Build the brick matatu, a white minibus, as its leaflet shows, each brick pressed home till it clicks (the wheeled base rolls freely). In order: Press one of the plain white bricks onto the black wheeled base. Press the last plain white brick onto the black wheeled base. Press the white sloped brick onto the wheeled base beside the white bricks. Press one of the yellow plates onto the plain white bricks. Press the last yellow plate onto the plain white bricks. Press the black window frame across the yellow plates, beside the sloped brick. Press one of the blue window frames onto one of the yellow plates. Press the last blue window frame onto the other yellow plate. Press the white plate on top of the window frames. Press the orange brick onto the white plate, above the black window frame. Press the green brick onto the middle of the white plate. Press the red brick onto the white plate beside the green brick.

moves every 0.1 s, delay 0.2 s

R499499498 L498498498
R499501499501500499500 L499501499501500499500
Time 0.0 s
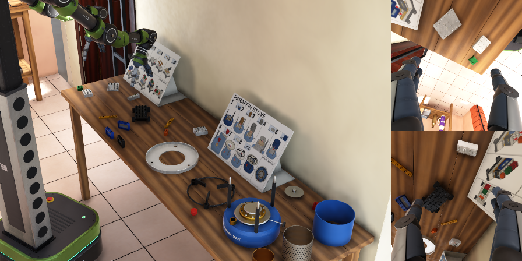C531 R424824914500600500556500583126t500425646i512574647m488574647e388738861 L351813972500600500444500417126t500575645i512426647m488426647e308728925

R500505500503500498500 L501504502504500497500
R501511502507500495500 L504509505507499494500
R502517503510500493500 L507513508510499492500
R499518499511500492500 L504514507512499490500
R494514491512500492500 L495512503514499488500
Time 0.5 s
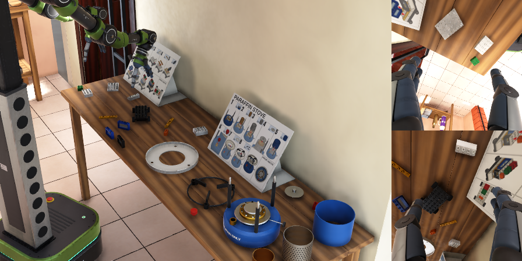C531 R424826915503600504556495583126t500425646i512574647m488574647e386741858 L352815974503600504445505417126t500575645i512426647m488426647e307731923

R488510483512500492500 L487509498515498487500
R484508477512500492500 L479507494515498486500
R476510465511500493500 L461511490513495488500
R469514454509500494500 L443518487510491491500
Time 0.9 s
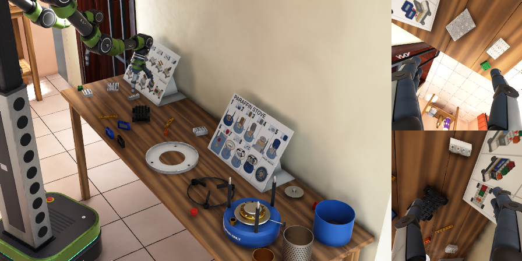C531 R423831913511598516555481581126t500425646i512574647m488574647e378752846 L352820976515597518448524418126t500575645i512426647m488426647e296745912

R467515451507500495500 L438521486505490496500
R471513457506501495500 L445519488500492500500
R481509471 L464512492
L481507496
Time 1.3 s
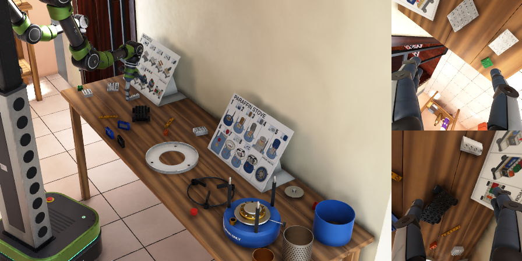C531 R415835900517595526553469579126t500425646i512574647m488574647e365761827 L336825972521593530457536417126t500575645i512426647m488426647e281757899

L493503499499499501500
hold
R499499499
hold
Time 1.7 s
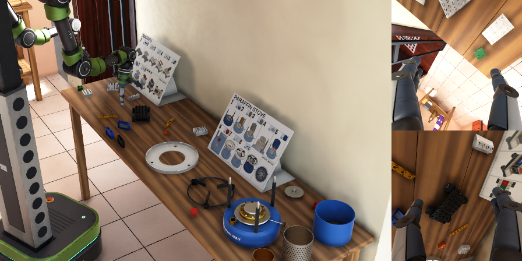C531 R411837894519594528553466578126t500425646i512574647m488574647e362763822 L330827971520594529459534416126t500575645i512426647m488426647e279758898

hold
hold
L499499498
R499499499 L498498498
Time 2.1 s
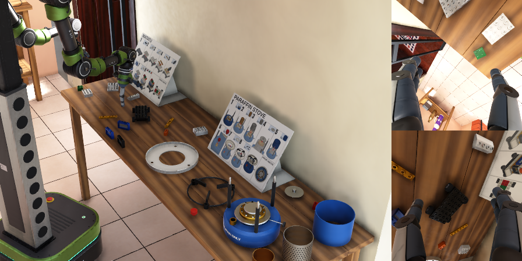C531 R411837894519594528553466578126t500425646i512574647m488574647e362763822 L329827971519594528459534415126t500575645i512426647m488426647e279758898

hold
R498499498
hold
hold
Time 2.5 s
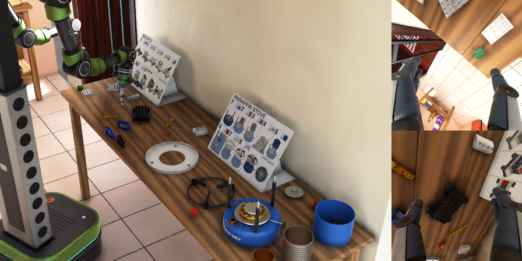C531 R411837894519594528553466578126t500425646i512574647m488574647e362763822 L329827970519594528459534415126t500575645i512426647m488426647e279758897

hold
hold
B501498500
B502491499
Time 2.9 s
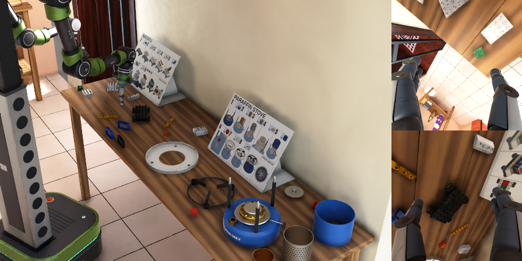C531 R411837894519594528553466578126t500425646i512574647m488574647e362763821 L329827970519594528459534415126t500575645i512426647m488426647e279758897

B505480497
L502499498 B507469496
B510459494
B512450493
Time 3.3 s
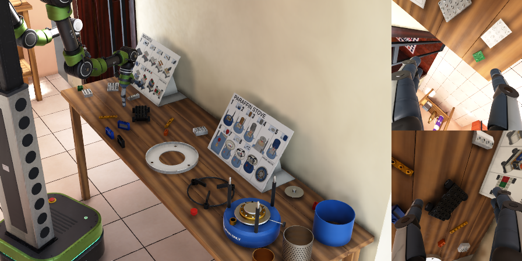C531 R417837891520594528553466577126t500425646i512574647m488574647e369763819 L336827968520594528459534416126t500575645i512426647m488426647e286758895

B514443492
R501500499 B514438492
B515436491
B515435491
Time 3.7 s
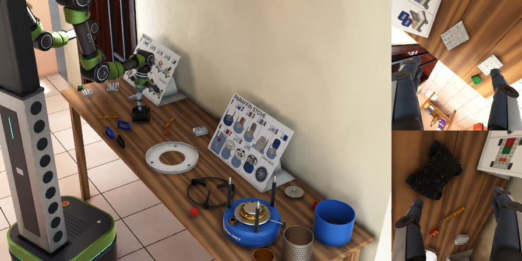C531 R442837880520594527555466576126t500425646i512574647m488574647e391763809 L363827958520594528456534417126t500575645i512426647m488426647e310758887

B515437491
B514440492
B513445492
B511452493
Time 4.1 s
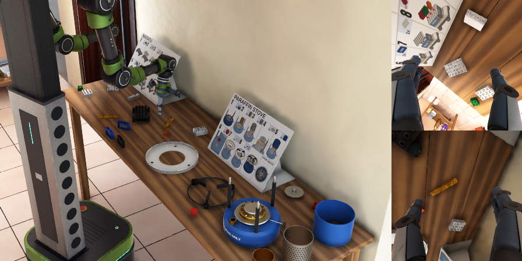C531 R469837866521594527557466575126t500425646i512574647m488574647e416763796 L392827946520594527454534418126t500575645i512426647m488426647e337758876

B509461494
B507471496
B504482498
hold
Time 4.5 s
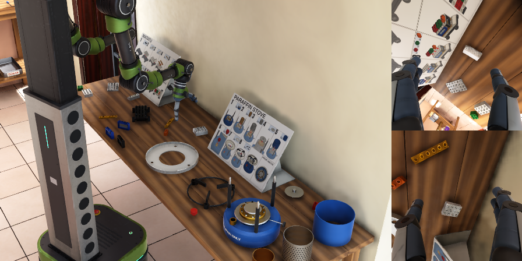C531 R486837857521594527559466574126t500425646i512574647m488574647e429763789 L410827939521594527453534419126t500575645i512426647m488426647e352758870

hold
L495500501500499499500t500499500i500501500m500501500 B500500500
L488503501500493497500t500491500i500509500m500509500
L478507502498485495500t500488500i500512500m500512500
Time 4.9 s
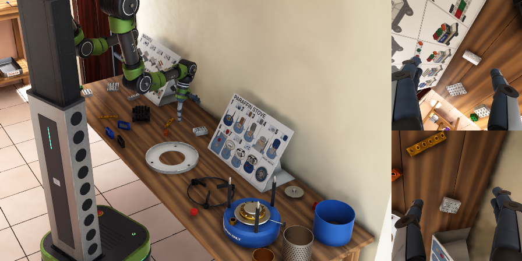C531 R487837856521594526558466574126t500425646i512574647m488574647e433763787 L411827938521594527453534418126t500575645i512426647m488426647e356758868

L463512504493472493500t500489500i500511500m500511500
L451514507488460492500t500489500i500511500m500511500
L445516508483450493500t500489500i500511500m500511500
L444516509481445493500t500489500i500511500m500511500
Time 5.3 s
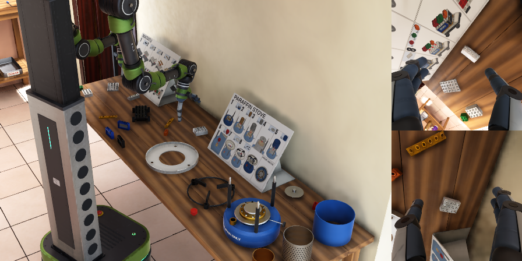C531 R488837855521594527559466574126t500425646i512574647m488574647e434763787 L403830939520594527476531408105t500562646i512440647m488440647e351760867

L447516508482443494500t500489500i500511500m500511500
L450516507483442494500t500489500i500511500m500511500
L452515506485442495500t500489500i500511500m500511500
L454514506486441496500t500498500i500501500m500501500
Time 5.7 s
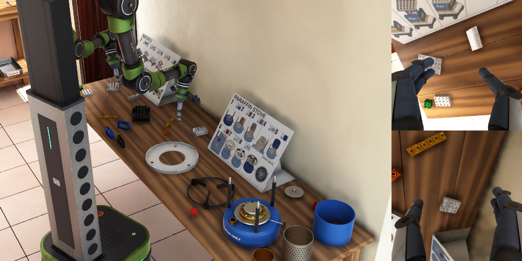C531 R488837856521594526558466574126t500425646i512574647m488574647e434763787 L387835941515597519528515405082t500550646i512451647m488451647e346760868

L454514505488441497500t500488498i500509499m500509499
L453514505488441498500t500499500i500501500m500501500
L451514506489440499500t500488498i500510499m500510499
L449515507490440500500t500501500i500501500m500501500
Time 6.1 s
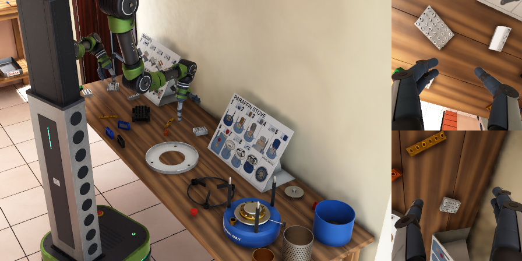C531 R488837856521594527559466574126t500425646i512574647m488574647e434763787 L371840943508599511584499446061t500538645i512461646m488461646e339762864

L446517508491440502500
L444517508492443503500t500504501
L447517507494451503500
L453514506496462503500
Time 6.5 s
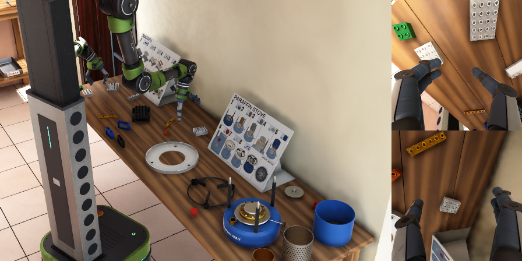C531 R488837856521594526559466574126t500425646i512574647m488574647e434763787 L354846946503600503600497508059t500539645i512462646m488462646e335763860

L468509504498476502500
hold
L493501500
L498500499
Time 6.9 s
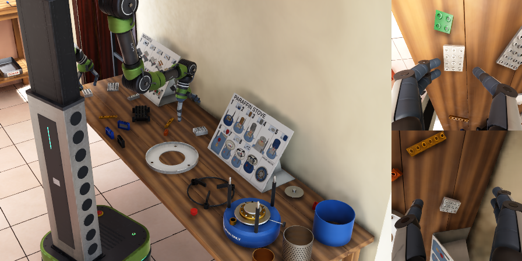C531 R488837856521594526559466574126t500425646i512574647m488574647e434763787 L342849947500600500591500541060t500539646i512462646m488462646e333763860

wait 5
L501499499
hold
hold
hold
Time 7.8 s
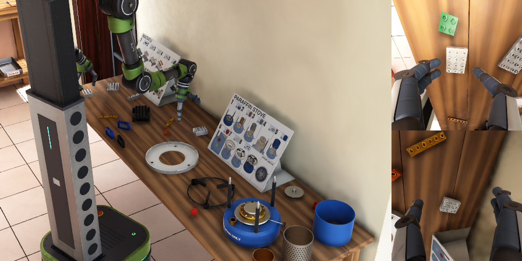C531 R488837856521594526559466574126t500425646i512574647m488574647e434763787 L342850947500600500591500542060t500539646i512462646m488462646e333763859

L500508499500499500500
L500516499
L500522499
L500523499
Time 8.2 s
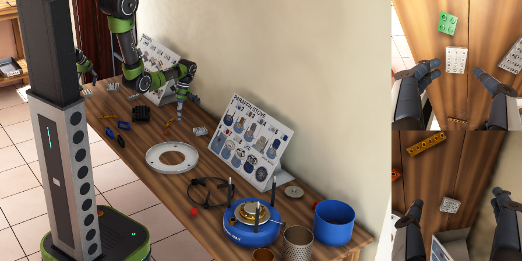C531 R488837856521594526559466574126t500425646i512574647m488574647e434763787 L342851947500600500591500542060t500539646i512462646m488462646e333763859

L499520499
L499516499t500496500i500504500m500504500
L500510499t500495500i500505500m500505500
L500505499501500500500t500495500
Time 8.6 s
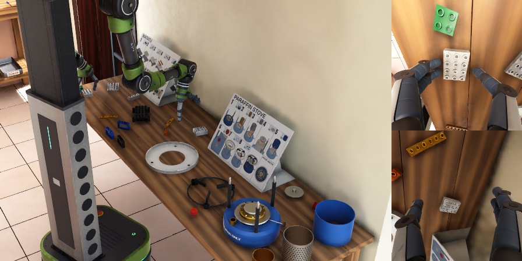C531 R488837856521594526559466574126t500425646i512574647m488574647e434763787 L342858947500600500591500542059t500539646i512462646m488462646e333762864

Lt500495500i500505500m500505500
L500501499t500495500i500505500m500505500
L500500499t500495500i500505500m500505500
Lt500495500i500505500m500505500
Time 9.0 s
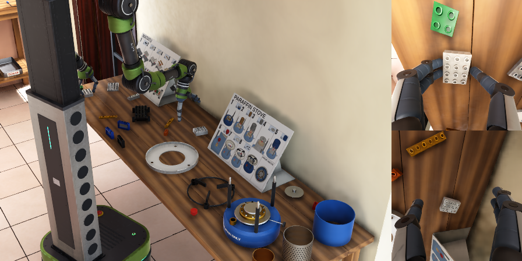C531 R488837856521594526559466574126t500425646i512574647m488574647e434763787 L342860947500600500591500542047t500533646i512468647m488468647e333762864

Lt500497499i500501500m500501500
Lt500492498i500505499m500505499
Lt500488497i500509498m500509498
Lt500487496i500511497m500510497
L500497499t500487497m500511498
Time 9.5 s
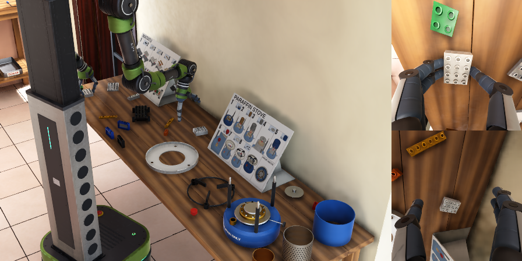C531 R488837856521594526559466574126t500425646i512574647m488574647e434763787 L342860947500600500591500542044t500530645i512470647m488470647e333762864

L503488497500502500500i500511498
L508478492500505500500m500511498
L523473478500512500500
L538474464500520500500
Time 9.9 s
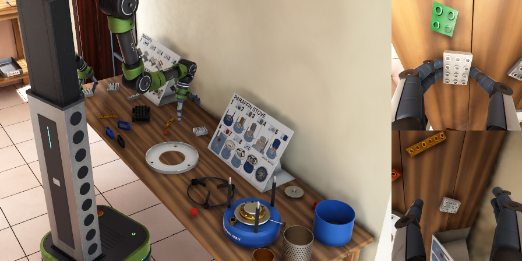C531 R488837856521594526559466574126t500425646i512574647m488574647e434763787 L343858947500600500591500541042t500530645i512470646m488470647e333762863

L551480452500528500500
L558485446500534500500
L560488444500539500500
L561490443499543499500
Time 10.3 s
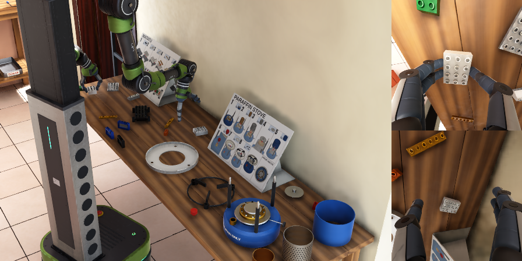C531 R488837856521594526559466574126t500425646i512574647m488574647e434763787 L354851937499600501598500521042t500530645i512470647m488470647e336764851

L561491443499546499500
L561491443499548499500
L562491443499550499500
L562491443499550499500
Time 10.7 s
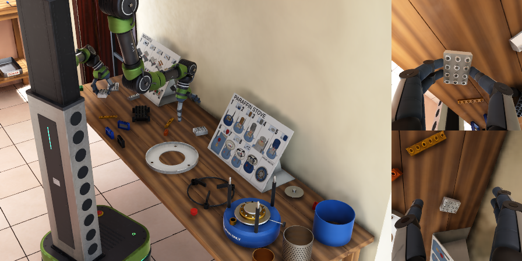C531 R488837856521594526559466574126t500425646i512574647m488574647e434763787 L371848922499600501598501482042t500530645i512470647m488470647e336765845

L562491443499550499500
L562491443499549500500
L562492443499547500500
L562495443499544499500
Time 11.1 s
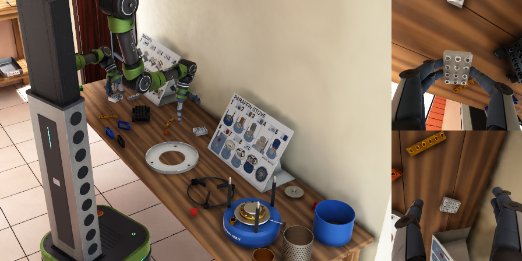C531 R488837856521594526559466574126t500425646i512574647m488574647e434763787 L391846905499600501576501435042t500530645i512470647m488470647e337765844

L562499444499540499500
L560504445499535499500
L552507452499527499500
L542508461499520500500
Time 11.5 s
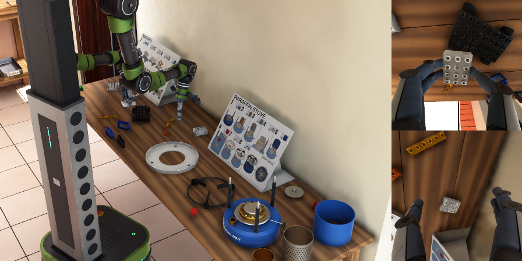C531 R488837856521594526559466574126t500425646i512574647m488574647e434763787 L413844886499600501532501405042t500530645i512470647m488470647e346764849

L527506475499512499500
hold
hold
L501500498
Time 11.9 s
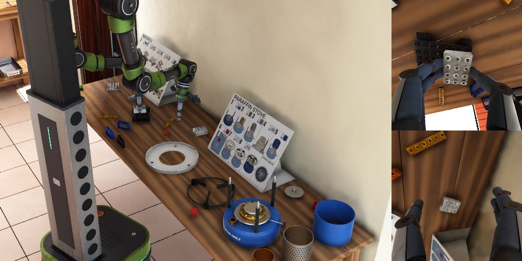C531 R488837856521594526559466574126t500425646i512574647m488574647e434763787 L425846875499600501512501401042t500530645i512470647m488470647e353763851

hold
hold
hold
hold
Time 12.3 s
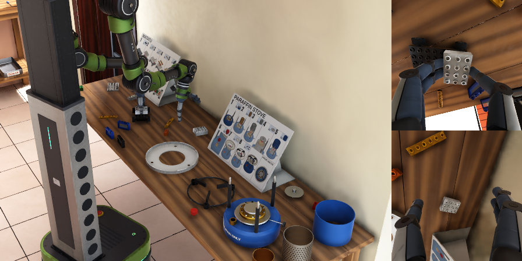C531 R488837856521594526559466574126t500425646i512574647m488574647e434763787 L426847874500600500510500400042t500530645i512470647m488470647e354762851

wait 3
L497505501
L495509502501500500500
L495511502
L496508501
L498506500
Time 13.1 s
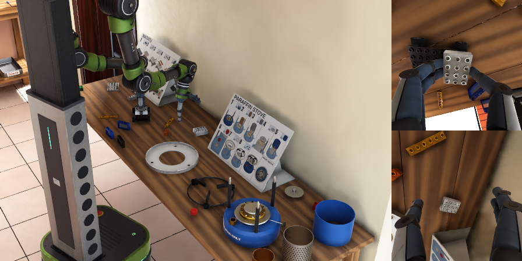C531 R488837856521594527559466574126t500425646i512574647m488574647e434763787 L426848874500600500510500400042t500530645i512470647m488470647e354762851

L499505500
L499505499
L499506499
hold
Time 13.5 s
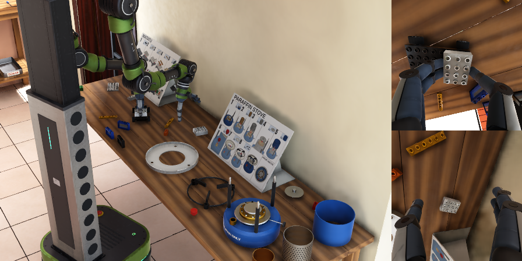C531 R488837856521594527559466574126t500425646i512574647m488574647e434763787 L425851875500600501510501400042t500530645i512470647m488470647e354762851

hold
hold
hold
hold
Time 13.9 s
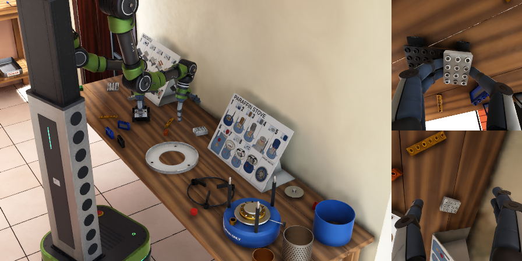C531 R488837855521594527559466574126t500425646i512574647m488574647e434763787 L425851874500600501510501400042t500530645i512470647m488470646e354762851

L499501500
L499499500t500491498i500509498m500509498
Lt500497500i500503500m500503500
Lt500501500i500499500m500499500
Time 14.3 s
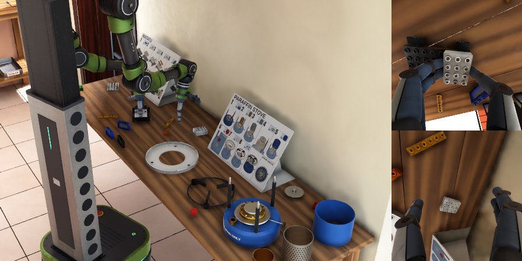C531 R488837856521594527559466574126t500425646i512574647m488574647e434763787 L425851874500600501509501400042t500530645i512470646m488470646e354762851

Lt500502500i500498500m500498500
Lt500503500i500496500m500496500
Lt500504500i500496500m500496500
Lt500505500i500495500m500496500
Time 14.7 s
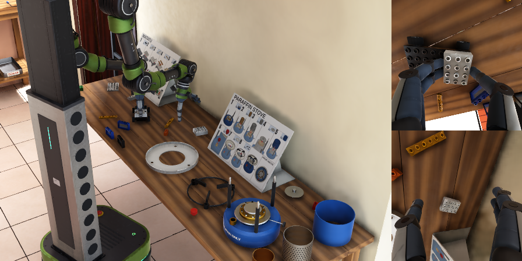C531 R488837856521594526559466574126t500425646i512574647m488574647e434763787 L425851875500600501510501400046t500532645i512468647m488468647e354762851

Li500497500m500497500
hold
hold
L499498499
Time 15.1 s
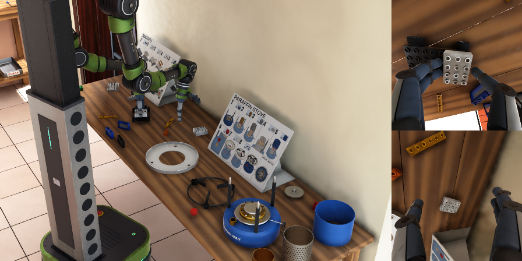C531 R488837856521594527559466574126t500425646i512574647m488574647e434763787 L425851875500600501510501400055t500537645i512464647m488465647e354762851

L499491499
L499484499
L499481500
L499484500
L499489500
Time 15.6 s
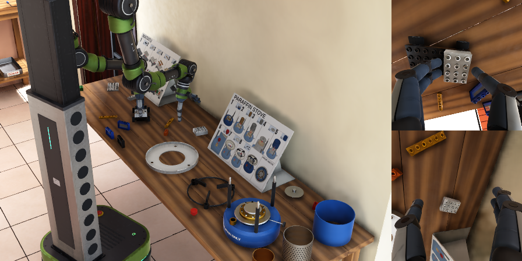C531 R488837856521594526559466574126t500425646i512574647m488574647e434763787 L425849874500600501510501400056t500537645i512464647m488464647e353763851

hold
hold
Lt500496500i500504500m500504500
Lt500488500i500512500m500512500
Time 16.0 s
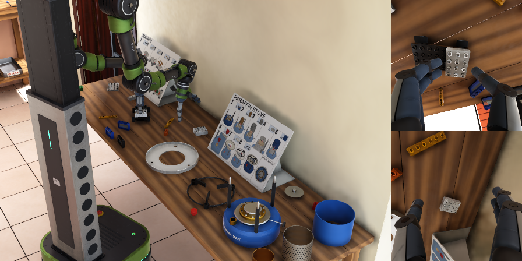C531 R488837856521594527559466574126t500425646i512574647m488574647e434763787 L425845875500600501510501400056t500537645i512464647m488464647e352763850

Li500512500m500512500
Lt500488500i500512500m500512500
Lt500488500i500512500m500512500
Lt500497499i500503499m500503499
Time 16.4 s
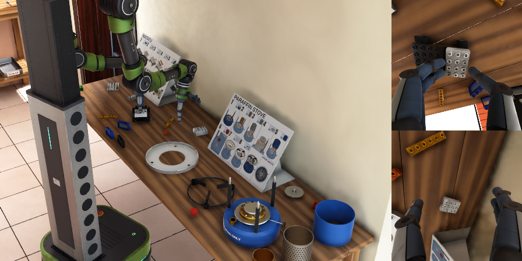C531 R488837856521594526559466574126t500425646i512574647m488574647e434763787 L425845875500600501510501400039t500529645i512472647m488472647e352763850

Lt500498500i500503500m500503500
Lt500498500i500502500m500502500
Lt500493499i500506499m500506499
Lt500498500i500501500m500501500
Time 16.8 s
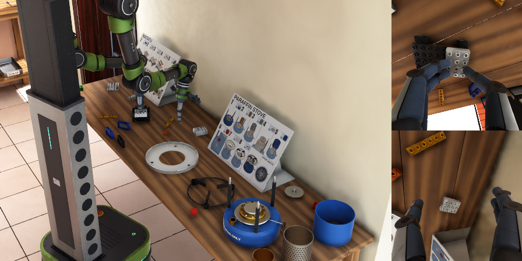C531 R488837856521594527559466574126t500425646i512574647m488574647e434763787 L425845875500600501510501400023t500521645i512480646m488480646e352763850

Lt500496499i500504499m500504499
Lt500500501i500501501m500501501
Lt500497499i500503499m500503499
Lt500493497i500506498m500506498
Lt500501500i500499500m500499500
L499502500i500498501m500498501
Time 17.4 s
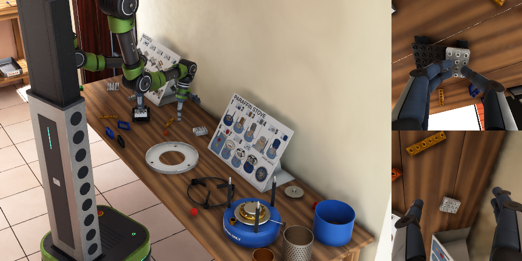C531 R488837856521594527559466574126t500425646i512574647m488574647e434763787 L425845875500600501510501400014t500516645i512485646m488485646e352763850

L499504500499500500500
L499506500
L499507499t500501501
L499508499
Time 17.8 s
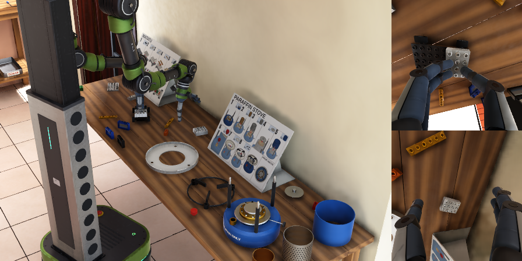C531 R488837856521594527559466574126t500425646i512574647m488574647e434763787 L425846875500600500510500400014t500516645i512485646m488485646e353763851

L498510498
L498513498
L497517498m500499501
L496520498
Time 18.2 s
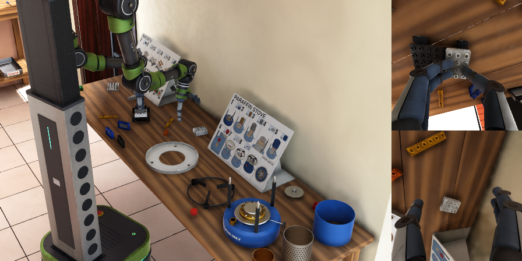C531 R488837855521594527558466574126t500425646i512574647m488574647e434763787 L425847875500600500510500400014t500516645i512485646m488485646e353762851

L496520498t500497499i500501500m500501500
L496520498500500501500t500494498i500504499m500504499
Lt500491497i500507498m500507498
Lt500494499i500506499m500506499
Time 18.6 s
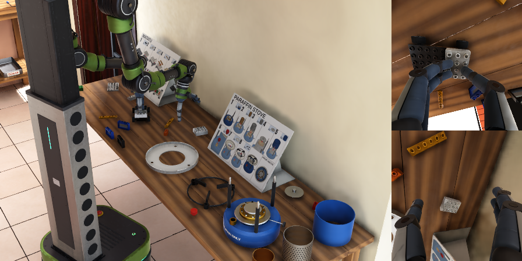C531 R488837855521594527558466574126t500425646i512574647m488574647e434763787 L425848874501600500510500400013t500516644i512485645m488485645e354762851

Li500507498m500507498
hold
Lt500500501i500497503m500497503
Lt500502502i500495504m500495504
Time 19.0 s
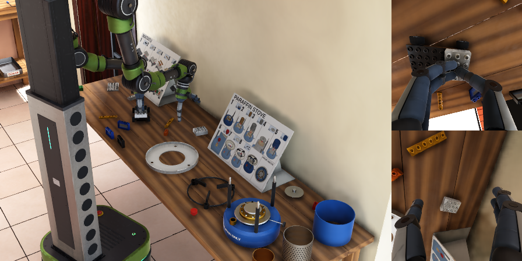C531 R488837855521594527559466574126t500425646i512574647m488574647e434763787 L425849874500600500510500400000t500507641i512495641m488495641e354762851

R500500500500499500500t500504500i500496500m500496500 Lt500505503i500493504m500493504
R503502498497491499500t500512500i500488500m500488500 Lt500506503i500492504m500492504
R506505496494481497500 Lt500507503m500491504
R510507494490468494500t500511499i500489499m500489499 Lt500508504i500491505m500491505
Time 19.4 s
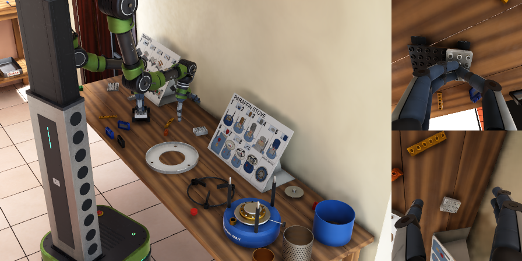C531 R488837855521594527558466574126t500427646i512571647m488571647e434763787 L425849874500600501510501400000t500507641i512495641m488495641e354762851

R512508493487457493500t500511499i500490499m500490499 Lm500490505
R512509492485449492500t500511500i500489500m500489500 Lt500509504
R512508492484445492500t500512500i500488500m500488500 L496512499i500490505
R511508493484443493500t500508501i500493501m500493501 L497507499
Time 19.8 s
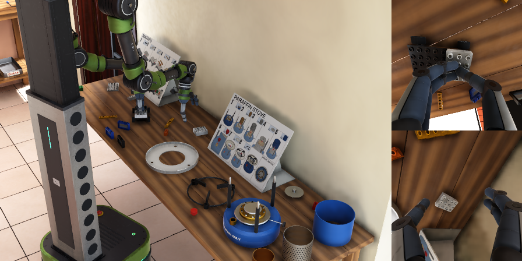C531 R490839854519595525534470589100t500440645i512558647m488558647e435762789 L425849874500600501510501400000t500507641i512494641m488494641e354762851

R510507493484442493500t500502500i500498500m500498500 L497502499
R510508493485441494500t500505500i500496500m500496500 L498498499t500509504
R509507492486441495500t500515499i500488500m500488500 L499495499
R509507492487441496500t500503500i500498500m500498500 L499494499t500507503
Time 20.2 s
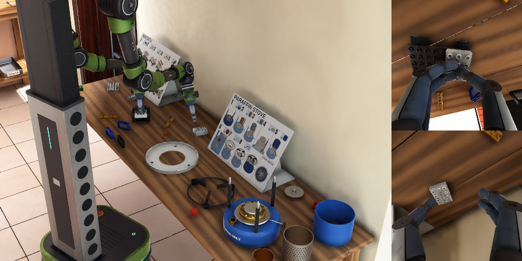C531 R495842851513598518467487594080t500451646i512548647m488548647e434763789 L425849875500600500510500400000t500508642i512493642m488493643e354762851

R509506492488441497500t500498500 L498493500
R510507491489440498500t500493500 L497486506500499500500i500496502
R510508491490440499500 L495480516500496500500t500502501
R511509491491441501500 L492481538500492500500t500508501i500492501m500492501
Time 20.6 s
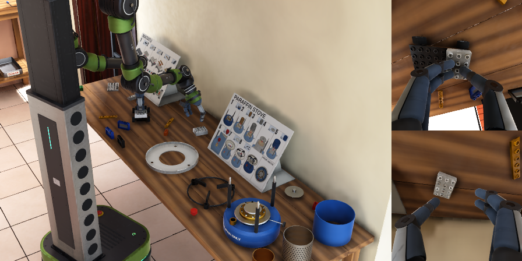C531 R498844849507599510417500556072t500456646i512544647m488544647e431764785 L425847875500600500510500400012t500515645i512486646m488486646e353763851

R512509491493443501500 L488489559500487500500t500522501i500479501m500479501
R513508491494450501500 L485498576500482500500t500529500i500472500m500472500
R512507492496459501500 L483505584500478500500t500524499i500476499m500476499
R508504494498474500500 L482508587500476500500t500514499m500485499
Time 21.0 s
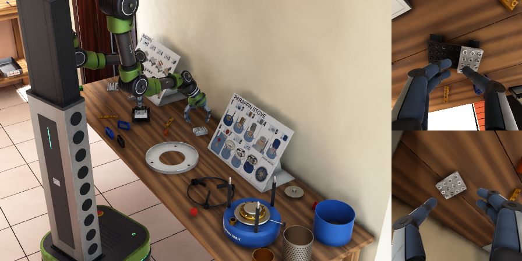C531 R501847846501600503400501495075t500453645i512546647m488546647e430764781 L423842887500600500519500402037t500528646i512474648m488474647e354762855

R504502496499486500500 L482508587501475500500
L482508587501476500500
L482508584501478500500
L484507574501483500500
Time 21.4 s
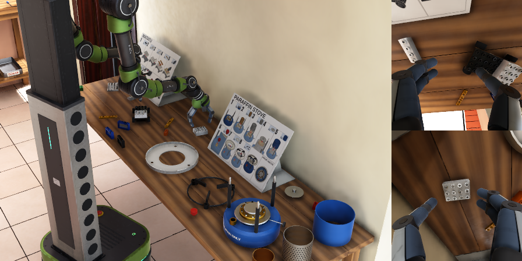C531 R504849845499600501406500467075t500453645i512546647m488546647e430764780 L417845914500600499543499410074t500546645i512455647m488455646e359757870

L487505560501488500500
L491503538501493501500
hold
hold
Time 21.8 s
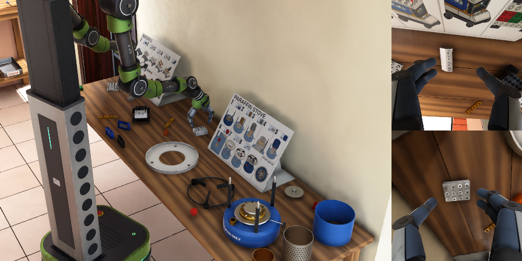C531 R504849845499600500406500466075t500453645i512546647m488546647e430764780 L413847937500600499559499419075t500547645i512454646m488454646e364746889

hold
hold
hold
hold
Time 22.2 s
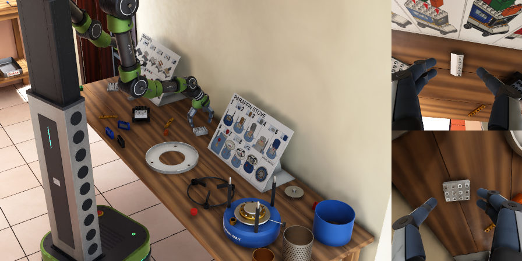C531 R504849845499600500406500466075t500453645i512546647m488546647e430764780 L412847940499600500560500420075t500547645i512454646m488454646e365744891

hold
R500500500
R500500500
hold
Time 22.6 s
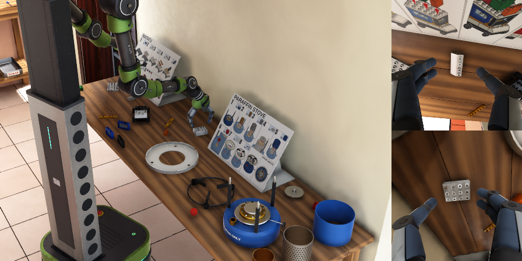C531 R504849845499600500406500466075t500453645i512546647m488546647e430764780 L412848940499600500560500420075t500547645i512454646m488454646e365744891

hold
R500509499
R499517499500500499500
R499523499
R499524499
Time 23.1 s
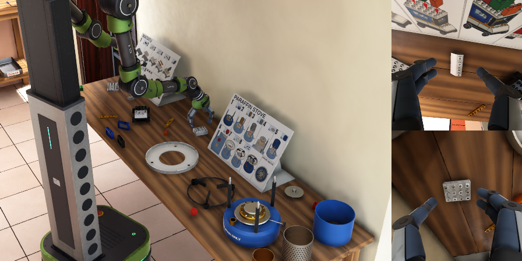C531 R504851845500600500406500466075t500453645i512546647m488546647e431764781 L412848940499600500560500420075t500547645i512454646m488454646e365744891

R500520499
R500515499t500504500i500496500m500496500
R499510499t500505500i500495500m500495500
R499506499t500505500
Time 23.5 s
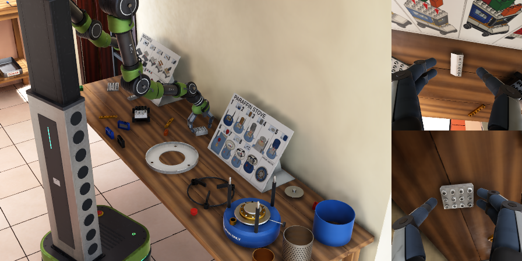C531 R504858845500600500406500466075t500454645i512545647m488545647e433764783 L412848940499600500560500420075t500547645i512454646m488454646e365744891

Rt500505500i500495500m500495500
Rt500505500i500495500m500495500
Rt500505500i500495500m500495500
Rt500501500i500495500m500495500
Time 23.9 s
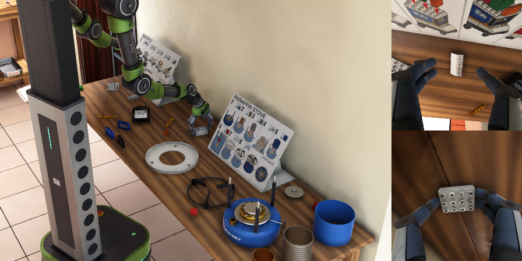C531 R504860845500600500406500466063t500460645i512540647m488540647e433763784 L412848940499600500560500420075t500547645i512454646m488454646e365744891

Rt500503500i500498500m500498500
Rt500508499i500494499m500494499
Rt500514498i500491499m500491499
Rt500515497i500490498m500490498
R499498500t500515497i500489498m500489498
R495488502
R488476506
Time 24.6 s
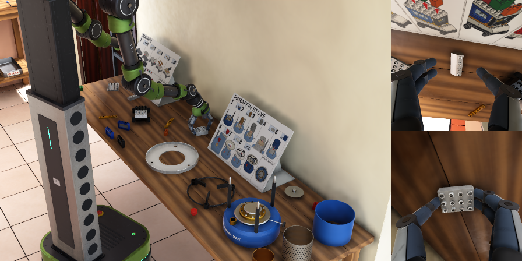C531 R504860845500600500406500466059t500462645i512538647m488538647e433763784 L412848940499600500560500420075t500547645i512454646m488454646e365744891

R470470515500502500500
R451470526500504500500
R436474534500505500500
R428478539500506500500
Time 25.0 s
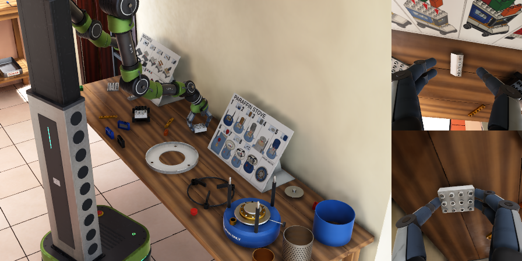C531 R499853847500600500406501467058t500463645i512538647m488538647e429764780 L412848940499600500560500420075t500547645i512454646m488454646e365744891

R425481540500507501500
R424482541500508501500
R424483541500508501500
R424483542500508501500
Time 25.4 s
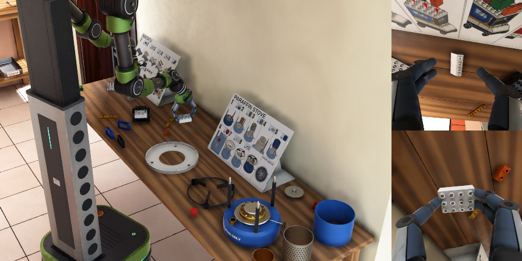C531 R477847859501600500404501473058t500463645i512538647m488538647e425764780 L412848940499600500560500420075t500547645i512454646m488454646e365744891

R423485541500508501500
R422488541500508501500
R422493541500508501500
R425498541500507501500
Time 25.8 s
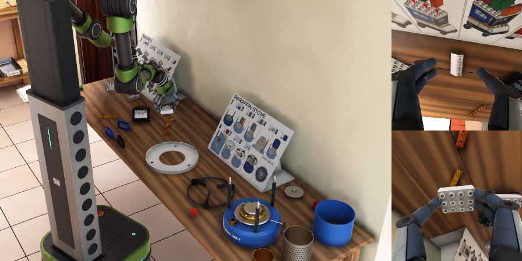C531 R453842872501600500402501482058t500463645i512538647m488538647e424764787 L412848940499600500560500420075t500547645i512454646m488454646e365744891

R434503536500505501500
R447506528
R466505517500502501500
R482503508
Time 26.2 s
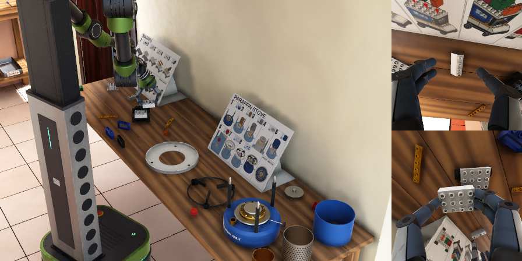C531 R431841884501600500401501489058t500463645i512538647m488538647e419760800 L412848940499600500560500420075t500547645i512454646m488454646e365744891

hold
L500498498
hold
hold
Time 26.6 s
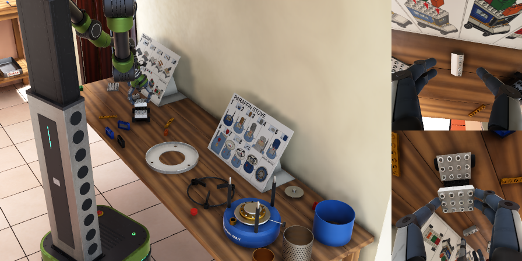C531 R424842887500600500400500490058t500463645i512538647m488538647e418759804 L412848940499600500560500420075t500547645i512454646m488454646e365744891

hold
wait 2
R501499498
hold
hold
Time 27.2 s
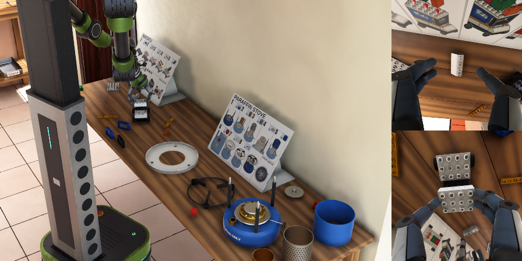C531 R424843887500600500400500490058t500463645i512538647m488538647e418759804 L412848940499600500560500420075t500547645i512454646m488454646e365744891

hold
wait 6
R500503496
R500508493
R500516493501501500500
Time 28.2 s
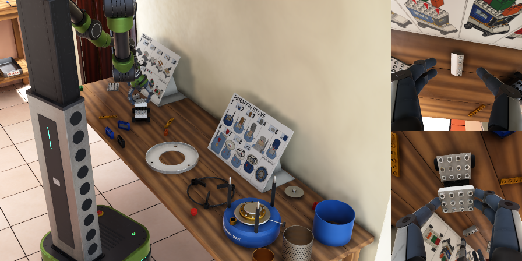C531 R424843887500600500400500490058t500463645i512538647m488538647e418759804 L412848940499600500560500420075t500547645i512454646m488454646e365744891

R500521495
R500519497
R500513497
R500508497
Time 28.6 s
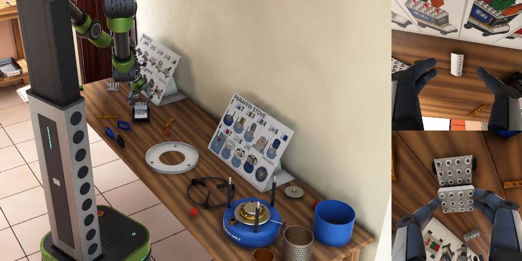C531 R425847885500600500400500491058t500463645i512538647m488538647e418759804 L412848940499600500560500420075t500547645i512454646m488454646e365744891

R500505497
R500505498
R500506498
hold
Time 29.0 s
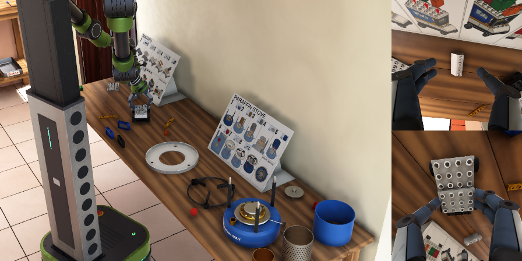C531 R425851885500600501400500491058t500463645i512538647m488538647e418759805 L412848940499600500560500420075t500547645i512454646m488454646e365744891

hold
hold
hold
R500501498
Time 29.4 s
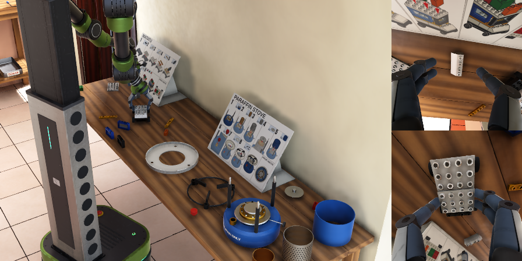C531 R425851885500600501400500491058t500462645i512538646m488538646e418759805 L412847940499600500560500420075t500547645i512454646m488454646e365744891

R500499498t500510499i500491499m500491499
Rt500503500i500497500m500497500
Rt500499500i500501500m500501500
Rt500498500i500502500m500502500
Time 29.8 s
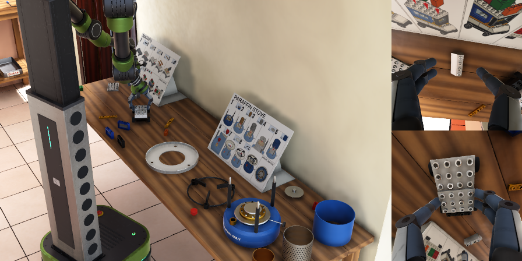C531 R425851885500600501400500491059t500462645i512538646m488538646e418759805 L412848940499600500560500420075t500547645i512454646m488454646e365744891

Rt500497500i500503500m500503500
Rt500496500i500504500m500504500
Rt500494500i500505500m500505500
Rm500503500
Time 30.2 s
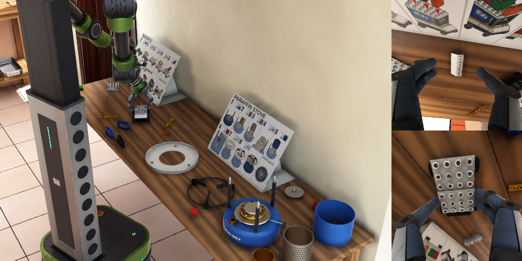C531 R425851885500600501400500491065t500459645i512541646m488541646e418759805 L412848940499600500560500420075t500547645i512454646m488454646e365744891

Ri500502500m500502500
hold
R500498499
R500491499
R500484499
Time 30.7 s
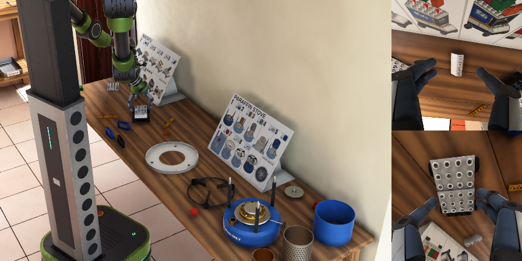C531 R424851885500600501400500491073t500454645i512544646m488544646e418759805 L412848940499600500560500420075t500547645i512454646m488454646e365744891

R500482499
R500484498
R500489498
hold
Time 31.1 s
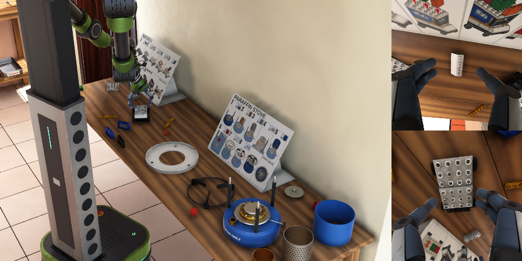C531 R424847885500600501400500491073t500454645i512544646m488544646e418760803 L412848940499600500560500420075t500547645i512454646m488454646e365744891

hold
Rt500505500i500496500m500496500
Rt500513500i500488500m500488500
Ri500488500m500488500
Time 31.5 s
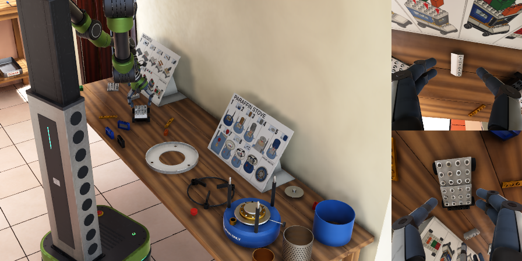C531 R424845885500600501400500491073t500454645i512544646m488544646e418760802 L412848940499600500560500420075t500547645i512454646m488454646e365744891

Rt500512500i500488500m500488500
Rt500511500i500488500m500488500
Rt500511500i500488500m500488500
Rt500511500i500488500m500488500
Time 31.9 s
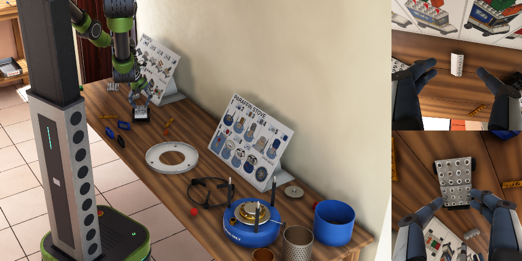C531 R424845885500600501400500491043t500469645i512530647m488530647e418760802 L412848940499600500560500420075t500547645i512454646m488454646e365744891

Rt500501500i500499500m500499500
Rt500505499i500496499m500496499
Rt500504500i500496500m500496500
Rt500505499i500495499m500495499
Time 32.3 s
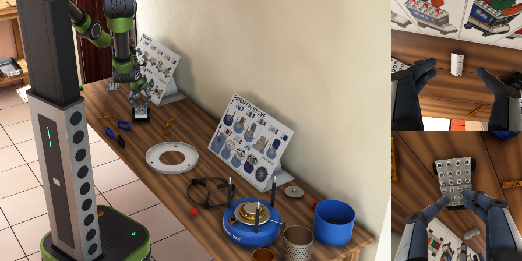C531 R424845885500600501400500491028t500477645i512522647m488522647e418760802 L412848940499600500560500420075t500547645i512454646m488454646e365744891

Rt500501501i500498501m500498501
Rt500501500i500499500m500499500
Rt500506499i500495499m500495499
R500500499t500501500i500499500m500498500
R500502500t500504499i500496499m500495499
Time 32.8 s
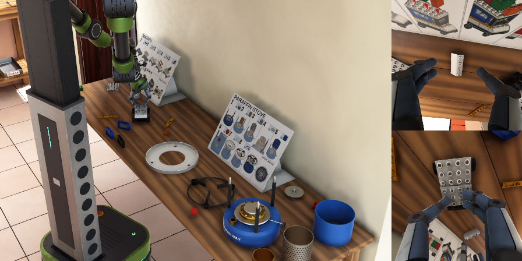C531 R424845885500600501400500491020t500481645i512518647m488518647e418760802 L412848940499600500560500420075t500547645i512454646m488454646e365744891

R500503500499499500500t500498501i500501501m500502501
R500505500t500498501
R500506499
R500508497i500501500m500501500
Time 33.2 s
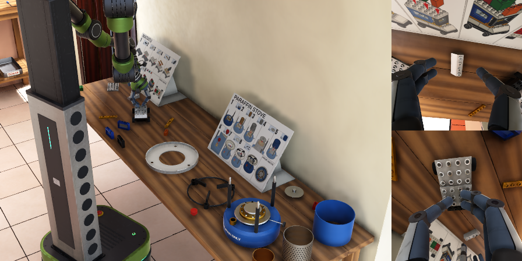C531 R424846885500600500400500491014t500484645i512515646m488515646e418760803 L412848940499600500560500420075t500547645i512454646m488454646e365744891

R500509497
R500511496
R501513495t500497501
R501516495i500503501m500503501
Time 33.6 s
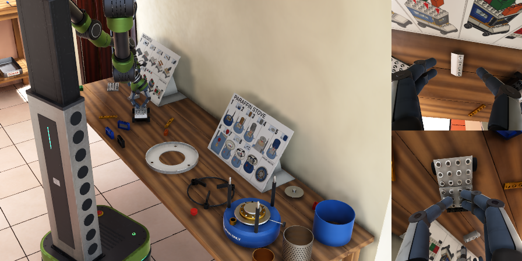C531 R424848885500600500400500490013t500485644i512515646m488515646e418759804 L411847940499600500560500420075t500547645i512454646m488454646e365744891

R501518494t500495502
R501518493i500504502m500504502
Rt500494503m500505503
Rt500493503i500505503
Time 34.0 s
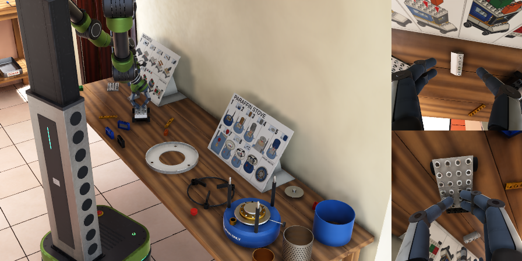C531 R424849885500600501400500490012t500485644i512515645m488514645e418759805 L411847939499600500560500420075t500547645i512454646m488454646e365744892

Rt500492503m500506503
Rt500492504i500506504m500507503
Rt500491504i500507504
R501515493m500508503 L500500500500498500500
R501510494t500490504i500508504m500508503 L500500499500491500500
R501505495t500489504m500509503 L499501498500480500500
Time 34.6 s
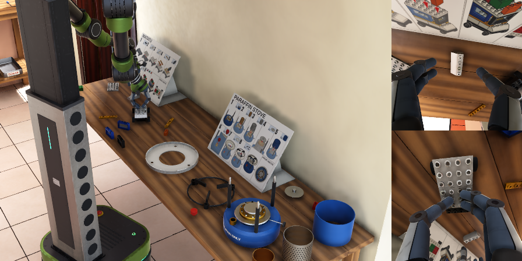C531 R424849885500600501400500490012t500485644i512515645m488514646e418759805 L411847939499600500560500420075t500547645i512454646m488454646e365744892

R501501496t500488504i500509504 L498502497500467500500
R500498497t500487504m500510503 L497503496501455499500
R500496498i500509503 L497502496501447499500
R500494497t500487503 L497502495501443499500
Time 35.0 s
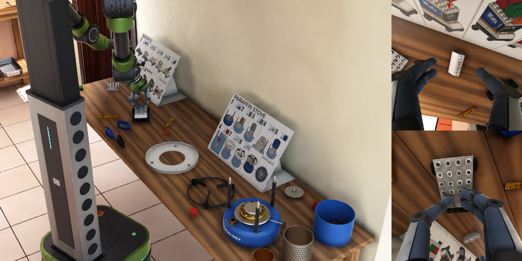C531 R424848885500600500400500490015t500484645i512516647m488517647e418759804 L411848939499600500581500441075t500547645i512454646m488454646e360751884

R502487491500501500500 L497501495501441499500
R504480480500502500500i500505501m500503501 L497502495500441499500
R509481459500504500500t500503499i500497499m500496499 L498502495501441499500
R513489437500506500500t500508498i500494498m500494498 L498502495501443499500
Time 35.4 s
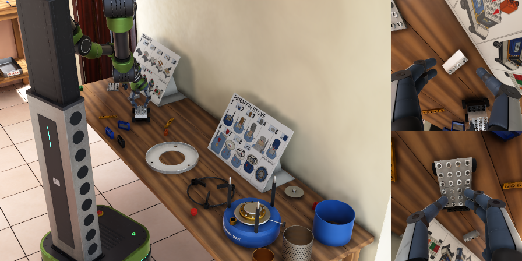C531 R425845884500600500400500491034t500472648i512523649m488524649e418760801 L410849938499600500600501499075t500547645i512454646m488454646e353758870

R516501421500507500500t500509497i500494497m500494498 L498502494501450499500
R516509416500508500500 L499501495501460499500
R514514424500507500500 L500501497501474499500
R512515439500505500500
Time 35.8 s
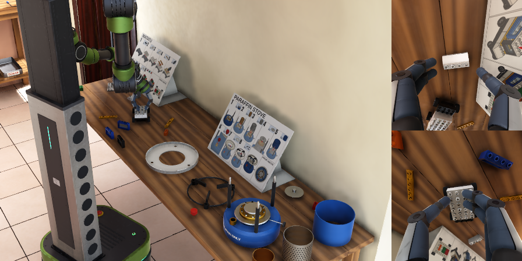C531 R429843866500600500400500497021t500480646i512518647m488518647e420764786 L409850937499600500588501548075t500547645i512454646m488454646e350761863

R508511461
R504507480
R501503492500501499500 L499500499
hold
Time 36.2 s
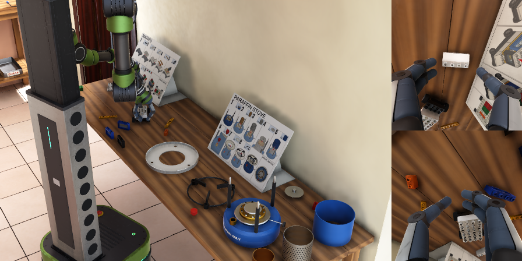C531 R433847848499600500400499502019t500481645i512517646m488518647e423765767 L409850937500600501578500562075t500547645i512454646m488454646e349762860

hold
hold
hold
hold
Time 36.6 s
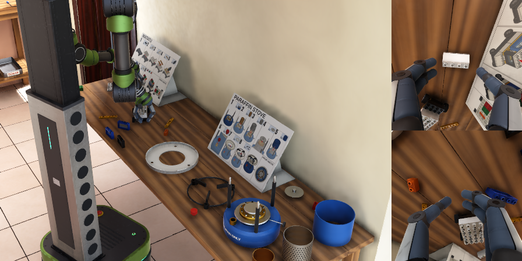C531 R433847847500600500400500503019t500481645i512517646m488518647e423765766 L409850937500600501578500562075t500547645i512454646m488454646e349762860

L499509500500499500500
L499517500499499500500
L499524500
L499523500
L499520499
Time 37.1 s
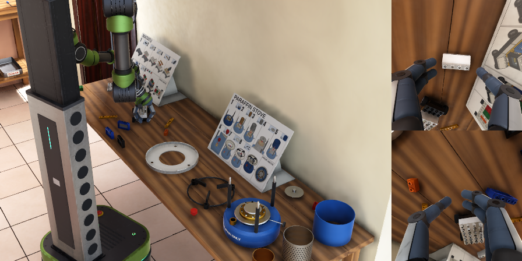C531 R433847847500600500400500503019t500481645i512517646m488518647e423765766 L409854937500600500578500563075t500547645i512454646m488454646e351761862

L499515499t500496500i500504500m500504500
L499510499t500495500i500505500m500505500
L499506499t500495500i500505500m500505500
L500503499t500495500i500505500m500505500
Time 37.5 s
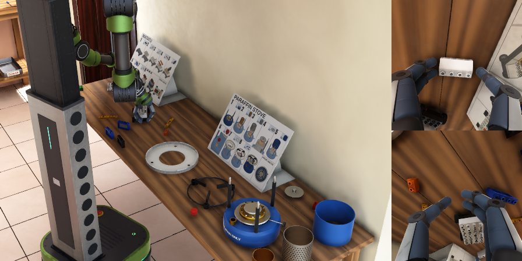C531 R433847847500600500400500503019t500481645i512517646m488518647e423765766 L409860937500600499578501563070t500544645i512457646m488457646e353760865

Lt500495500i500505500m500505500
Lt500495500i500505500m500505500
Lt500499500i500505500m500505500
Lt500497500i500502500m500502500
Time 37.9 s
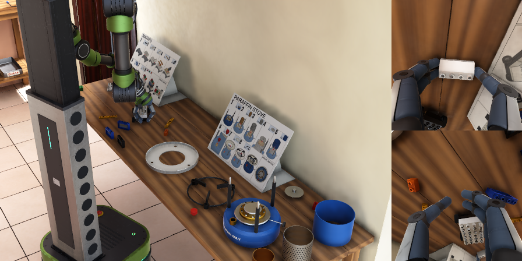C531 R433847847500600500400500503019t500481645i512517646m488518647e423765766 L409861937500600500578500563061t500540646i512461647m488462647e353759866

Lt500493499i500504500m500504500
Lt500488498i500506499m500506499
Li500507499m500507499
L500497499i500509499m500509499
L501488496500502500500
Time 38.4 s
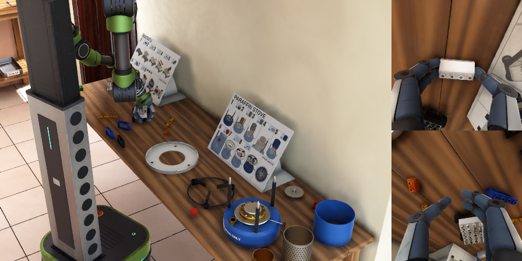C531 R433847847500600500400500503019t500481645i512517646m488518647e423765766 L409861937500600500578500563059t500538645i512462647m488462647e353759866

L502477490500504500500
L508471473500511500500
L514469454500518500500
L520472437500526500500
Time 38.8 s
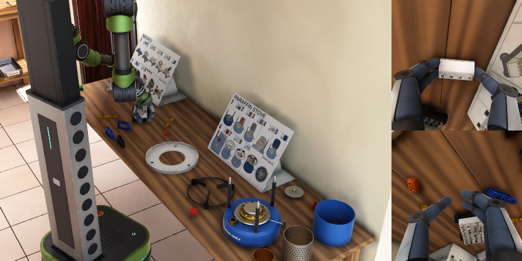C531 R433847847500600500400500503019t500481645i512517646m488518647e423765766 L409857936500600500579500561059t500538645i512462647m488462647e351761862

L523476429500531500500
L524479426500533499500
L523482428500531499500
L520485437500525499500
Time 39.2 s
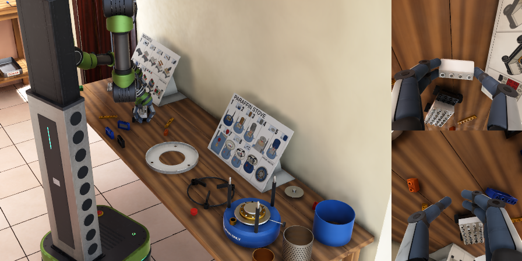C531 R433847847500600500400500503019t500481645i512517646m488518647e423765766 L416849918499600500593500538058t500538645i512463647m488462647e344764850

L516488449499518499500
L510492467499511500500
L506496482
L502498492
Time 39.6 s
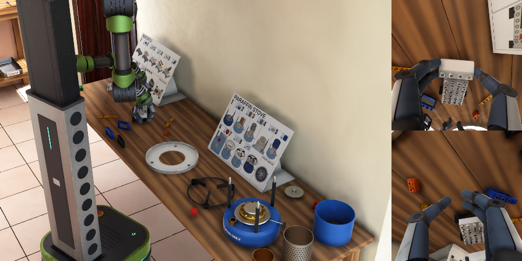C531 R433847847500600500400500503019t500481645i512517646m488518647e423765766 L422845900500600501599500514058t500538645i512463647m488462647e340765845

hold
L500499499
hold
hold
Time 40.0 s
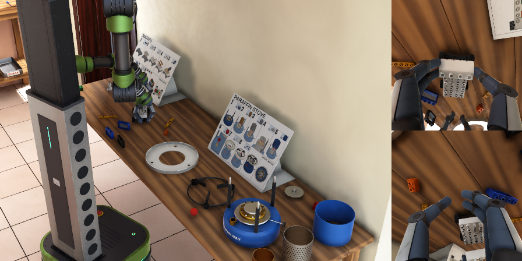C531 R433847847500600500400500503019t500481645i512517646m488518647e423765766 L423844896500600500600500509058t500538645i512463647m488462647e340765844

Rt500492503i500508503m500508502
Rt500474506i500526506m500525505
Rt500458503i500537504m500543503
Rt500453497i500546498m500545498
Rt500466495m500530496
Ri500522495m500520495
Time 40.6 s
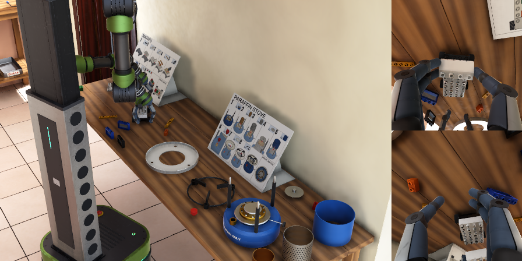C531 R433847847500600500400500503077t500451651i512544652m488547652e423765766 L423844896500600500600500509058t500538645i512463647m488462647e340765844

Rt500493498i500510497
hold
L499500499501500500500
L500501499503501502500
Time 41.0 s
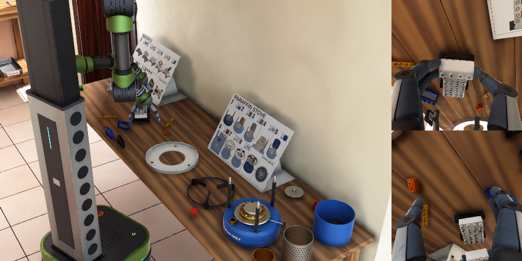C531 R433847847500600500400500503126t500426646i512572647m488573647e423765766 L423844896500600500600500509058t500538645i512463647m488462647e340765844

L500503498506502504500
Ri500501500 L501504498507502505500
L501505498506502505500
L501512498
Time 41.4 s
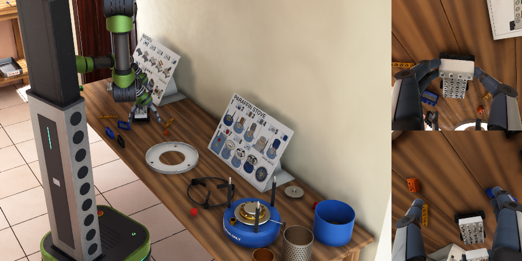C531 R433847847500600500400500503126t500425646i512573647m488574647e423765766 L423844896498600502600501509058t500538645i512463647m488462647e340765844

L500519499
L499519498
L499513497501500500500
L500507497
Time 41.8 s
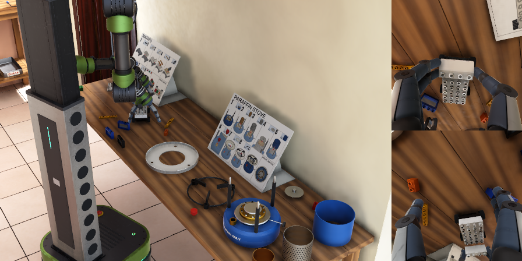C531 R433847847500600500400500503126t500425646i512574647m488574647e423765766 L424848896494600507600506507058t500538645i512463647m488462647e342764845

L500504498
L499505499
L499506499
L499505499
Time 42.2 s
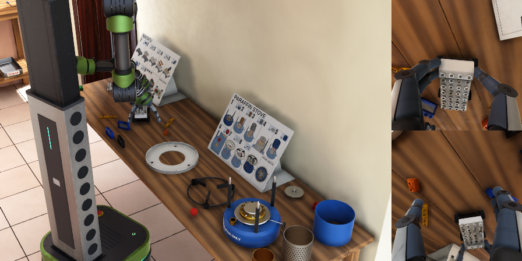C531 R433847847500600500400500503126t500425646i512574647m488574647e423765766 L424851895494599508600506507058t500538645i512463647m488462647e342764845

hold
hold
hold
hold
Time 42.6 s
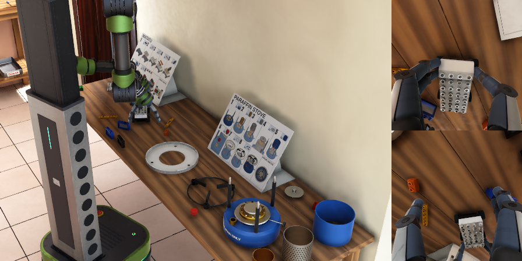C531 R433847847500600500400500503126t500425646i512574647m488574647e423765766 L424852895494599508600505507058t500538645i512463647m488462647e342764845

L499501499
L499499499t500493500i500506499m500507499
Lt500498500i500502500m500502500
Lt500501500i500499500m500499500
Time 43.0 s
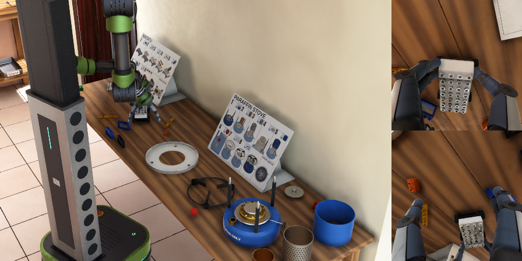C531 R433847847500600500400500503126t500425646i512574647m488574647e423765766 L424852895494599508600505507058t500538645i512462646m488462647e342764845

Lt500502500i500498500m500498500
Lt500503500i500497500m500497500
Lt500504500i500495500m500496500
Lt500506500i500495500m500495500
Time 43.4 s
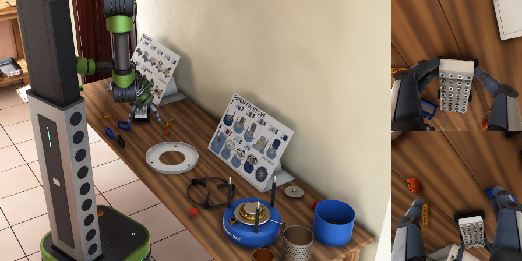C531 R433847847500600500400500503126t500425646i512574647m488574647e423765766 L424852895494599508600506507063t500540645i512461646m488460647e342764845

L500499500m500497500
hold
hold
L499497500
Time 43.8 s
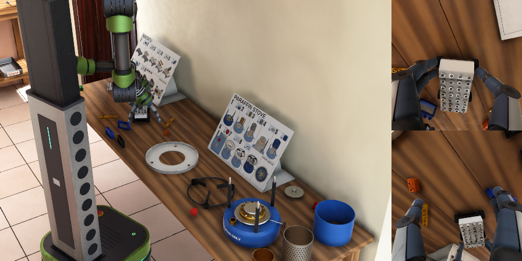C531 R433847847500600500400500503126t500425646i512574647m488574647e423765766 L424852895494599508600506507072t500546645i512456646m488456647e342764845

L499489499
L499481499
L499478499
L498481499t500495500i500504500m500504500
L492487498498499498500t500487500i500512500m500512500
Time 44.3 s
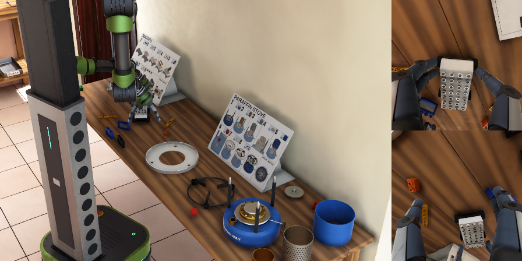C531 R433847847500600500400500503126t500425646i512574647m488574647e423765766 L424849895494599508600505507073t500546645i512456646m488456647e341765844

L484493497495499497500t500496500i500503500m500503500
L478499496494498495500t500498500i500502500m500502500
L476502495493498495500t500496500i500505500m500505500
L481505496495499496500i500504500m500504500
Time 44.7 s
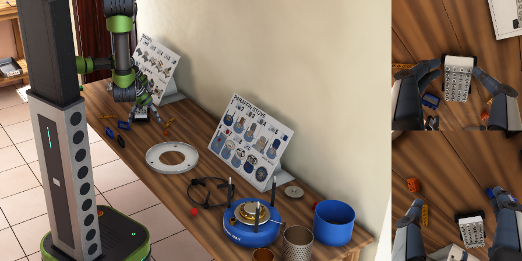C531 R433847847500600500400500503126t500425646i512574647m488574647e423765766 L421845895496600506600504508059t500538645i512462647m488462647e337765842

L488505497t500497500i500503500m500503500
L495506498t500498500i500502500m500502500
L498507499t500495499i500505499m500505499
L499508499t500498500i500501500m500502500
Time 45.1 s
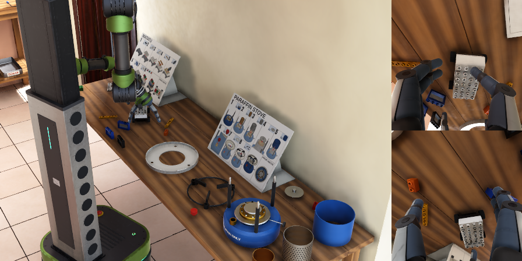C531 R433847847500600500400500503126t500425646i512574647m488574647e423765766 L416846893500600500600500509052t500535645i512465647m488465647e334765839

L498509498t500495499i500504499m500504499
L496512497t500500501i500500501m500500501
L495515497
L495517497t500502502m500499500
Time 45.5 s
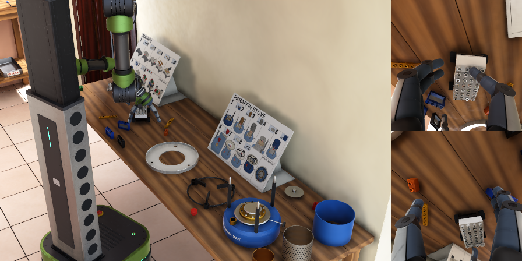C531 R433847847500600500400500503126t500425646i512574647m488574647e423765766 L416847894501600500600499509047t500532644i512468646m488468646e334765840

L494518497
L495518497
Lt500503503
hold
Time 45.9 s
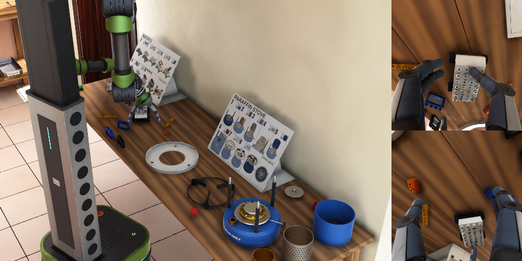C531 R433847847500600500400500503126t500425646i512574647m488574647e423764766 L416848894504600501600496509046t500532644i512468647m488468647e334765840

hold
L495512497t500504503
L495507498t500505503
L496503498t500505503
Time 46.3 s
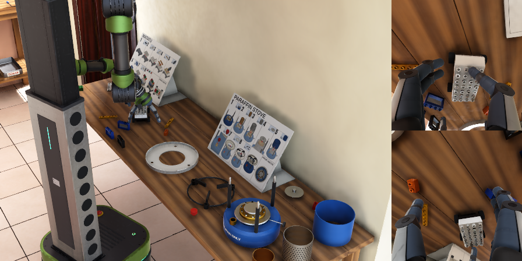C531 R433847847500600500400500503126t500425646i512574647m488574647e423765766 L416848894505600501599494509046t500531644i512468647m488468646e334765839

R499499502500499500500t500504500i500496500m500496500 L498500499
R490496507500494500500t500512500i500488500m500488500 L499499499
R479493514500487500500m500488500 L499496500
R464490524500474500500t500510499i500490499m500489499 L496488502500499503500
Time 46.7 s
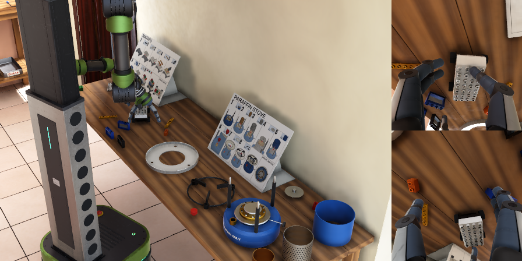C531 R433847847500600500400500502126t500427646i512572647m488571647e423765766 L416847893503600500600497509048t500534646i512468647m488468646e334765839

R453488532500462500500t500510499i500490499m500489499 L491478506500496502500t500494500i500505500m500504501
R446489536500452501500t500511500i500489500m500488500 L476472515500491501500t500492498i500506499m500510500
R445492536500446501500t500512500i500488500m500487500 L461471525500486500500t500491498
R446496535500444501500t500512499i500488499m500487497 L447474534500481500500t500492499i500506500m500505500
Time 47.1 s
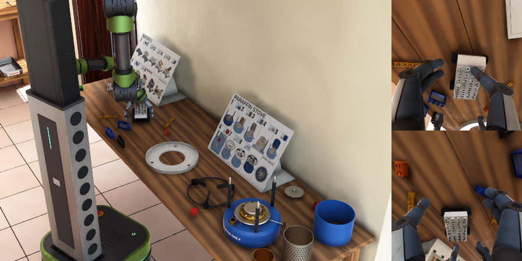C531 R422844855500600500403500474098t500442645i512557647m488556646e423765770 L414844895500600500599500511046t500533647i512470647m488470647e333765838

R447499534500443500500t500512495i500488495m500488492 L440477539500476500500m500503500
R448504534501442500500t500512489i500488489m500487486 L438479542500474501500t500496500i500504500
R448510535501442500500t500513485i500487485m500488487 L437481543501473501500t500497499m500503499
R448518536501444501500t500512488i500489488m500489491 L437481543501474501500t500499500i500502500m500501500
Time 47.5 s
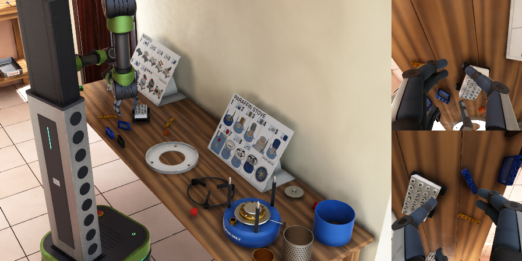C531 R405843865500600499435499424067t500457643i512542644m488540642e421765775 L398835905501600500595499531030t500524646i512476647m488477647e329764832

R448524536501447501500t500511494i500489494m500489497 L438482541501476501500
R454526531501457501500t500510498i500490498m500494499 L446484535500481501500
R463524525501468501500t500506500i500495500m500495500 L457488528500487501500
R477517515501481501500t500505500i500495500m500496500 L473492518501492501500
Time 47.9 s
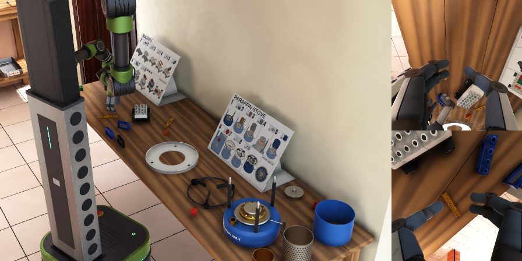C531 R391848875501600499483499402042t500470630i512529631m488527631e418764783 L381830916501600500585499553027t500522646i512478647m488478646e330764829

R488509507t500502498i500499499m500497499
Rt500502500i500497500m500498500
Rt500503498i500498499m500498499
Rt500501500i500499500m500499500 L499499498500500500500
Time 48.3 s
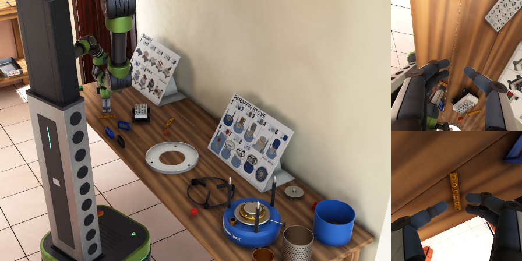C531 R381854882501600500511499401028t500477629i512523630m488522630e414762792 L370827924500600500578500563027t500522646i512478647m488478647e332764830

hold
Rt500499501
hold
hold
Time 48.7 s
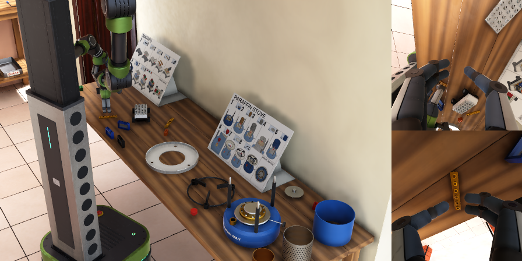C531 R381854881500600500512500401025t500478629i512521630m488521630e414762792 L370827924500600500578500563027t500522646i512478647m488478647e332764830

hold
R501509498
R501517498500499501500
R501523499
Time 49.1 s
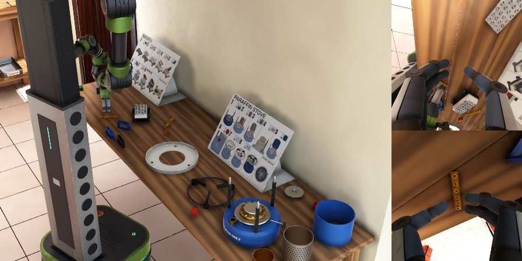C531 R381854882500600500512500401026t500478629i512521630m488521630e414762792 L370827924500600500578500563027t500522646i512478647m488478647e332764830

R500523500
R500520499
R500516498t500504500i500496500m500496500
R500510499t500505500m500495500
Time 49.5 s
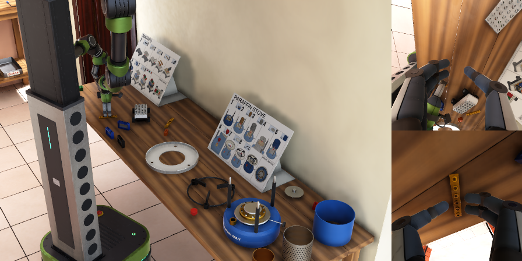C531 R381862882500600499512499401026t500478629i512521630m488521630e412761796 L370827924500600500578500563027t500522646i512478647m488478647e332764830

R500506499t500505500i500496500
R500503499t500505500i500496500m500495500
Rt500505500i500496500m500495500
Rt500505500i500496500m500495500
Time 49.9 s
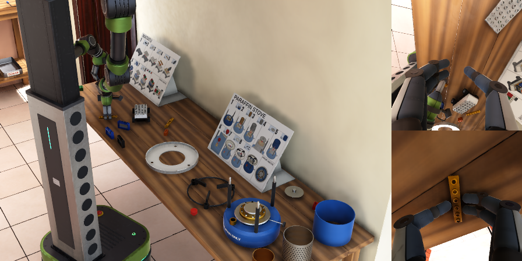C531 R381864882500600499512500401017t500482629i512518630m488516630e411761798 L370827924500600500578500563027t500522646i512478647m488478647e332764830

Rt500505500i500496500m500495500
Rt500499500i500496500m500501500
Rt500499500i500496501m500501500
Rt500502499i500501500m500499499
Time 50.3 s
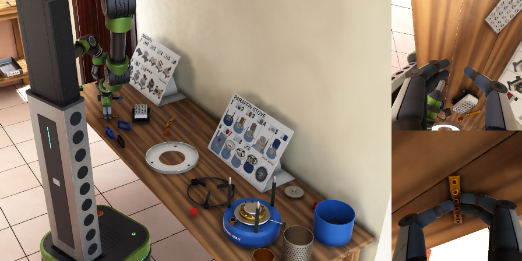C531 R381865882500600500512500401009t500487630i512513630m488513631e411760798 L370827924500600500578500563027t500522646i512478647m488478647e332764830

Rt500505498i500500499m500497499
Rt500506498i500499499m500496499
R500496499t500504498
R500493498
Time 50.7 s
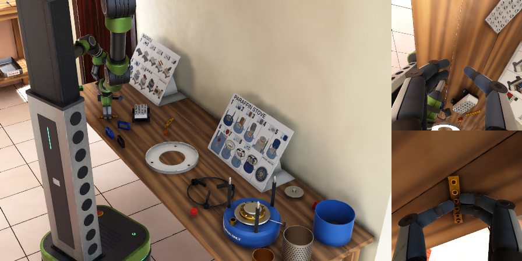C531 R381865882500600500512500401007t500489629i512513630m488513631e411760798 L370827924500600500578500563027t500522646i512478647m488478647e332764830

R500489499500501500500
R502486498500504500500
R510480498500513499500
R519475497500524499500
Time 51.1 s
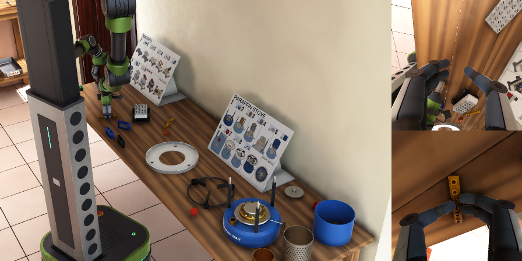C531 R381862882499600500511500401006t500489629i512512630m488512631e412761796 L370827924500600500578500563027t500522646i512478647m488478647e332764830

R528471497500537499500
R536472496500547500500
R539473496501554499500
R541476496501557499500
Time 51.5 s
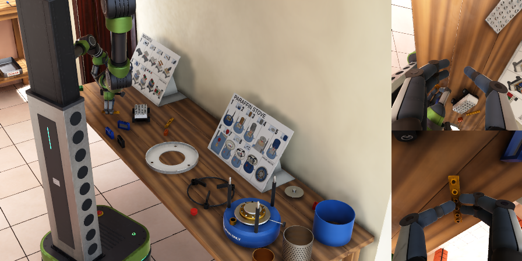C531 R388854881500600499479499402006t500489629i512512630m488512631e414762791 L370827924500600500578500563027t500522646i512478647m488478647e332764830

R541479496501558499500
R542482496500558499500
R545486496500558499500 L500499499
R547491496499556499500
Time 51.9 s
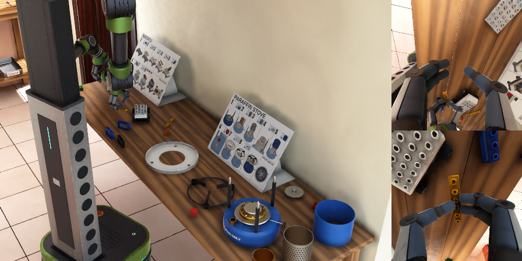C531 R401848880499600500426499432006t500489629i512512630m488512631e415763791 L370827924500600500578500563027t500522646i512478647m488478647e332764830

R546498495499548499500
R541503495499538499500
R528504496500524499500
R516503497
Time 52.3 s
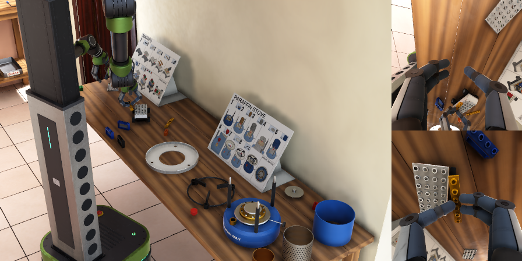C531 R415846879499600500402499480006t500489629i512512630m488512631e416761796 L370827924500600500578500563027t500522646i512478647m488478647e332764830

R506501499500505499500
hold
hold
hold
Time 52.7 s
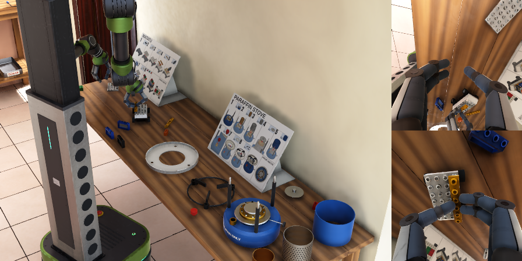C531 R419847879500600500400500491006t500489629i512512630m488512631e417761798 L370827924500600500578500563027t500522646i512478647m488478647e332764830

hold
hold
R500499498
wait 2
R499504497501499497500
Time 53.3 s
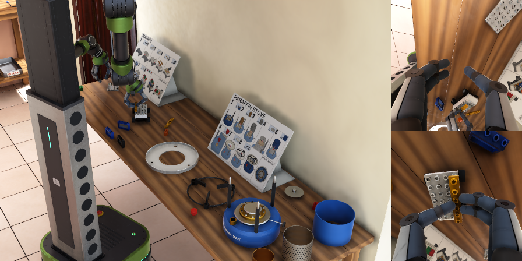C531 R419847879501600500400501491006t500489629i512512630m488512631e417761798 L370827924500600500578500563027t500522646i512478647m488478647e332764830

R499507497502499495500
R499509497
R499507498501499497500
R500506498
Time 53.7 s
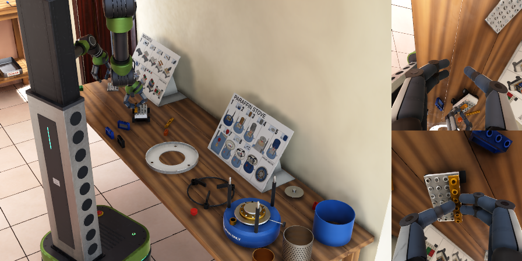C531 R419848878504600501400504491006t500489629i512512630m488512631e417761798 L370827924500600500578500563027t500522646i512478647m488478647e332764830

R500504498
R501504498
R500504498
hold
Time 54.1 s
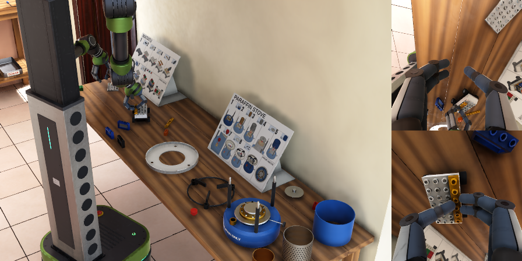C531 R419850878505600501401505490006t500489629i512512630m488512631e416761799 L370827924500600500578500563027t500522646i512478647m488478647e332764830

R500501499
hold
hold
Rt500502499i500499500m500498499
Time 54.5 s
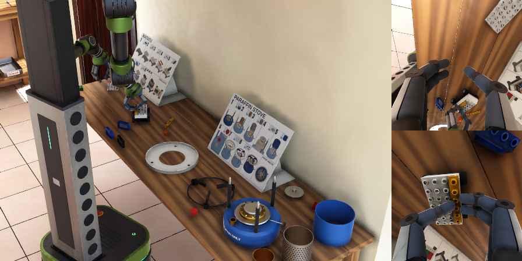C531 R419851878505600501401506490006t500489629i512512630m488512631e416761799 L370827924500600500578500563027t500522646i512478647m488478647e332764830

Rt500499500i500499500m500499500
Rt500498500i500502500m500502500
Rt500497500i500503500m500503500
Rt500495500i500505500m500505500
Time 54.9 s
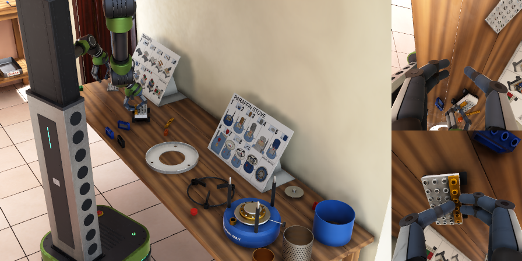C531 R419851878505600501401506490007t500488628i512512630m488512631e416761799 L370827924500600500578500563027t500522646i512478647m488478647e332764830

Rt500493501i500505500m500506500
Rt500494501m500504500
hold
hold
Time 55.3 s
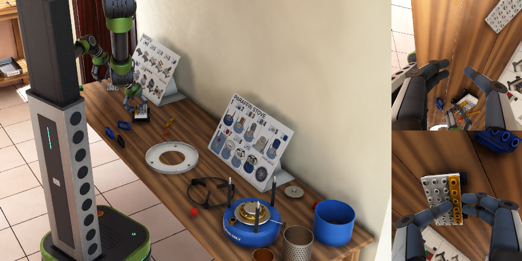C531 R419851878505600501401505490019t500482629i512517630m488518631e416761799 L370827924500600500578500563027t500522646i512478647m488478647e332764830

hold
R500497499
R500492499
R500489499
R500488499
R503491498500500501500
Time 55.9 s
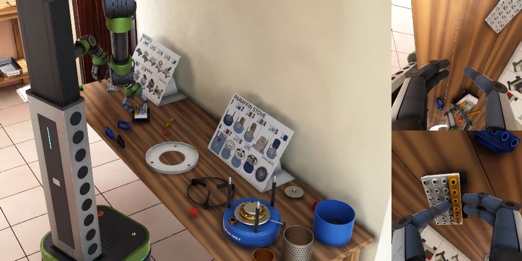C531 R419850878505600501401505490021t500480629i512518630m488518631e416761798 L370827924500600500578500563027t500522646i512478647m488478647e332764830

R507493499500500502500
R512497500499500504500
R514500501499500505500
R513503501
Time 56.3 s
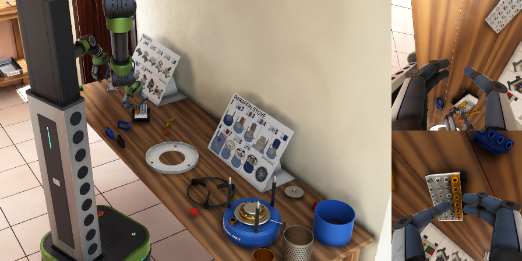C531 R420847878504600501401504490021t500480629i512518630m488518631e417761797 L370827924500600500578500563027t500522646i512478647m488478647e332764830

R508505500
R504505499
R501506499
R500507498
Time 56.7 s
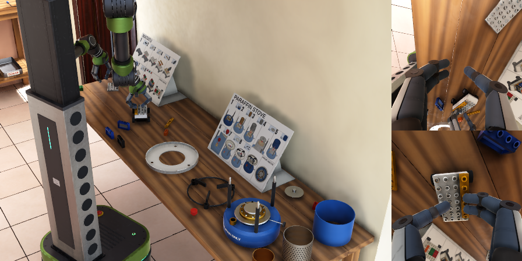C531 R423848879500600500400500490021t500480629i512518630m488518631e418761797 L370827924500600500578500563027t500522646i512478647m488478647e332764830

R499508497
R499510496
R499512496i500501501
R499514495i500502502
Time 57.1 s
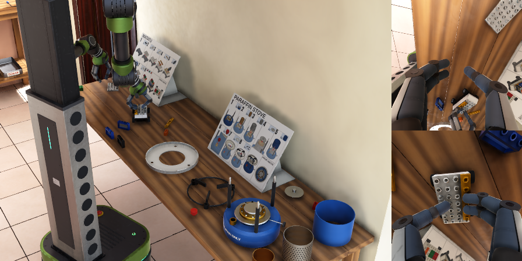C531 R423850879500600500400500490020t500480629i512517629m488517629e418761798 L370827924500600500578500563027t500522646i512478647m488478647e332764830

R499516495500501500500i500503504m500503503
R499515494m500503504
Ri500504506m500504505
R501513493499500499500i500506507m500506507
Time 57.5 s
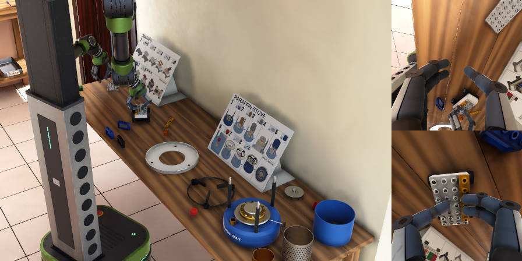C531 R423851879499600501400499490018t500480629i512516627m488516627e418761799 L370827924500600500578500563027t500522646i512478647m488478647e332764830

Ri500507508m500507507
Ri500508509m500508508
Ri500509510m500509509
Ri500510510m500510509
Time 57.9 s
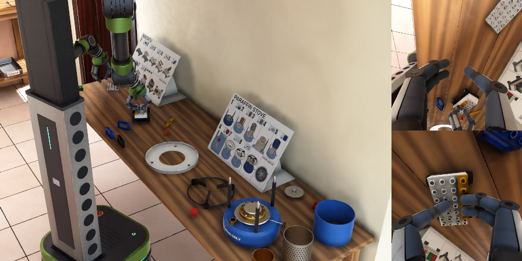C531 R422851879499600501400499491017t500480629i512515626m488515626e418761799 L370827923500600500578499563027t500522646i512478647m488478647e332764830

Ri500511510m500511509
Ri500512510m500512509
R502509495i500513511m500513510
R503504496i500513511m500513510
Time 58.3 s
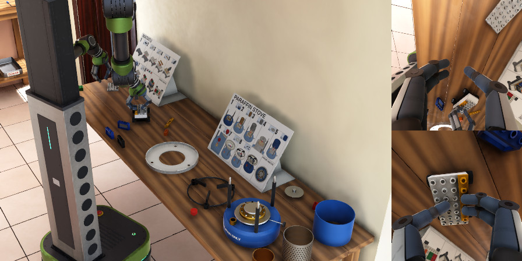C531 R422851879499600501400499491018t500480629i512515628m488515628e418761799 L370827923500600500578500563027t500522646i512478647m488478647e332764830

R503501497i500514510m500514509
R502500497i500513509m500513508
R501500498i500512507
R500497497
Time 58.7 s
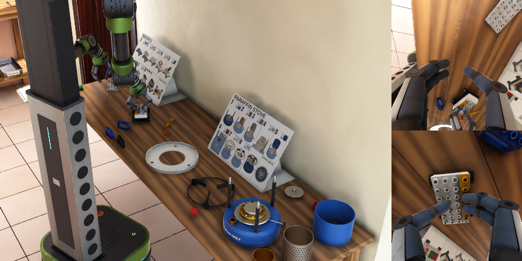C531 R424850879499600501400499491021t500480629i512519632m488519632e418761798 L370827924500600500578500563027t500522646i512478647m488478647e332764830

R503491496500501499500i500510504m500509503
R510486493500503499500t500498500i500511502m500510501
R528488489500508499500i500508500
R547494485500514500500i500496495m500496496
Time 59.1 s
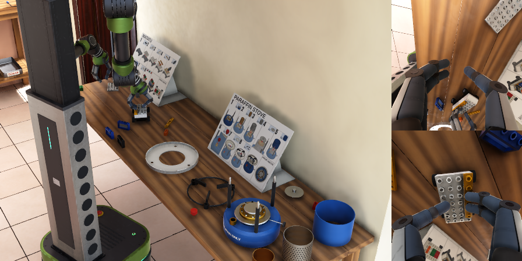C531 R424848879499600500400499491029t500480629i512526637m488526637e419762796 L370827924500600500578500563027t500522646i512478647m488478647e332764830

R561504480500519500500i500491494m500492495
R567512479500523500500m500492495
R568517478500523500500m500495497
R565519479500522499500i500498499
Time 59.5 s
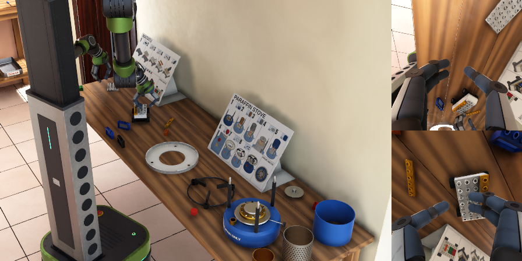C531 R438846875499600501400499506029t500478629i512524632m488524633e422762794 L370827924500600500578500563027t500522646i512478647m488478647e332764830

R555518482500517499500
R542515486500512499500
R526510490
hold
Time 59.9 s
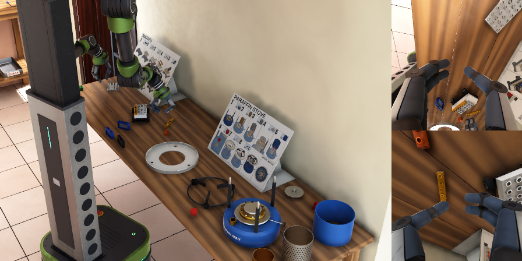C531 R456852870499600501403499526026t500478629i512522631m488521631e426762796 L370827924500600500578500563027t500522646i512478647m488478647e332764830

hold
hold
hold
hold
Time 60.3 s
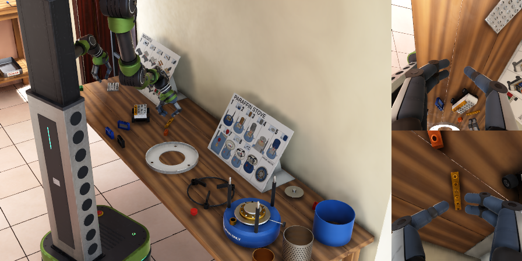C531 R463854868500600500405500531026t500478629i512521631m488521631e428761797 L370827924500600500578500563027t500522646i512478647m488478647e332764830

hold
R499508500500501500500
R499516500
R499523500
R499524499
R499520499
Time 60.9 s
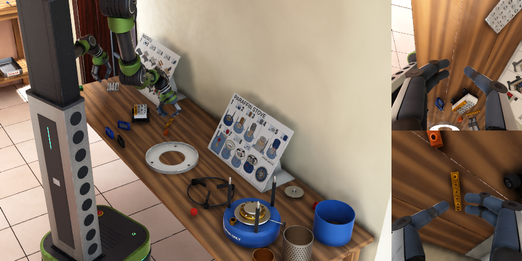C531 R463857868500600500405500532026t500478629i512521631m488521631e429760800 L370827924500600500578500563027t500522646i512478647m488478647e332764830

R499515499t500504500i500495500m500496500
R499510499500500500500t500505500m500495500
R500506499t500505500i500495500m500495500
Rt500505500i500495500m500495500
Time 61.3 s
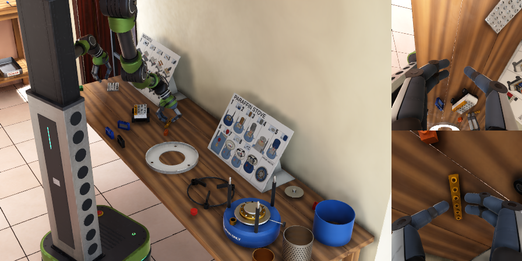C531 R462863868500600500405500532023t500480629i512520631m488520631e430759804 L370827924500600500578500563027t500522646i512478647m488478647e332764830

Rt500505500i500495500m500495500
R500500499t500505500i500495500m500495500
Rt500505500i500495500m500495500
Rt500501500i500497500m500498500
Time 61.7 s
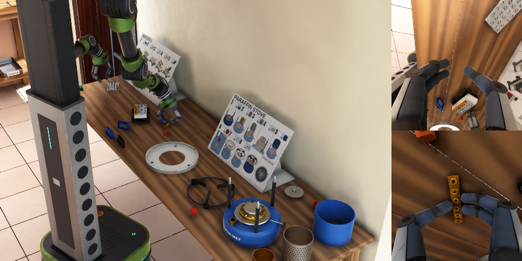C531 R463865868500600500405500532011t500486629i512514631m488514631e430759805 L370827924500600500578500563027t500522646i512478647m488478647e332764830

Rt500501499i500498499m500499499
Rt500503498i500498498m500498498
Rt500503498
Rt500504498i500497498m500497498
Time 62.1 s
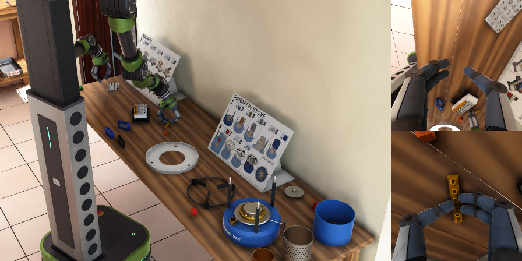C531 R462864868500600500405500532007t500488629i512512631m488512631e430759805 L370827924500600500578500563027t500522646i512478647m488478647e332764830

R500497499t500503499m500497499
R500493499
R499489499
R498485500500499500500
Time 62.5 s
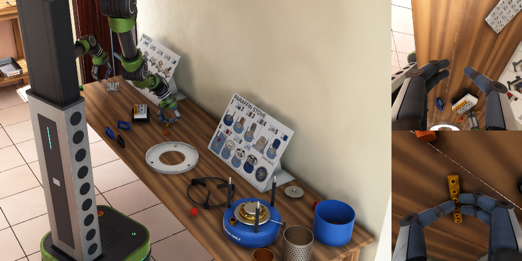C531 R463864868500600500405500532006t500488629i512512631m488512630e430759805 L370827924500600500578500563027t500522646i512478647m488478647e332764830

R490478503500495500500
R479470507500491500500
R463462513500484500500
R450459518500479500500
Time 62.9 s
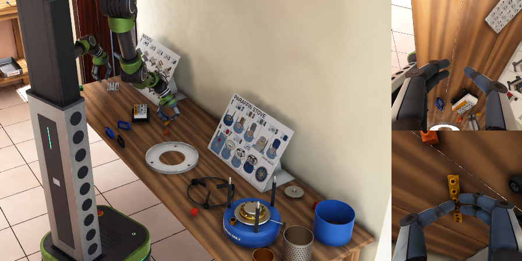C531 R461859869500600500405500530006t500488629i512512630m488512630e429760802 L370827924500600500578500563027t500522646i512478647m488478647e332764830

R440463522500475500500
R436471523500475500500
R441485521500479500500
R451497517500484500500
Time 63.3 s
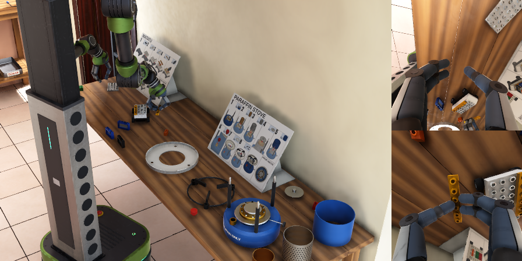C531 R444846875501600500400501505006t500488629i512512630m488512630e423762795 L370827924500600500578500563027t500522646i512478647m488478647e332764830

R469502511
R483503505
R494501501
R498500499501499501500
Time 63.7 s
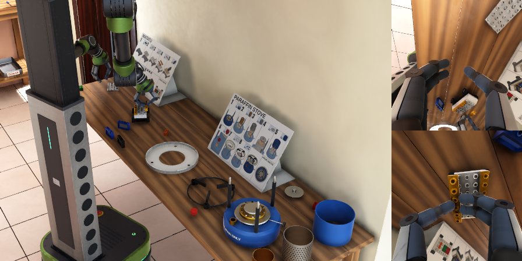C531 R431846880501600500400501491006t500488629i512512630m488512630e420761797 L370827924500600500578500563027t500522646i512478647m488478647e332764830

hold
hold
hold
hold
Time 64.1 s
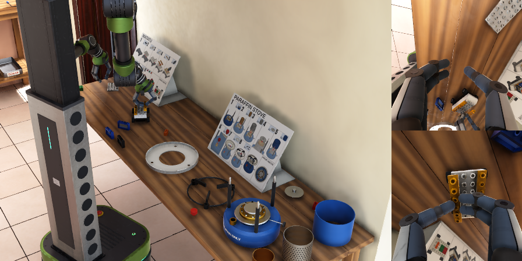C531 R431846880500600500400500490006t500488629i512512630m488512630e420762796 L370827924500600500578500563027t500522646i512478647m488478647e332764830

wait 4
R498502499500501496500
R497505499500501492500
R497508499
R498509499500501495500
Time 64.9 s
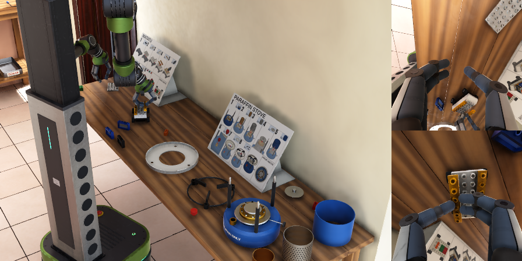C531 R430847879503600500400503491006t500488629i512512630m488512630e419761797 L370827924500600500578500563027t500522646i512478647m488478647e332764830

R499508499t500504497i500498499m500498499
R500507499
R500505499
R500504499
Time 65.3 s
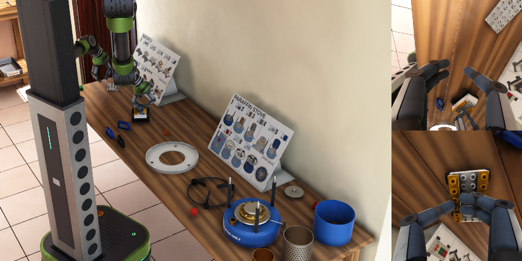C531 R430849880508600500401508492006t500489629i512512631m488512631e419761799 L370827924500600500578500563027t500522646i512478647m488478647e332764830

R500504499
hold
R500503499
hold
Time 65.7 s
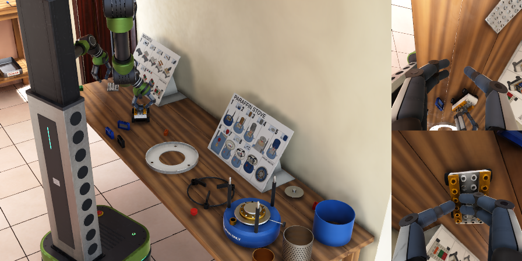C531 R430851880508600500401508492006t500489628i512512631m488512631e418760800 L370827924500600500578500563027t500522646i512478647m488478647e332764830

R500501498
hold
hold
hold
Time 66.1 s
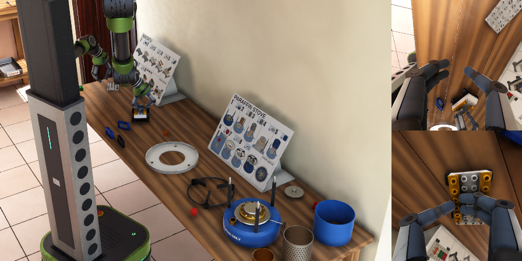C531 R430851880508600500401508492006t500489628i512512631m488512631e418760800 L370827924500600500578500563027t500522646i512478647m488478647e332764830

hold
Rt500502499i500498499m500498499
Rt500501500i500499500m500499500
Rt500499500i500501500m500501500
Rt500497500i500503500m500503500
Rt500495500i500505500m500505500
Rt500493501i500506500m500506500
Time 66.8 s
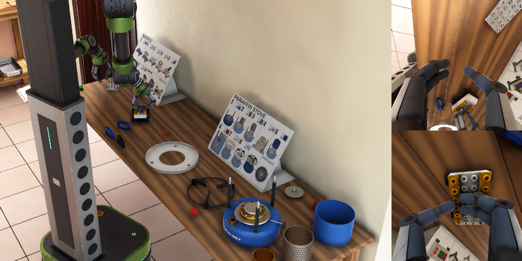C531 R430851879508600500401508492007t500488628i512512631m488512631e418760800 L370827924500600500578500563027t500522646i512478647m488478647e332764830

Rt500493501m500504500
Rt500496501m500504500
hold
Ri500502501
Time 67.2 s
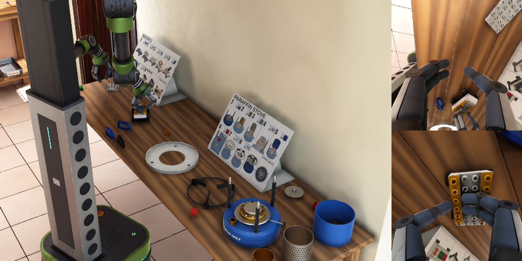C531 R430851879507600500401507492019t500481629i512517630m488517630e418760800 L370827924500600500578500563027t500522646i512478647m488478647e332764830

R500497499
R500492499m500502501
R500489499i500502500m500502501
R500488499i500501500m500500501
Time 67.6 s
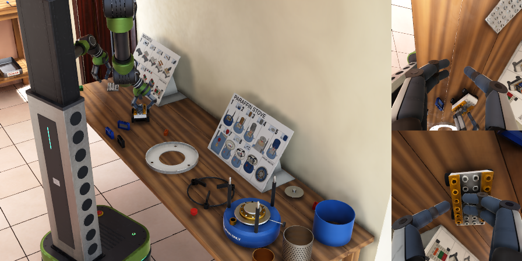C531 R430851879507600500401507492021t500480629i512518631m488519630e419761800 L370827924500600500578500563027t500522646i512478647m488478647e332764830

R502490499500500501500i500500499m500499500
R507493499500500503500i500499500
R511497500500500505500
R515501500500501506500
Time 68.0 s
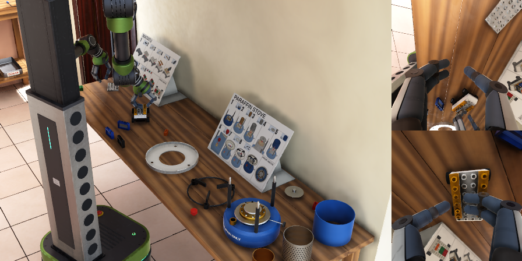C531 R430848879507600500401507492022t500480629i512519631m488519631e419761798 L370827924500600500578500563027t500522646i512478647m488478647e332764830

R514503500500501505500
R509504500
R504505499500500502500
R501506499
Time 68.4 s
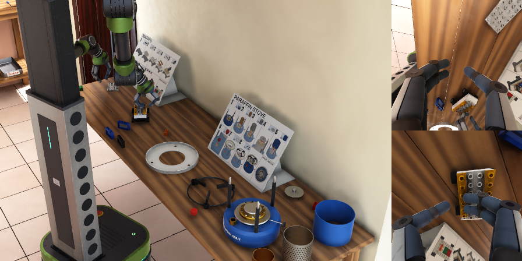C531 R434848880501600500400501493021t500480629i512519631m488519631e421761798 L370827924500600500578500563027t500522646i512478647m488478647e332764830

R500507498
R499508498
R498510496
R498512496
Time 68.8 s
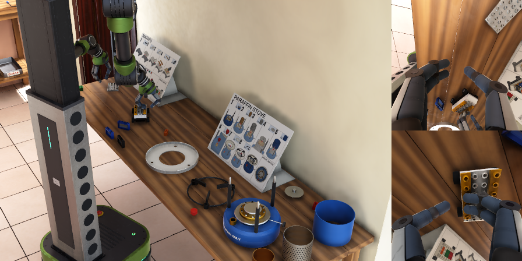C531 R435849880500600500400500492021t500480629i512518630m488518630e421761799 L370827924500600500578500563027t500522646i512478647m488478647e332764830

R498514495
R499515495i500503503m500502503
R499515494m500503504
Ri500505505m500504505
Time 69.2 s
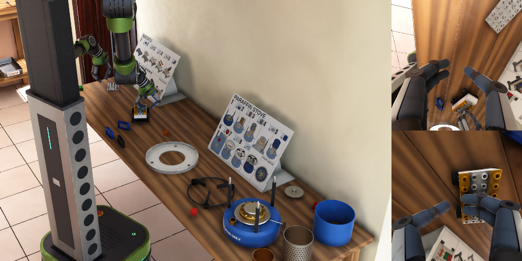C531 R434851880499600500400499492019t500480629i512516628m488516628e421761800 L370827924500600500578500563027t500522646i512478647m488478647e332764830

Ri500506507m500506507
Ri500507508m500507508
Ri500508509m500508509
Ri500509509m500509509
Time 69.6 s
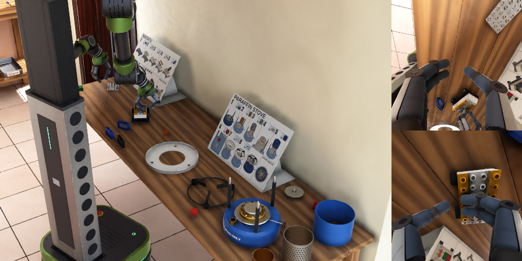C531 R434851880499600501400499492017t500480629i512515626m488515626e421761800 L370827923500600500578499563027t500522646i512478647m488478647e332764830

Ri500510510m500510509
Ri500511510m500511510
R501512494i500512510m500512510
R502507495i500513511m500512510
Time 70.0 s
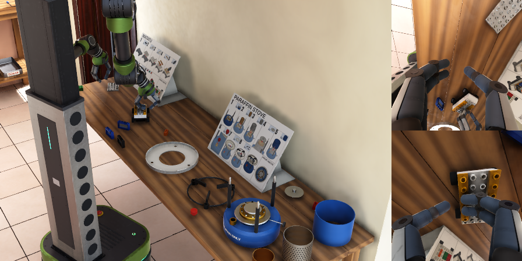C531 R434851880499600501400499492017t500480629i512515627m488515627e421761800 L370827923500600500578499563027t500522646i512478647m488478647e332764830

R502503496i500513511m500513510
R502501497i500513510m500513509
R502500498i500513508m500512508
R500499498
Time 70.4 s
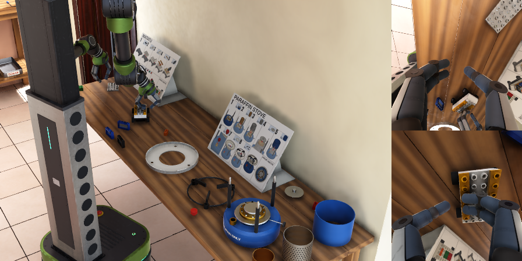C531 R435850880499600500400499492020t500480629i512518631m488518631e421761799 L370827924500600500578500563027t500522646i512478647m488478647e332764830

R501494497
R504484495500502499500i500510504m500509504
R516474491500504499500i500506501m500506501
R535464486500508499500i500497497m500498497
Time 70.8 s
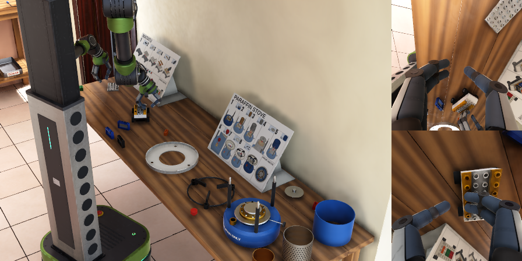C531 R435848880499600500400499492027t500480629i512525637m488524637e421761798 L370827924500600500578500563027t500522646i512478647m488478647e332764830

R552461479500512499500i500491494m500492494
R565462474500516500500i500491494m500491494
R570463472500518500500
R572465471500520500500i500497498
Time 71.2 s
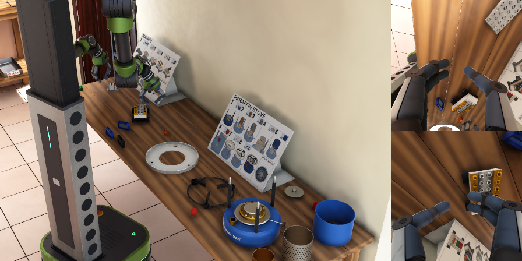C531 R446838876500600500400500501026t500480629i512523634m488523634e424763792 L370827924500600500578500563027t500522646i512478647m488478647e332764830

R572465471500522499500
R572466470499523499500
R573466471499523499500
R573466471499523499500
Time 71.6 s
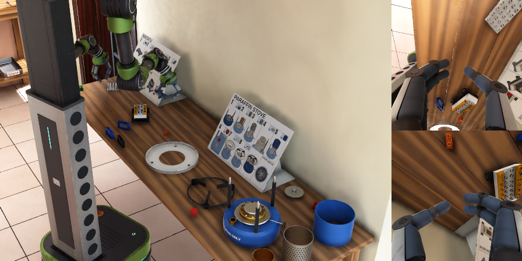C531 R468827868499600500403499523021t500480629i512519631m488519631e428763790 L370827924500600500578500563027t500522646i512478647m488478647e332764830

R573465471500523499500
R573465471500522499500
R572465471500521500500
R572466471499519500500
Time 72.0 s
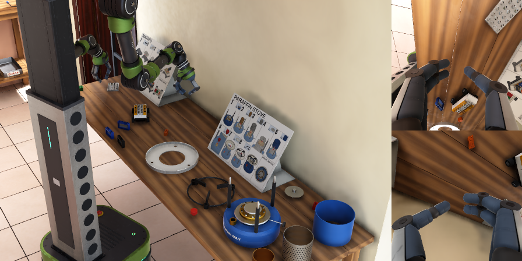C531 R489818861500600500410500543021t500480629i512519631m488519631e433762792 L370827924500600500578500563027t500522646i512478647m488478647e332764830

R567468473499515500500
R557473476499512499500
R542480482500508499500
R524487489
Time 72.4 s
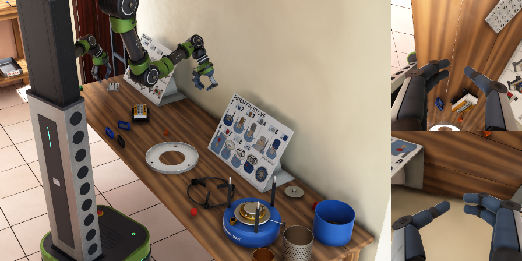C531 R514806852499600500422499563021t500480629i512519631m488519631e445758798 L370827924500600500578500563027t500522646i512478647m488478647e332764830

R511493494
hold
hold
hold
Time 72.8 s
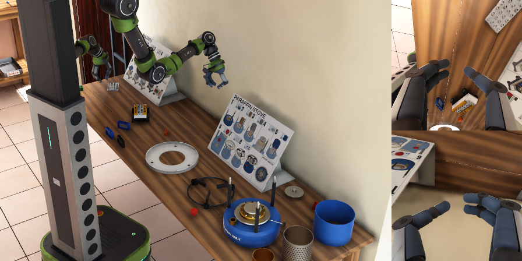C531 R522802849500600500426500567021t500480629i512519631m488519631e449757799 L370827924500600500578500563027t500522646i512478647m488478647e332764829

hold
hold
hold
R498500500
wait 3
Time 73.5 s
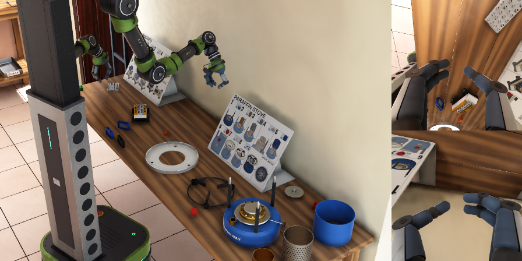C531 R522802849500600500426500567021t500480629i512519631m488519631e449757799 L370827924500600500578500563027t500522646i512478647m488478647e332764830

hold
B500501498
B500506489
B500513476
B501520463
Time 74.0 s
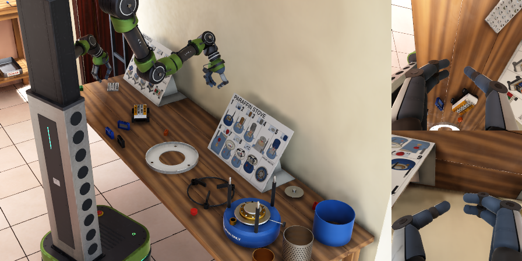C531 R522802848500600500426500567021t500480629i512519631m488519631e448757799 L371827924500600500578500563027t500522646i512478647m488478647e332764830

B501527451
B501533441
B502537432
B503540426
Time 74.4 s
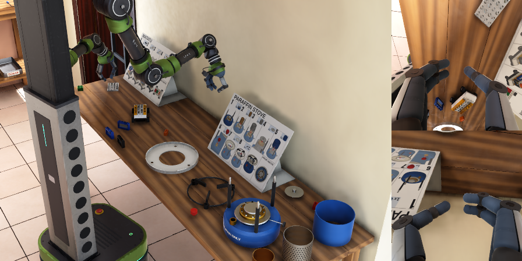C531 R522803837500600500433500574021t500480629i512519631m488519631e443757796 L378827927500600501584500555027t500522646i512478647m488478647e330764838

B503542422
B503542422
B503541423
B503539427
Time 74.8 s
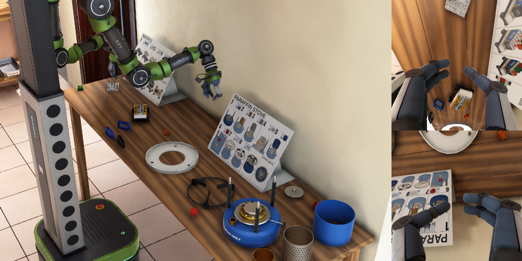C531 R515802813500600500452500588021t500480629i512519631m488519631e428757790 L396827934500600500594500534027t500522646i512478647m488478647e330764861

B502536433
B501531442
B501526452
B501519464
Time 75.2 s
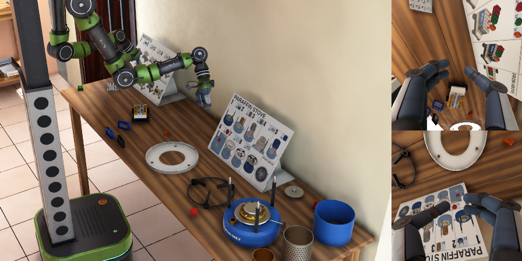C531 R505802793500600500471500596021t500480629i512519631m488519631e415757789 L414827936500600500599500514027t500522646i512478647m488478647e333764877

B500512477
B500505490
hold
hold
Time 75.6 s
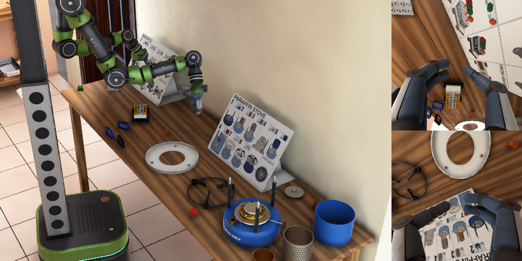C531 R499802786500600500480500598021t500480629i512519631m488519631e411757789 L421827936500600500600500504027t500522646i512478647m488478647e335764883

hold
hold
hold
L497502487500505500500
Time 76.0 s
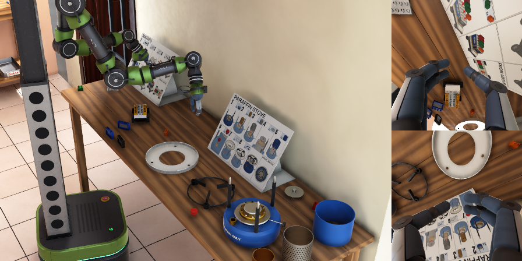C531 R499803784500600500480500598021t500480629i512519631m488519631e410757789 L422827935500600500600500504027t500522646i512478647m488478647e335764883

L495504470500512500500
L491507447500523500500
L489508431500534500500
L487510420500544500500
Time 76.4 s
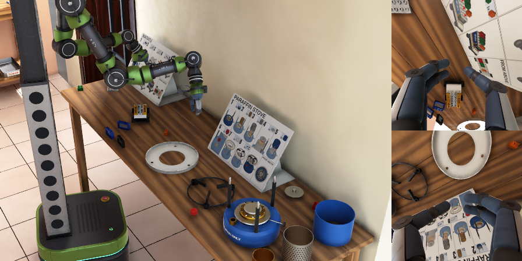C531 R499802785500600500480500598021t500480629i512519631m488519631e410757789 L421828932500600500600500500027t500522646i512478647m488478647e334764882

L486511416500551500500
L486511415499557500500
L486512415499561500500
L486512417498563500500
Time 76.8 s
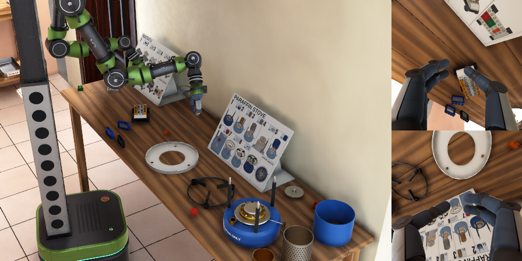C531 R499802784500600500480500598021t500480629i512519631m488519631e411757789 L418831906500600501588501453027t500522646i512478647m488478647e323762882

L487511418498564500500
L487511419498565500500
L487510419498565501500
L487511418499565501500
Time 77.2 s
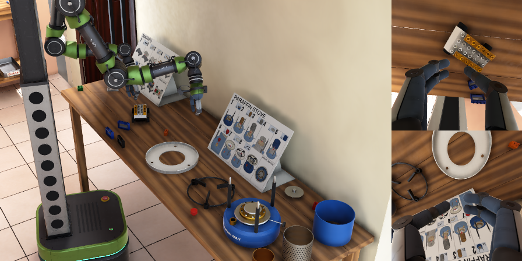C531 R499802785500600500480500598021t500480629i512519631m488519631e411757789 L415835881500600501540501409027t500522646i512478647m488478647e324763888

L487511416499564501500
L486511414499563501500
L486511413498560501500
L486511413498556501500
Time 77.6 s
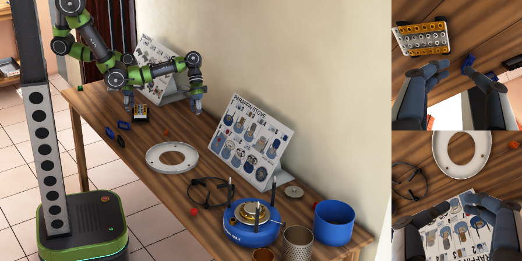C531 R499802785500600500480500598021t500480629i512519631m488519631e411757789 L411839855500600501473501404027t500522646i512478647m488478647e336764892

L486510415499550501500
L487509425499539501500
L489507438499529501500
L493504460499517500500
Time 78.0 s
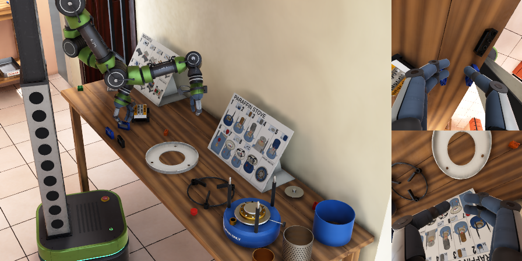C531 R499802785500600500480500598021t500480629i512519631m488519631e410757789 L408842829500600501424501436027t500522646i512478647m488478647e353764884

L496501479499509500500
hold
hold
hold
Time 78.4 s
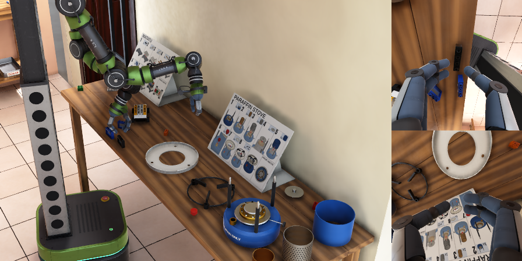C531 R499803784500600500480500598021t500480629i512519631m488519631e410757789 L406844816500600501413500451027t500522646i512478647m488478647e358763878

hold
hold
L500508501
L500517501
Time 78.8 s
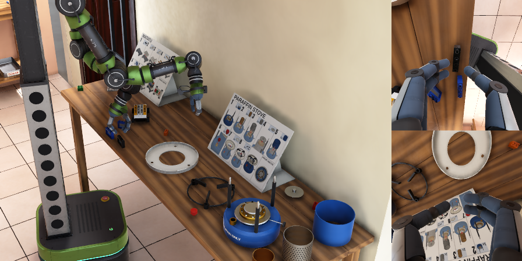C531 R499802785500600500480500598021t500480629i512519631m488519631e410757789 L406844816500600500412500452027t500522646i512478647m488478647e358763877

L500523502
L499524501
L499520501
L499516501t500495500i500505500m500504500
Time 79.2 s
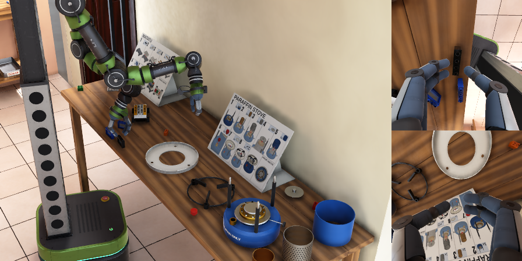C531 R499802784500600500480500598021t500480629i512519631m488519631e410757789 L406849816500600500412500452027t500522646i512478647m488478647e360763876

L499510501t500494500m500505500
L499506500t500494500i500505500m500505500
Lt500494500i500505500m500505500
Lt500494500i500505500m500505500
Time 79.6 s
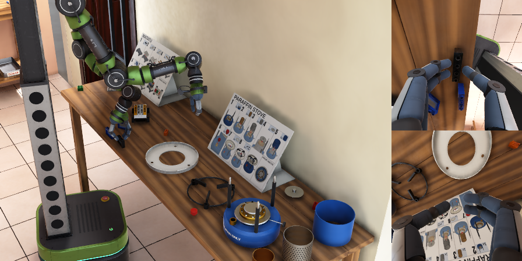C531 R499802784500600500480500598021t500480629i512519631m488519631e410757789 L406854816500600500412500452018t500517646i512483647m488482647e362762875

Lt500494500i500505500m500505500
Lt500494498i500504499m500503499
Lt500484492i500512495m500511495
Lt500475485i500520490m500519491
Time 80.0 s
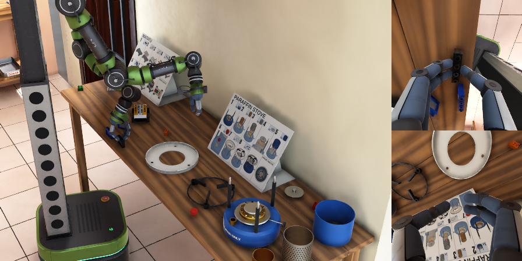C531 R499802784500600500480500598021t500480629i512519631m488519631e410757789 L406854816500600500412500452012t500514647i512485647m488485647e362762875

Lt500473484i500523489m500522490
Lm500523490
Lt500475486i500524489m500523489
hold
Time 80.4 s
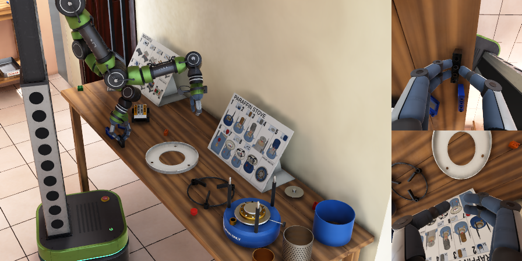C531 R499803784500600500480500598021t500480629i512519631m488519631e410757789 L406855816500600500412500452009t500511644i512485647m488485647e362762875

hold
L499500501
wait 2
L500487506500498500500
L502475513500495500500
L506466533500488499500
L511465553500479499500
L515468570500470499500
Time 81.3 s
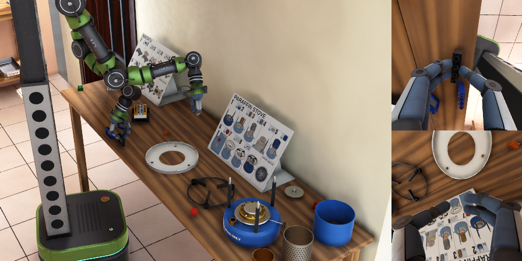C531 R499803784500600500480500598021t500480629i512519631m488519631e410757789 L407850818500600500414500450009t500511644i512485647m488485646e358763878

L517472579500464500500
L518474583500459500500
L519476584500457500500
L519478584501456500500
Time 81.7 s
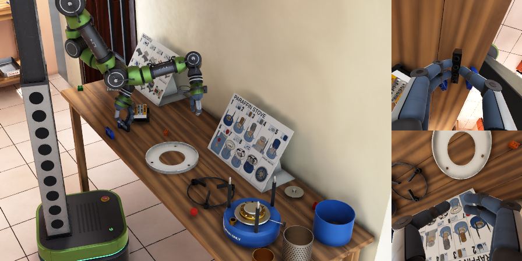C531 R499802785500600500480500598021t500480629i512519631m488519631e410757789 L411841838500600499433500426009t500511644i512485647m488485646e346765889

L519481584501456500500
L519487584501459500500t500476487i500524488m500524489
L519494583501463499500
L517501574501471499500
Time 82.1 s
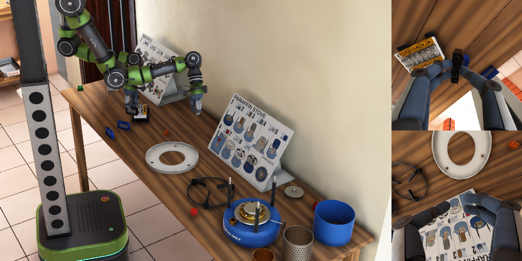C531 R499802785500600500480500598021t500480629i512519631m488519631e410757789 L417834864500600499473499404009t500511644i512485647m488485646e337765890

L513506560501479500500
L508506539501487500500
L504504521
hold
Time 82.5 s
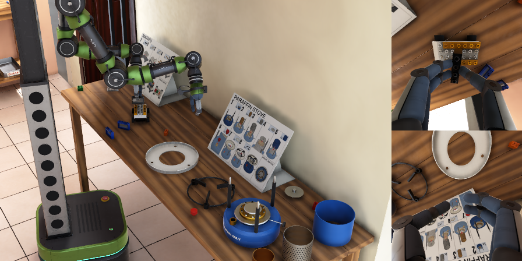C531 R499802785500600500480500598021t500480629i512519631m488519631e411757789 L422834886500600499504499400009t500511644i512485647m488485646e338765888

hold
hold
L499500500501500500500
hold
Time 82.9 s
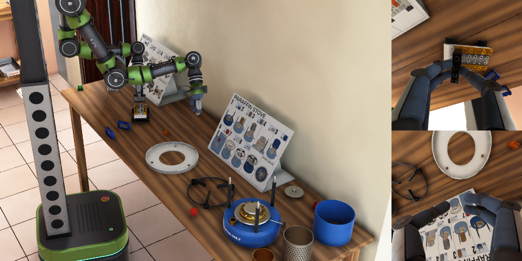C531 R499802785500600500480500598021t500480629i512519631m488519631e410757789 L423835890500600500508500400009t500511644i512485647m488485646e338765888

hold
hold
hold
hold
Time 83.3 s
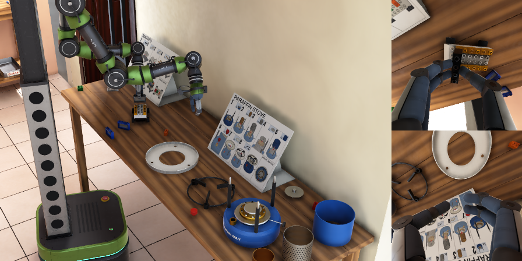C531 R499802785500600500480500598021t500480629i512519631m488519631e410757789 L423835890500600500508500400009t500511644i512485647m488485646e338765888

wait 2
L500505498504499500500
L500510495508498501500
L500511495508498501500
L500509496
L500506498t500477488m500524488
L499505500
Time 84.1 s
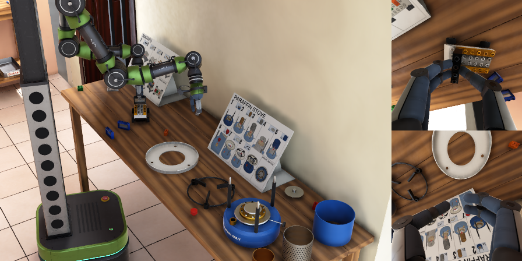C531 R499802785500600500480500598021t500480629i512519631m488519631e410757789 L423838889499600507509507401009t500511644i512485647m488485646e338765889

L499504500
L499504500
L498505500
L498506500
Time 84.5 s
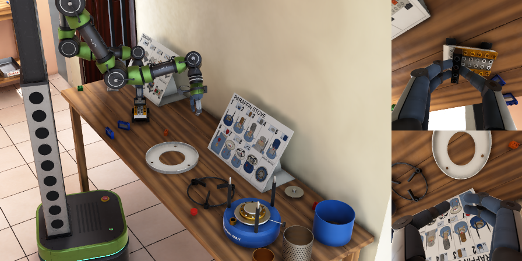C531 R499802785500600500480500598021t500480629i512519631m488519631e410757789 L423839889499600508510508401009t500512645i512486646m488486646e339765889

L498507500
L497508500
L498507500
hold
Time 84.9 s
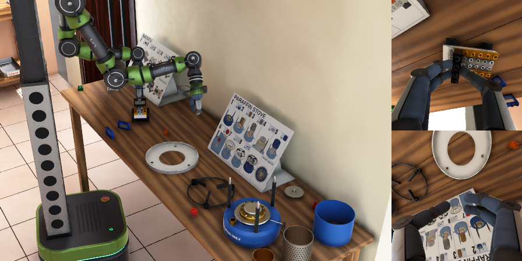C531 R499802785500600500480500598021t500480629i512519631m488519631e410757789 L423841889499600508509508401009t500512645i512486646m488486646e339765889

hold
hold
hold
L498503501
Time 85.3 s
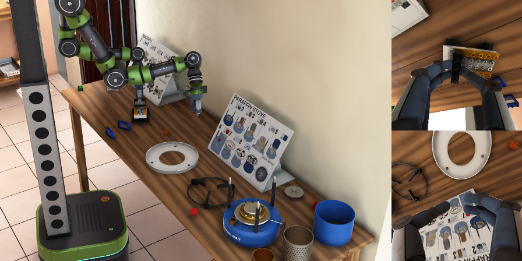C531 R499802784500600500480500598021t500480629i512519631m488519631e411757789 L423841888499600508510508401009t500512645i512486646m488486646e339765889

L498501501
L498500501
L499499500t500482492i500518492m500518493
L499499500t500494498i500506498m500506498
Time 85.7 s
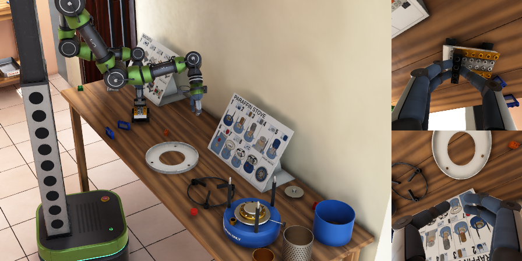C531 R499802785500600500480500598021t500480629i512519631m488519631e411757789 L423841889499600508509508401009t500512645i512486646m488486646e339765889

Lt500501500i500499500m500499500
Lt500502500i500498500m500498500
Lt500503500i500497500m500497500
Lt500504500i500496500m500496500
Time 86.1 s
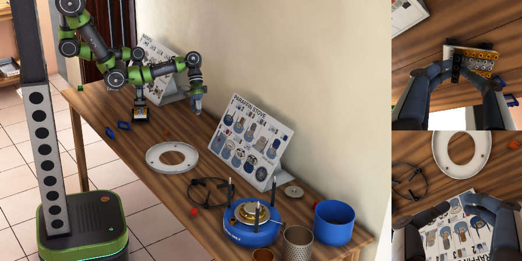C531 R499802785500600500480500598021t500480629i512519631m488519631e410757789 L423840889499600508509508401013t500514645i512484647m488484646e339765889

Lt500506500i500496500m500495500
Lm500498500
Lm500499500
hold
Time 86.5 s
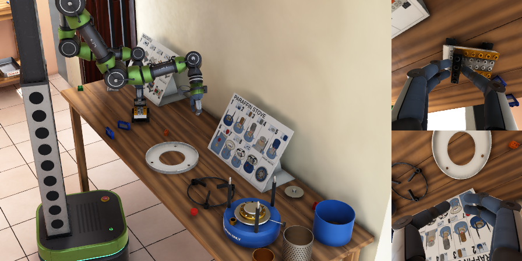C531 R499802785500600500480500598021t500480629i512519631m488519631e410757789 L423840889499600508509508401021t500519645i512481647m488480646e339765889

L499497500
L499487500500501500500
L498476499500505500500t500501500
L496473493500520501500
L493477486500536500500
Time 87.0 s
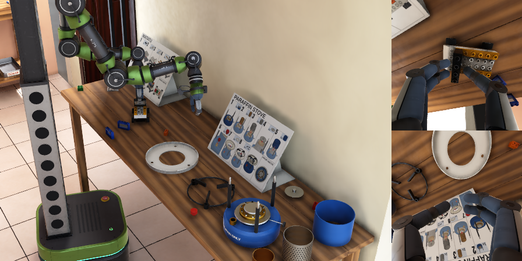C531 R499802785500600500480500598021t500480629i512519631m488519631e410757789 L423839889499600508509508401024t500521645i512480647m488480646e338765889

L491486480500549495500
L489494478500554489500
L488500478501556484500
L487502479503556482500
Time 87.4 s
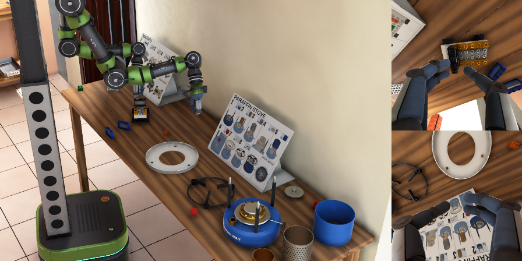C531 R499802785500600500480500598021t500480629i512519631m488519631e410757789 L422832885505600508473509404025t500522645i512480647m488480646e338765889

L488503480505557483500
L489504481508558486500
L490505482510558489500
L491505482513558491500
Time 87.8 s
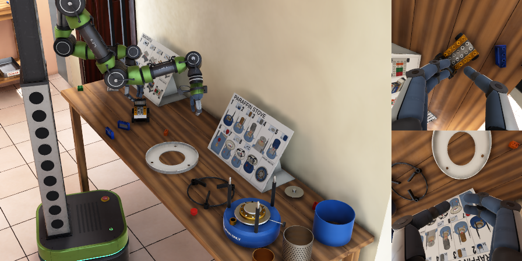C531 R499802785500600500480500598021t500480629i512519631m488519631e410757789 L419832879524597503430519431025t500522645i512480647m488480646e332764890

L491506482514558493500
L490506482516558494500
L490506483516558496500
L490506484517558498500
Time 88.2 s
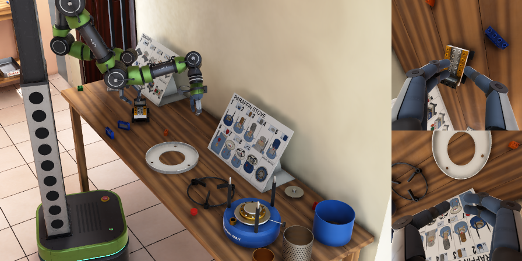C531 R499802785500600500480500598021t500480629i512519631m488519631e411757789 L417834872535594496406535496025t500522645i512480647m488480646e330764893

L490506484518557500500
L489507484518557501500
L489508484518557504500
L489508484517557508500
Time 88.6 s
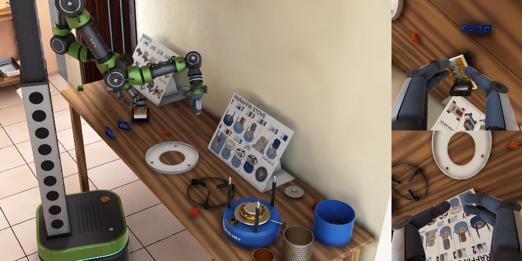C531 R499802785500600500480500598021t500480629i512519631m488519631e411757789 L414837867533594492424532557025t500522645i512480647m488480646e331764896

L489508484517556513500
L489508484516555516500
L488509482514554517500
L487510482512553516500
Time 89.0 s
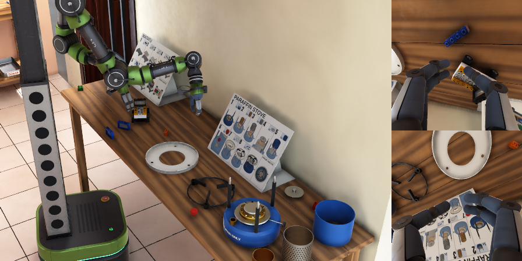C531 R499802785500600500480500598021t500480629i512519631m488519631e411757789 L411839862519598493471513595025t500522645i512480647m488480646e336764895

L486510482508548511500
L487509485505540506500
L490506489502526502500
hold
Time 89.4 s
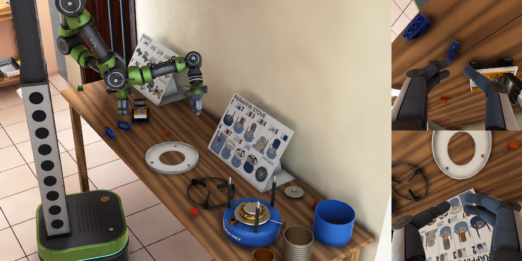C531 R499803784500600500480500598021t500480629i512519631m488519631e411757789 L407842856501600500525500597025t500522645i512480647m488480646e339765894

hold
hold
hold
hold
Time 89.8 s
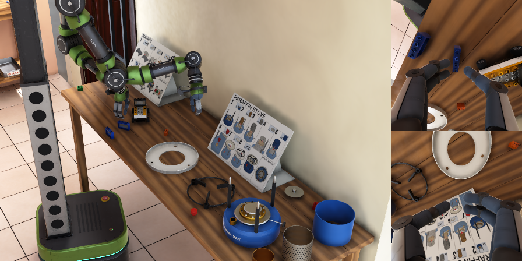C531 R499802785500600500480500598021t500480629i512519631m488519631e411757789 L405844854500600501541499591025t500522645i512480647m488480646e338764895

hold
L499509501499500500500
L500517501
L500524501
L500524500
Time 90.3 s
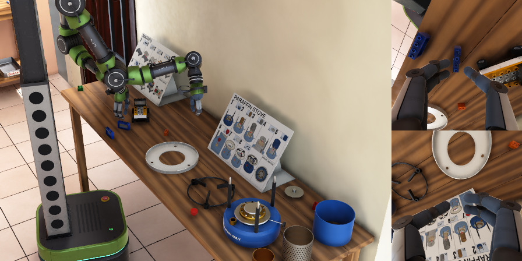C531 R499802785500600500480500598021t500480629i512519631m488519631e411757789 L405845854500600500541500591025t500522645i512480647m488480646e338764895

L500520500
L500515500t500497500i500504500m500504500
L499510500t500496500i500505500m500505500
L499506500t500496500i500505500
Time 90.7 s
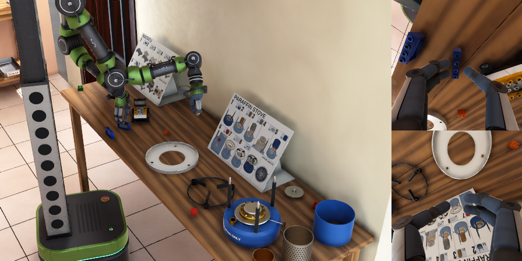C531 R499802785500600500480500598021t500480629i512519631m488519631e411757789 L405852854500600500541500591025t500522645i512480647m488480646e340765894

L499503500t500496500i500505500m500505500
Lt500496500i500505500m500505500
Lt500496500i500505500m500505500
Lt500500501i500501500m500501500
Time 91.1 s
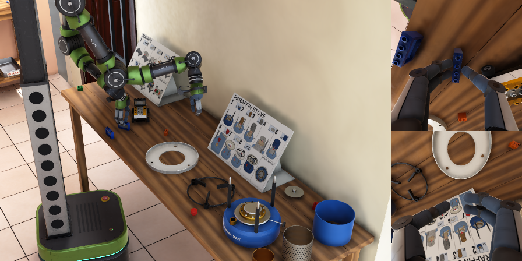C531 R499802785500600500480500598021t500480629i512519631m488519631e411757789 L405854854500600500541500591015t500517645i512485647m488485647e341765893

Lt500490496i500508497m500507497
Lt500480490i500516493m500515493
Lt500473484i500521489m500521489
Lt500475486
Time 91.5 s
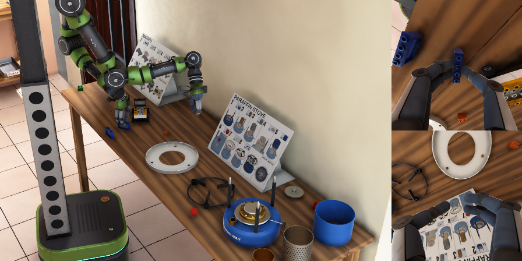C531 R499802785500600500480500598021t500480629i512519631m488519631e411757789 L405854854500600500541500591010t500515645i512487647m488487646e341765893

L499498500500501500500i500523489m500522490
L500488502500504500500t500477488
L501477505500509500500
L507465513499521500500
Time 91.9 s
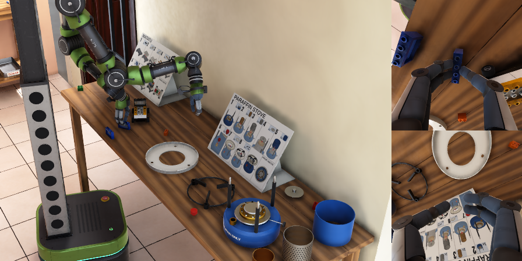C531 R499802785500600500480500598021t500480629i512519631m488519631e411757789 L405854854500600500542500591009t500513643i512487647m488487646e340765893

L513459521499535500500
L518458529500546500500
L520459533500553499500
L521461535500555499500
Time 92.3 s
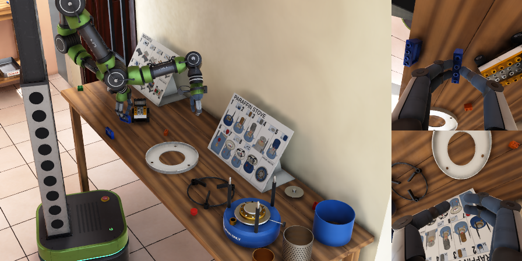C531 R499802784500600500480500598021t500480629i512519631m488519631e411757789 L409842859499600499567502574009t500513643i512487647m488487646e332764899

L521463535500553498500
L520466533501545498500
L518470529501535497500
L513479520501522497500t500478489m500523489
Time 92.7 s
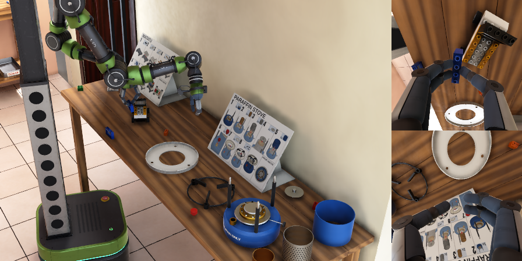C531 R499802785500600500480500598021t500480629i512519631m488519631e411757789 L415831870498600499596503527009t500513643i512487647m488487646e321761900

L507488511501512498500
hold
hold
L499500501
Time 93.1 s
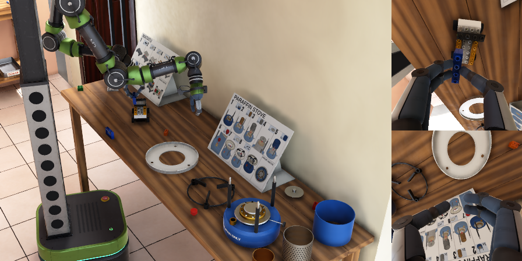C531 R499802785500600500480500598021t500480629i512519631m488519631e411757789 L418826875500600500600500508009t500513643i512487647m488487646e318761897

hold
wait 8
L501503499500500505500
L502509498499499510500
L502518498499499510500
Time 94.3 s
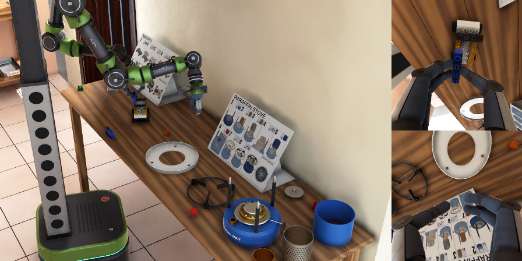C531 R499802785500600500480500598021t500480629i512519631m488519631e411757789 L418826875500600500600500508009t500513643i512487647m488487646e319761897

L501526498
L500529499
L499527500t500478490i500524488m500524488
L499520500
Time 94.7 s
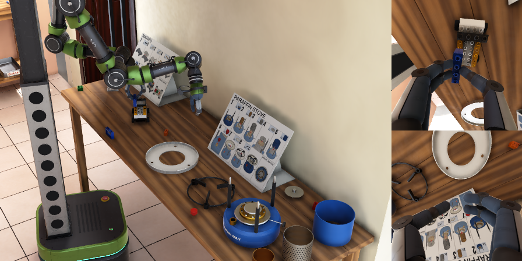C531 R499803785500600500480500598021t500480629i512519631m488519631e411757789 L419832874490600499599510508009t500513643i512487647m488487646e324763895

L498513500
L499507500
L499505500
L499504500
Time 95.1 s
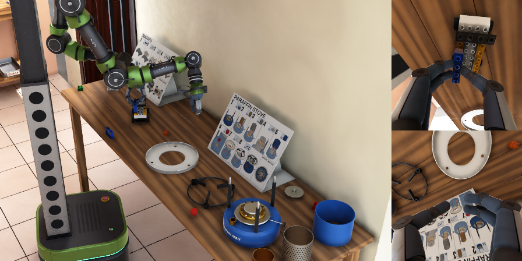C531 R499802785500600500480500598021t500480629i512519631m488519631e410757789 L419838874490599499599510508009t500514644i512488646m488488646e325763894

L499504500
L498505500
L498506500
L497508501
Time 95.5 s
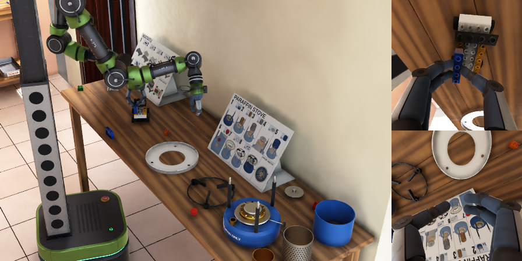C531 R499802785500600500480500598021t500480629i512519631m488519631e411757789 L419839874490600499599510508009t500514644i512488646m488488646e325763894

L497509501
L497509501
hold
hold
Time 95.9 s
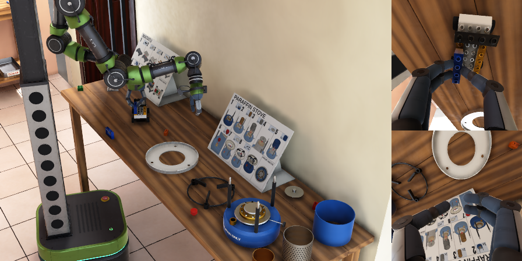C531 R499802784500600500480500598021t500480629i512519631m488519631e411757789 L419840874491600499599509508009t500514644i512488646m488488646e326763894

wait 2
L497507501
L497508501
Lt500475486i500521490m500520490
L497509501
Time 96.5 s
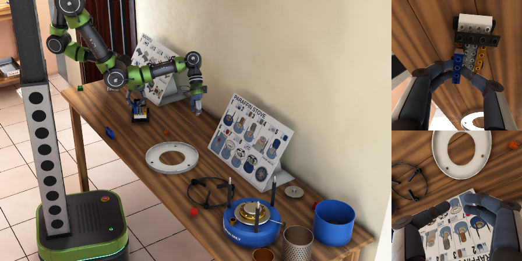C531 R499802785500600500480500598021t500480629i512519631m488519631e411757789 L419841874491600499599509508009t500514644i512488646m488488646e326763894

hold
hold
L497507501
hold
hold
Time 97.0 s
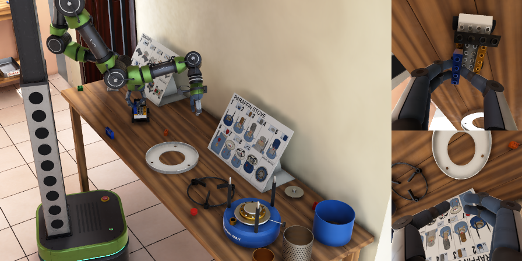C531 R499802784500600500480500598021t500480629i512519631m488519631e411757789 L419841874491600499599510508009t500512643i512486646m488486646e326763894

L497504501
L498501501
L498499501
L498498500t500482492i500517493m500517494
L498498500t500494498i500506498m500506498
Lt500501500i500499500m500499500
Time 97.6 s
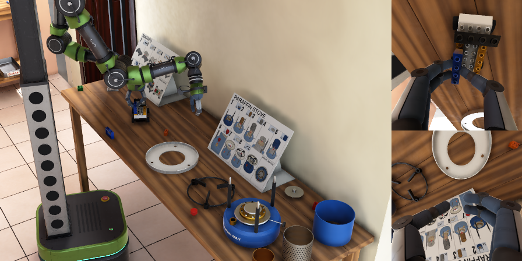C531 R499802785500600500480500598021t500480629i512519631m488519631e411757789 L419841874490600499599510508009t500513643i512487646m488486646e326763894

Lt500502500i500498500m500498500
L499499500t500502500i500497500m500497500
Lt500502499
hold
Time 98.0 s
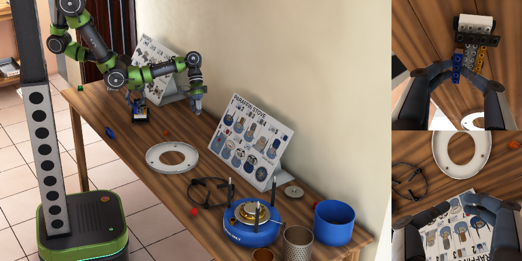C531 R499802785500600500480500598021t500480629i512519631m488519631e411757789 L419841874490600499599510508013t500515644i512485647m488485646e325763894

hold
L499498500t500501501i500497500m500498500
L499488500t500503502i500497500m500497500
L497478497t500503502
L490474483501495499500t500503501
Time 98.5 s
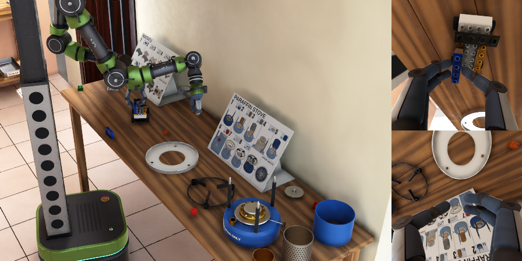C531 R499802785500600500480500598021t500480629i512519631m488519631e411757789 L419840874490600499599510508019t500518644i512481647m488482646e325763894

L481478466501490498500t500502501i500499500
L472490451502484497500
L466501442502480496500
L460511440502476495500
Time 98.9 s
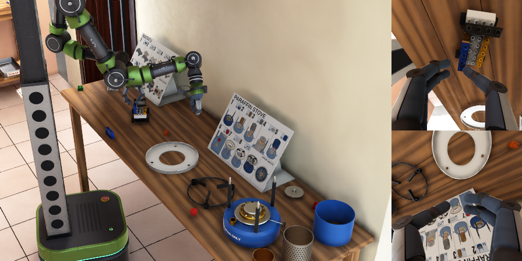C531 R499802785500600500480500598021t500480629i512519631m488519631e411757789 L415833866492600499598508517024t500521645i512480647m488480646e324762899

L457517441501474495500
L453522446500475495500
L452523451500477496500
L456521459500482497500
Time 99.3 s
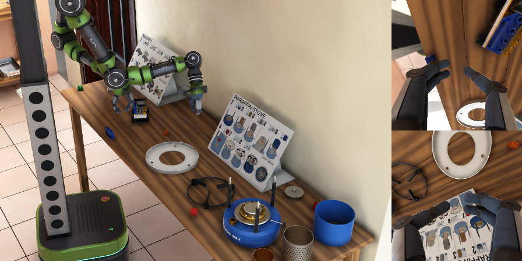C531 R499802785500600500480500598021t500480629i512519631m488519631e411757789 L402837848497600500591503541024t500521645i512480647m488480646e332763903

L464517468500487498500
L476511480
L487506490
hold
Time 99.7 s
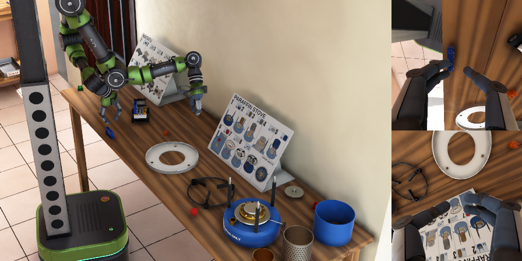C531 R499802784500600500480500598021t500480629i512519631m488519631e411757789 L391843836501600500583499555024t500521645i512480647m488480646e338764901

L498501499
hold
hold
hold
hold
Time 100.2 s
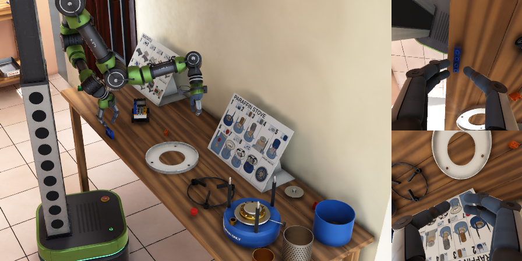C531 R499802785500600500480500598021t500480629i512519631m488519631e411757789 L390844835500600500583500556024t500521645i512480647m488480646e339764900

L499509500
L500517500500499500500
L500524500
L499524500
L499520500
L499515500t500496500i500504500m500504500
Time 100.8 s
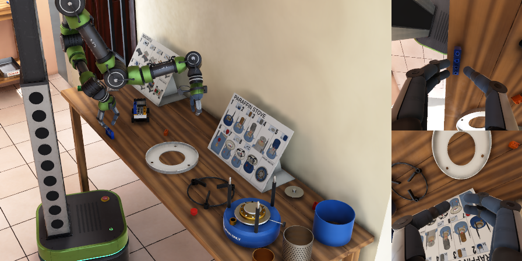C531 R499802785500600500480500598021t500480629i512519631m488519631e411757789 L390849835500600500582500557024t500521645i512480647m488480646e340764898

L499510500t500495500i500505500
L499507501t500495500i500505500m500504500
Lt500495500i500505500m500504500
Lt500495500i500505500m500504500
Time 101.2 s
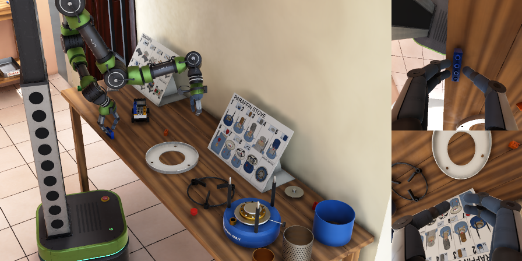C531 R499802784500600500480500598021t500480629i512519631m488519631e411757789 L390854835500600500582500557018t500518645i512483647m488483646e341764897

L499500500t500498500i500502500m500504500
Lt500495498i500504498m500503499
Lt500485492i500513494m500511495
Lt500475486i500520490m500519491
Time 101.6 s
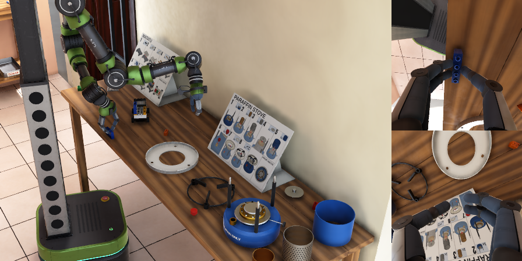C531 R499802785500600500480500598021t500480629i512519631m488519631e411757789 L390854835500600500582500557013t500515646i512485647m488485647e341764896

Lt500474485i500522490m500521490
Lt500476487
L499498500
L500488501499501500500
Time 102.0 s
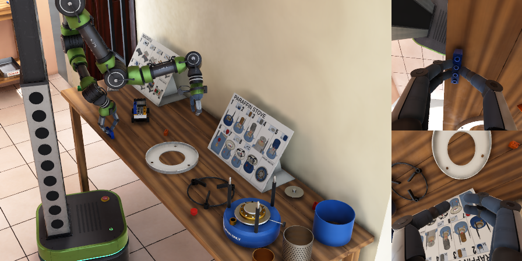C531 R499802785500600500480500598021t500480629i512519631m488519631e411757789 L390854835500600500582500557009t500512644i512486646m488486646e341764896

L502475503500502500500i500522490
L510461511500506500500
L520451520500509499500
L531449531500513499500
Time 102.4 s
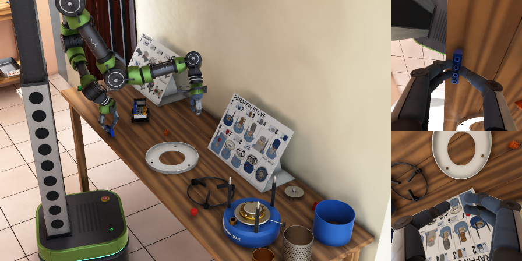C531 R499802784500600500480500598021t500480629i512519631m488519631e411757789 L391849836500600500583501555009t500512644i512486646m488486646e339764899

L539450539500516499500
L545454544500519499500
L548458547500520499500
L550463549500520499500
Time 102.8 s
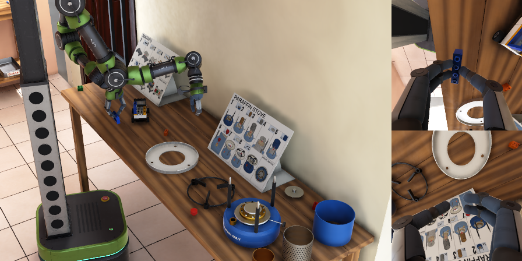C531 R499802785500600500480500598021t500480629i512519631m488519631e411757789 L400835845499600499590501544009t500512644i512486646m488486646e334763904

L552469550501520499500
L553482552501519498500
L552494551501517498500
L546505545501513498500
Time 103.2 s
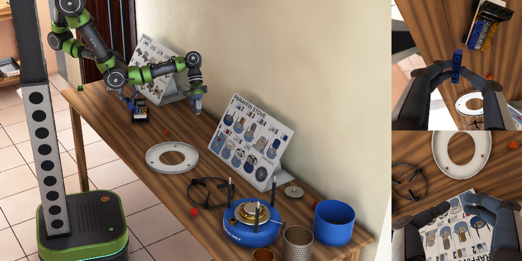C531 R499802785500600500480500598021t500480629i512519631m488519631e411757789 L415824860499600499597502524009t500512644i512486646m488486646e325762902

L536511535500509499500
L522510522500505499500
L511506512
Lt500477488m500522489
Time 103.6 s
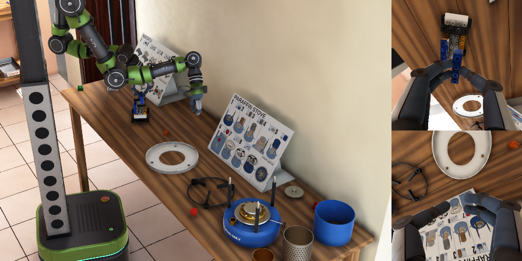C531 R499802785500600500480500598021t500480629i512519631m488519631e411757789 L430825874499600499600501509009t500512644i512486646m488486646e329763893

hold
L499500500
hold
hold
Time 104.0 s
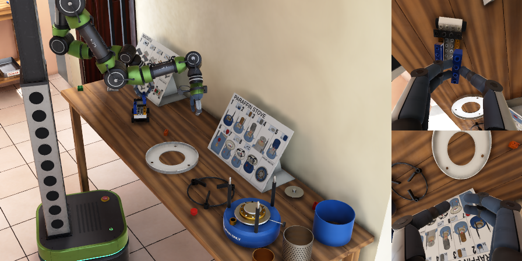C531 R499802785500600500480500598021t500480629i512519631m488519631e410757789 L431826876500600499600500509009t500512644i512486646m488486646e329764893

hold
hold
L499500499
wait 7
Lt500478489i500523489
hold
L499503500501500504500
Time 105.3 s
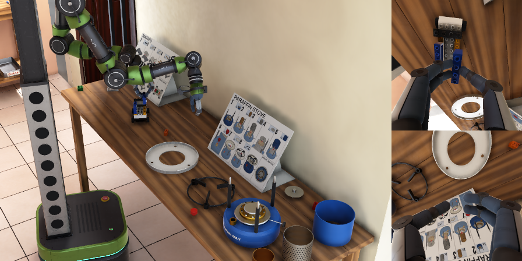C531 R499802785500600500480500598021t500480629i512519631m488519631e411757789 L431826875500600499600500509009t500512644i512486646m488486646e329764893

L500507501501501508500
L500517501501501508500
L499525501501500506500
L499529500
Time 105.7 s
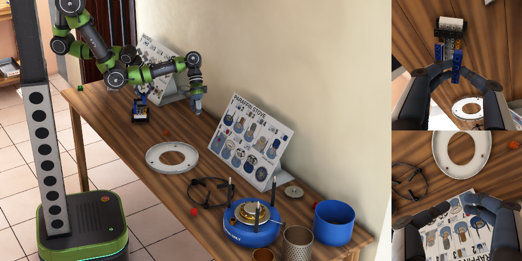C531 R499802785500600500480500598021t500480629i512519631m488519631e410757789 L431827875496600500600504508009t500512644i512486646m488486646e332764892

L498528500
L498521500
L499513500
L499507500
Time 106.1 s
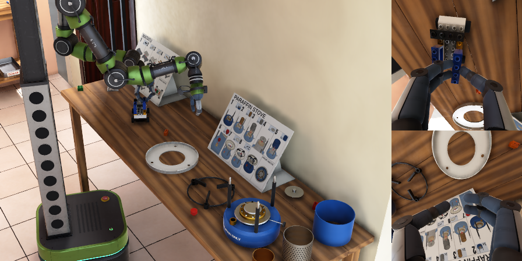C531 R499802785500600500480500598021t500480629i512519631m488519631e410757789 L431835875492600501599508508009t500512644i512486646m488486646e334764892

L500504500
L499504500
L499504501
L498505501
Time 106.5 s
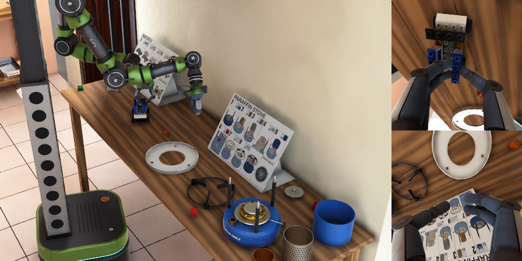C531 R499802785500600500480500598021t500480629i512519631m488519631e410757789 L431839875492600500599508508009t500512644i512486646m488486646e335764891

L498506501
L497508500
L497509500
hold
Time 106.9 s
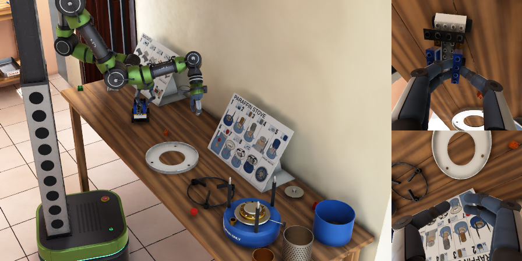C531 R499802785500600500480500598021t500480629i512519631m488519631e410757789 L431840875492600500599508508009t500512644i512486646m488486646e335764891

L498506501
hold
hold
L497506501
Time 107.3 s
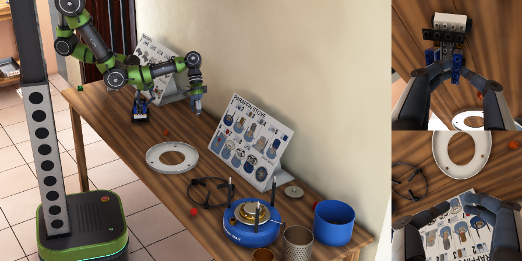C531 R499802784500600500480500598021t500480629i512519631m488519631e411757789 L431841875492600501599508508009t500512644i512486646m488486646e335764891

L497505501
L498503501
L498501501
L498500501
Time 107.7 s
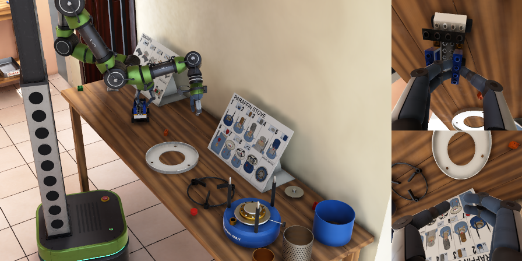C531 R499802784500600500480500598021t500480629i512519631m488519631e411757789 L431841875492600500599508508009t500512644i512486646m488486645e335764891

L498499500t500487494i500514494m500514494
Lt500498499i500503499m500503499
Lt500501500i500499500m500499500
L499500500t500502500i500497500m500497500
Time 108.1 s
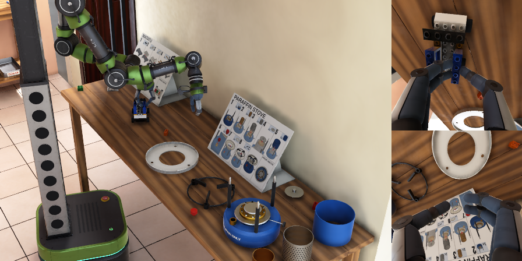C531 R499802785500600500480500598021t500480629i512519631m488519631e411757789 L431840875492600500599508508010t500513644i512486646m488486646e335764891

Lt500503500i500496500m500496500
hold
Lt500502500m500498500
Lt500502500i500498500
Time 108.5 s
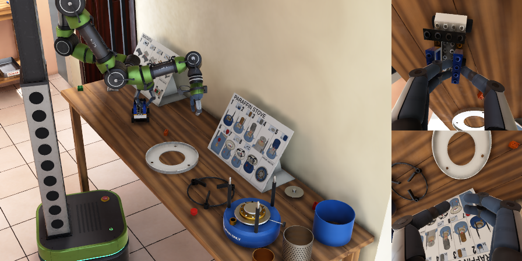C531 R499802785500600500480500598021t500480629i512519631m488519631e411757789 L431840875492600501599508508016t500516644i512483646m488483646e335764891

L499496500t500503500i500498500m500499500
L499487500t500503501m500498501
L499478500t500503501
L499472500
L499474500
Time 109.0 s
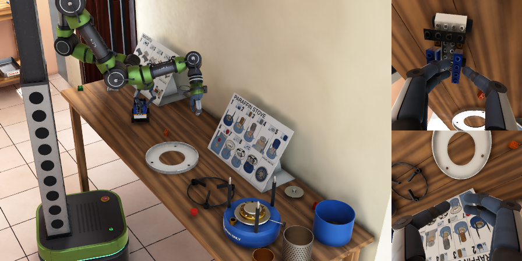C531 R499802785500600500480500598021t500480629i512519631m488519631e410757789 L431839875492600501599508508022t500520645i512480646m488481646e335764892

L499482500
L499490500
hold
hold
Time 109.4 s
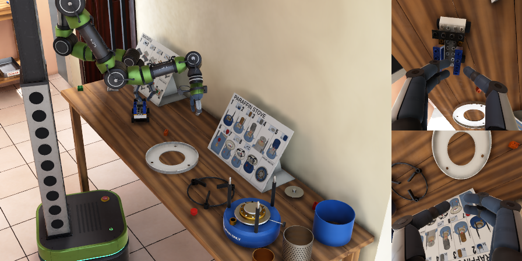C531 R499802785500600500480500598021t500480629i512519631m488519631e410757789 L431831875492600501599508508024t500521645i512480646m488480647e334764892

hold
hold
Lt500506502i500494502m500494502
Lt500521505i500479505m500479504
Lt500537504i500465504m500460503
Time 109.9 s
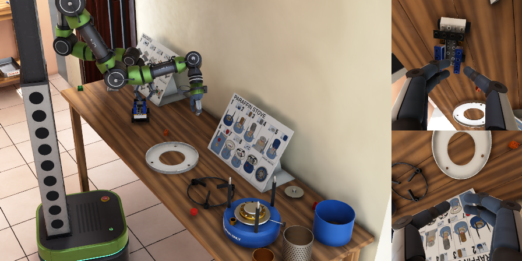C531 R499802785500600500480500598021t500480629i512519631m488519631e410757789 L431831875492600501599508508026t500522646i512479647m488479647e334764892

Lt500545499i500454499m500456499
Li500465495
Lt500521495i500478495m500480495
hold
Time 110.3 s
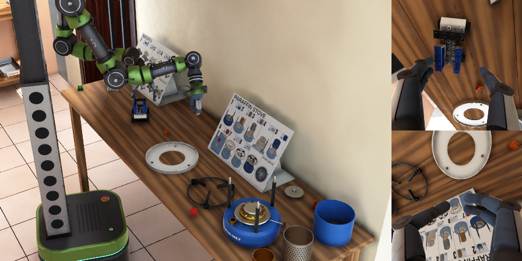C531 R499802785500600500480500598021t500480629i512519631m488519631e410757789 L431831875492600501599508508114t500566648i512435650m488435650e334764892

hold
L492502512500494499500t500499500i500502500m500501500
L485505525501486499500t500489500i500511500m500511500
L475510543502472499500t500488500i500512500m500512500
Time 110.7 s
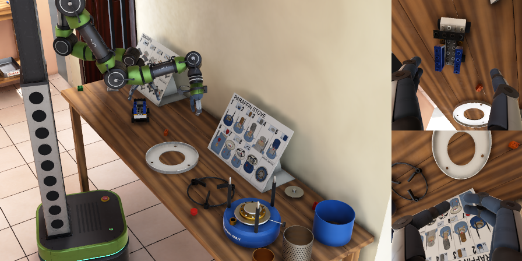C531 R499802785500600500480500598021t500480629i512519631m488519631e410757789 L431831876492600500599508509126t500575646i512427647m488427647e333764892

L468512556503459499500t500489499i500510499m500511499
L464514563504449498500t500490499i500510499m500510499
L463514564505443498500t500489500i500511500m500511500
L465514562505440498500t500488500i500512500m500512500
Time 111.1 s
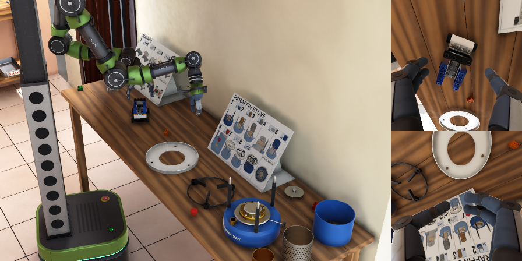C531 R499802785500600500480500598021t500480629i512519631m488519631e410757789 L423834888492600500592507538105t500562646i512440647m488440647e328763892

L466513559505439498500t500488500i500512499m500513499
L468512557505438498500t500488495i500512494m500512494
L469512555505438499500t500488490i500512489m500512489
L470512554504438499500t500492491i500506493m500506493
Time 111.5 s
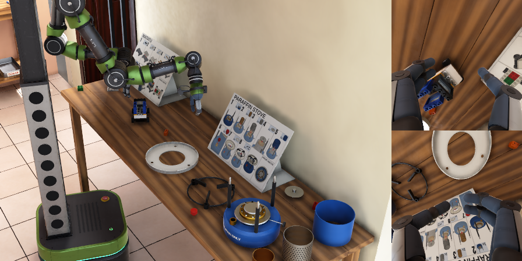C531 R499802785500600500480500598021t500480629i512519631m488519631e411757789 L411839909495600499544503590072t500546645i512456645m488457645e322762888

L470511553504438499500t500495493i500504493m500504493
L470511553504438499500t500498498i500500499m500500499
L470512553503438499500t500495500i500504499m500504499
L470512554503438499500t500498497i500502497m500502497
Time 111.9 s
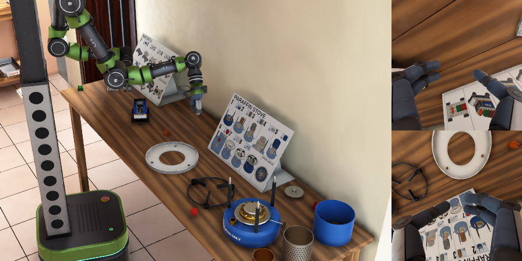C531 R499802785500600500480500598021t500480629i512519631m488519631e411757789 L402843926497600499480500598056t500537635i512464636m488464636e327763885

L469512555502438499500t500496499i500504499m500503499
L467512558502438500500t500493498i500506499m500505499
L465513561501438500500t500502500i500499500m500499500
L463514565501440500500t500500499i500500499m500501499
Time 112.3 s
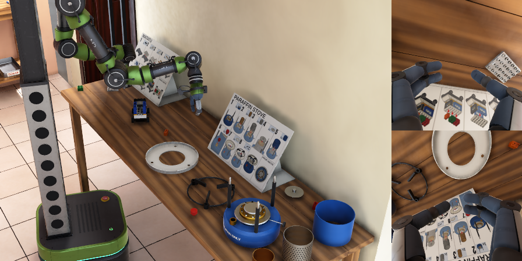C531 R499802785500600500480500598021t500480629i512519631m488519631e411757789 L392847942499600500424499564048t500532634i512468635m488468635e338765886

L462514567501443499500t500498498i500502498m500502498
L465512561501453500500t500494498m500504499
L470510550501465500500t500503499i500498499m500498499
L480506532500479500500m500496500
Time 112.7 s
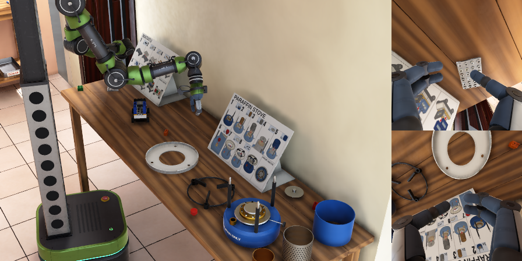C531 R499802785500600500480500598021t500480629i512519631m488519631e410757789 L381851962500600500400500508043t500530632i512470633m488470633e350764897

L489503517
hold
hold
hold
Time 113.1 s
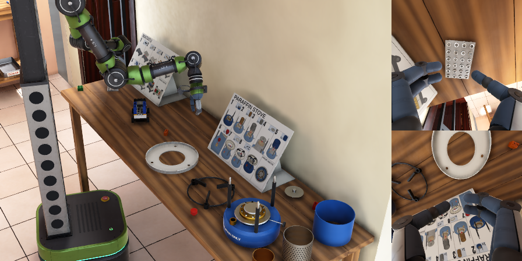C531 R499802785500600500480500598021t500480629i512519631m488519631e410757789 L376853970500600499400500490051t500535632i512467633m488467633e352763904

hold
hold
L499507499501499500500
L499515499
L499522499
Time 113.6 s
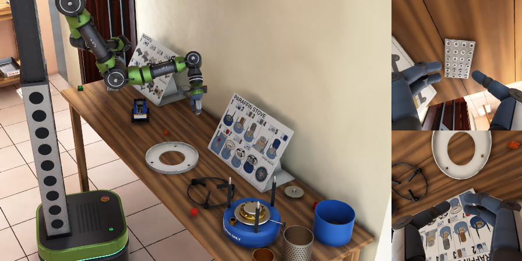C531 R499802785500600500480500598021t500480629i512519631m488519631e410757789 L376853970500600500401500490052t500535632i512466633m488466633e353763904

L499523499
L499520499
L499515499t500496498i500504498m500504498
L499510500t500495498i500505498m500505498
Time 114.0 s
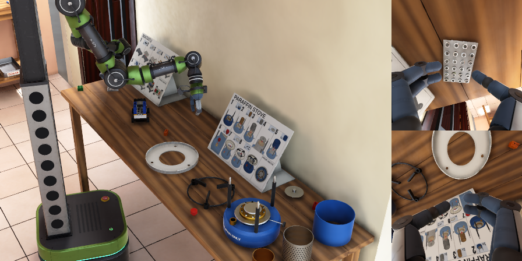C531 R499802785500600500480500598021t500480629i512519631m488519631e410757789 L376859970500600500401500489052t500535632i512466633m488466633e355763907

L499506499t500495498m500505498
Lt500497499i500503499
Lt500497499i500506499m500506499
Li500502499m500502499
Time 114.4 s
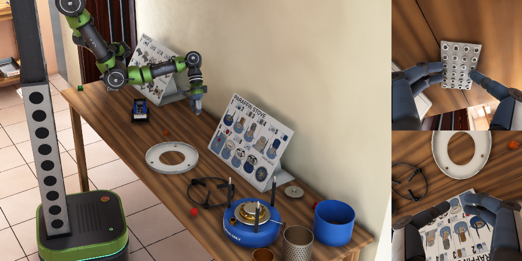C531 R499802785500600500480500598021t500480629i512519631m488519631e410757789 L376863970500600500401500489044t500531630i512470631m488470631e355762909

Lt500495498i500503499m500503499
Lt500492497i500504498m500505498
Li500505498
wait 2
L499497500
L499495500
L499493500
L499491499
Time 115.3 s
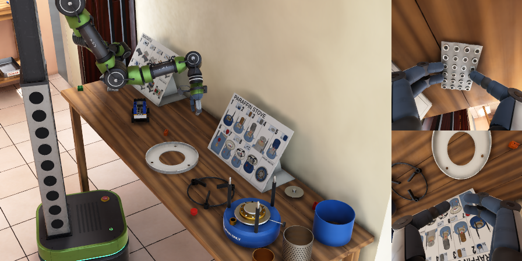C531 R499802785500600500480500598021t500480629i512519631m488519631e410757789 L376863970500600500401500489043t500531630i512471631m488470631e355762909

L499491499500501500500
L500490497500502500500
L503487493500506500500
L507483485500512500500
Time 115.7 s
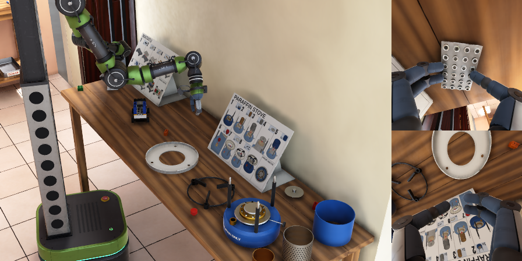C531 R499802785500600500480500598021t500480629i512519631m488519631e410757789 L376860970500600500401500490043t500531630i512471631m488470631e354763907

L515478469500524500500
L522474452500537500500
L528474440500549500500
L529475435500556500500
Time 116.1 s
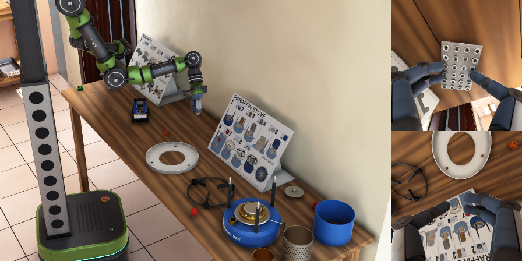C531 R499802785500600500480500598021t500480629i512519631m488519631e410757789 L378856967500600500400500500043t500531630i512471631m488470631e352764901

L529478436500560500500
L528480439499562500500
L527481442499563500500
L526482444499563500500
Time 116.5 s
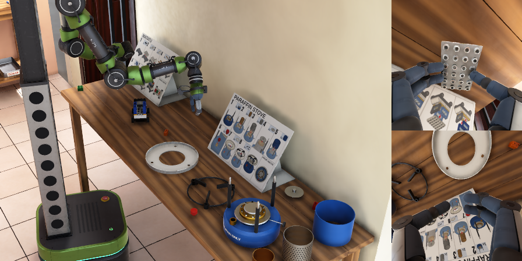C531 R499802784500600500480500598021t500480629i512519631m488519631e410757789 L389848946499600501420499560043t500531630i512471631m488470631e336764884

L525482446499563499500
L525483446499563499500
L525483446499563499500
L526483446499563499500
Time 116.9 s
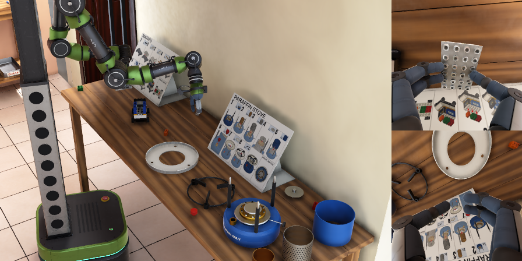C531 R499802785500600500480500598021t500480629i512519631m488519631e411757789 L396843931499600501467499594043t500531630i512471631m488470631e326763882

L527483445499563499500
L527483444499563499500
L529483441499563499500
L530485437499563499500
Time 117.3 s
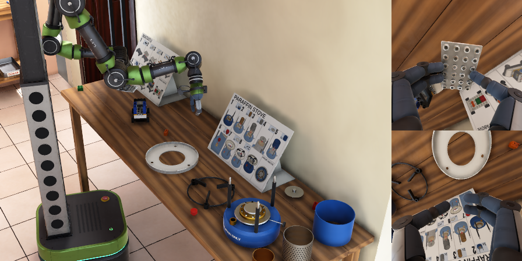C531 R499802785500600500480500598021t500480629i512519631m488519631e411757789 L406837912499600501541500591043t500531630i512471631m488470631e315760887

L533490432499561499500
L534495430499558499500
L531502436499548499500
L526505447498536499500
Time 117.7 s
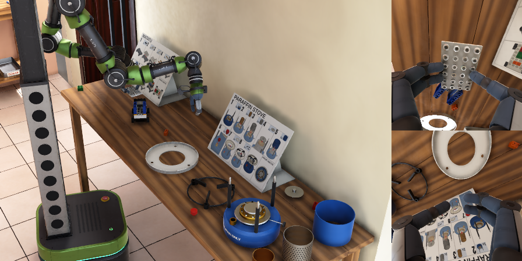C531 R499802785500600500480500598021t500480629i512519631m488519631e411757789 L415833893499600501589500546043t500531630i512471631m488470631e317761893

L517506464498522500500
hold
hold
hold
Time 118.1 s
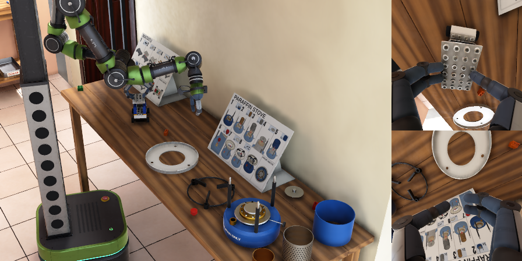C531 R499802785500600500480500598021t500480629i512519631m488519631e411757789 L424834877499600501600500509043t500531630i512471631m488470631e324762894

hold
hold
hold
hold
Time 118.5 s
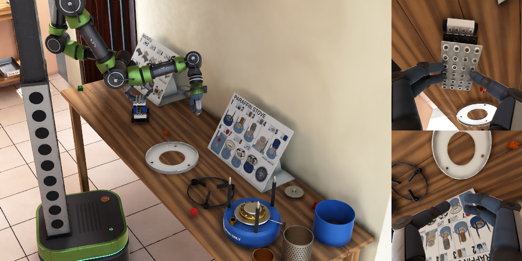C531 R499802785500600500480500598021t500480629i512519631m488519631e410757789 L424834876499600500600501507043t500531630i512471631m488470631e324763894

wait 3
L498504505500499499500
L497508510500497499500
L497509510
L498508507500498499500
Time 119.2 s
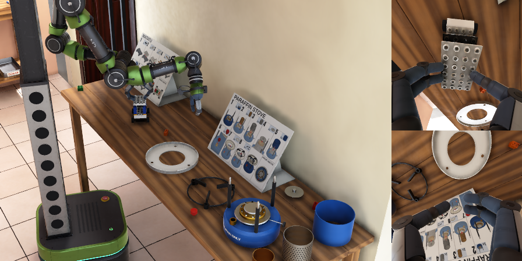C531 R499802785500600500480500598021t500480629i512519631m488519631e411757789 L424835877500600500600500508043t500531630i512471631m488470631e323762894

L499505503
L499504501
L499504500
L499505500
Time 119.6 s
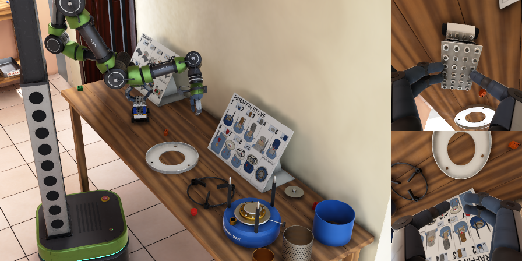C531 R499802785500600500480500598021t500480629i512519631m488519631e411757789 L424837879501600500599499510043t500531630i512471631m488470631e323762894

L498507500
L497509500
L497513500
L496516500
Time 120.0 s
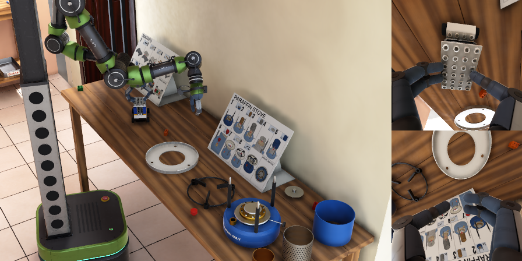C531 R499802785500600500480500598021t500480629i512519631m488519631e411757789 L424839879501600500599499510044t500531630i512470630m488470631e323762894

L496519501
L495522502
L495521502
hold
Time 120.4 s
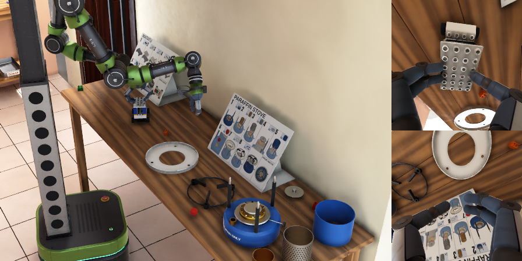C531 R499802784500600500480500598021t500480629i512519631m488519631e411757789 L424840878502600500599498510044t500531628i512470629m488470630e323762894

hold
hold
L495513502
L496507502
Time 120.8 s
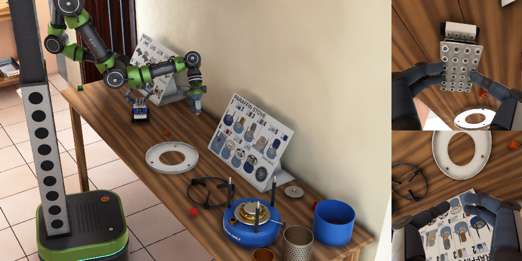C531 R498802784500600500480500598021t500480629i512519631m488519631e411757789 L424840878503600500599497510044t500531628i512470628m488470628e324762894

L497503502
L498500502
L498498501
L498497501t500494499i500504500m500504499
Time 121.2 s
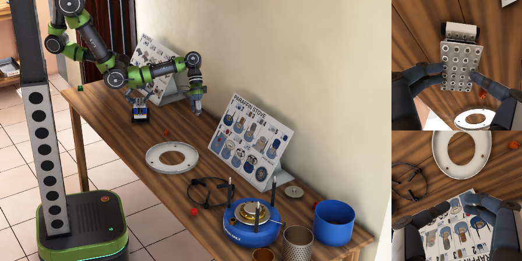C531 R499803785500600500480500598021t500480629i512519631m488519631e411757789 L424840879502600500599498510044t500531629i512470629m488470630e323763894

L498497500t500498499i500502499m500502499
Lt500501499i500499499m500499499
Lt500503501i500498501m500498500
Lt500504504i500496504m500496503
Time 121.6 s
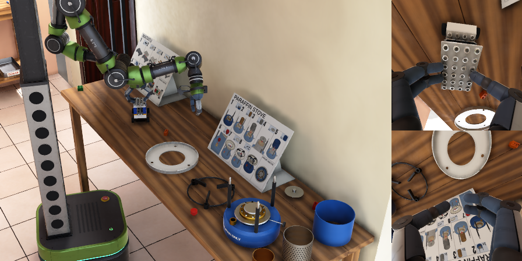C531 R499802785500600500480500598021t500480629i512519631m488519631e411757789 L423839879501600500600499510044t500531629i512470630m488470630e323762894

Lm500496504
Li500497503
hold
L499499500
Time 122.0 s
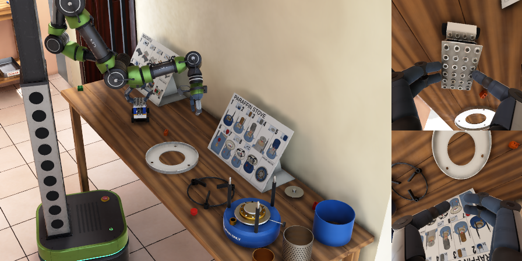C531 R499802785500600500480500598021t500480629i512519631m488519631e411757789 L423839879501600500599499510052t500535632i512466633m488466633e323762894

L499491500
L499482500
L499474500
L499472500t500501501
L499479500m500499501
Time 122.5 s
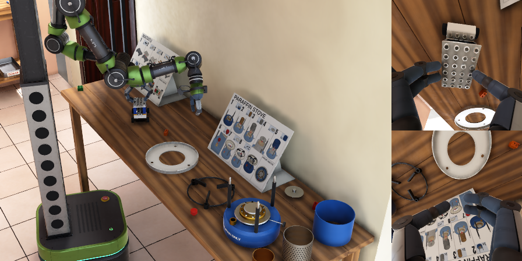C531 R499802785500600500480500598021t500480629i512519631m488519631e411757789 L423836879501600500599499510053t500535633i512466634m488466634e322762894

L499487500
Li500499501
L499498500
hold
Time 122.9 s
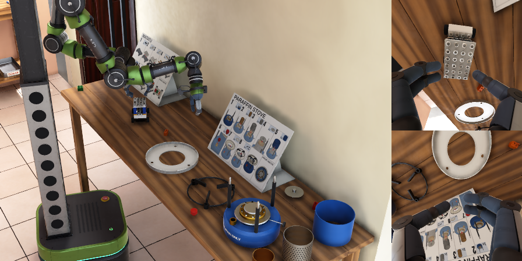C531 R499802785500600500480500598021t500480629i512519631m488519631e411757789 L423830879501600500599499510054t500536634i512466634m488465635e321762894

hold
Lt500501501i500499501m500499501
Lt500511508i500490508m500490508
Lt500525512i500476512m500476512
Lt500533510i500467510m500467510
Lt500528504i500472504m500472504
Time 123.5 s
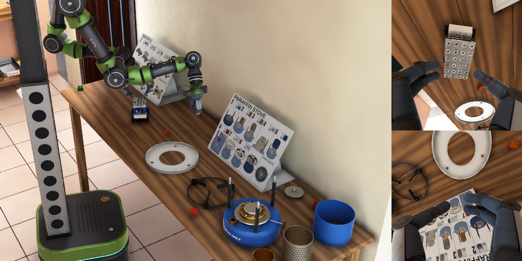C531 R499802785500600500480500598021t500480629i512519631m488519631e411757789 L423829879501600500599499510076t500547641i512454642m488454642e321762894

hold
hold
hold
hold
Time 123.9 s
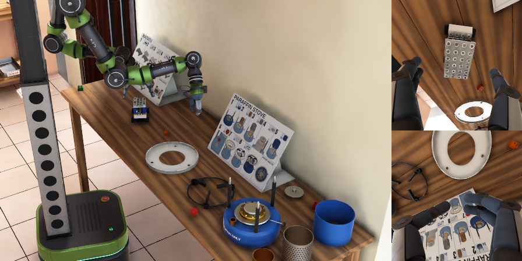C531 R499802785500600500480500598021t500480629i512519631m488519631e411757789 L423829879501600500599499510126t500575645i512426646m488426646e321762894

L509500488500502501500t500491500i500510500m500509500
L520500475500504502500t500487500i500513500m500513500
L535502458501507503500t500488500i500512500m500512500
L546506446501510504500t500488500i500512500m500512500
L553515439501512503500t500488500i500512500m500512500
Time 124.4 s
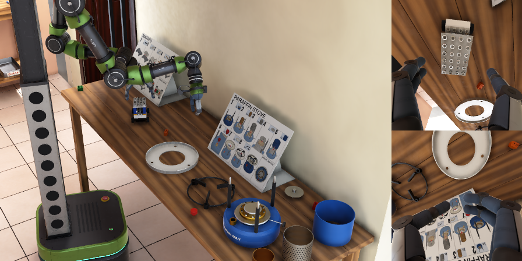C531 R499802785500600500480500598021t500480629i512519631m488519631e411757789 L427830875500600500600500508112t500565646i512437647m488436647e325763894

L555525438500514501500t500488500i500512500m500512500
L555535440499515499500t500488500i500512500m500512500
L552540445498515498500t500488500i500512500m500512500
L546538454498513497500t500488500i500512500m500512500
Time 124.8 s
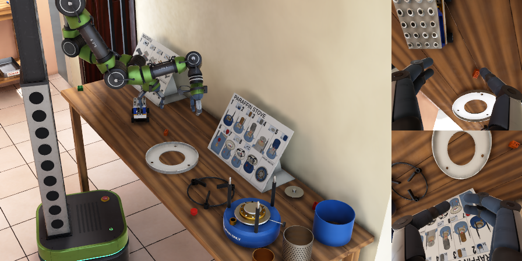C531 R499803785500600500480500598021t500480629i512519631m488519631e411757789 L443835857496600501600504495085t500552646i512450647m488450647e345765889

L536533464498511497500t500488500i500512500m500512500
L523522478t500488500i500512500m500512500
L511512489499504498500t500488500i500512500m500512500
Lt500488500i500512500m500512500
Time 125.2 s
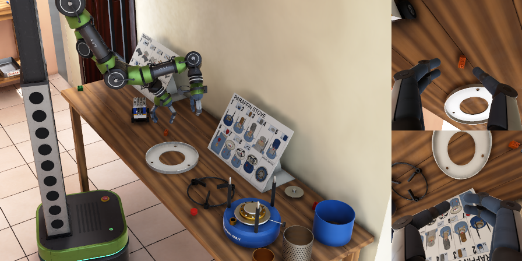C531 R499803784500600500480500598021t500480629i512519631m488519631e410757789 L459848842499600500598501480054t500536646i512465647m488465647e368761878

Lt500498500i500502500m500502500
Lt500494498i500504499m500504499
Lt500499500i500501500m500501500
Lt500495499i500504499m500504499
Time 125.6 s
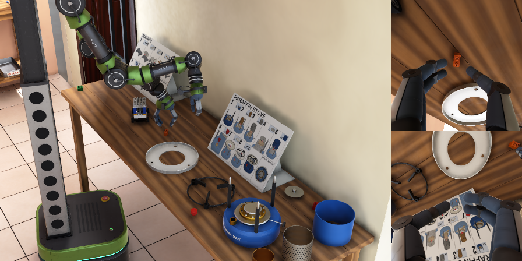C531 R499802784500600500480500598021t500480629i512519631m488519631e410757789 L460849841500600500598500479037t500527645i512473647m488473647e370760878

Lt500494499i500505499m500505499
Lt500501500i500500501m500500501
Lt500498500i500502500m500502500
Lt500501501i500501501m500501501
Lt500498500i500502500m500502500
Lt500500501
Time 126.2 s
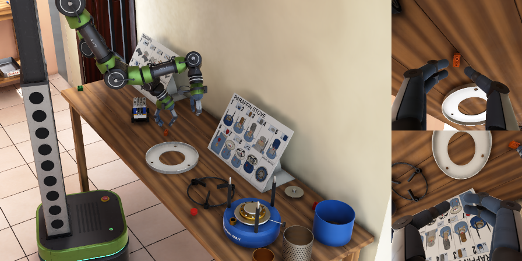C531 R499802784500600500480500598021t500480629i512519631m488519631e410757789 L460849841500600500598500479027t500522646i512478647m488478647e370760878

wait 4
L499499501
hold
hold
L499507501
L499516501
L499522501
L500523501
L499520501
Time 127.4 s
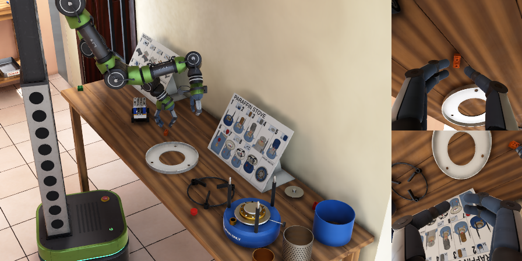C531 R499802784500600500480500598021t500480629i512519631m488519631e410757789 L460851841500600500598500479027t500523646i512478647m488478647e371760877

L499515501t500495500i500504500m500504500
L498510500t500494500i500505500m500505500
L498506500t500494500m500505500
Lt500494500i500505500m500505500
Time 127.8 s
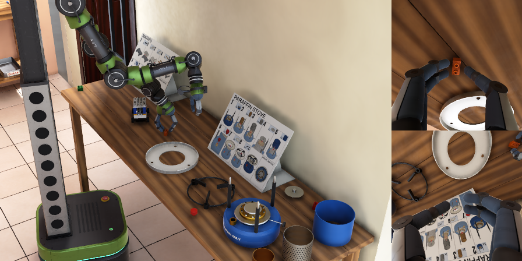C531 R499803784500600500480500598021t500480629i512519631m488519631e410757789 L460858841500600500598500479024t500520646i512480647m488480647e375759876

Lt500494500i500505500m500505500
Lt500494500i500505500m500505500
Lt500498499i500501500m500501500
Lt500489494i500509496m500508496
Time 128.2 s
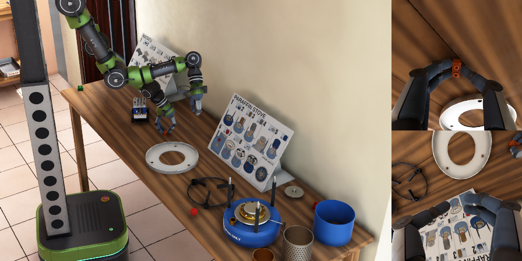C531 R499802784500600500480500598021t500480629i512519631m488519631e410757789 L460859841500600500598500479013t500514646i512484647m488484647e375758875

L499500501t500479488i500517492m500517492
Lt500473484i500522489m500522489
hold
L499496501500499500500t500475486
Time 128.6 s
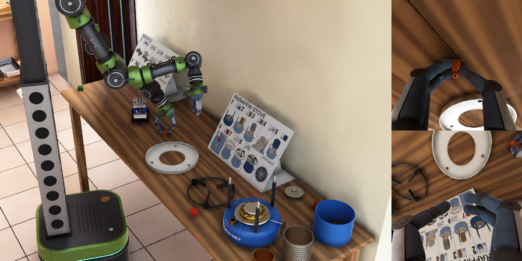C531 R499803784500600500480500598021t500480629i512519631m488519631e410757789 L460859841500600500598500479010t500512644i512485646m488485646e375758875

L498484502500496500500t500476487
L496470505500491500500
L487455517500477500500
L476446530500462500500
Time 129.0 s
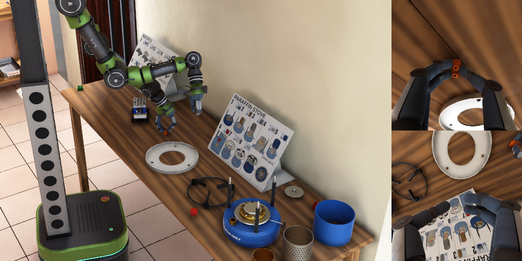C531 R499803784500600500480500598021t500480629i512519631m488519631e410757789 L460856842500600500598500482009t500512644i512485646m488485646e373759876

L467445542500449500500
L463449549500441499500
L462455551501436499500
L463459552501435500500
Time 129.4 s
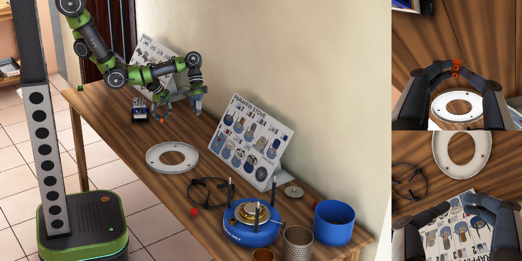C531 R499802784500600500480500598021t500480629i512519631m488519631e410757789 L452840852500600499596501527009t500512644i512485646m488485646e359763883

L462463552501434500500
L460468554501435500500
L456479559501436501500
L453490562501439501500
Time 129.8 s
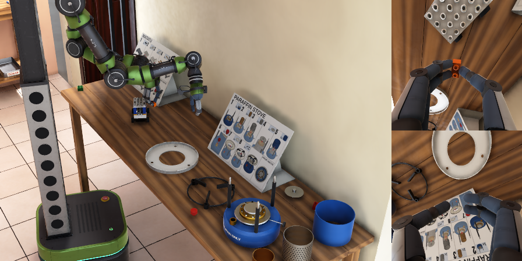C531 R499803784500600500480500598021t500480629i512519631m488519631e410757789 L440828868501600499557501582009t500512644i512485646m488485646e350765887

L457502557501449501500
L464511547501462501500
L476511531501477501500
hold
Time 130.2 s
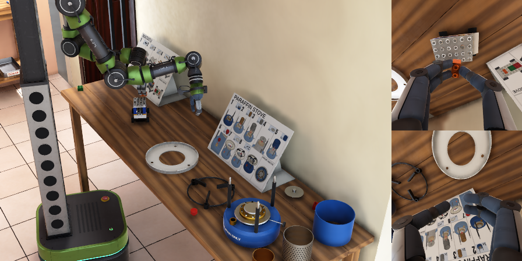C531 R499802785500600500480500598021t500480629i512519631m488519631e410757789 L427826885501600499502501600009t500512644i512485646m488485646e343765890

L494503506
hold
hold
hold
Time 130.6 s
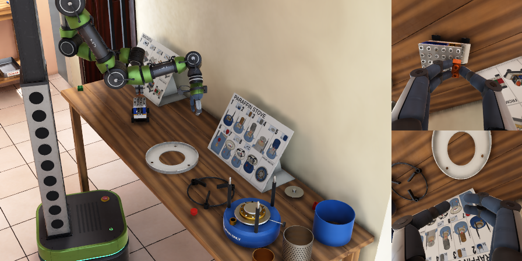C531 R499802785500600500480500598021t500480629i512519631m488519631e410757789 L424828889500600500492500600009t500512644i512485646m488485646e341765890

hold
hold
Lt500477488i500522489m500522490
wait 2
L498505502496499500500
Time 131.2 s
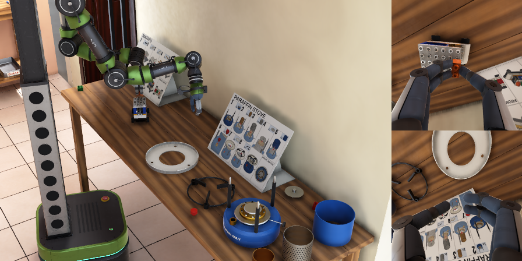C531 R499802785500600500480500598021t500480629i512519631m488519631e410757789 L424828889500600500492500600009t500512644i512486646m488485646e341765890

L498510503492499500500
L497512503491499501500
L498510502
L498507501
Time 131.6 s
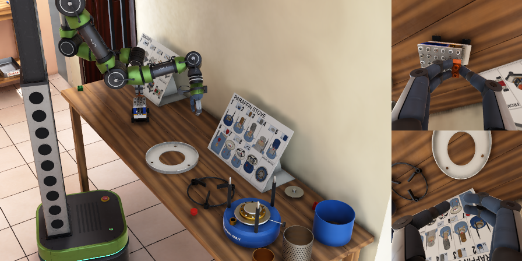C531 R499802785500600500480500598021t500480629i512519631m488519631e410757789 L423830889500600495492504600009t500512644i512486646m488485646e340765890

L499505501
L499504500
L499504500
L499505500
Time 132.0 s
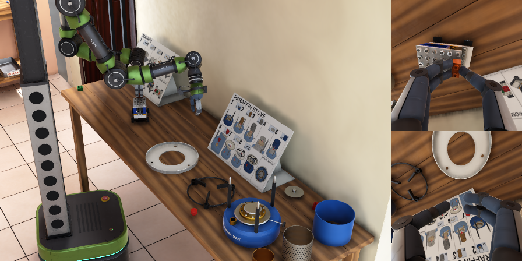C531 R499802785500600500480500598021t500480629i512519631m488519631e410757789 L423833890499600492491508599009t500512644i512486646m488485646e340765890

L498506500
L498508500
L498509500
hold
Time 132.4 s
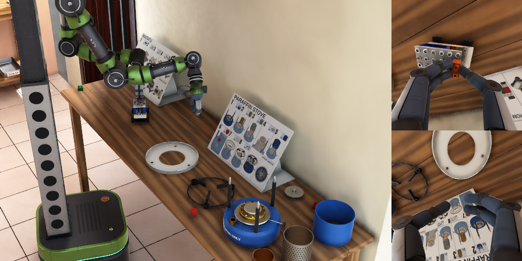C531 R499802785500600500480500598021t500480629i512519631m488519631e410757789 L423834890499600492491508599009t500512644i512486646m488485646e340765890

hold
hold
hold
Lt500475486i500521491m500521491
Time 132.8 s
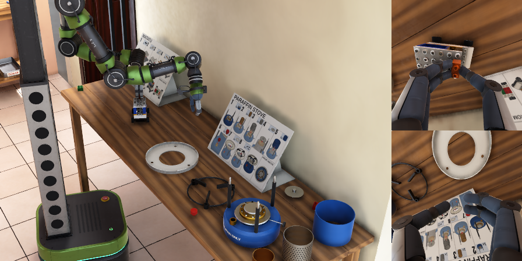C531 R499802784500600500480500598021t500480629i512519631m488519631e411757789 L423834889500600492491508599009t500511644i512485646m488485646e340765890

L498505501
L498503501
L499501501
L499499500
L499499500t500487494i500511496m500511496
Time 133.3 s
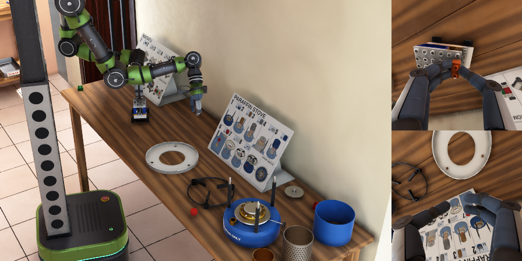C531 R499802784500600500480500598021t500480629i512519631m488519631e411757789 L423834890500600491491508599009t500511644i512485646m488485646e340765890

L499499500t500499500i500501500m500501500
Lt500501500i500499500m500499500
Lt500502500i500498500m500498500
Lt500503500i500497500m500497500
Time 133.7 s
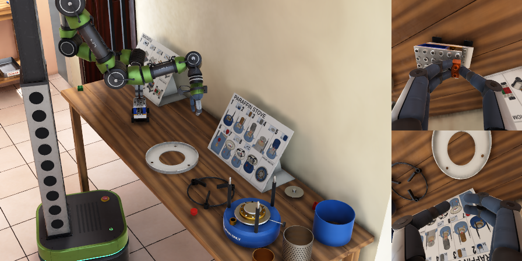C531 R499802785500600500480500598021t500480629i512519631m488519631e411757789 L423834890499600491491508599011t500512644i512484646m488484646e340765890

Li500497500m500497500
Lt500503500
Lt500504500i500499500m500499500
Lt500504501
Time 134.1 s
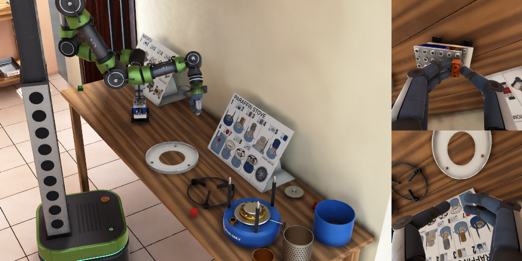C531 R499802785500600500480500598021t500480629i512519631m488519631e410757789 L423834890499600492491508599018t500516644i512481647m488480647e340765890

Lt500504501
L499492500t500503501i500499500
L499480500500499500500m500499500
L492473511500496500500t500509500i500492500m500492500
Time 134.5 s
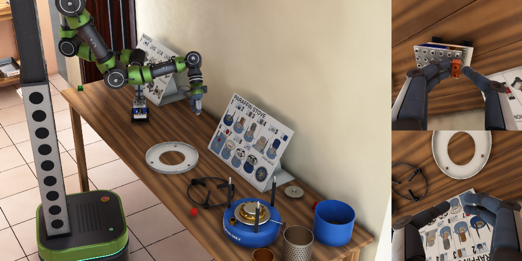C531 R499802785500600500480500598021t500480629i512519631m488519631e410757789 L423834890499600492491508599023t500520645i512480647m488480647e340765890

L481477531501490500500t500510500i500490500m500490500
L469488551501483501500t500509500
L460501563502477502500
L455510567502472502500
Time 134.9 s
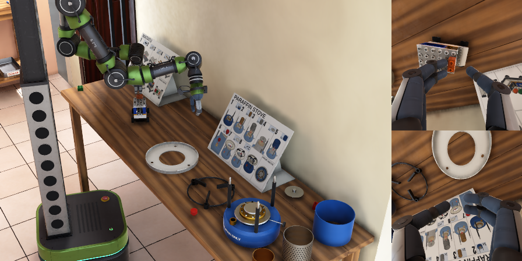C531 R499802784500600500480500598021t500480629i512519631m488519631e410757789 L419827897500600492483508598040t500529645i512472647m488472647e336764890

L451515567502468502500
L448516565502466502500
L444517563503463503500
L441517560503462503500
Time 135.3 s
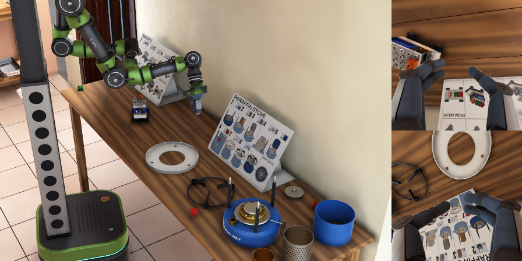C531 R499802785500600500480500598021t500480629i512519631m488519631e410757789 L405830917500600493453507588044t500531645i512470647m488470647e329764886

L438517557503460503500
L434517554503459503500
L432517551503459502500
L430517547503460502500
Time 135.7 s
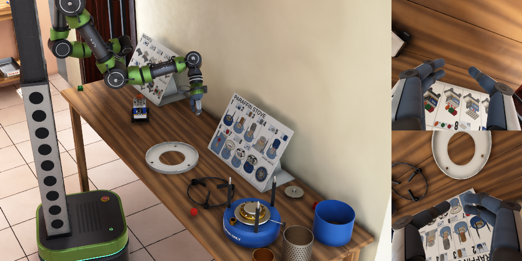C531 R499802785500600500480500598021t500480629i512519631m488519631e411757789 L386835935500600495421503561044t500531645i512470647m488470647e330763880

L428517544503461502500
L425517540503462502500
L423517537503464502500
L422517533503467502500
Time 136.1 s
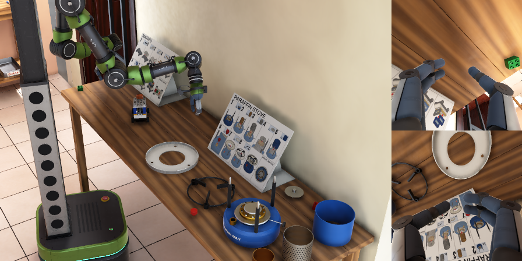C531 R499802785500600500480500598021t500480629i512519631m488519631e411757789 L364841949501600497403501523044t500531645i512470647m488470647e336764877

L421518530502470502500
L427516525502475501500
L437514520501480501500
L454510514501487501500
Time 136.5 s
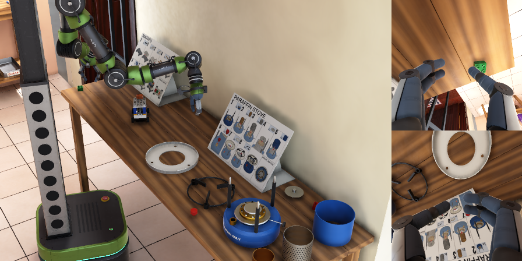C531 R499802785500600500480500598021t500480629i512519631m488519631e411757789 L341846959501600499401500490044t500531645i512470647m488470647e342764880

L472506507
L487503504501497501500
hold
L498500500
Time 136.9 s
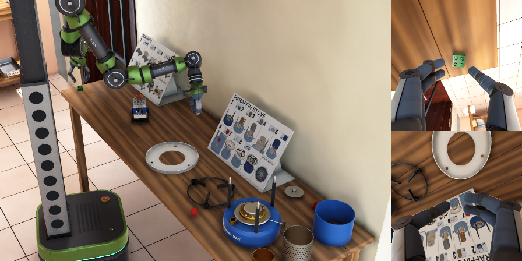C531 R499802785500600500480500598021t500480629i512519631m488519631e411757789 L329849962500600500402500479044t500531645i512470647m488470647e344765885

hold
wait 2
L498508499
L498517498
L498523498
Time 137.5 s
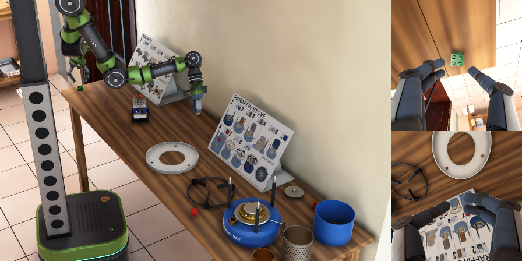C531 R499802785500600500480500598021t500480629i512519631m488519631e411757789 L329849962500600500402500478044t500531645i512470647m488470647e344765885

L499524499
L499520500
L499515500t500496500i500504500m500504500
L499510500t500495500i500505500m500505500
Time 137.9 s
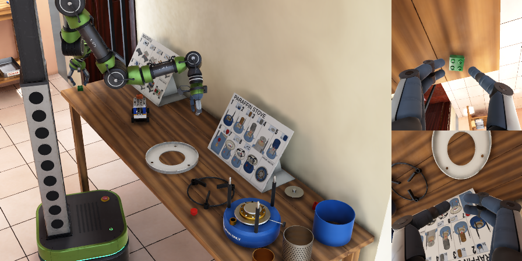C531 R499802785500600500480500598021t500480629i512519631m488519631e411757789 L329855962500600500402500478044t500531645i512470647m488470647e344765887

L499506499t500495500i500505500m500505500
Lt500495500i500505500m500505500
Lt500495500i500505500m500505500
Lt500495500i500505500m500505500
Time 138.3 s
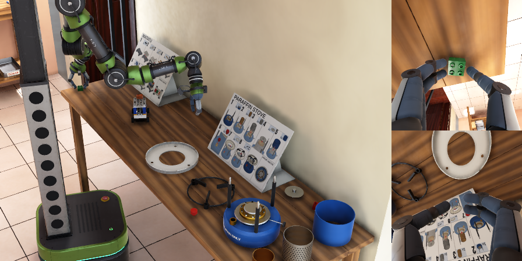C531 R499802785500600500480500598021t500480629i512519631m488519631e411757789 L328859962500600500402500478035t500526645i512474647m488475647e344765889

L500500500t500498500i500505500m500505500
Lt500495499i500504499m500504499
Lt500484494i500512496m500512496
Lt500474488i500519492m500519492
L499500500t500472486i500521491m500521491
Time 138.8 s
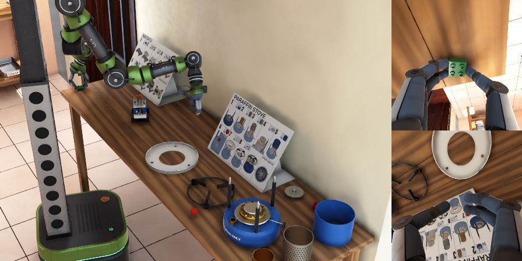C531 R499802785500600500480500598021t500480629i512519631m488519631e411757789 L329859962500600500402500478028t500524646i512478647m488478647e344765889

L500498500i500522491m500522491
L504487500500503500500t500474488i500523491m500523491
L512475500500508500500
L533468501500520500500
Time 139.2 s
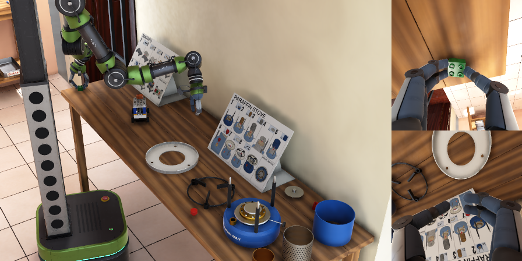C531 R499802785500600500480500598021t500480629i512519631m488519631e411757789 L329858962500600500402500479025t500520644i512478646m488478646e344765888

L555468501500533500500
L573472500500545499500
L581476496499551499500
L584479491499555499500
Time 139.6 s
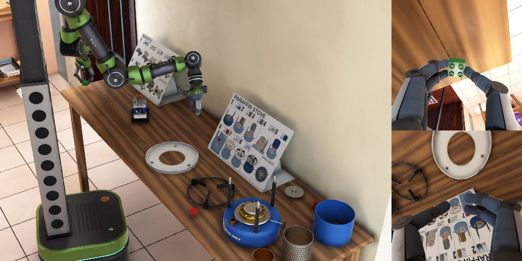C531 R499802785500600500480500598021t500480629i512519631m488519631e411757789 L343849963499600500400499507025t500520644i512478646m488478646e342765882

L585480484500558499500
L584480476500560499500
L581480468500561499500
L578480461499562499500
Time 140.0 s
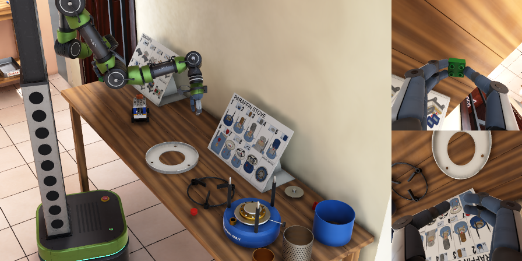C531 R499802785500600500480500598021t500480629i512519631m488519631e411757789 L366843961499600500417499556025t500520644i512478646m488478646e339764880

L574481454499562499500
L570481447499563499500
L565481441499563498500
L559481435499563498500
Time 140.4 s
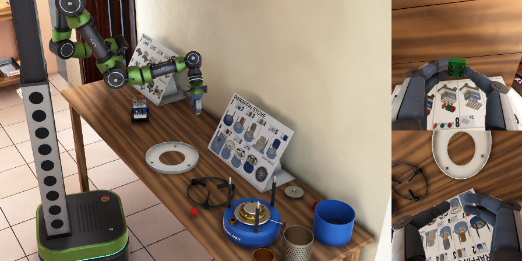C531 R499802785500600500480500598021t500480629i512519631m488519631e411757789 L393836947498600500477500597025t500520644i512478646m488478646e330763879

L553480430499562498500
L547480426499561499500
L541479423499560499500
L534477420499558499500
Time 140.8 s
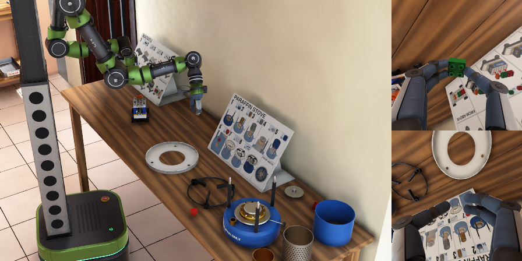C531 R499802785500600500480500598021t500480629i512519631m488519631e411757789 L411830927499600500543500591025t500520644i512478646m488478646e324762882

L526476418499556499500t500475490
L518482415499554499500
L512490416499551499500
L508499424498543499500
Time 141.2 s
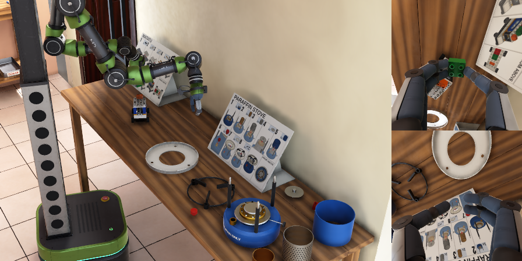C531 R499802785500600500480500598021t500480629i512519631m488519631e411757789 L421824902499600501587500550025t500521644i512478646m488479646e320762888

L505505438498534499500
L502506459498521500500
L500505478499511500500
hold
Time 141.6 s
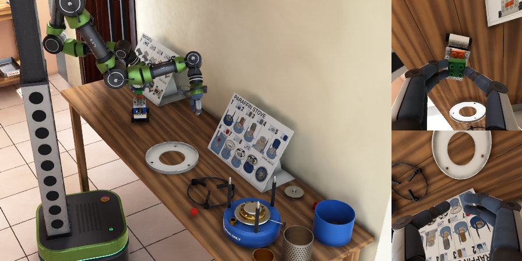C531 R499802785500600500480500598021t500480629i512519631m488519631e411757789 L424823883500600501599500514025t500521644i512478646m488479646e321762893

hold
hold
hold
Rt500500501
Rt500493507i500506506m500506506
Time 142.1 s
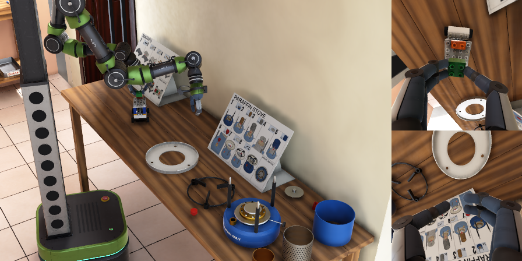C531 R499802785500600500480500598021t500480629i512519631m488519631e411757789 L424824879500600500600500508025t500521644i512478646m488479646e322762894

Rt500476516i500523515m500523515
Rt500457517i500542517m500543517
Rt500456510i500547510m500548510
Rm500534501
Rt500484498i500518498m500517498
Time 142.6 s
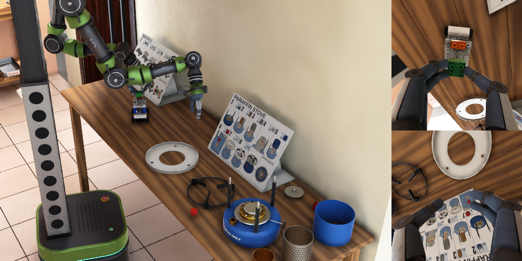C531 R499802785500600500480500598081t500450647i512548648m488548648e411757789 L424825879500600500600500508025t500521644i512478646m488479646e322762894

Rt500492498i500506498m500506498
hold
hold
L500503500500501501500
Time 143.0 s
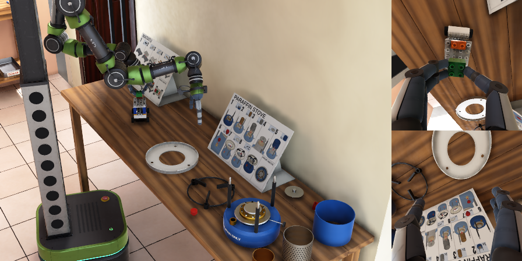C531 R499802785500600500480500598126t500426646i512573647m488574647e411757789 L424825879500600500600500508025t500521644i512478646m488479646e322762894

L501507499499501502500
L501516499
L500521499500500502500
L499520499500500501500
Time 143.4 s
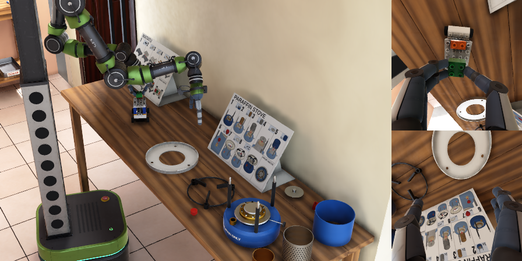C531 R499802785500600500480500598126t500425645i512574647m488574646e411757789 L424827879498600500600502507025t500521644i512478646m488479646e323762893

L499514500
L499508500
L499504500
L499504500
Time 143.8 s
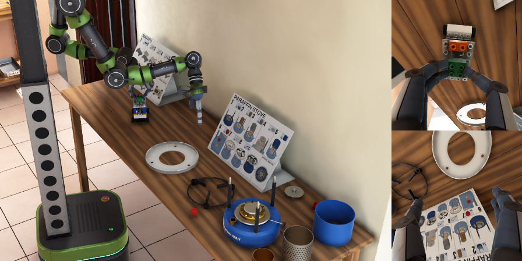C531 R499802785500600500480500598126t500425645i512574647m488574646e411757789 L425832879497600500600503507025t500521644i512478646m488479646e324763893

L499504500
L498506500
L498507500
L497510501
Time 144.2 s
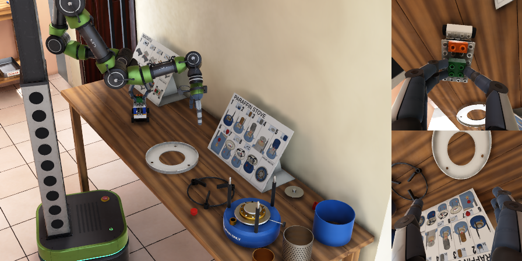C531 R499802785500600500480500598126t500425645i512574647m488574646e411757789 L425833879497600500600503507025t500521644i512478646m488479646e325763893

L497511501
hold
hold
Lt500474488i500522492m500522492
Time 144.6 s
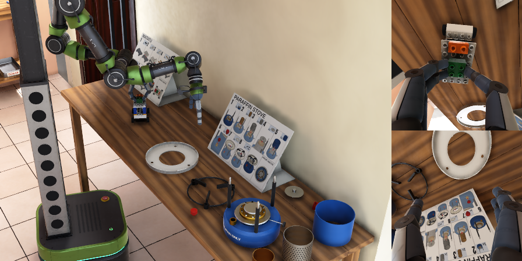C531 R499802784500600500480500598126t500425645i512574647m488574646e411757789 L424834879498600500600502507025t500521644i512478646m488479646e325763893

L498508501
hold
L497508501
R497499500
R486499495500501500500 L497505501
R470500489500503500500 L498502501
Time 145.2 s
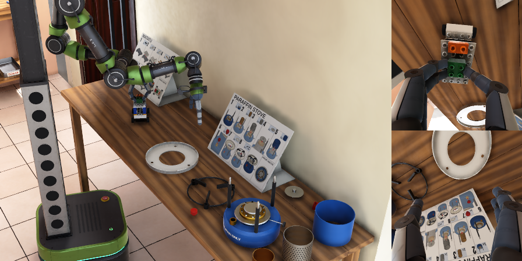C531 R499802784500600500480500598126t500425645i512574647m488574646e411757789 L425834879498600500600503507025t500520644i512478646m488478646e325763893

R449501481500507500500 L498500501
R433501475500510500500 L498499501t500480492i500517494m500517494
R421501471500512500500 L498499500t500493498i500506499m500506499
R416501469500514500500 Lt500501500i500499500m500499500
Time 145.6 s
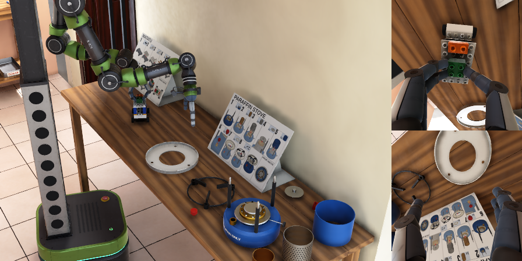C531 R487803780500600500486500599126t500425645i512574647m488574646e399761786 L425834879497600499600503507025t500520644i512478646m488478646e325763893

R415501469500514500500 L499499500t500502500i500498500m500498500
R417501470500514501500 Lt500503500i500497500m500497500
R427501474499511501500 Lt500503500i500496500m500496500
R440501479499508501500 L499497500
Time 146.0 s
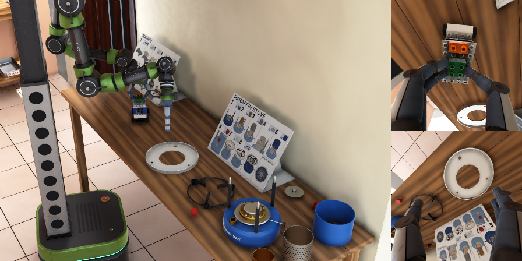C531 R461803769501600501500499600126t500425645i512574647m488574646e376765783 L424834879497600500600503507031t500524644i512476646m488476647e325763893

R461501486 L499486501t500502500m500497500
L499474504500498500500t500505501i500497500m500496500
R492500497 L500466522500492500500t500513501i500489500m500489500
L500465544500484500500t500517501i500485500m500485500
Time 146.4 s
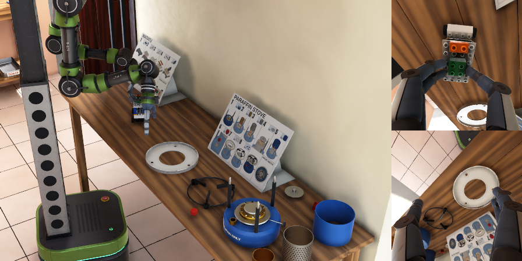C531 R447804764500600500507500600126t500425645i512574647m488574646e364764783 L424832879497600500600503507036t500526644i512473647m488473647e325763893

L500470564501477500500
L498475575501473499500t500508500
L496480580502472499500
L493482582502471499500
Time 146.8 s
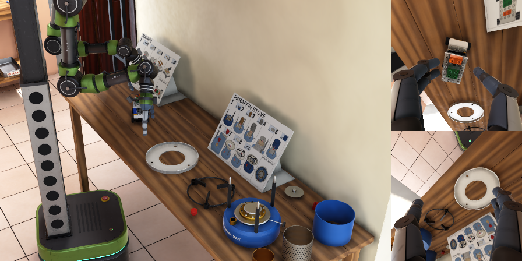C531 R446804763500600500507500600126t500425645i512574647m488574646e362764783 L424821895497600499596503527067t500543646i512459647m488458647e323762889

L490484583502471500500
L487484583501471500500
L484484583501472500500
L481485582501473499500
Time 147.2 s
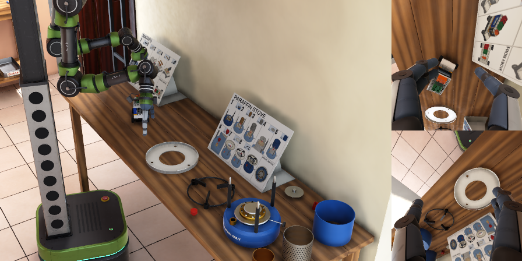C531 R446804763500600500507500600126t500425645i512574647m488574646e362764783 L422816920498600499583502555069t500544646i512458647m488457647e326763883

L478485582502474499500
L475485581502474500500
L471484580502475500500
L469484579501476500500
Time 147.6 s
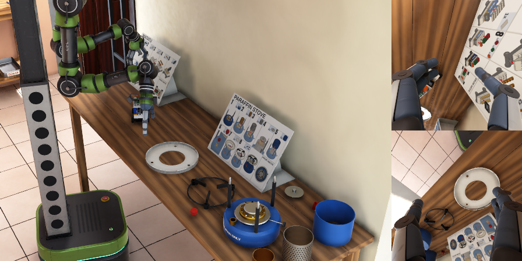C531 R446804764500600500507500600126t500425645i512574647m488574646e362764783 L415811946500600499565501576069t500544646i512458647m488457647e335764883

L466485577501477500500
L465486574501479500500
L468487564501482500500
L473489551501486500500
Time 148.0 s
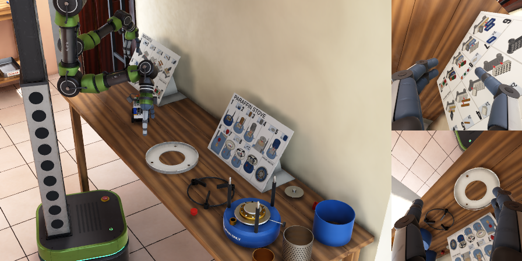C531 R446804764500600500507500600126t500425645i512574647m488574646e362764783 L406806969500600499543501590069t500544646i512458647m488457647e343765889

L482493533501491500500
L490496517
hold
hold
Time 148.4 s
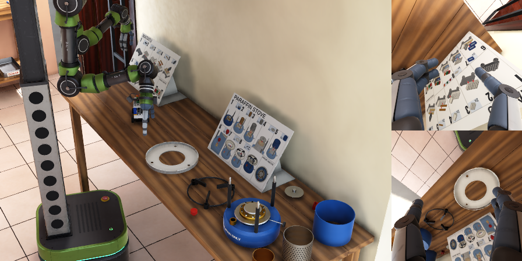C531 R446804764500600500507500600126t500425645i512574647m488574646e362764783 L399804982501600499532500595069t500544646i512458647m488457647e347765894

hold
hold
hold
hold
hold
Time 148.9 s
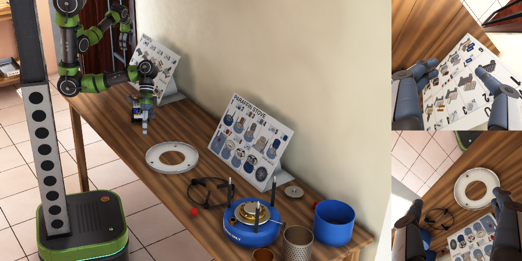C531 R446804764500600500507500600126t500425645i512574647m488574646e362764783 L398804983500600500532500595069t500544646i512458647m488457647e347765895

hold
B500498501
B501492506
L499499498 B503484512
B504475519
B505466525
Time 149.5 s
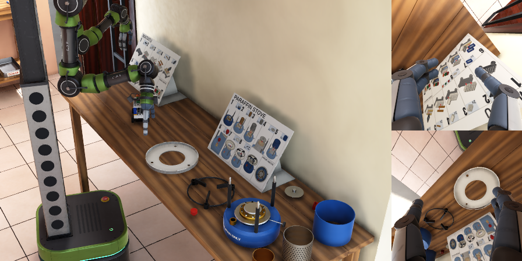C531 R448803763500600499506501600126t500425645i512574647m488574646e364764781 L397804982501600500530500595069t500544646i512458647m488457647e347765892

B506458532
B508452537
B510446541
B511441545
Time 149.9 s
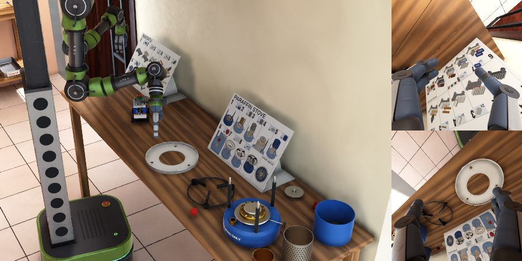C531 R461804757500600500497500600126t500425645i512574647m488574646e376764768 L391804970500600500522500598069t500544646i512458647m488457647e349765877

B511437549
B512434552
B513431553
B513430554
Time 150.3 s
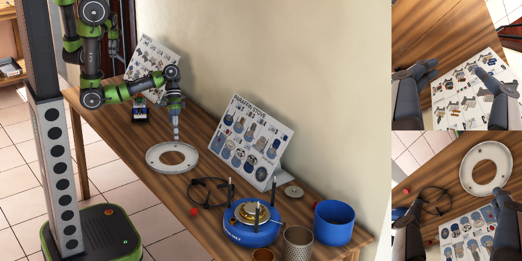C531 R479803752500600499485501599126t500425645i512574647m488574646e390764755 L384804955500600500510500600069t500544646i512458647m488457647e353765861

B513430554
B513431553
B512434551
B511437549
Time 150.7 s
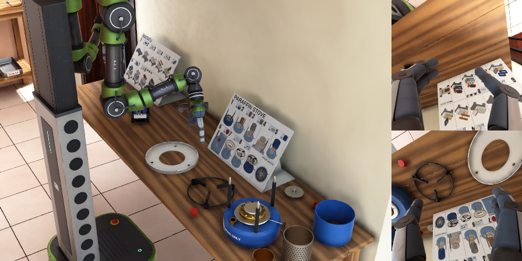C531 R503804748500600500470500595126t500425645i512574647m488574646e415764737 L378803934500600500494500600069t500544646i512458647m488457647e362765836

B511441546
B510446541
B508453536
B506460531
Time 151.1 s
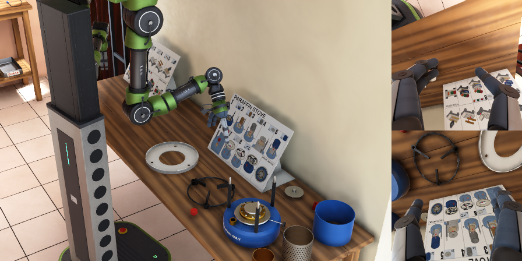C531 R528804748500600500455500589126t500425645i512574647m488574646e446764723 L375803913500600500479500598069t500544646i512458647m488457647e376765811

B505467526
B504475519
B503484513
B501493506
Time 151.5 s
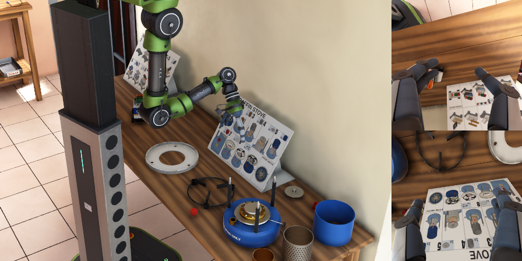C531 R540804750500600500449500586126t500425645i512574647m488574646e460764718 L375803902500600500471500596069t500544646i512458647m488457647e383765800

hold
hold
L498500500
hold
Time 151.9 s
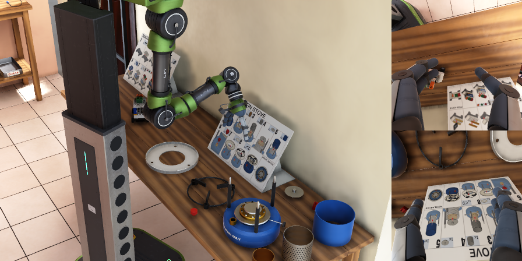C531 R541804751500600500448500585126t500425645i512574647m488574646e462764718 L374804901500600500470500595069t500544646i512458647m488457647e384765799

hold
hold
R500503499 L500502498
R499508499e500509500 L499508499e500509500
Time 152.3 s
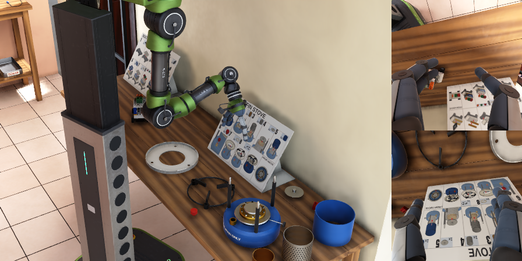C531 R541804751500600500448500585126t500425645i512574647m488574646e462764718 L374804901500600500470500595069t500544646i512458647m488457647e384765799

R498516499e500517500 L498517499e500517500
R499525499e500525500 L499525499e500525500
R500532499e500528500 L500532499e500528499
R500534499e499529500 L500533499e500529499
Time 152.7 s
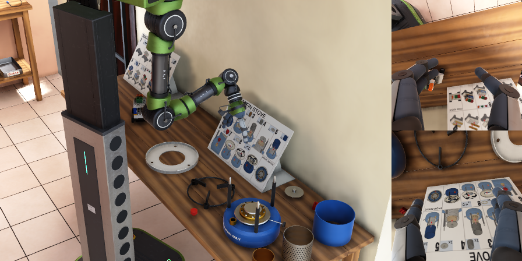C531 R541807751500600500448500585126t500425645i512574647m488574646e462766718 L374807901500600500470500595069t500544646i512458647m488457647e384766799

R500532499e500529500 L500532499e500529499
R499529499e500529500 L499529499e500529500
R499528499e500529500 L499528499e500529500
R499528499e500529500 L499527499e500529500
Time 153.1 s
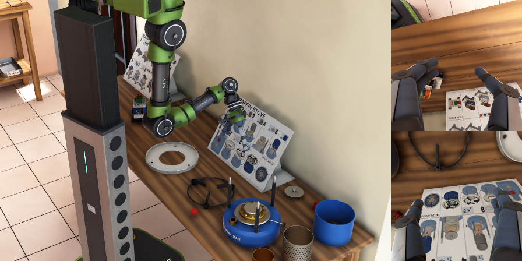C531 R541818751500600500448500585126t500425645i512574647m488574646e462777718 L374818901500600500470500595069t500544646i512458647m488457647e384778799

R500528499e500529500 L500528499e500529500
R500529499e500529500 L500528499e500529500
R500529499e500529500 L500528499e500529500
R500528499e500529500 L500527499e500529500
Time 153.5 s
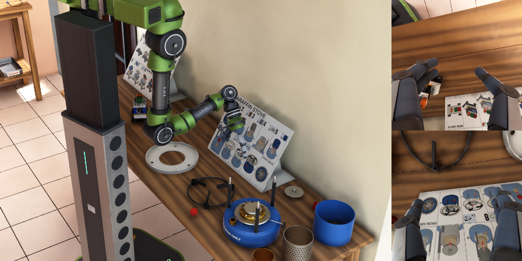C531 R541827751500600500448500585126t500425645i512574647m488574646e462786718 L374827901500600500470500595069t500544646i512458647m488457647e384787799

R499525499e501529500 L500525499e500529501
R499520499e501528501 L499520499e500527502
hold
hold
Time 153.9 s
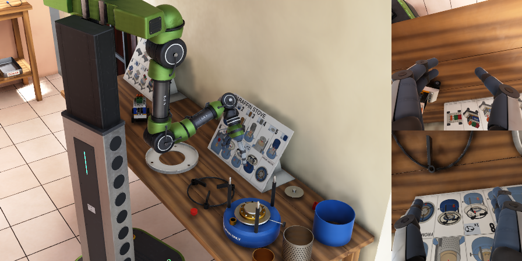C531 R541836751500600500448500585126t500425645i512574647m488574646e462795718 L374836901500600500470500595069t500544646i512458647m488457647e384796799

hold
R500501499
hold
hold
hold
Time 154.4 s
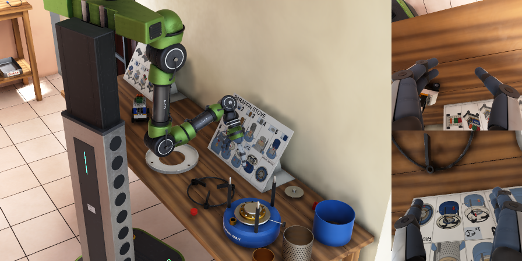C531 R541837751500600500448500585126t500425645i512574647m488574646e462797718 L374837901500600500470500595069t500544646i512458647m488457647e384798799

R509500489500497500500t500508500i500492500m500492500 L500500499
R519499478501494501500t500512500i500488500m500488500
R534498463501489501500t500512500i500488500m500488500
R545498451501486501500t500511500i500489500m500489500
R553498443501484501500t500511500i500489500m500489500
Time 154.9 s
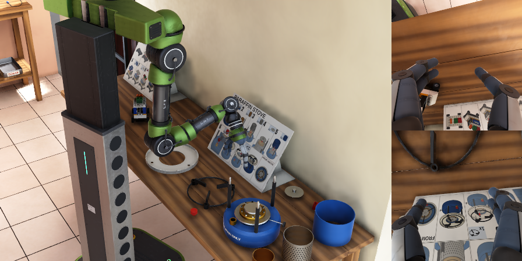C531 R545837746499600500443499582110t500436646i512563647m488563647e462798719 L374837901500600500470500595069t500544646i512458647m488457647e384798799

R557498439501483501500t500511500i500489500m500489500
R560499438501482500500t500511500i500489500m500489500
R561500438501482500500t500511500i500489500m500489500
R561502441500483500500t500511500i500488500m500488500
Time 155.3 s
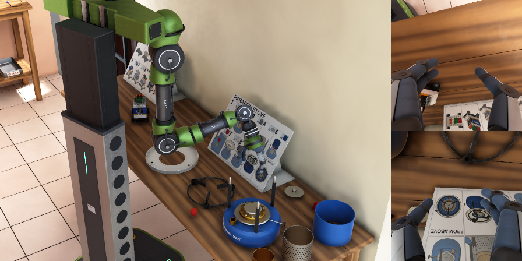C531 R563836729497600502430496571085t500448646i512550647m488551647e470798724 L374837901500600500470500595069t500544646i512458647m488457647e384798799

R561503446500484500500t500511500i500488500m500488500
R561506453500485499500t500511500i500488500m500488500
R563509459500487498500t500504500i500498500m500498500
R567514464500488498500t500505499i500497499m500497499
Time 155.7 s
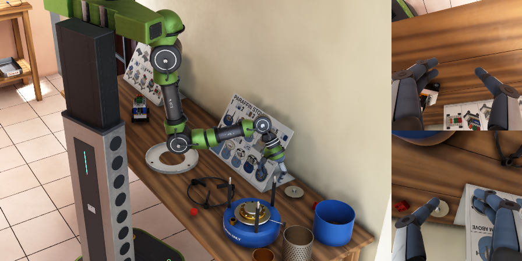C531 R582838712495600502418495557058t500461646i512537647m488537647e486797724 L374837901500600500470500595069t500544646i512458647m488457647e384798799

R571517468499489497500t500504500i500496500m500496500
R574520472499490497500t500502500i500498500m500498500
R574521475499491497500t500505499i500496500m500496500
R565519481499493497500t500501500i500499500m500499500
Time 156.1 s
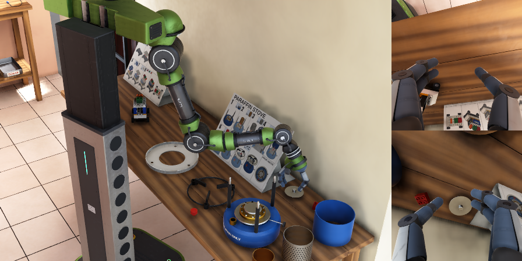C531 R604843702497600501412496547050t500466646i512533647m488533647e505792720 L374837901500600500470500595069t500544646i512458647m488457647e384798799

R552516485499495497500t500504499i500497499m500497499
R533510492t500501500i500498500m500498500
R517504496499498498500t500503500i500498500m500498500
Rt500500501
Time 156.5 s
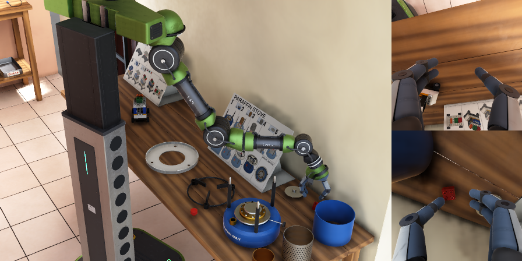C531 R622849697499600500409499541045t500469645i512531646m488531646e522783716 L375837900500600500470500595069t500544646i512458647m488457647e384798799

R501499500
Rt500499500
hold
hold
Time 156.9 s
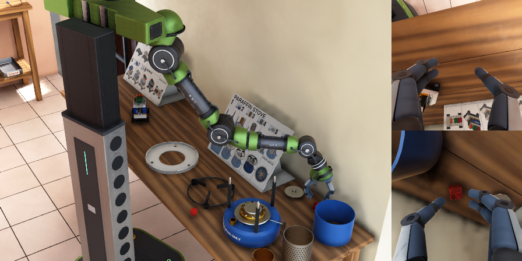C531 R624849697500600500408500540043t500469645i512530646m488530646e523782716 L374837901500600500470500595069t500544646i512458647m488457647e384798799

hold
L499500500
R498498501
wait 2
R499499500
hold
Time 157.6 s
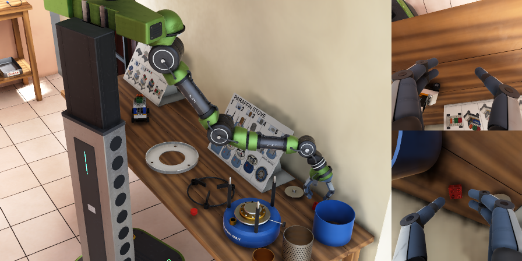C531 R624849697500600500408500540044t500469645i512530646m488530646e523782716 L375837901500600500470500595069t500544646i512458647m488457647e384798799

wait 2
R501507500
R502515500
R502522500
R501523499
R500519499
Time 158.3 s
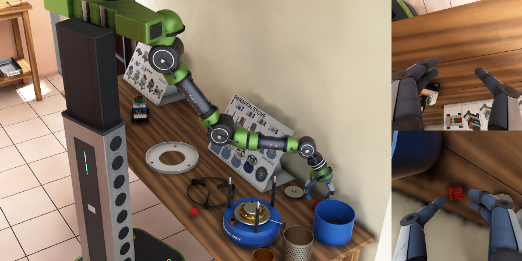C531 R624852697500600500408500540044t500469645i512530646m488530646e524781716 L375837901500600500470500595069t500544646i512458647m488457647e384798799

R499514499501500499500t500504500i500496500m500496500
R498509500t500505500i500495500
R498506500m500496500
Rt500504500i500496500m500496500
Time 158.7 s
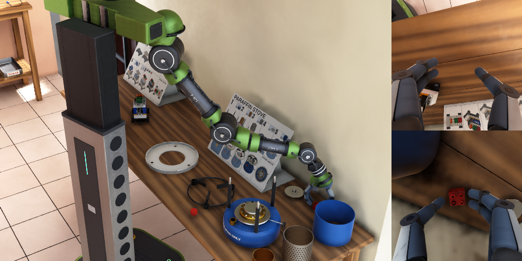C531 R625858697500600500408500540040t500471645i512528646m488528646e526780716 L375837901500600500470500595069t500544646i512458647m488457647e384798799

Rt500504500i500496500m500496500
Rt500504500i500496500m500496500
Rt500504500i500496500m500496500
Rt500499500i500501500m500496500
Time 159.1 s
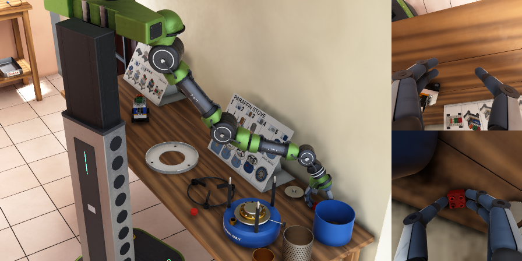C531 R625859697500600501408500540031t500476645i512523646m488524646e526780716 L375837901500600500470500595069t500544646i512458647m488457647e384798799

R499499500t500509497i500493498m500493498
Rt500520492i500485495m500486495
Rt500529487i500478492m500480492
R498497500t500527488m500480492
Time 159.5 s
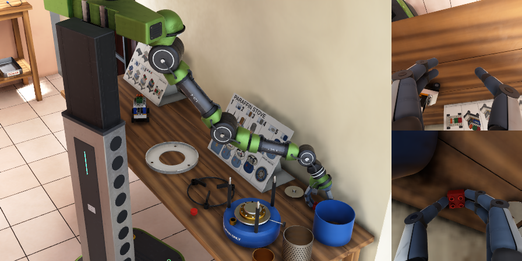C531 R625859697500600501408500540027t500478645i512522646m488522646e526780716 L375837901500600500470500595069t500544646i512458647m488457647e384798799

R494487501500501500500i500478492m500479492
R487475504500503500500
R470464509500509499500
R452459515500515499500
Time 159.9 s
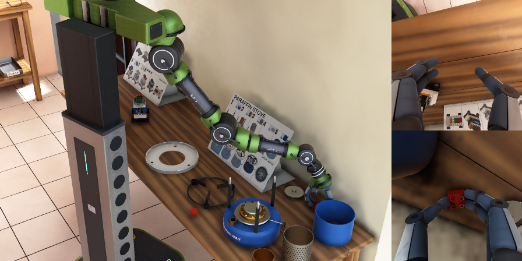C531 R624857697500600501409500541025t500479644i512522646m488522646e524781716 L375837901500600500470500595069t500544646i512458647m488457647e384798799

R435461520500520499500
R426465523501523499500
R423471526501524499500
R424477527502524499500
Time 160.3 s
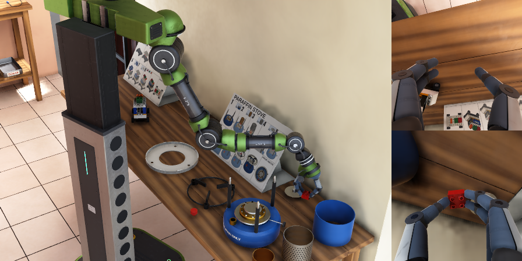C531 R607845702502600500417501556025t500479644i512522646m488522646e506791720 L375837901500600500470500595069t500544646i512458647m488457647e384798799

R428482528503522499500
R432486529504521499500
R433491535506521499500
R434495543508522498500
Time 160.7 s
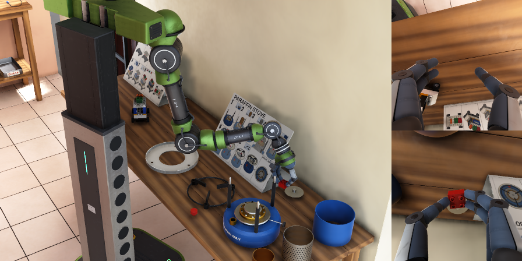C531 R587839709504600502431501573025t500479644i512522646m488522646e490796723 L374837901500600500470500595069t500544646i512458647m488457647e384798799

R435500551509523498500
R438503558510523498500
R442506562512522499500
R445508565513521500500
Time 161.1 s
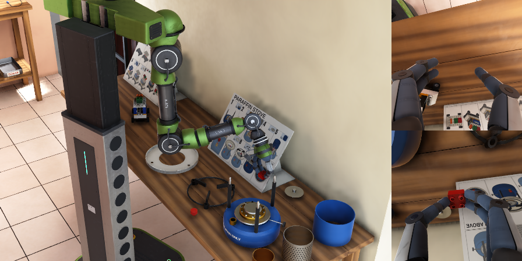C531 R565838725508599509453496588025t500479644i512522646m488522646e468798724 L374837901500600500470500595069t500544646i512458647m488457647e384798799

R447509567514520501500
R448510568514520502500
R449510569515519502500
R449510569516518503500
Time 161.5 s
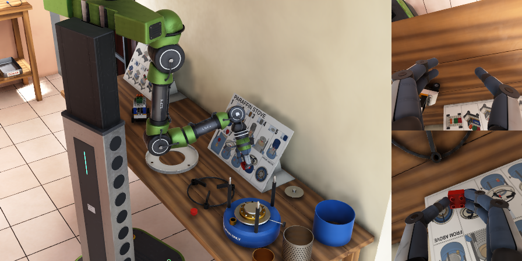C531 R548840746512597521473483595025t500479644i512522646m488522646e458797719 L374837901500600500470500595069t500544646i512458647m488457647e384798799

R449509568517517504500
R447508567517517505500
R444506565518517506500
R441504563518518507500
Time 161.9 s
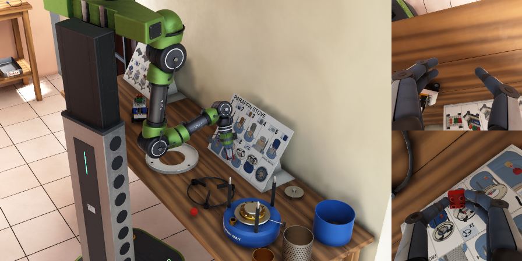C531 R532843768515593534492467594025t500479644i512522646m488522646e456796712 L374837901500600500470500595069t500544646i512458647m488457647e384798799

R437501559517518509500t500525489m500478491
R434498556516518510500
R431495553514518512500
R430493551513519513500
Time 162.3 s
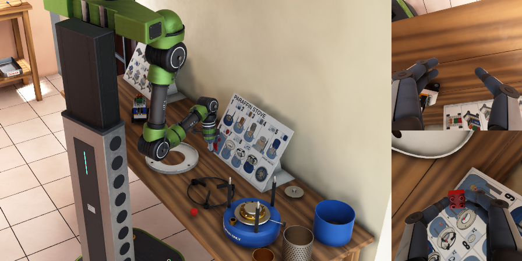C531 R516843785516588545510453588025t500479644i512522646m488522646e457796707 L374837901500600500470500595069t500544646i512458647m488457647e384798799

R429491550510519515500
R430489551508519517500
R431487552505519518500
R432486554502520519500
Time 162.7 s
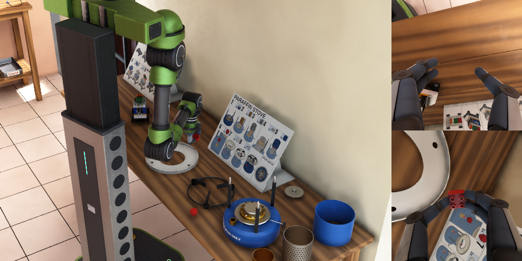C531 R492841803515583553537445575025t500479644i512522646m488522646e465796705 L374837901500600500470500595069t500544646i512458647m488457647e384798799

R433485555498520520500
R434484557495521520500
R435483559491521520500
R437482561488522519500
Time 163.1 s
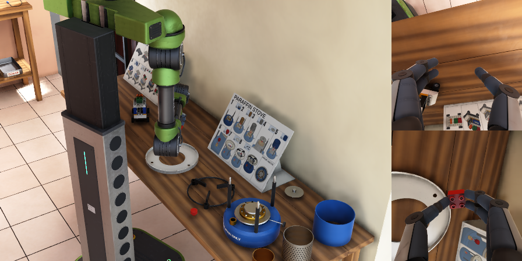C531 R471836819510586550562455564025t500479644i512522646m488522646e470798719 L374837901500600500470500595069t500544646i512458647m488457647e384798799

R439482563485523517500
R441482565483525516500
R442482567482526514500
R444482567481528512500
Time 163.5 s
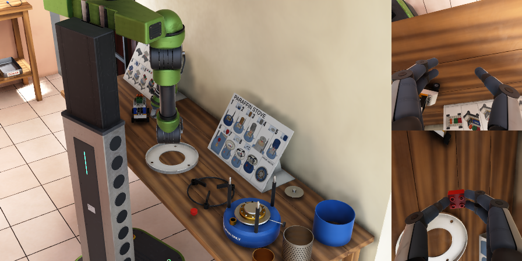C531 R454832836505593538580474554025t500479644i512522646m488522646e470797737 L374837901500600500470500595069t500544646i512458647m488457647e384798799

R445483568480529510500
R447484566480529508500
R454485558483526506500
R463487547486521504500
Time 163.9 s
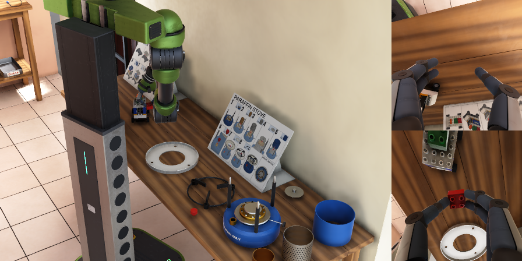C531 R435827859502599513596495527025t500479644i512522646m488522646e463785772 L374837901500600500470500595069t500544646i512458647m488457647e384798799

R476491530492514502500
R487494515496508501500
hold
hold
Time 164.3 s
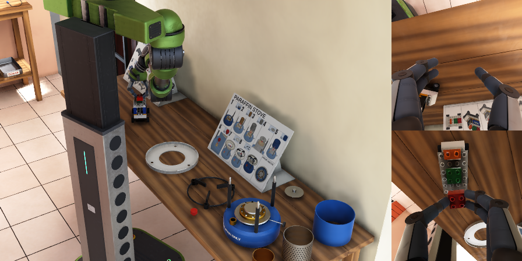C531 R425824870501600501599499510025t500479644i512522646m488522646e459774785 L374837901500600500470500595069t500544646i512458647m488457647e384798799

hold
hold
hold
hold
R501500498
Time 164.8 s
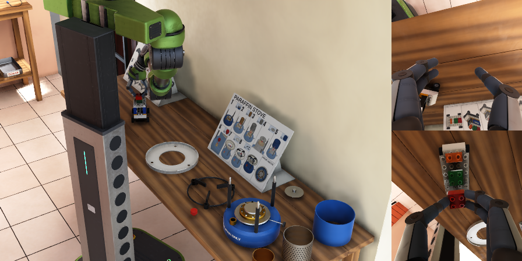C531 R424824871500600500600500508025t500479644i512522646m488522646e458773787 L374837901500600500470500595069t500544646i512458647m488457647e384798799

hold
hold
hold
hold
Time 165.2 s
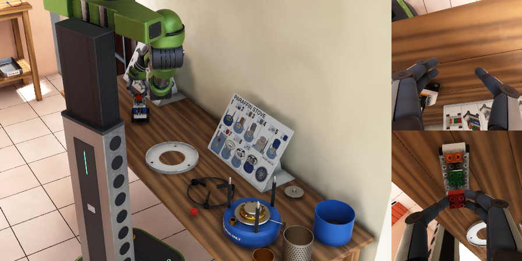C531 R425824871500600500600500508025t500479644i512521646m488521646e458773787 L374837901500600500470500595069t500544646i512458647m488457647e384798799

hold
hold
Rt500524490i500478491
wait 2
R500503499500501499500
R500508499500501498500
R500516499
R500522499
R500520500501500499500
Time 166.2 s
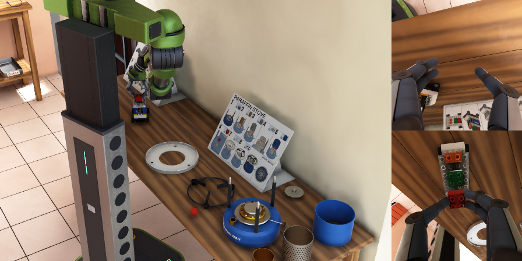C531 R425827871502600500600498507025t500479644i512521646m488521646e458773787 L374837901500600500470500595069t500544646i512458647m488457647e384798799

R500514500
R500507500
R500504500
R500504499
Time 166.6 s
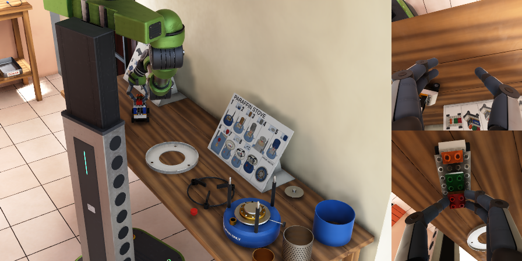C531 R425832871503600501600497507025t500479644i512521646m488521646e458773787 L374837901500600500470500595069t500544646i512458647m488457647e384798799

R500504499
R500505498
R500506497
R500509496
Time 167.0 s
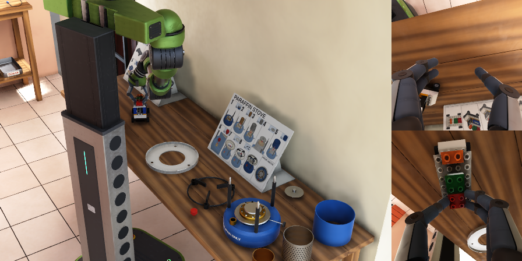C531 R425833871503600501600497507025t500479644i512521646m488521646e458772787 L374837901500600500470500595069t500544646i512458647m488457647e384798799

R501511496
R501511496
hold
hold
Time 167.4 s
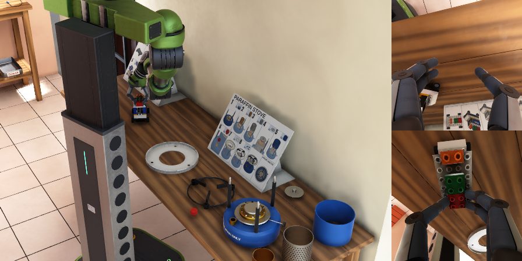C531 R425834871502600501600497507025t500479644i512521646m488521646e458772787 L374837901500600500470500595069t500544646i512458647m488457647e384798799

hold
R500505497
R500502497
R500500497
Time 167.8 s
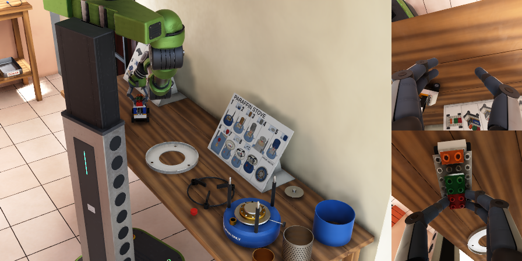C531 R425834871502600502600498507025t500479644i512521646m488521645e458772787 L374837901500600500470500595069t500544646i512458647m488457647e384798799

R500499498t500518493i500483494m500483494
Rt500506498i500494498m500494498
Rt500499500i500501500m500501500
Rt500498500i500502500m500502500
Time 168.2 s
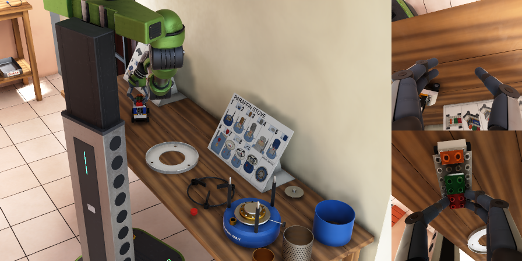C531 R425834871503600501600497507026t500478644i512521646m488522646e458772787 L374837901500600500470500595069t500544646i512458647m488457647e384798799

Rt500497500i500503500m500503500
Rt500497500i500503500m500503500
Rt500497500i500503500m500503500
Rt500497500
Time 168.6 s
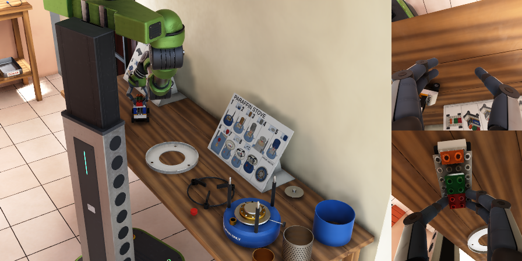C531 R425834871503600501600497507033t500475644i512525646m488525646e458773787 L374837901500600500470500595069t500544646i512458647m488457647e384798799

R500497498t500497500i500502500m500502500
R500486498t500497501m500502501
R503476495500501500500t500494501i500505501m500505501
R516473483500502500500t500487501i500513501m500513501
R531479467500504500500t500486500i500515500m500514500
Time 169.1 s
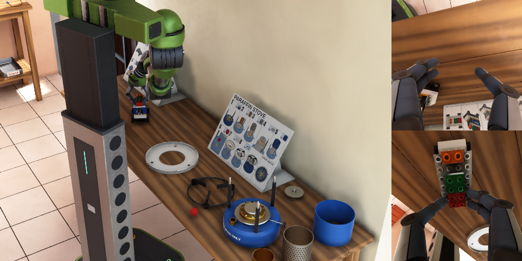C531 R425832871503600501600497507039t500471645i512527646m488528646e458773787 L374837901500600500470500595069t500544646i512458647m488457647e384798799

R544491453500506501500t500489500
R551502445500508501500
R552511440499509502500m500503500
R550516438499509501500i500501500
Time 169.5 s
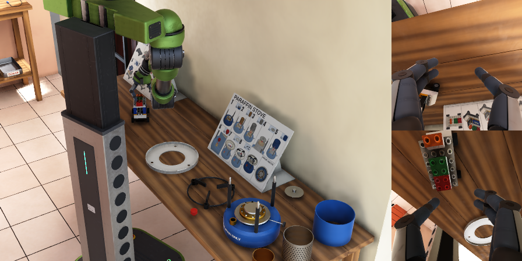C531 R436827860502600501600498502068t500457645i512542646m488541647e464783775 L374837901500600500470500595069t500544646i512458647m488457647e384798799

R547520437499509501500
R543522438499508501500
R536520446499507501500
R528517456
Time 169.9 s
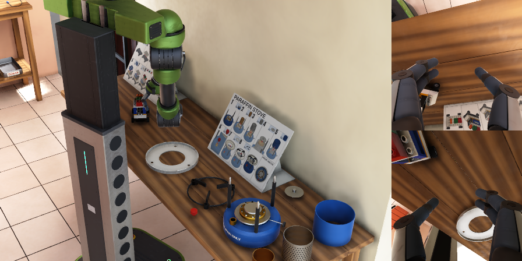C531 R451832841500600501600500492069t500456645i512543646m488543647e470793755 L374837901500600500470500595069t500544646i512458647m488457647e384798799

R518511472500503500500
hold
R504502494
hold
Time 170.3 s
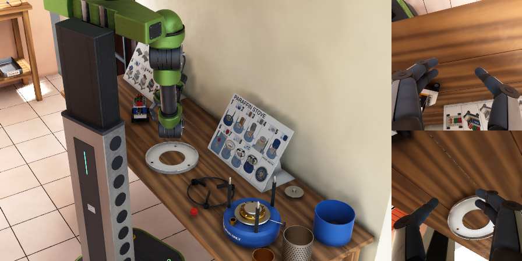C531 R459837831499600500599501488069t500456645i512543646m488543647e472796743 L374837901500600500470500595069t500544646i512458647m488457647e384798799

hold
hold
hold
hold
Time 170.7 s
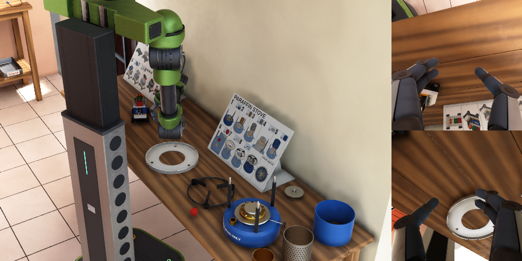C531 R459837830500600500599500488069t500456645i512543646m488543647e472796743 L374837901500600500470500595069t500544646i512458647m488457647e384798799

hold
hold
hold
hold
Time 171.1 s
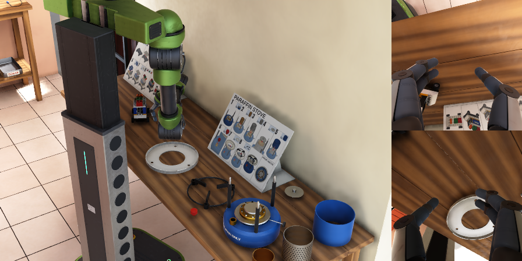C531 R459837830500600500599500488069t500456645i512543646m488543647e472796743 L374837901500600500470500595069t500544646i512458647m488457647e384798799

hold
hold
hold
hold
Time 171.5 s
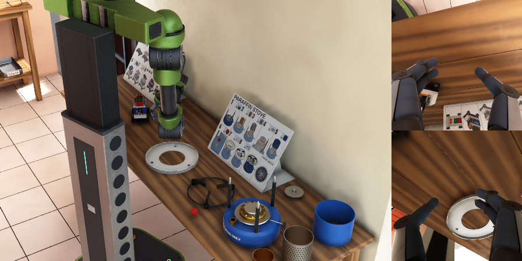C531 R459837830500600500599500488069t500456645i512543646m488543647e472796743 L374837901500600500470500595069t500544646i512458647m488457647e384798799

done
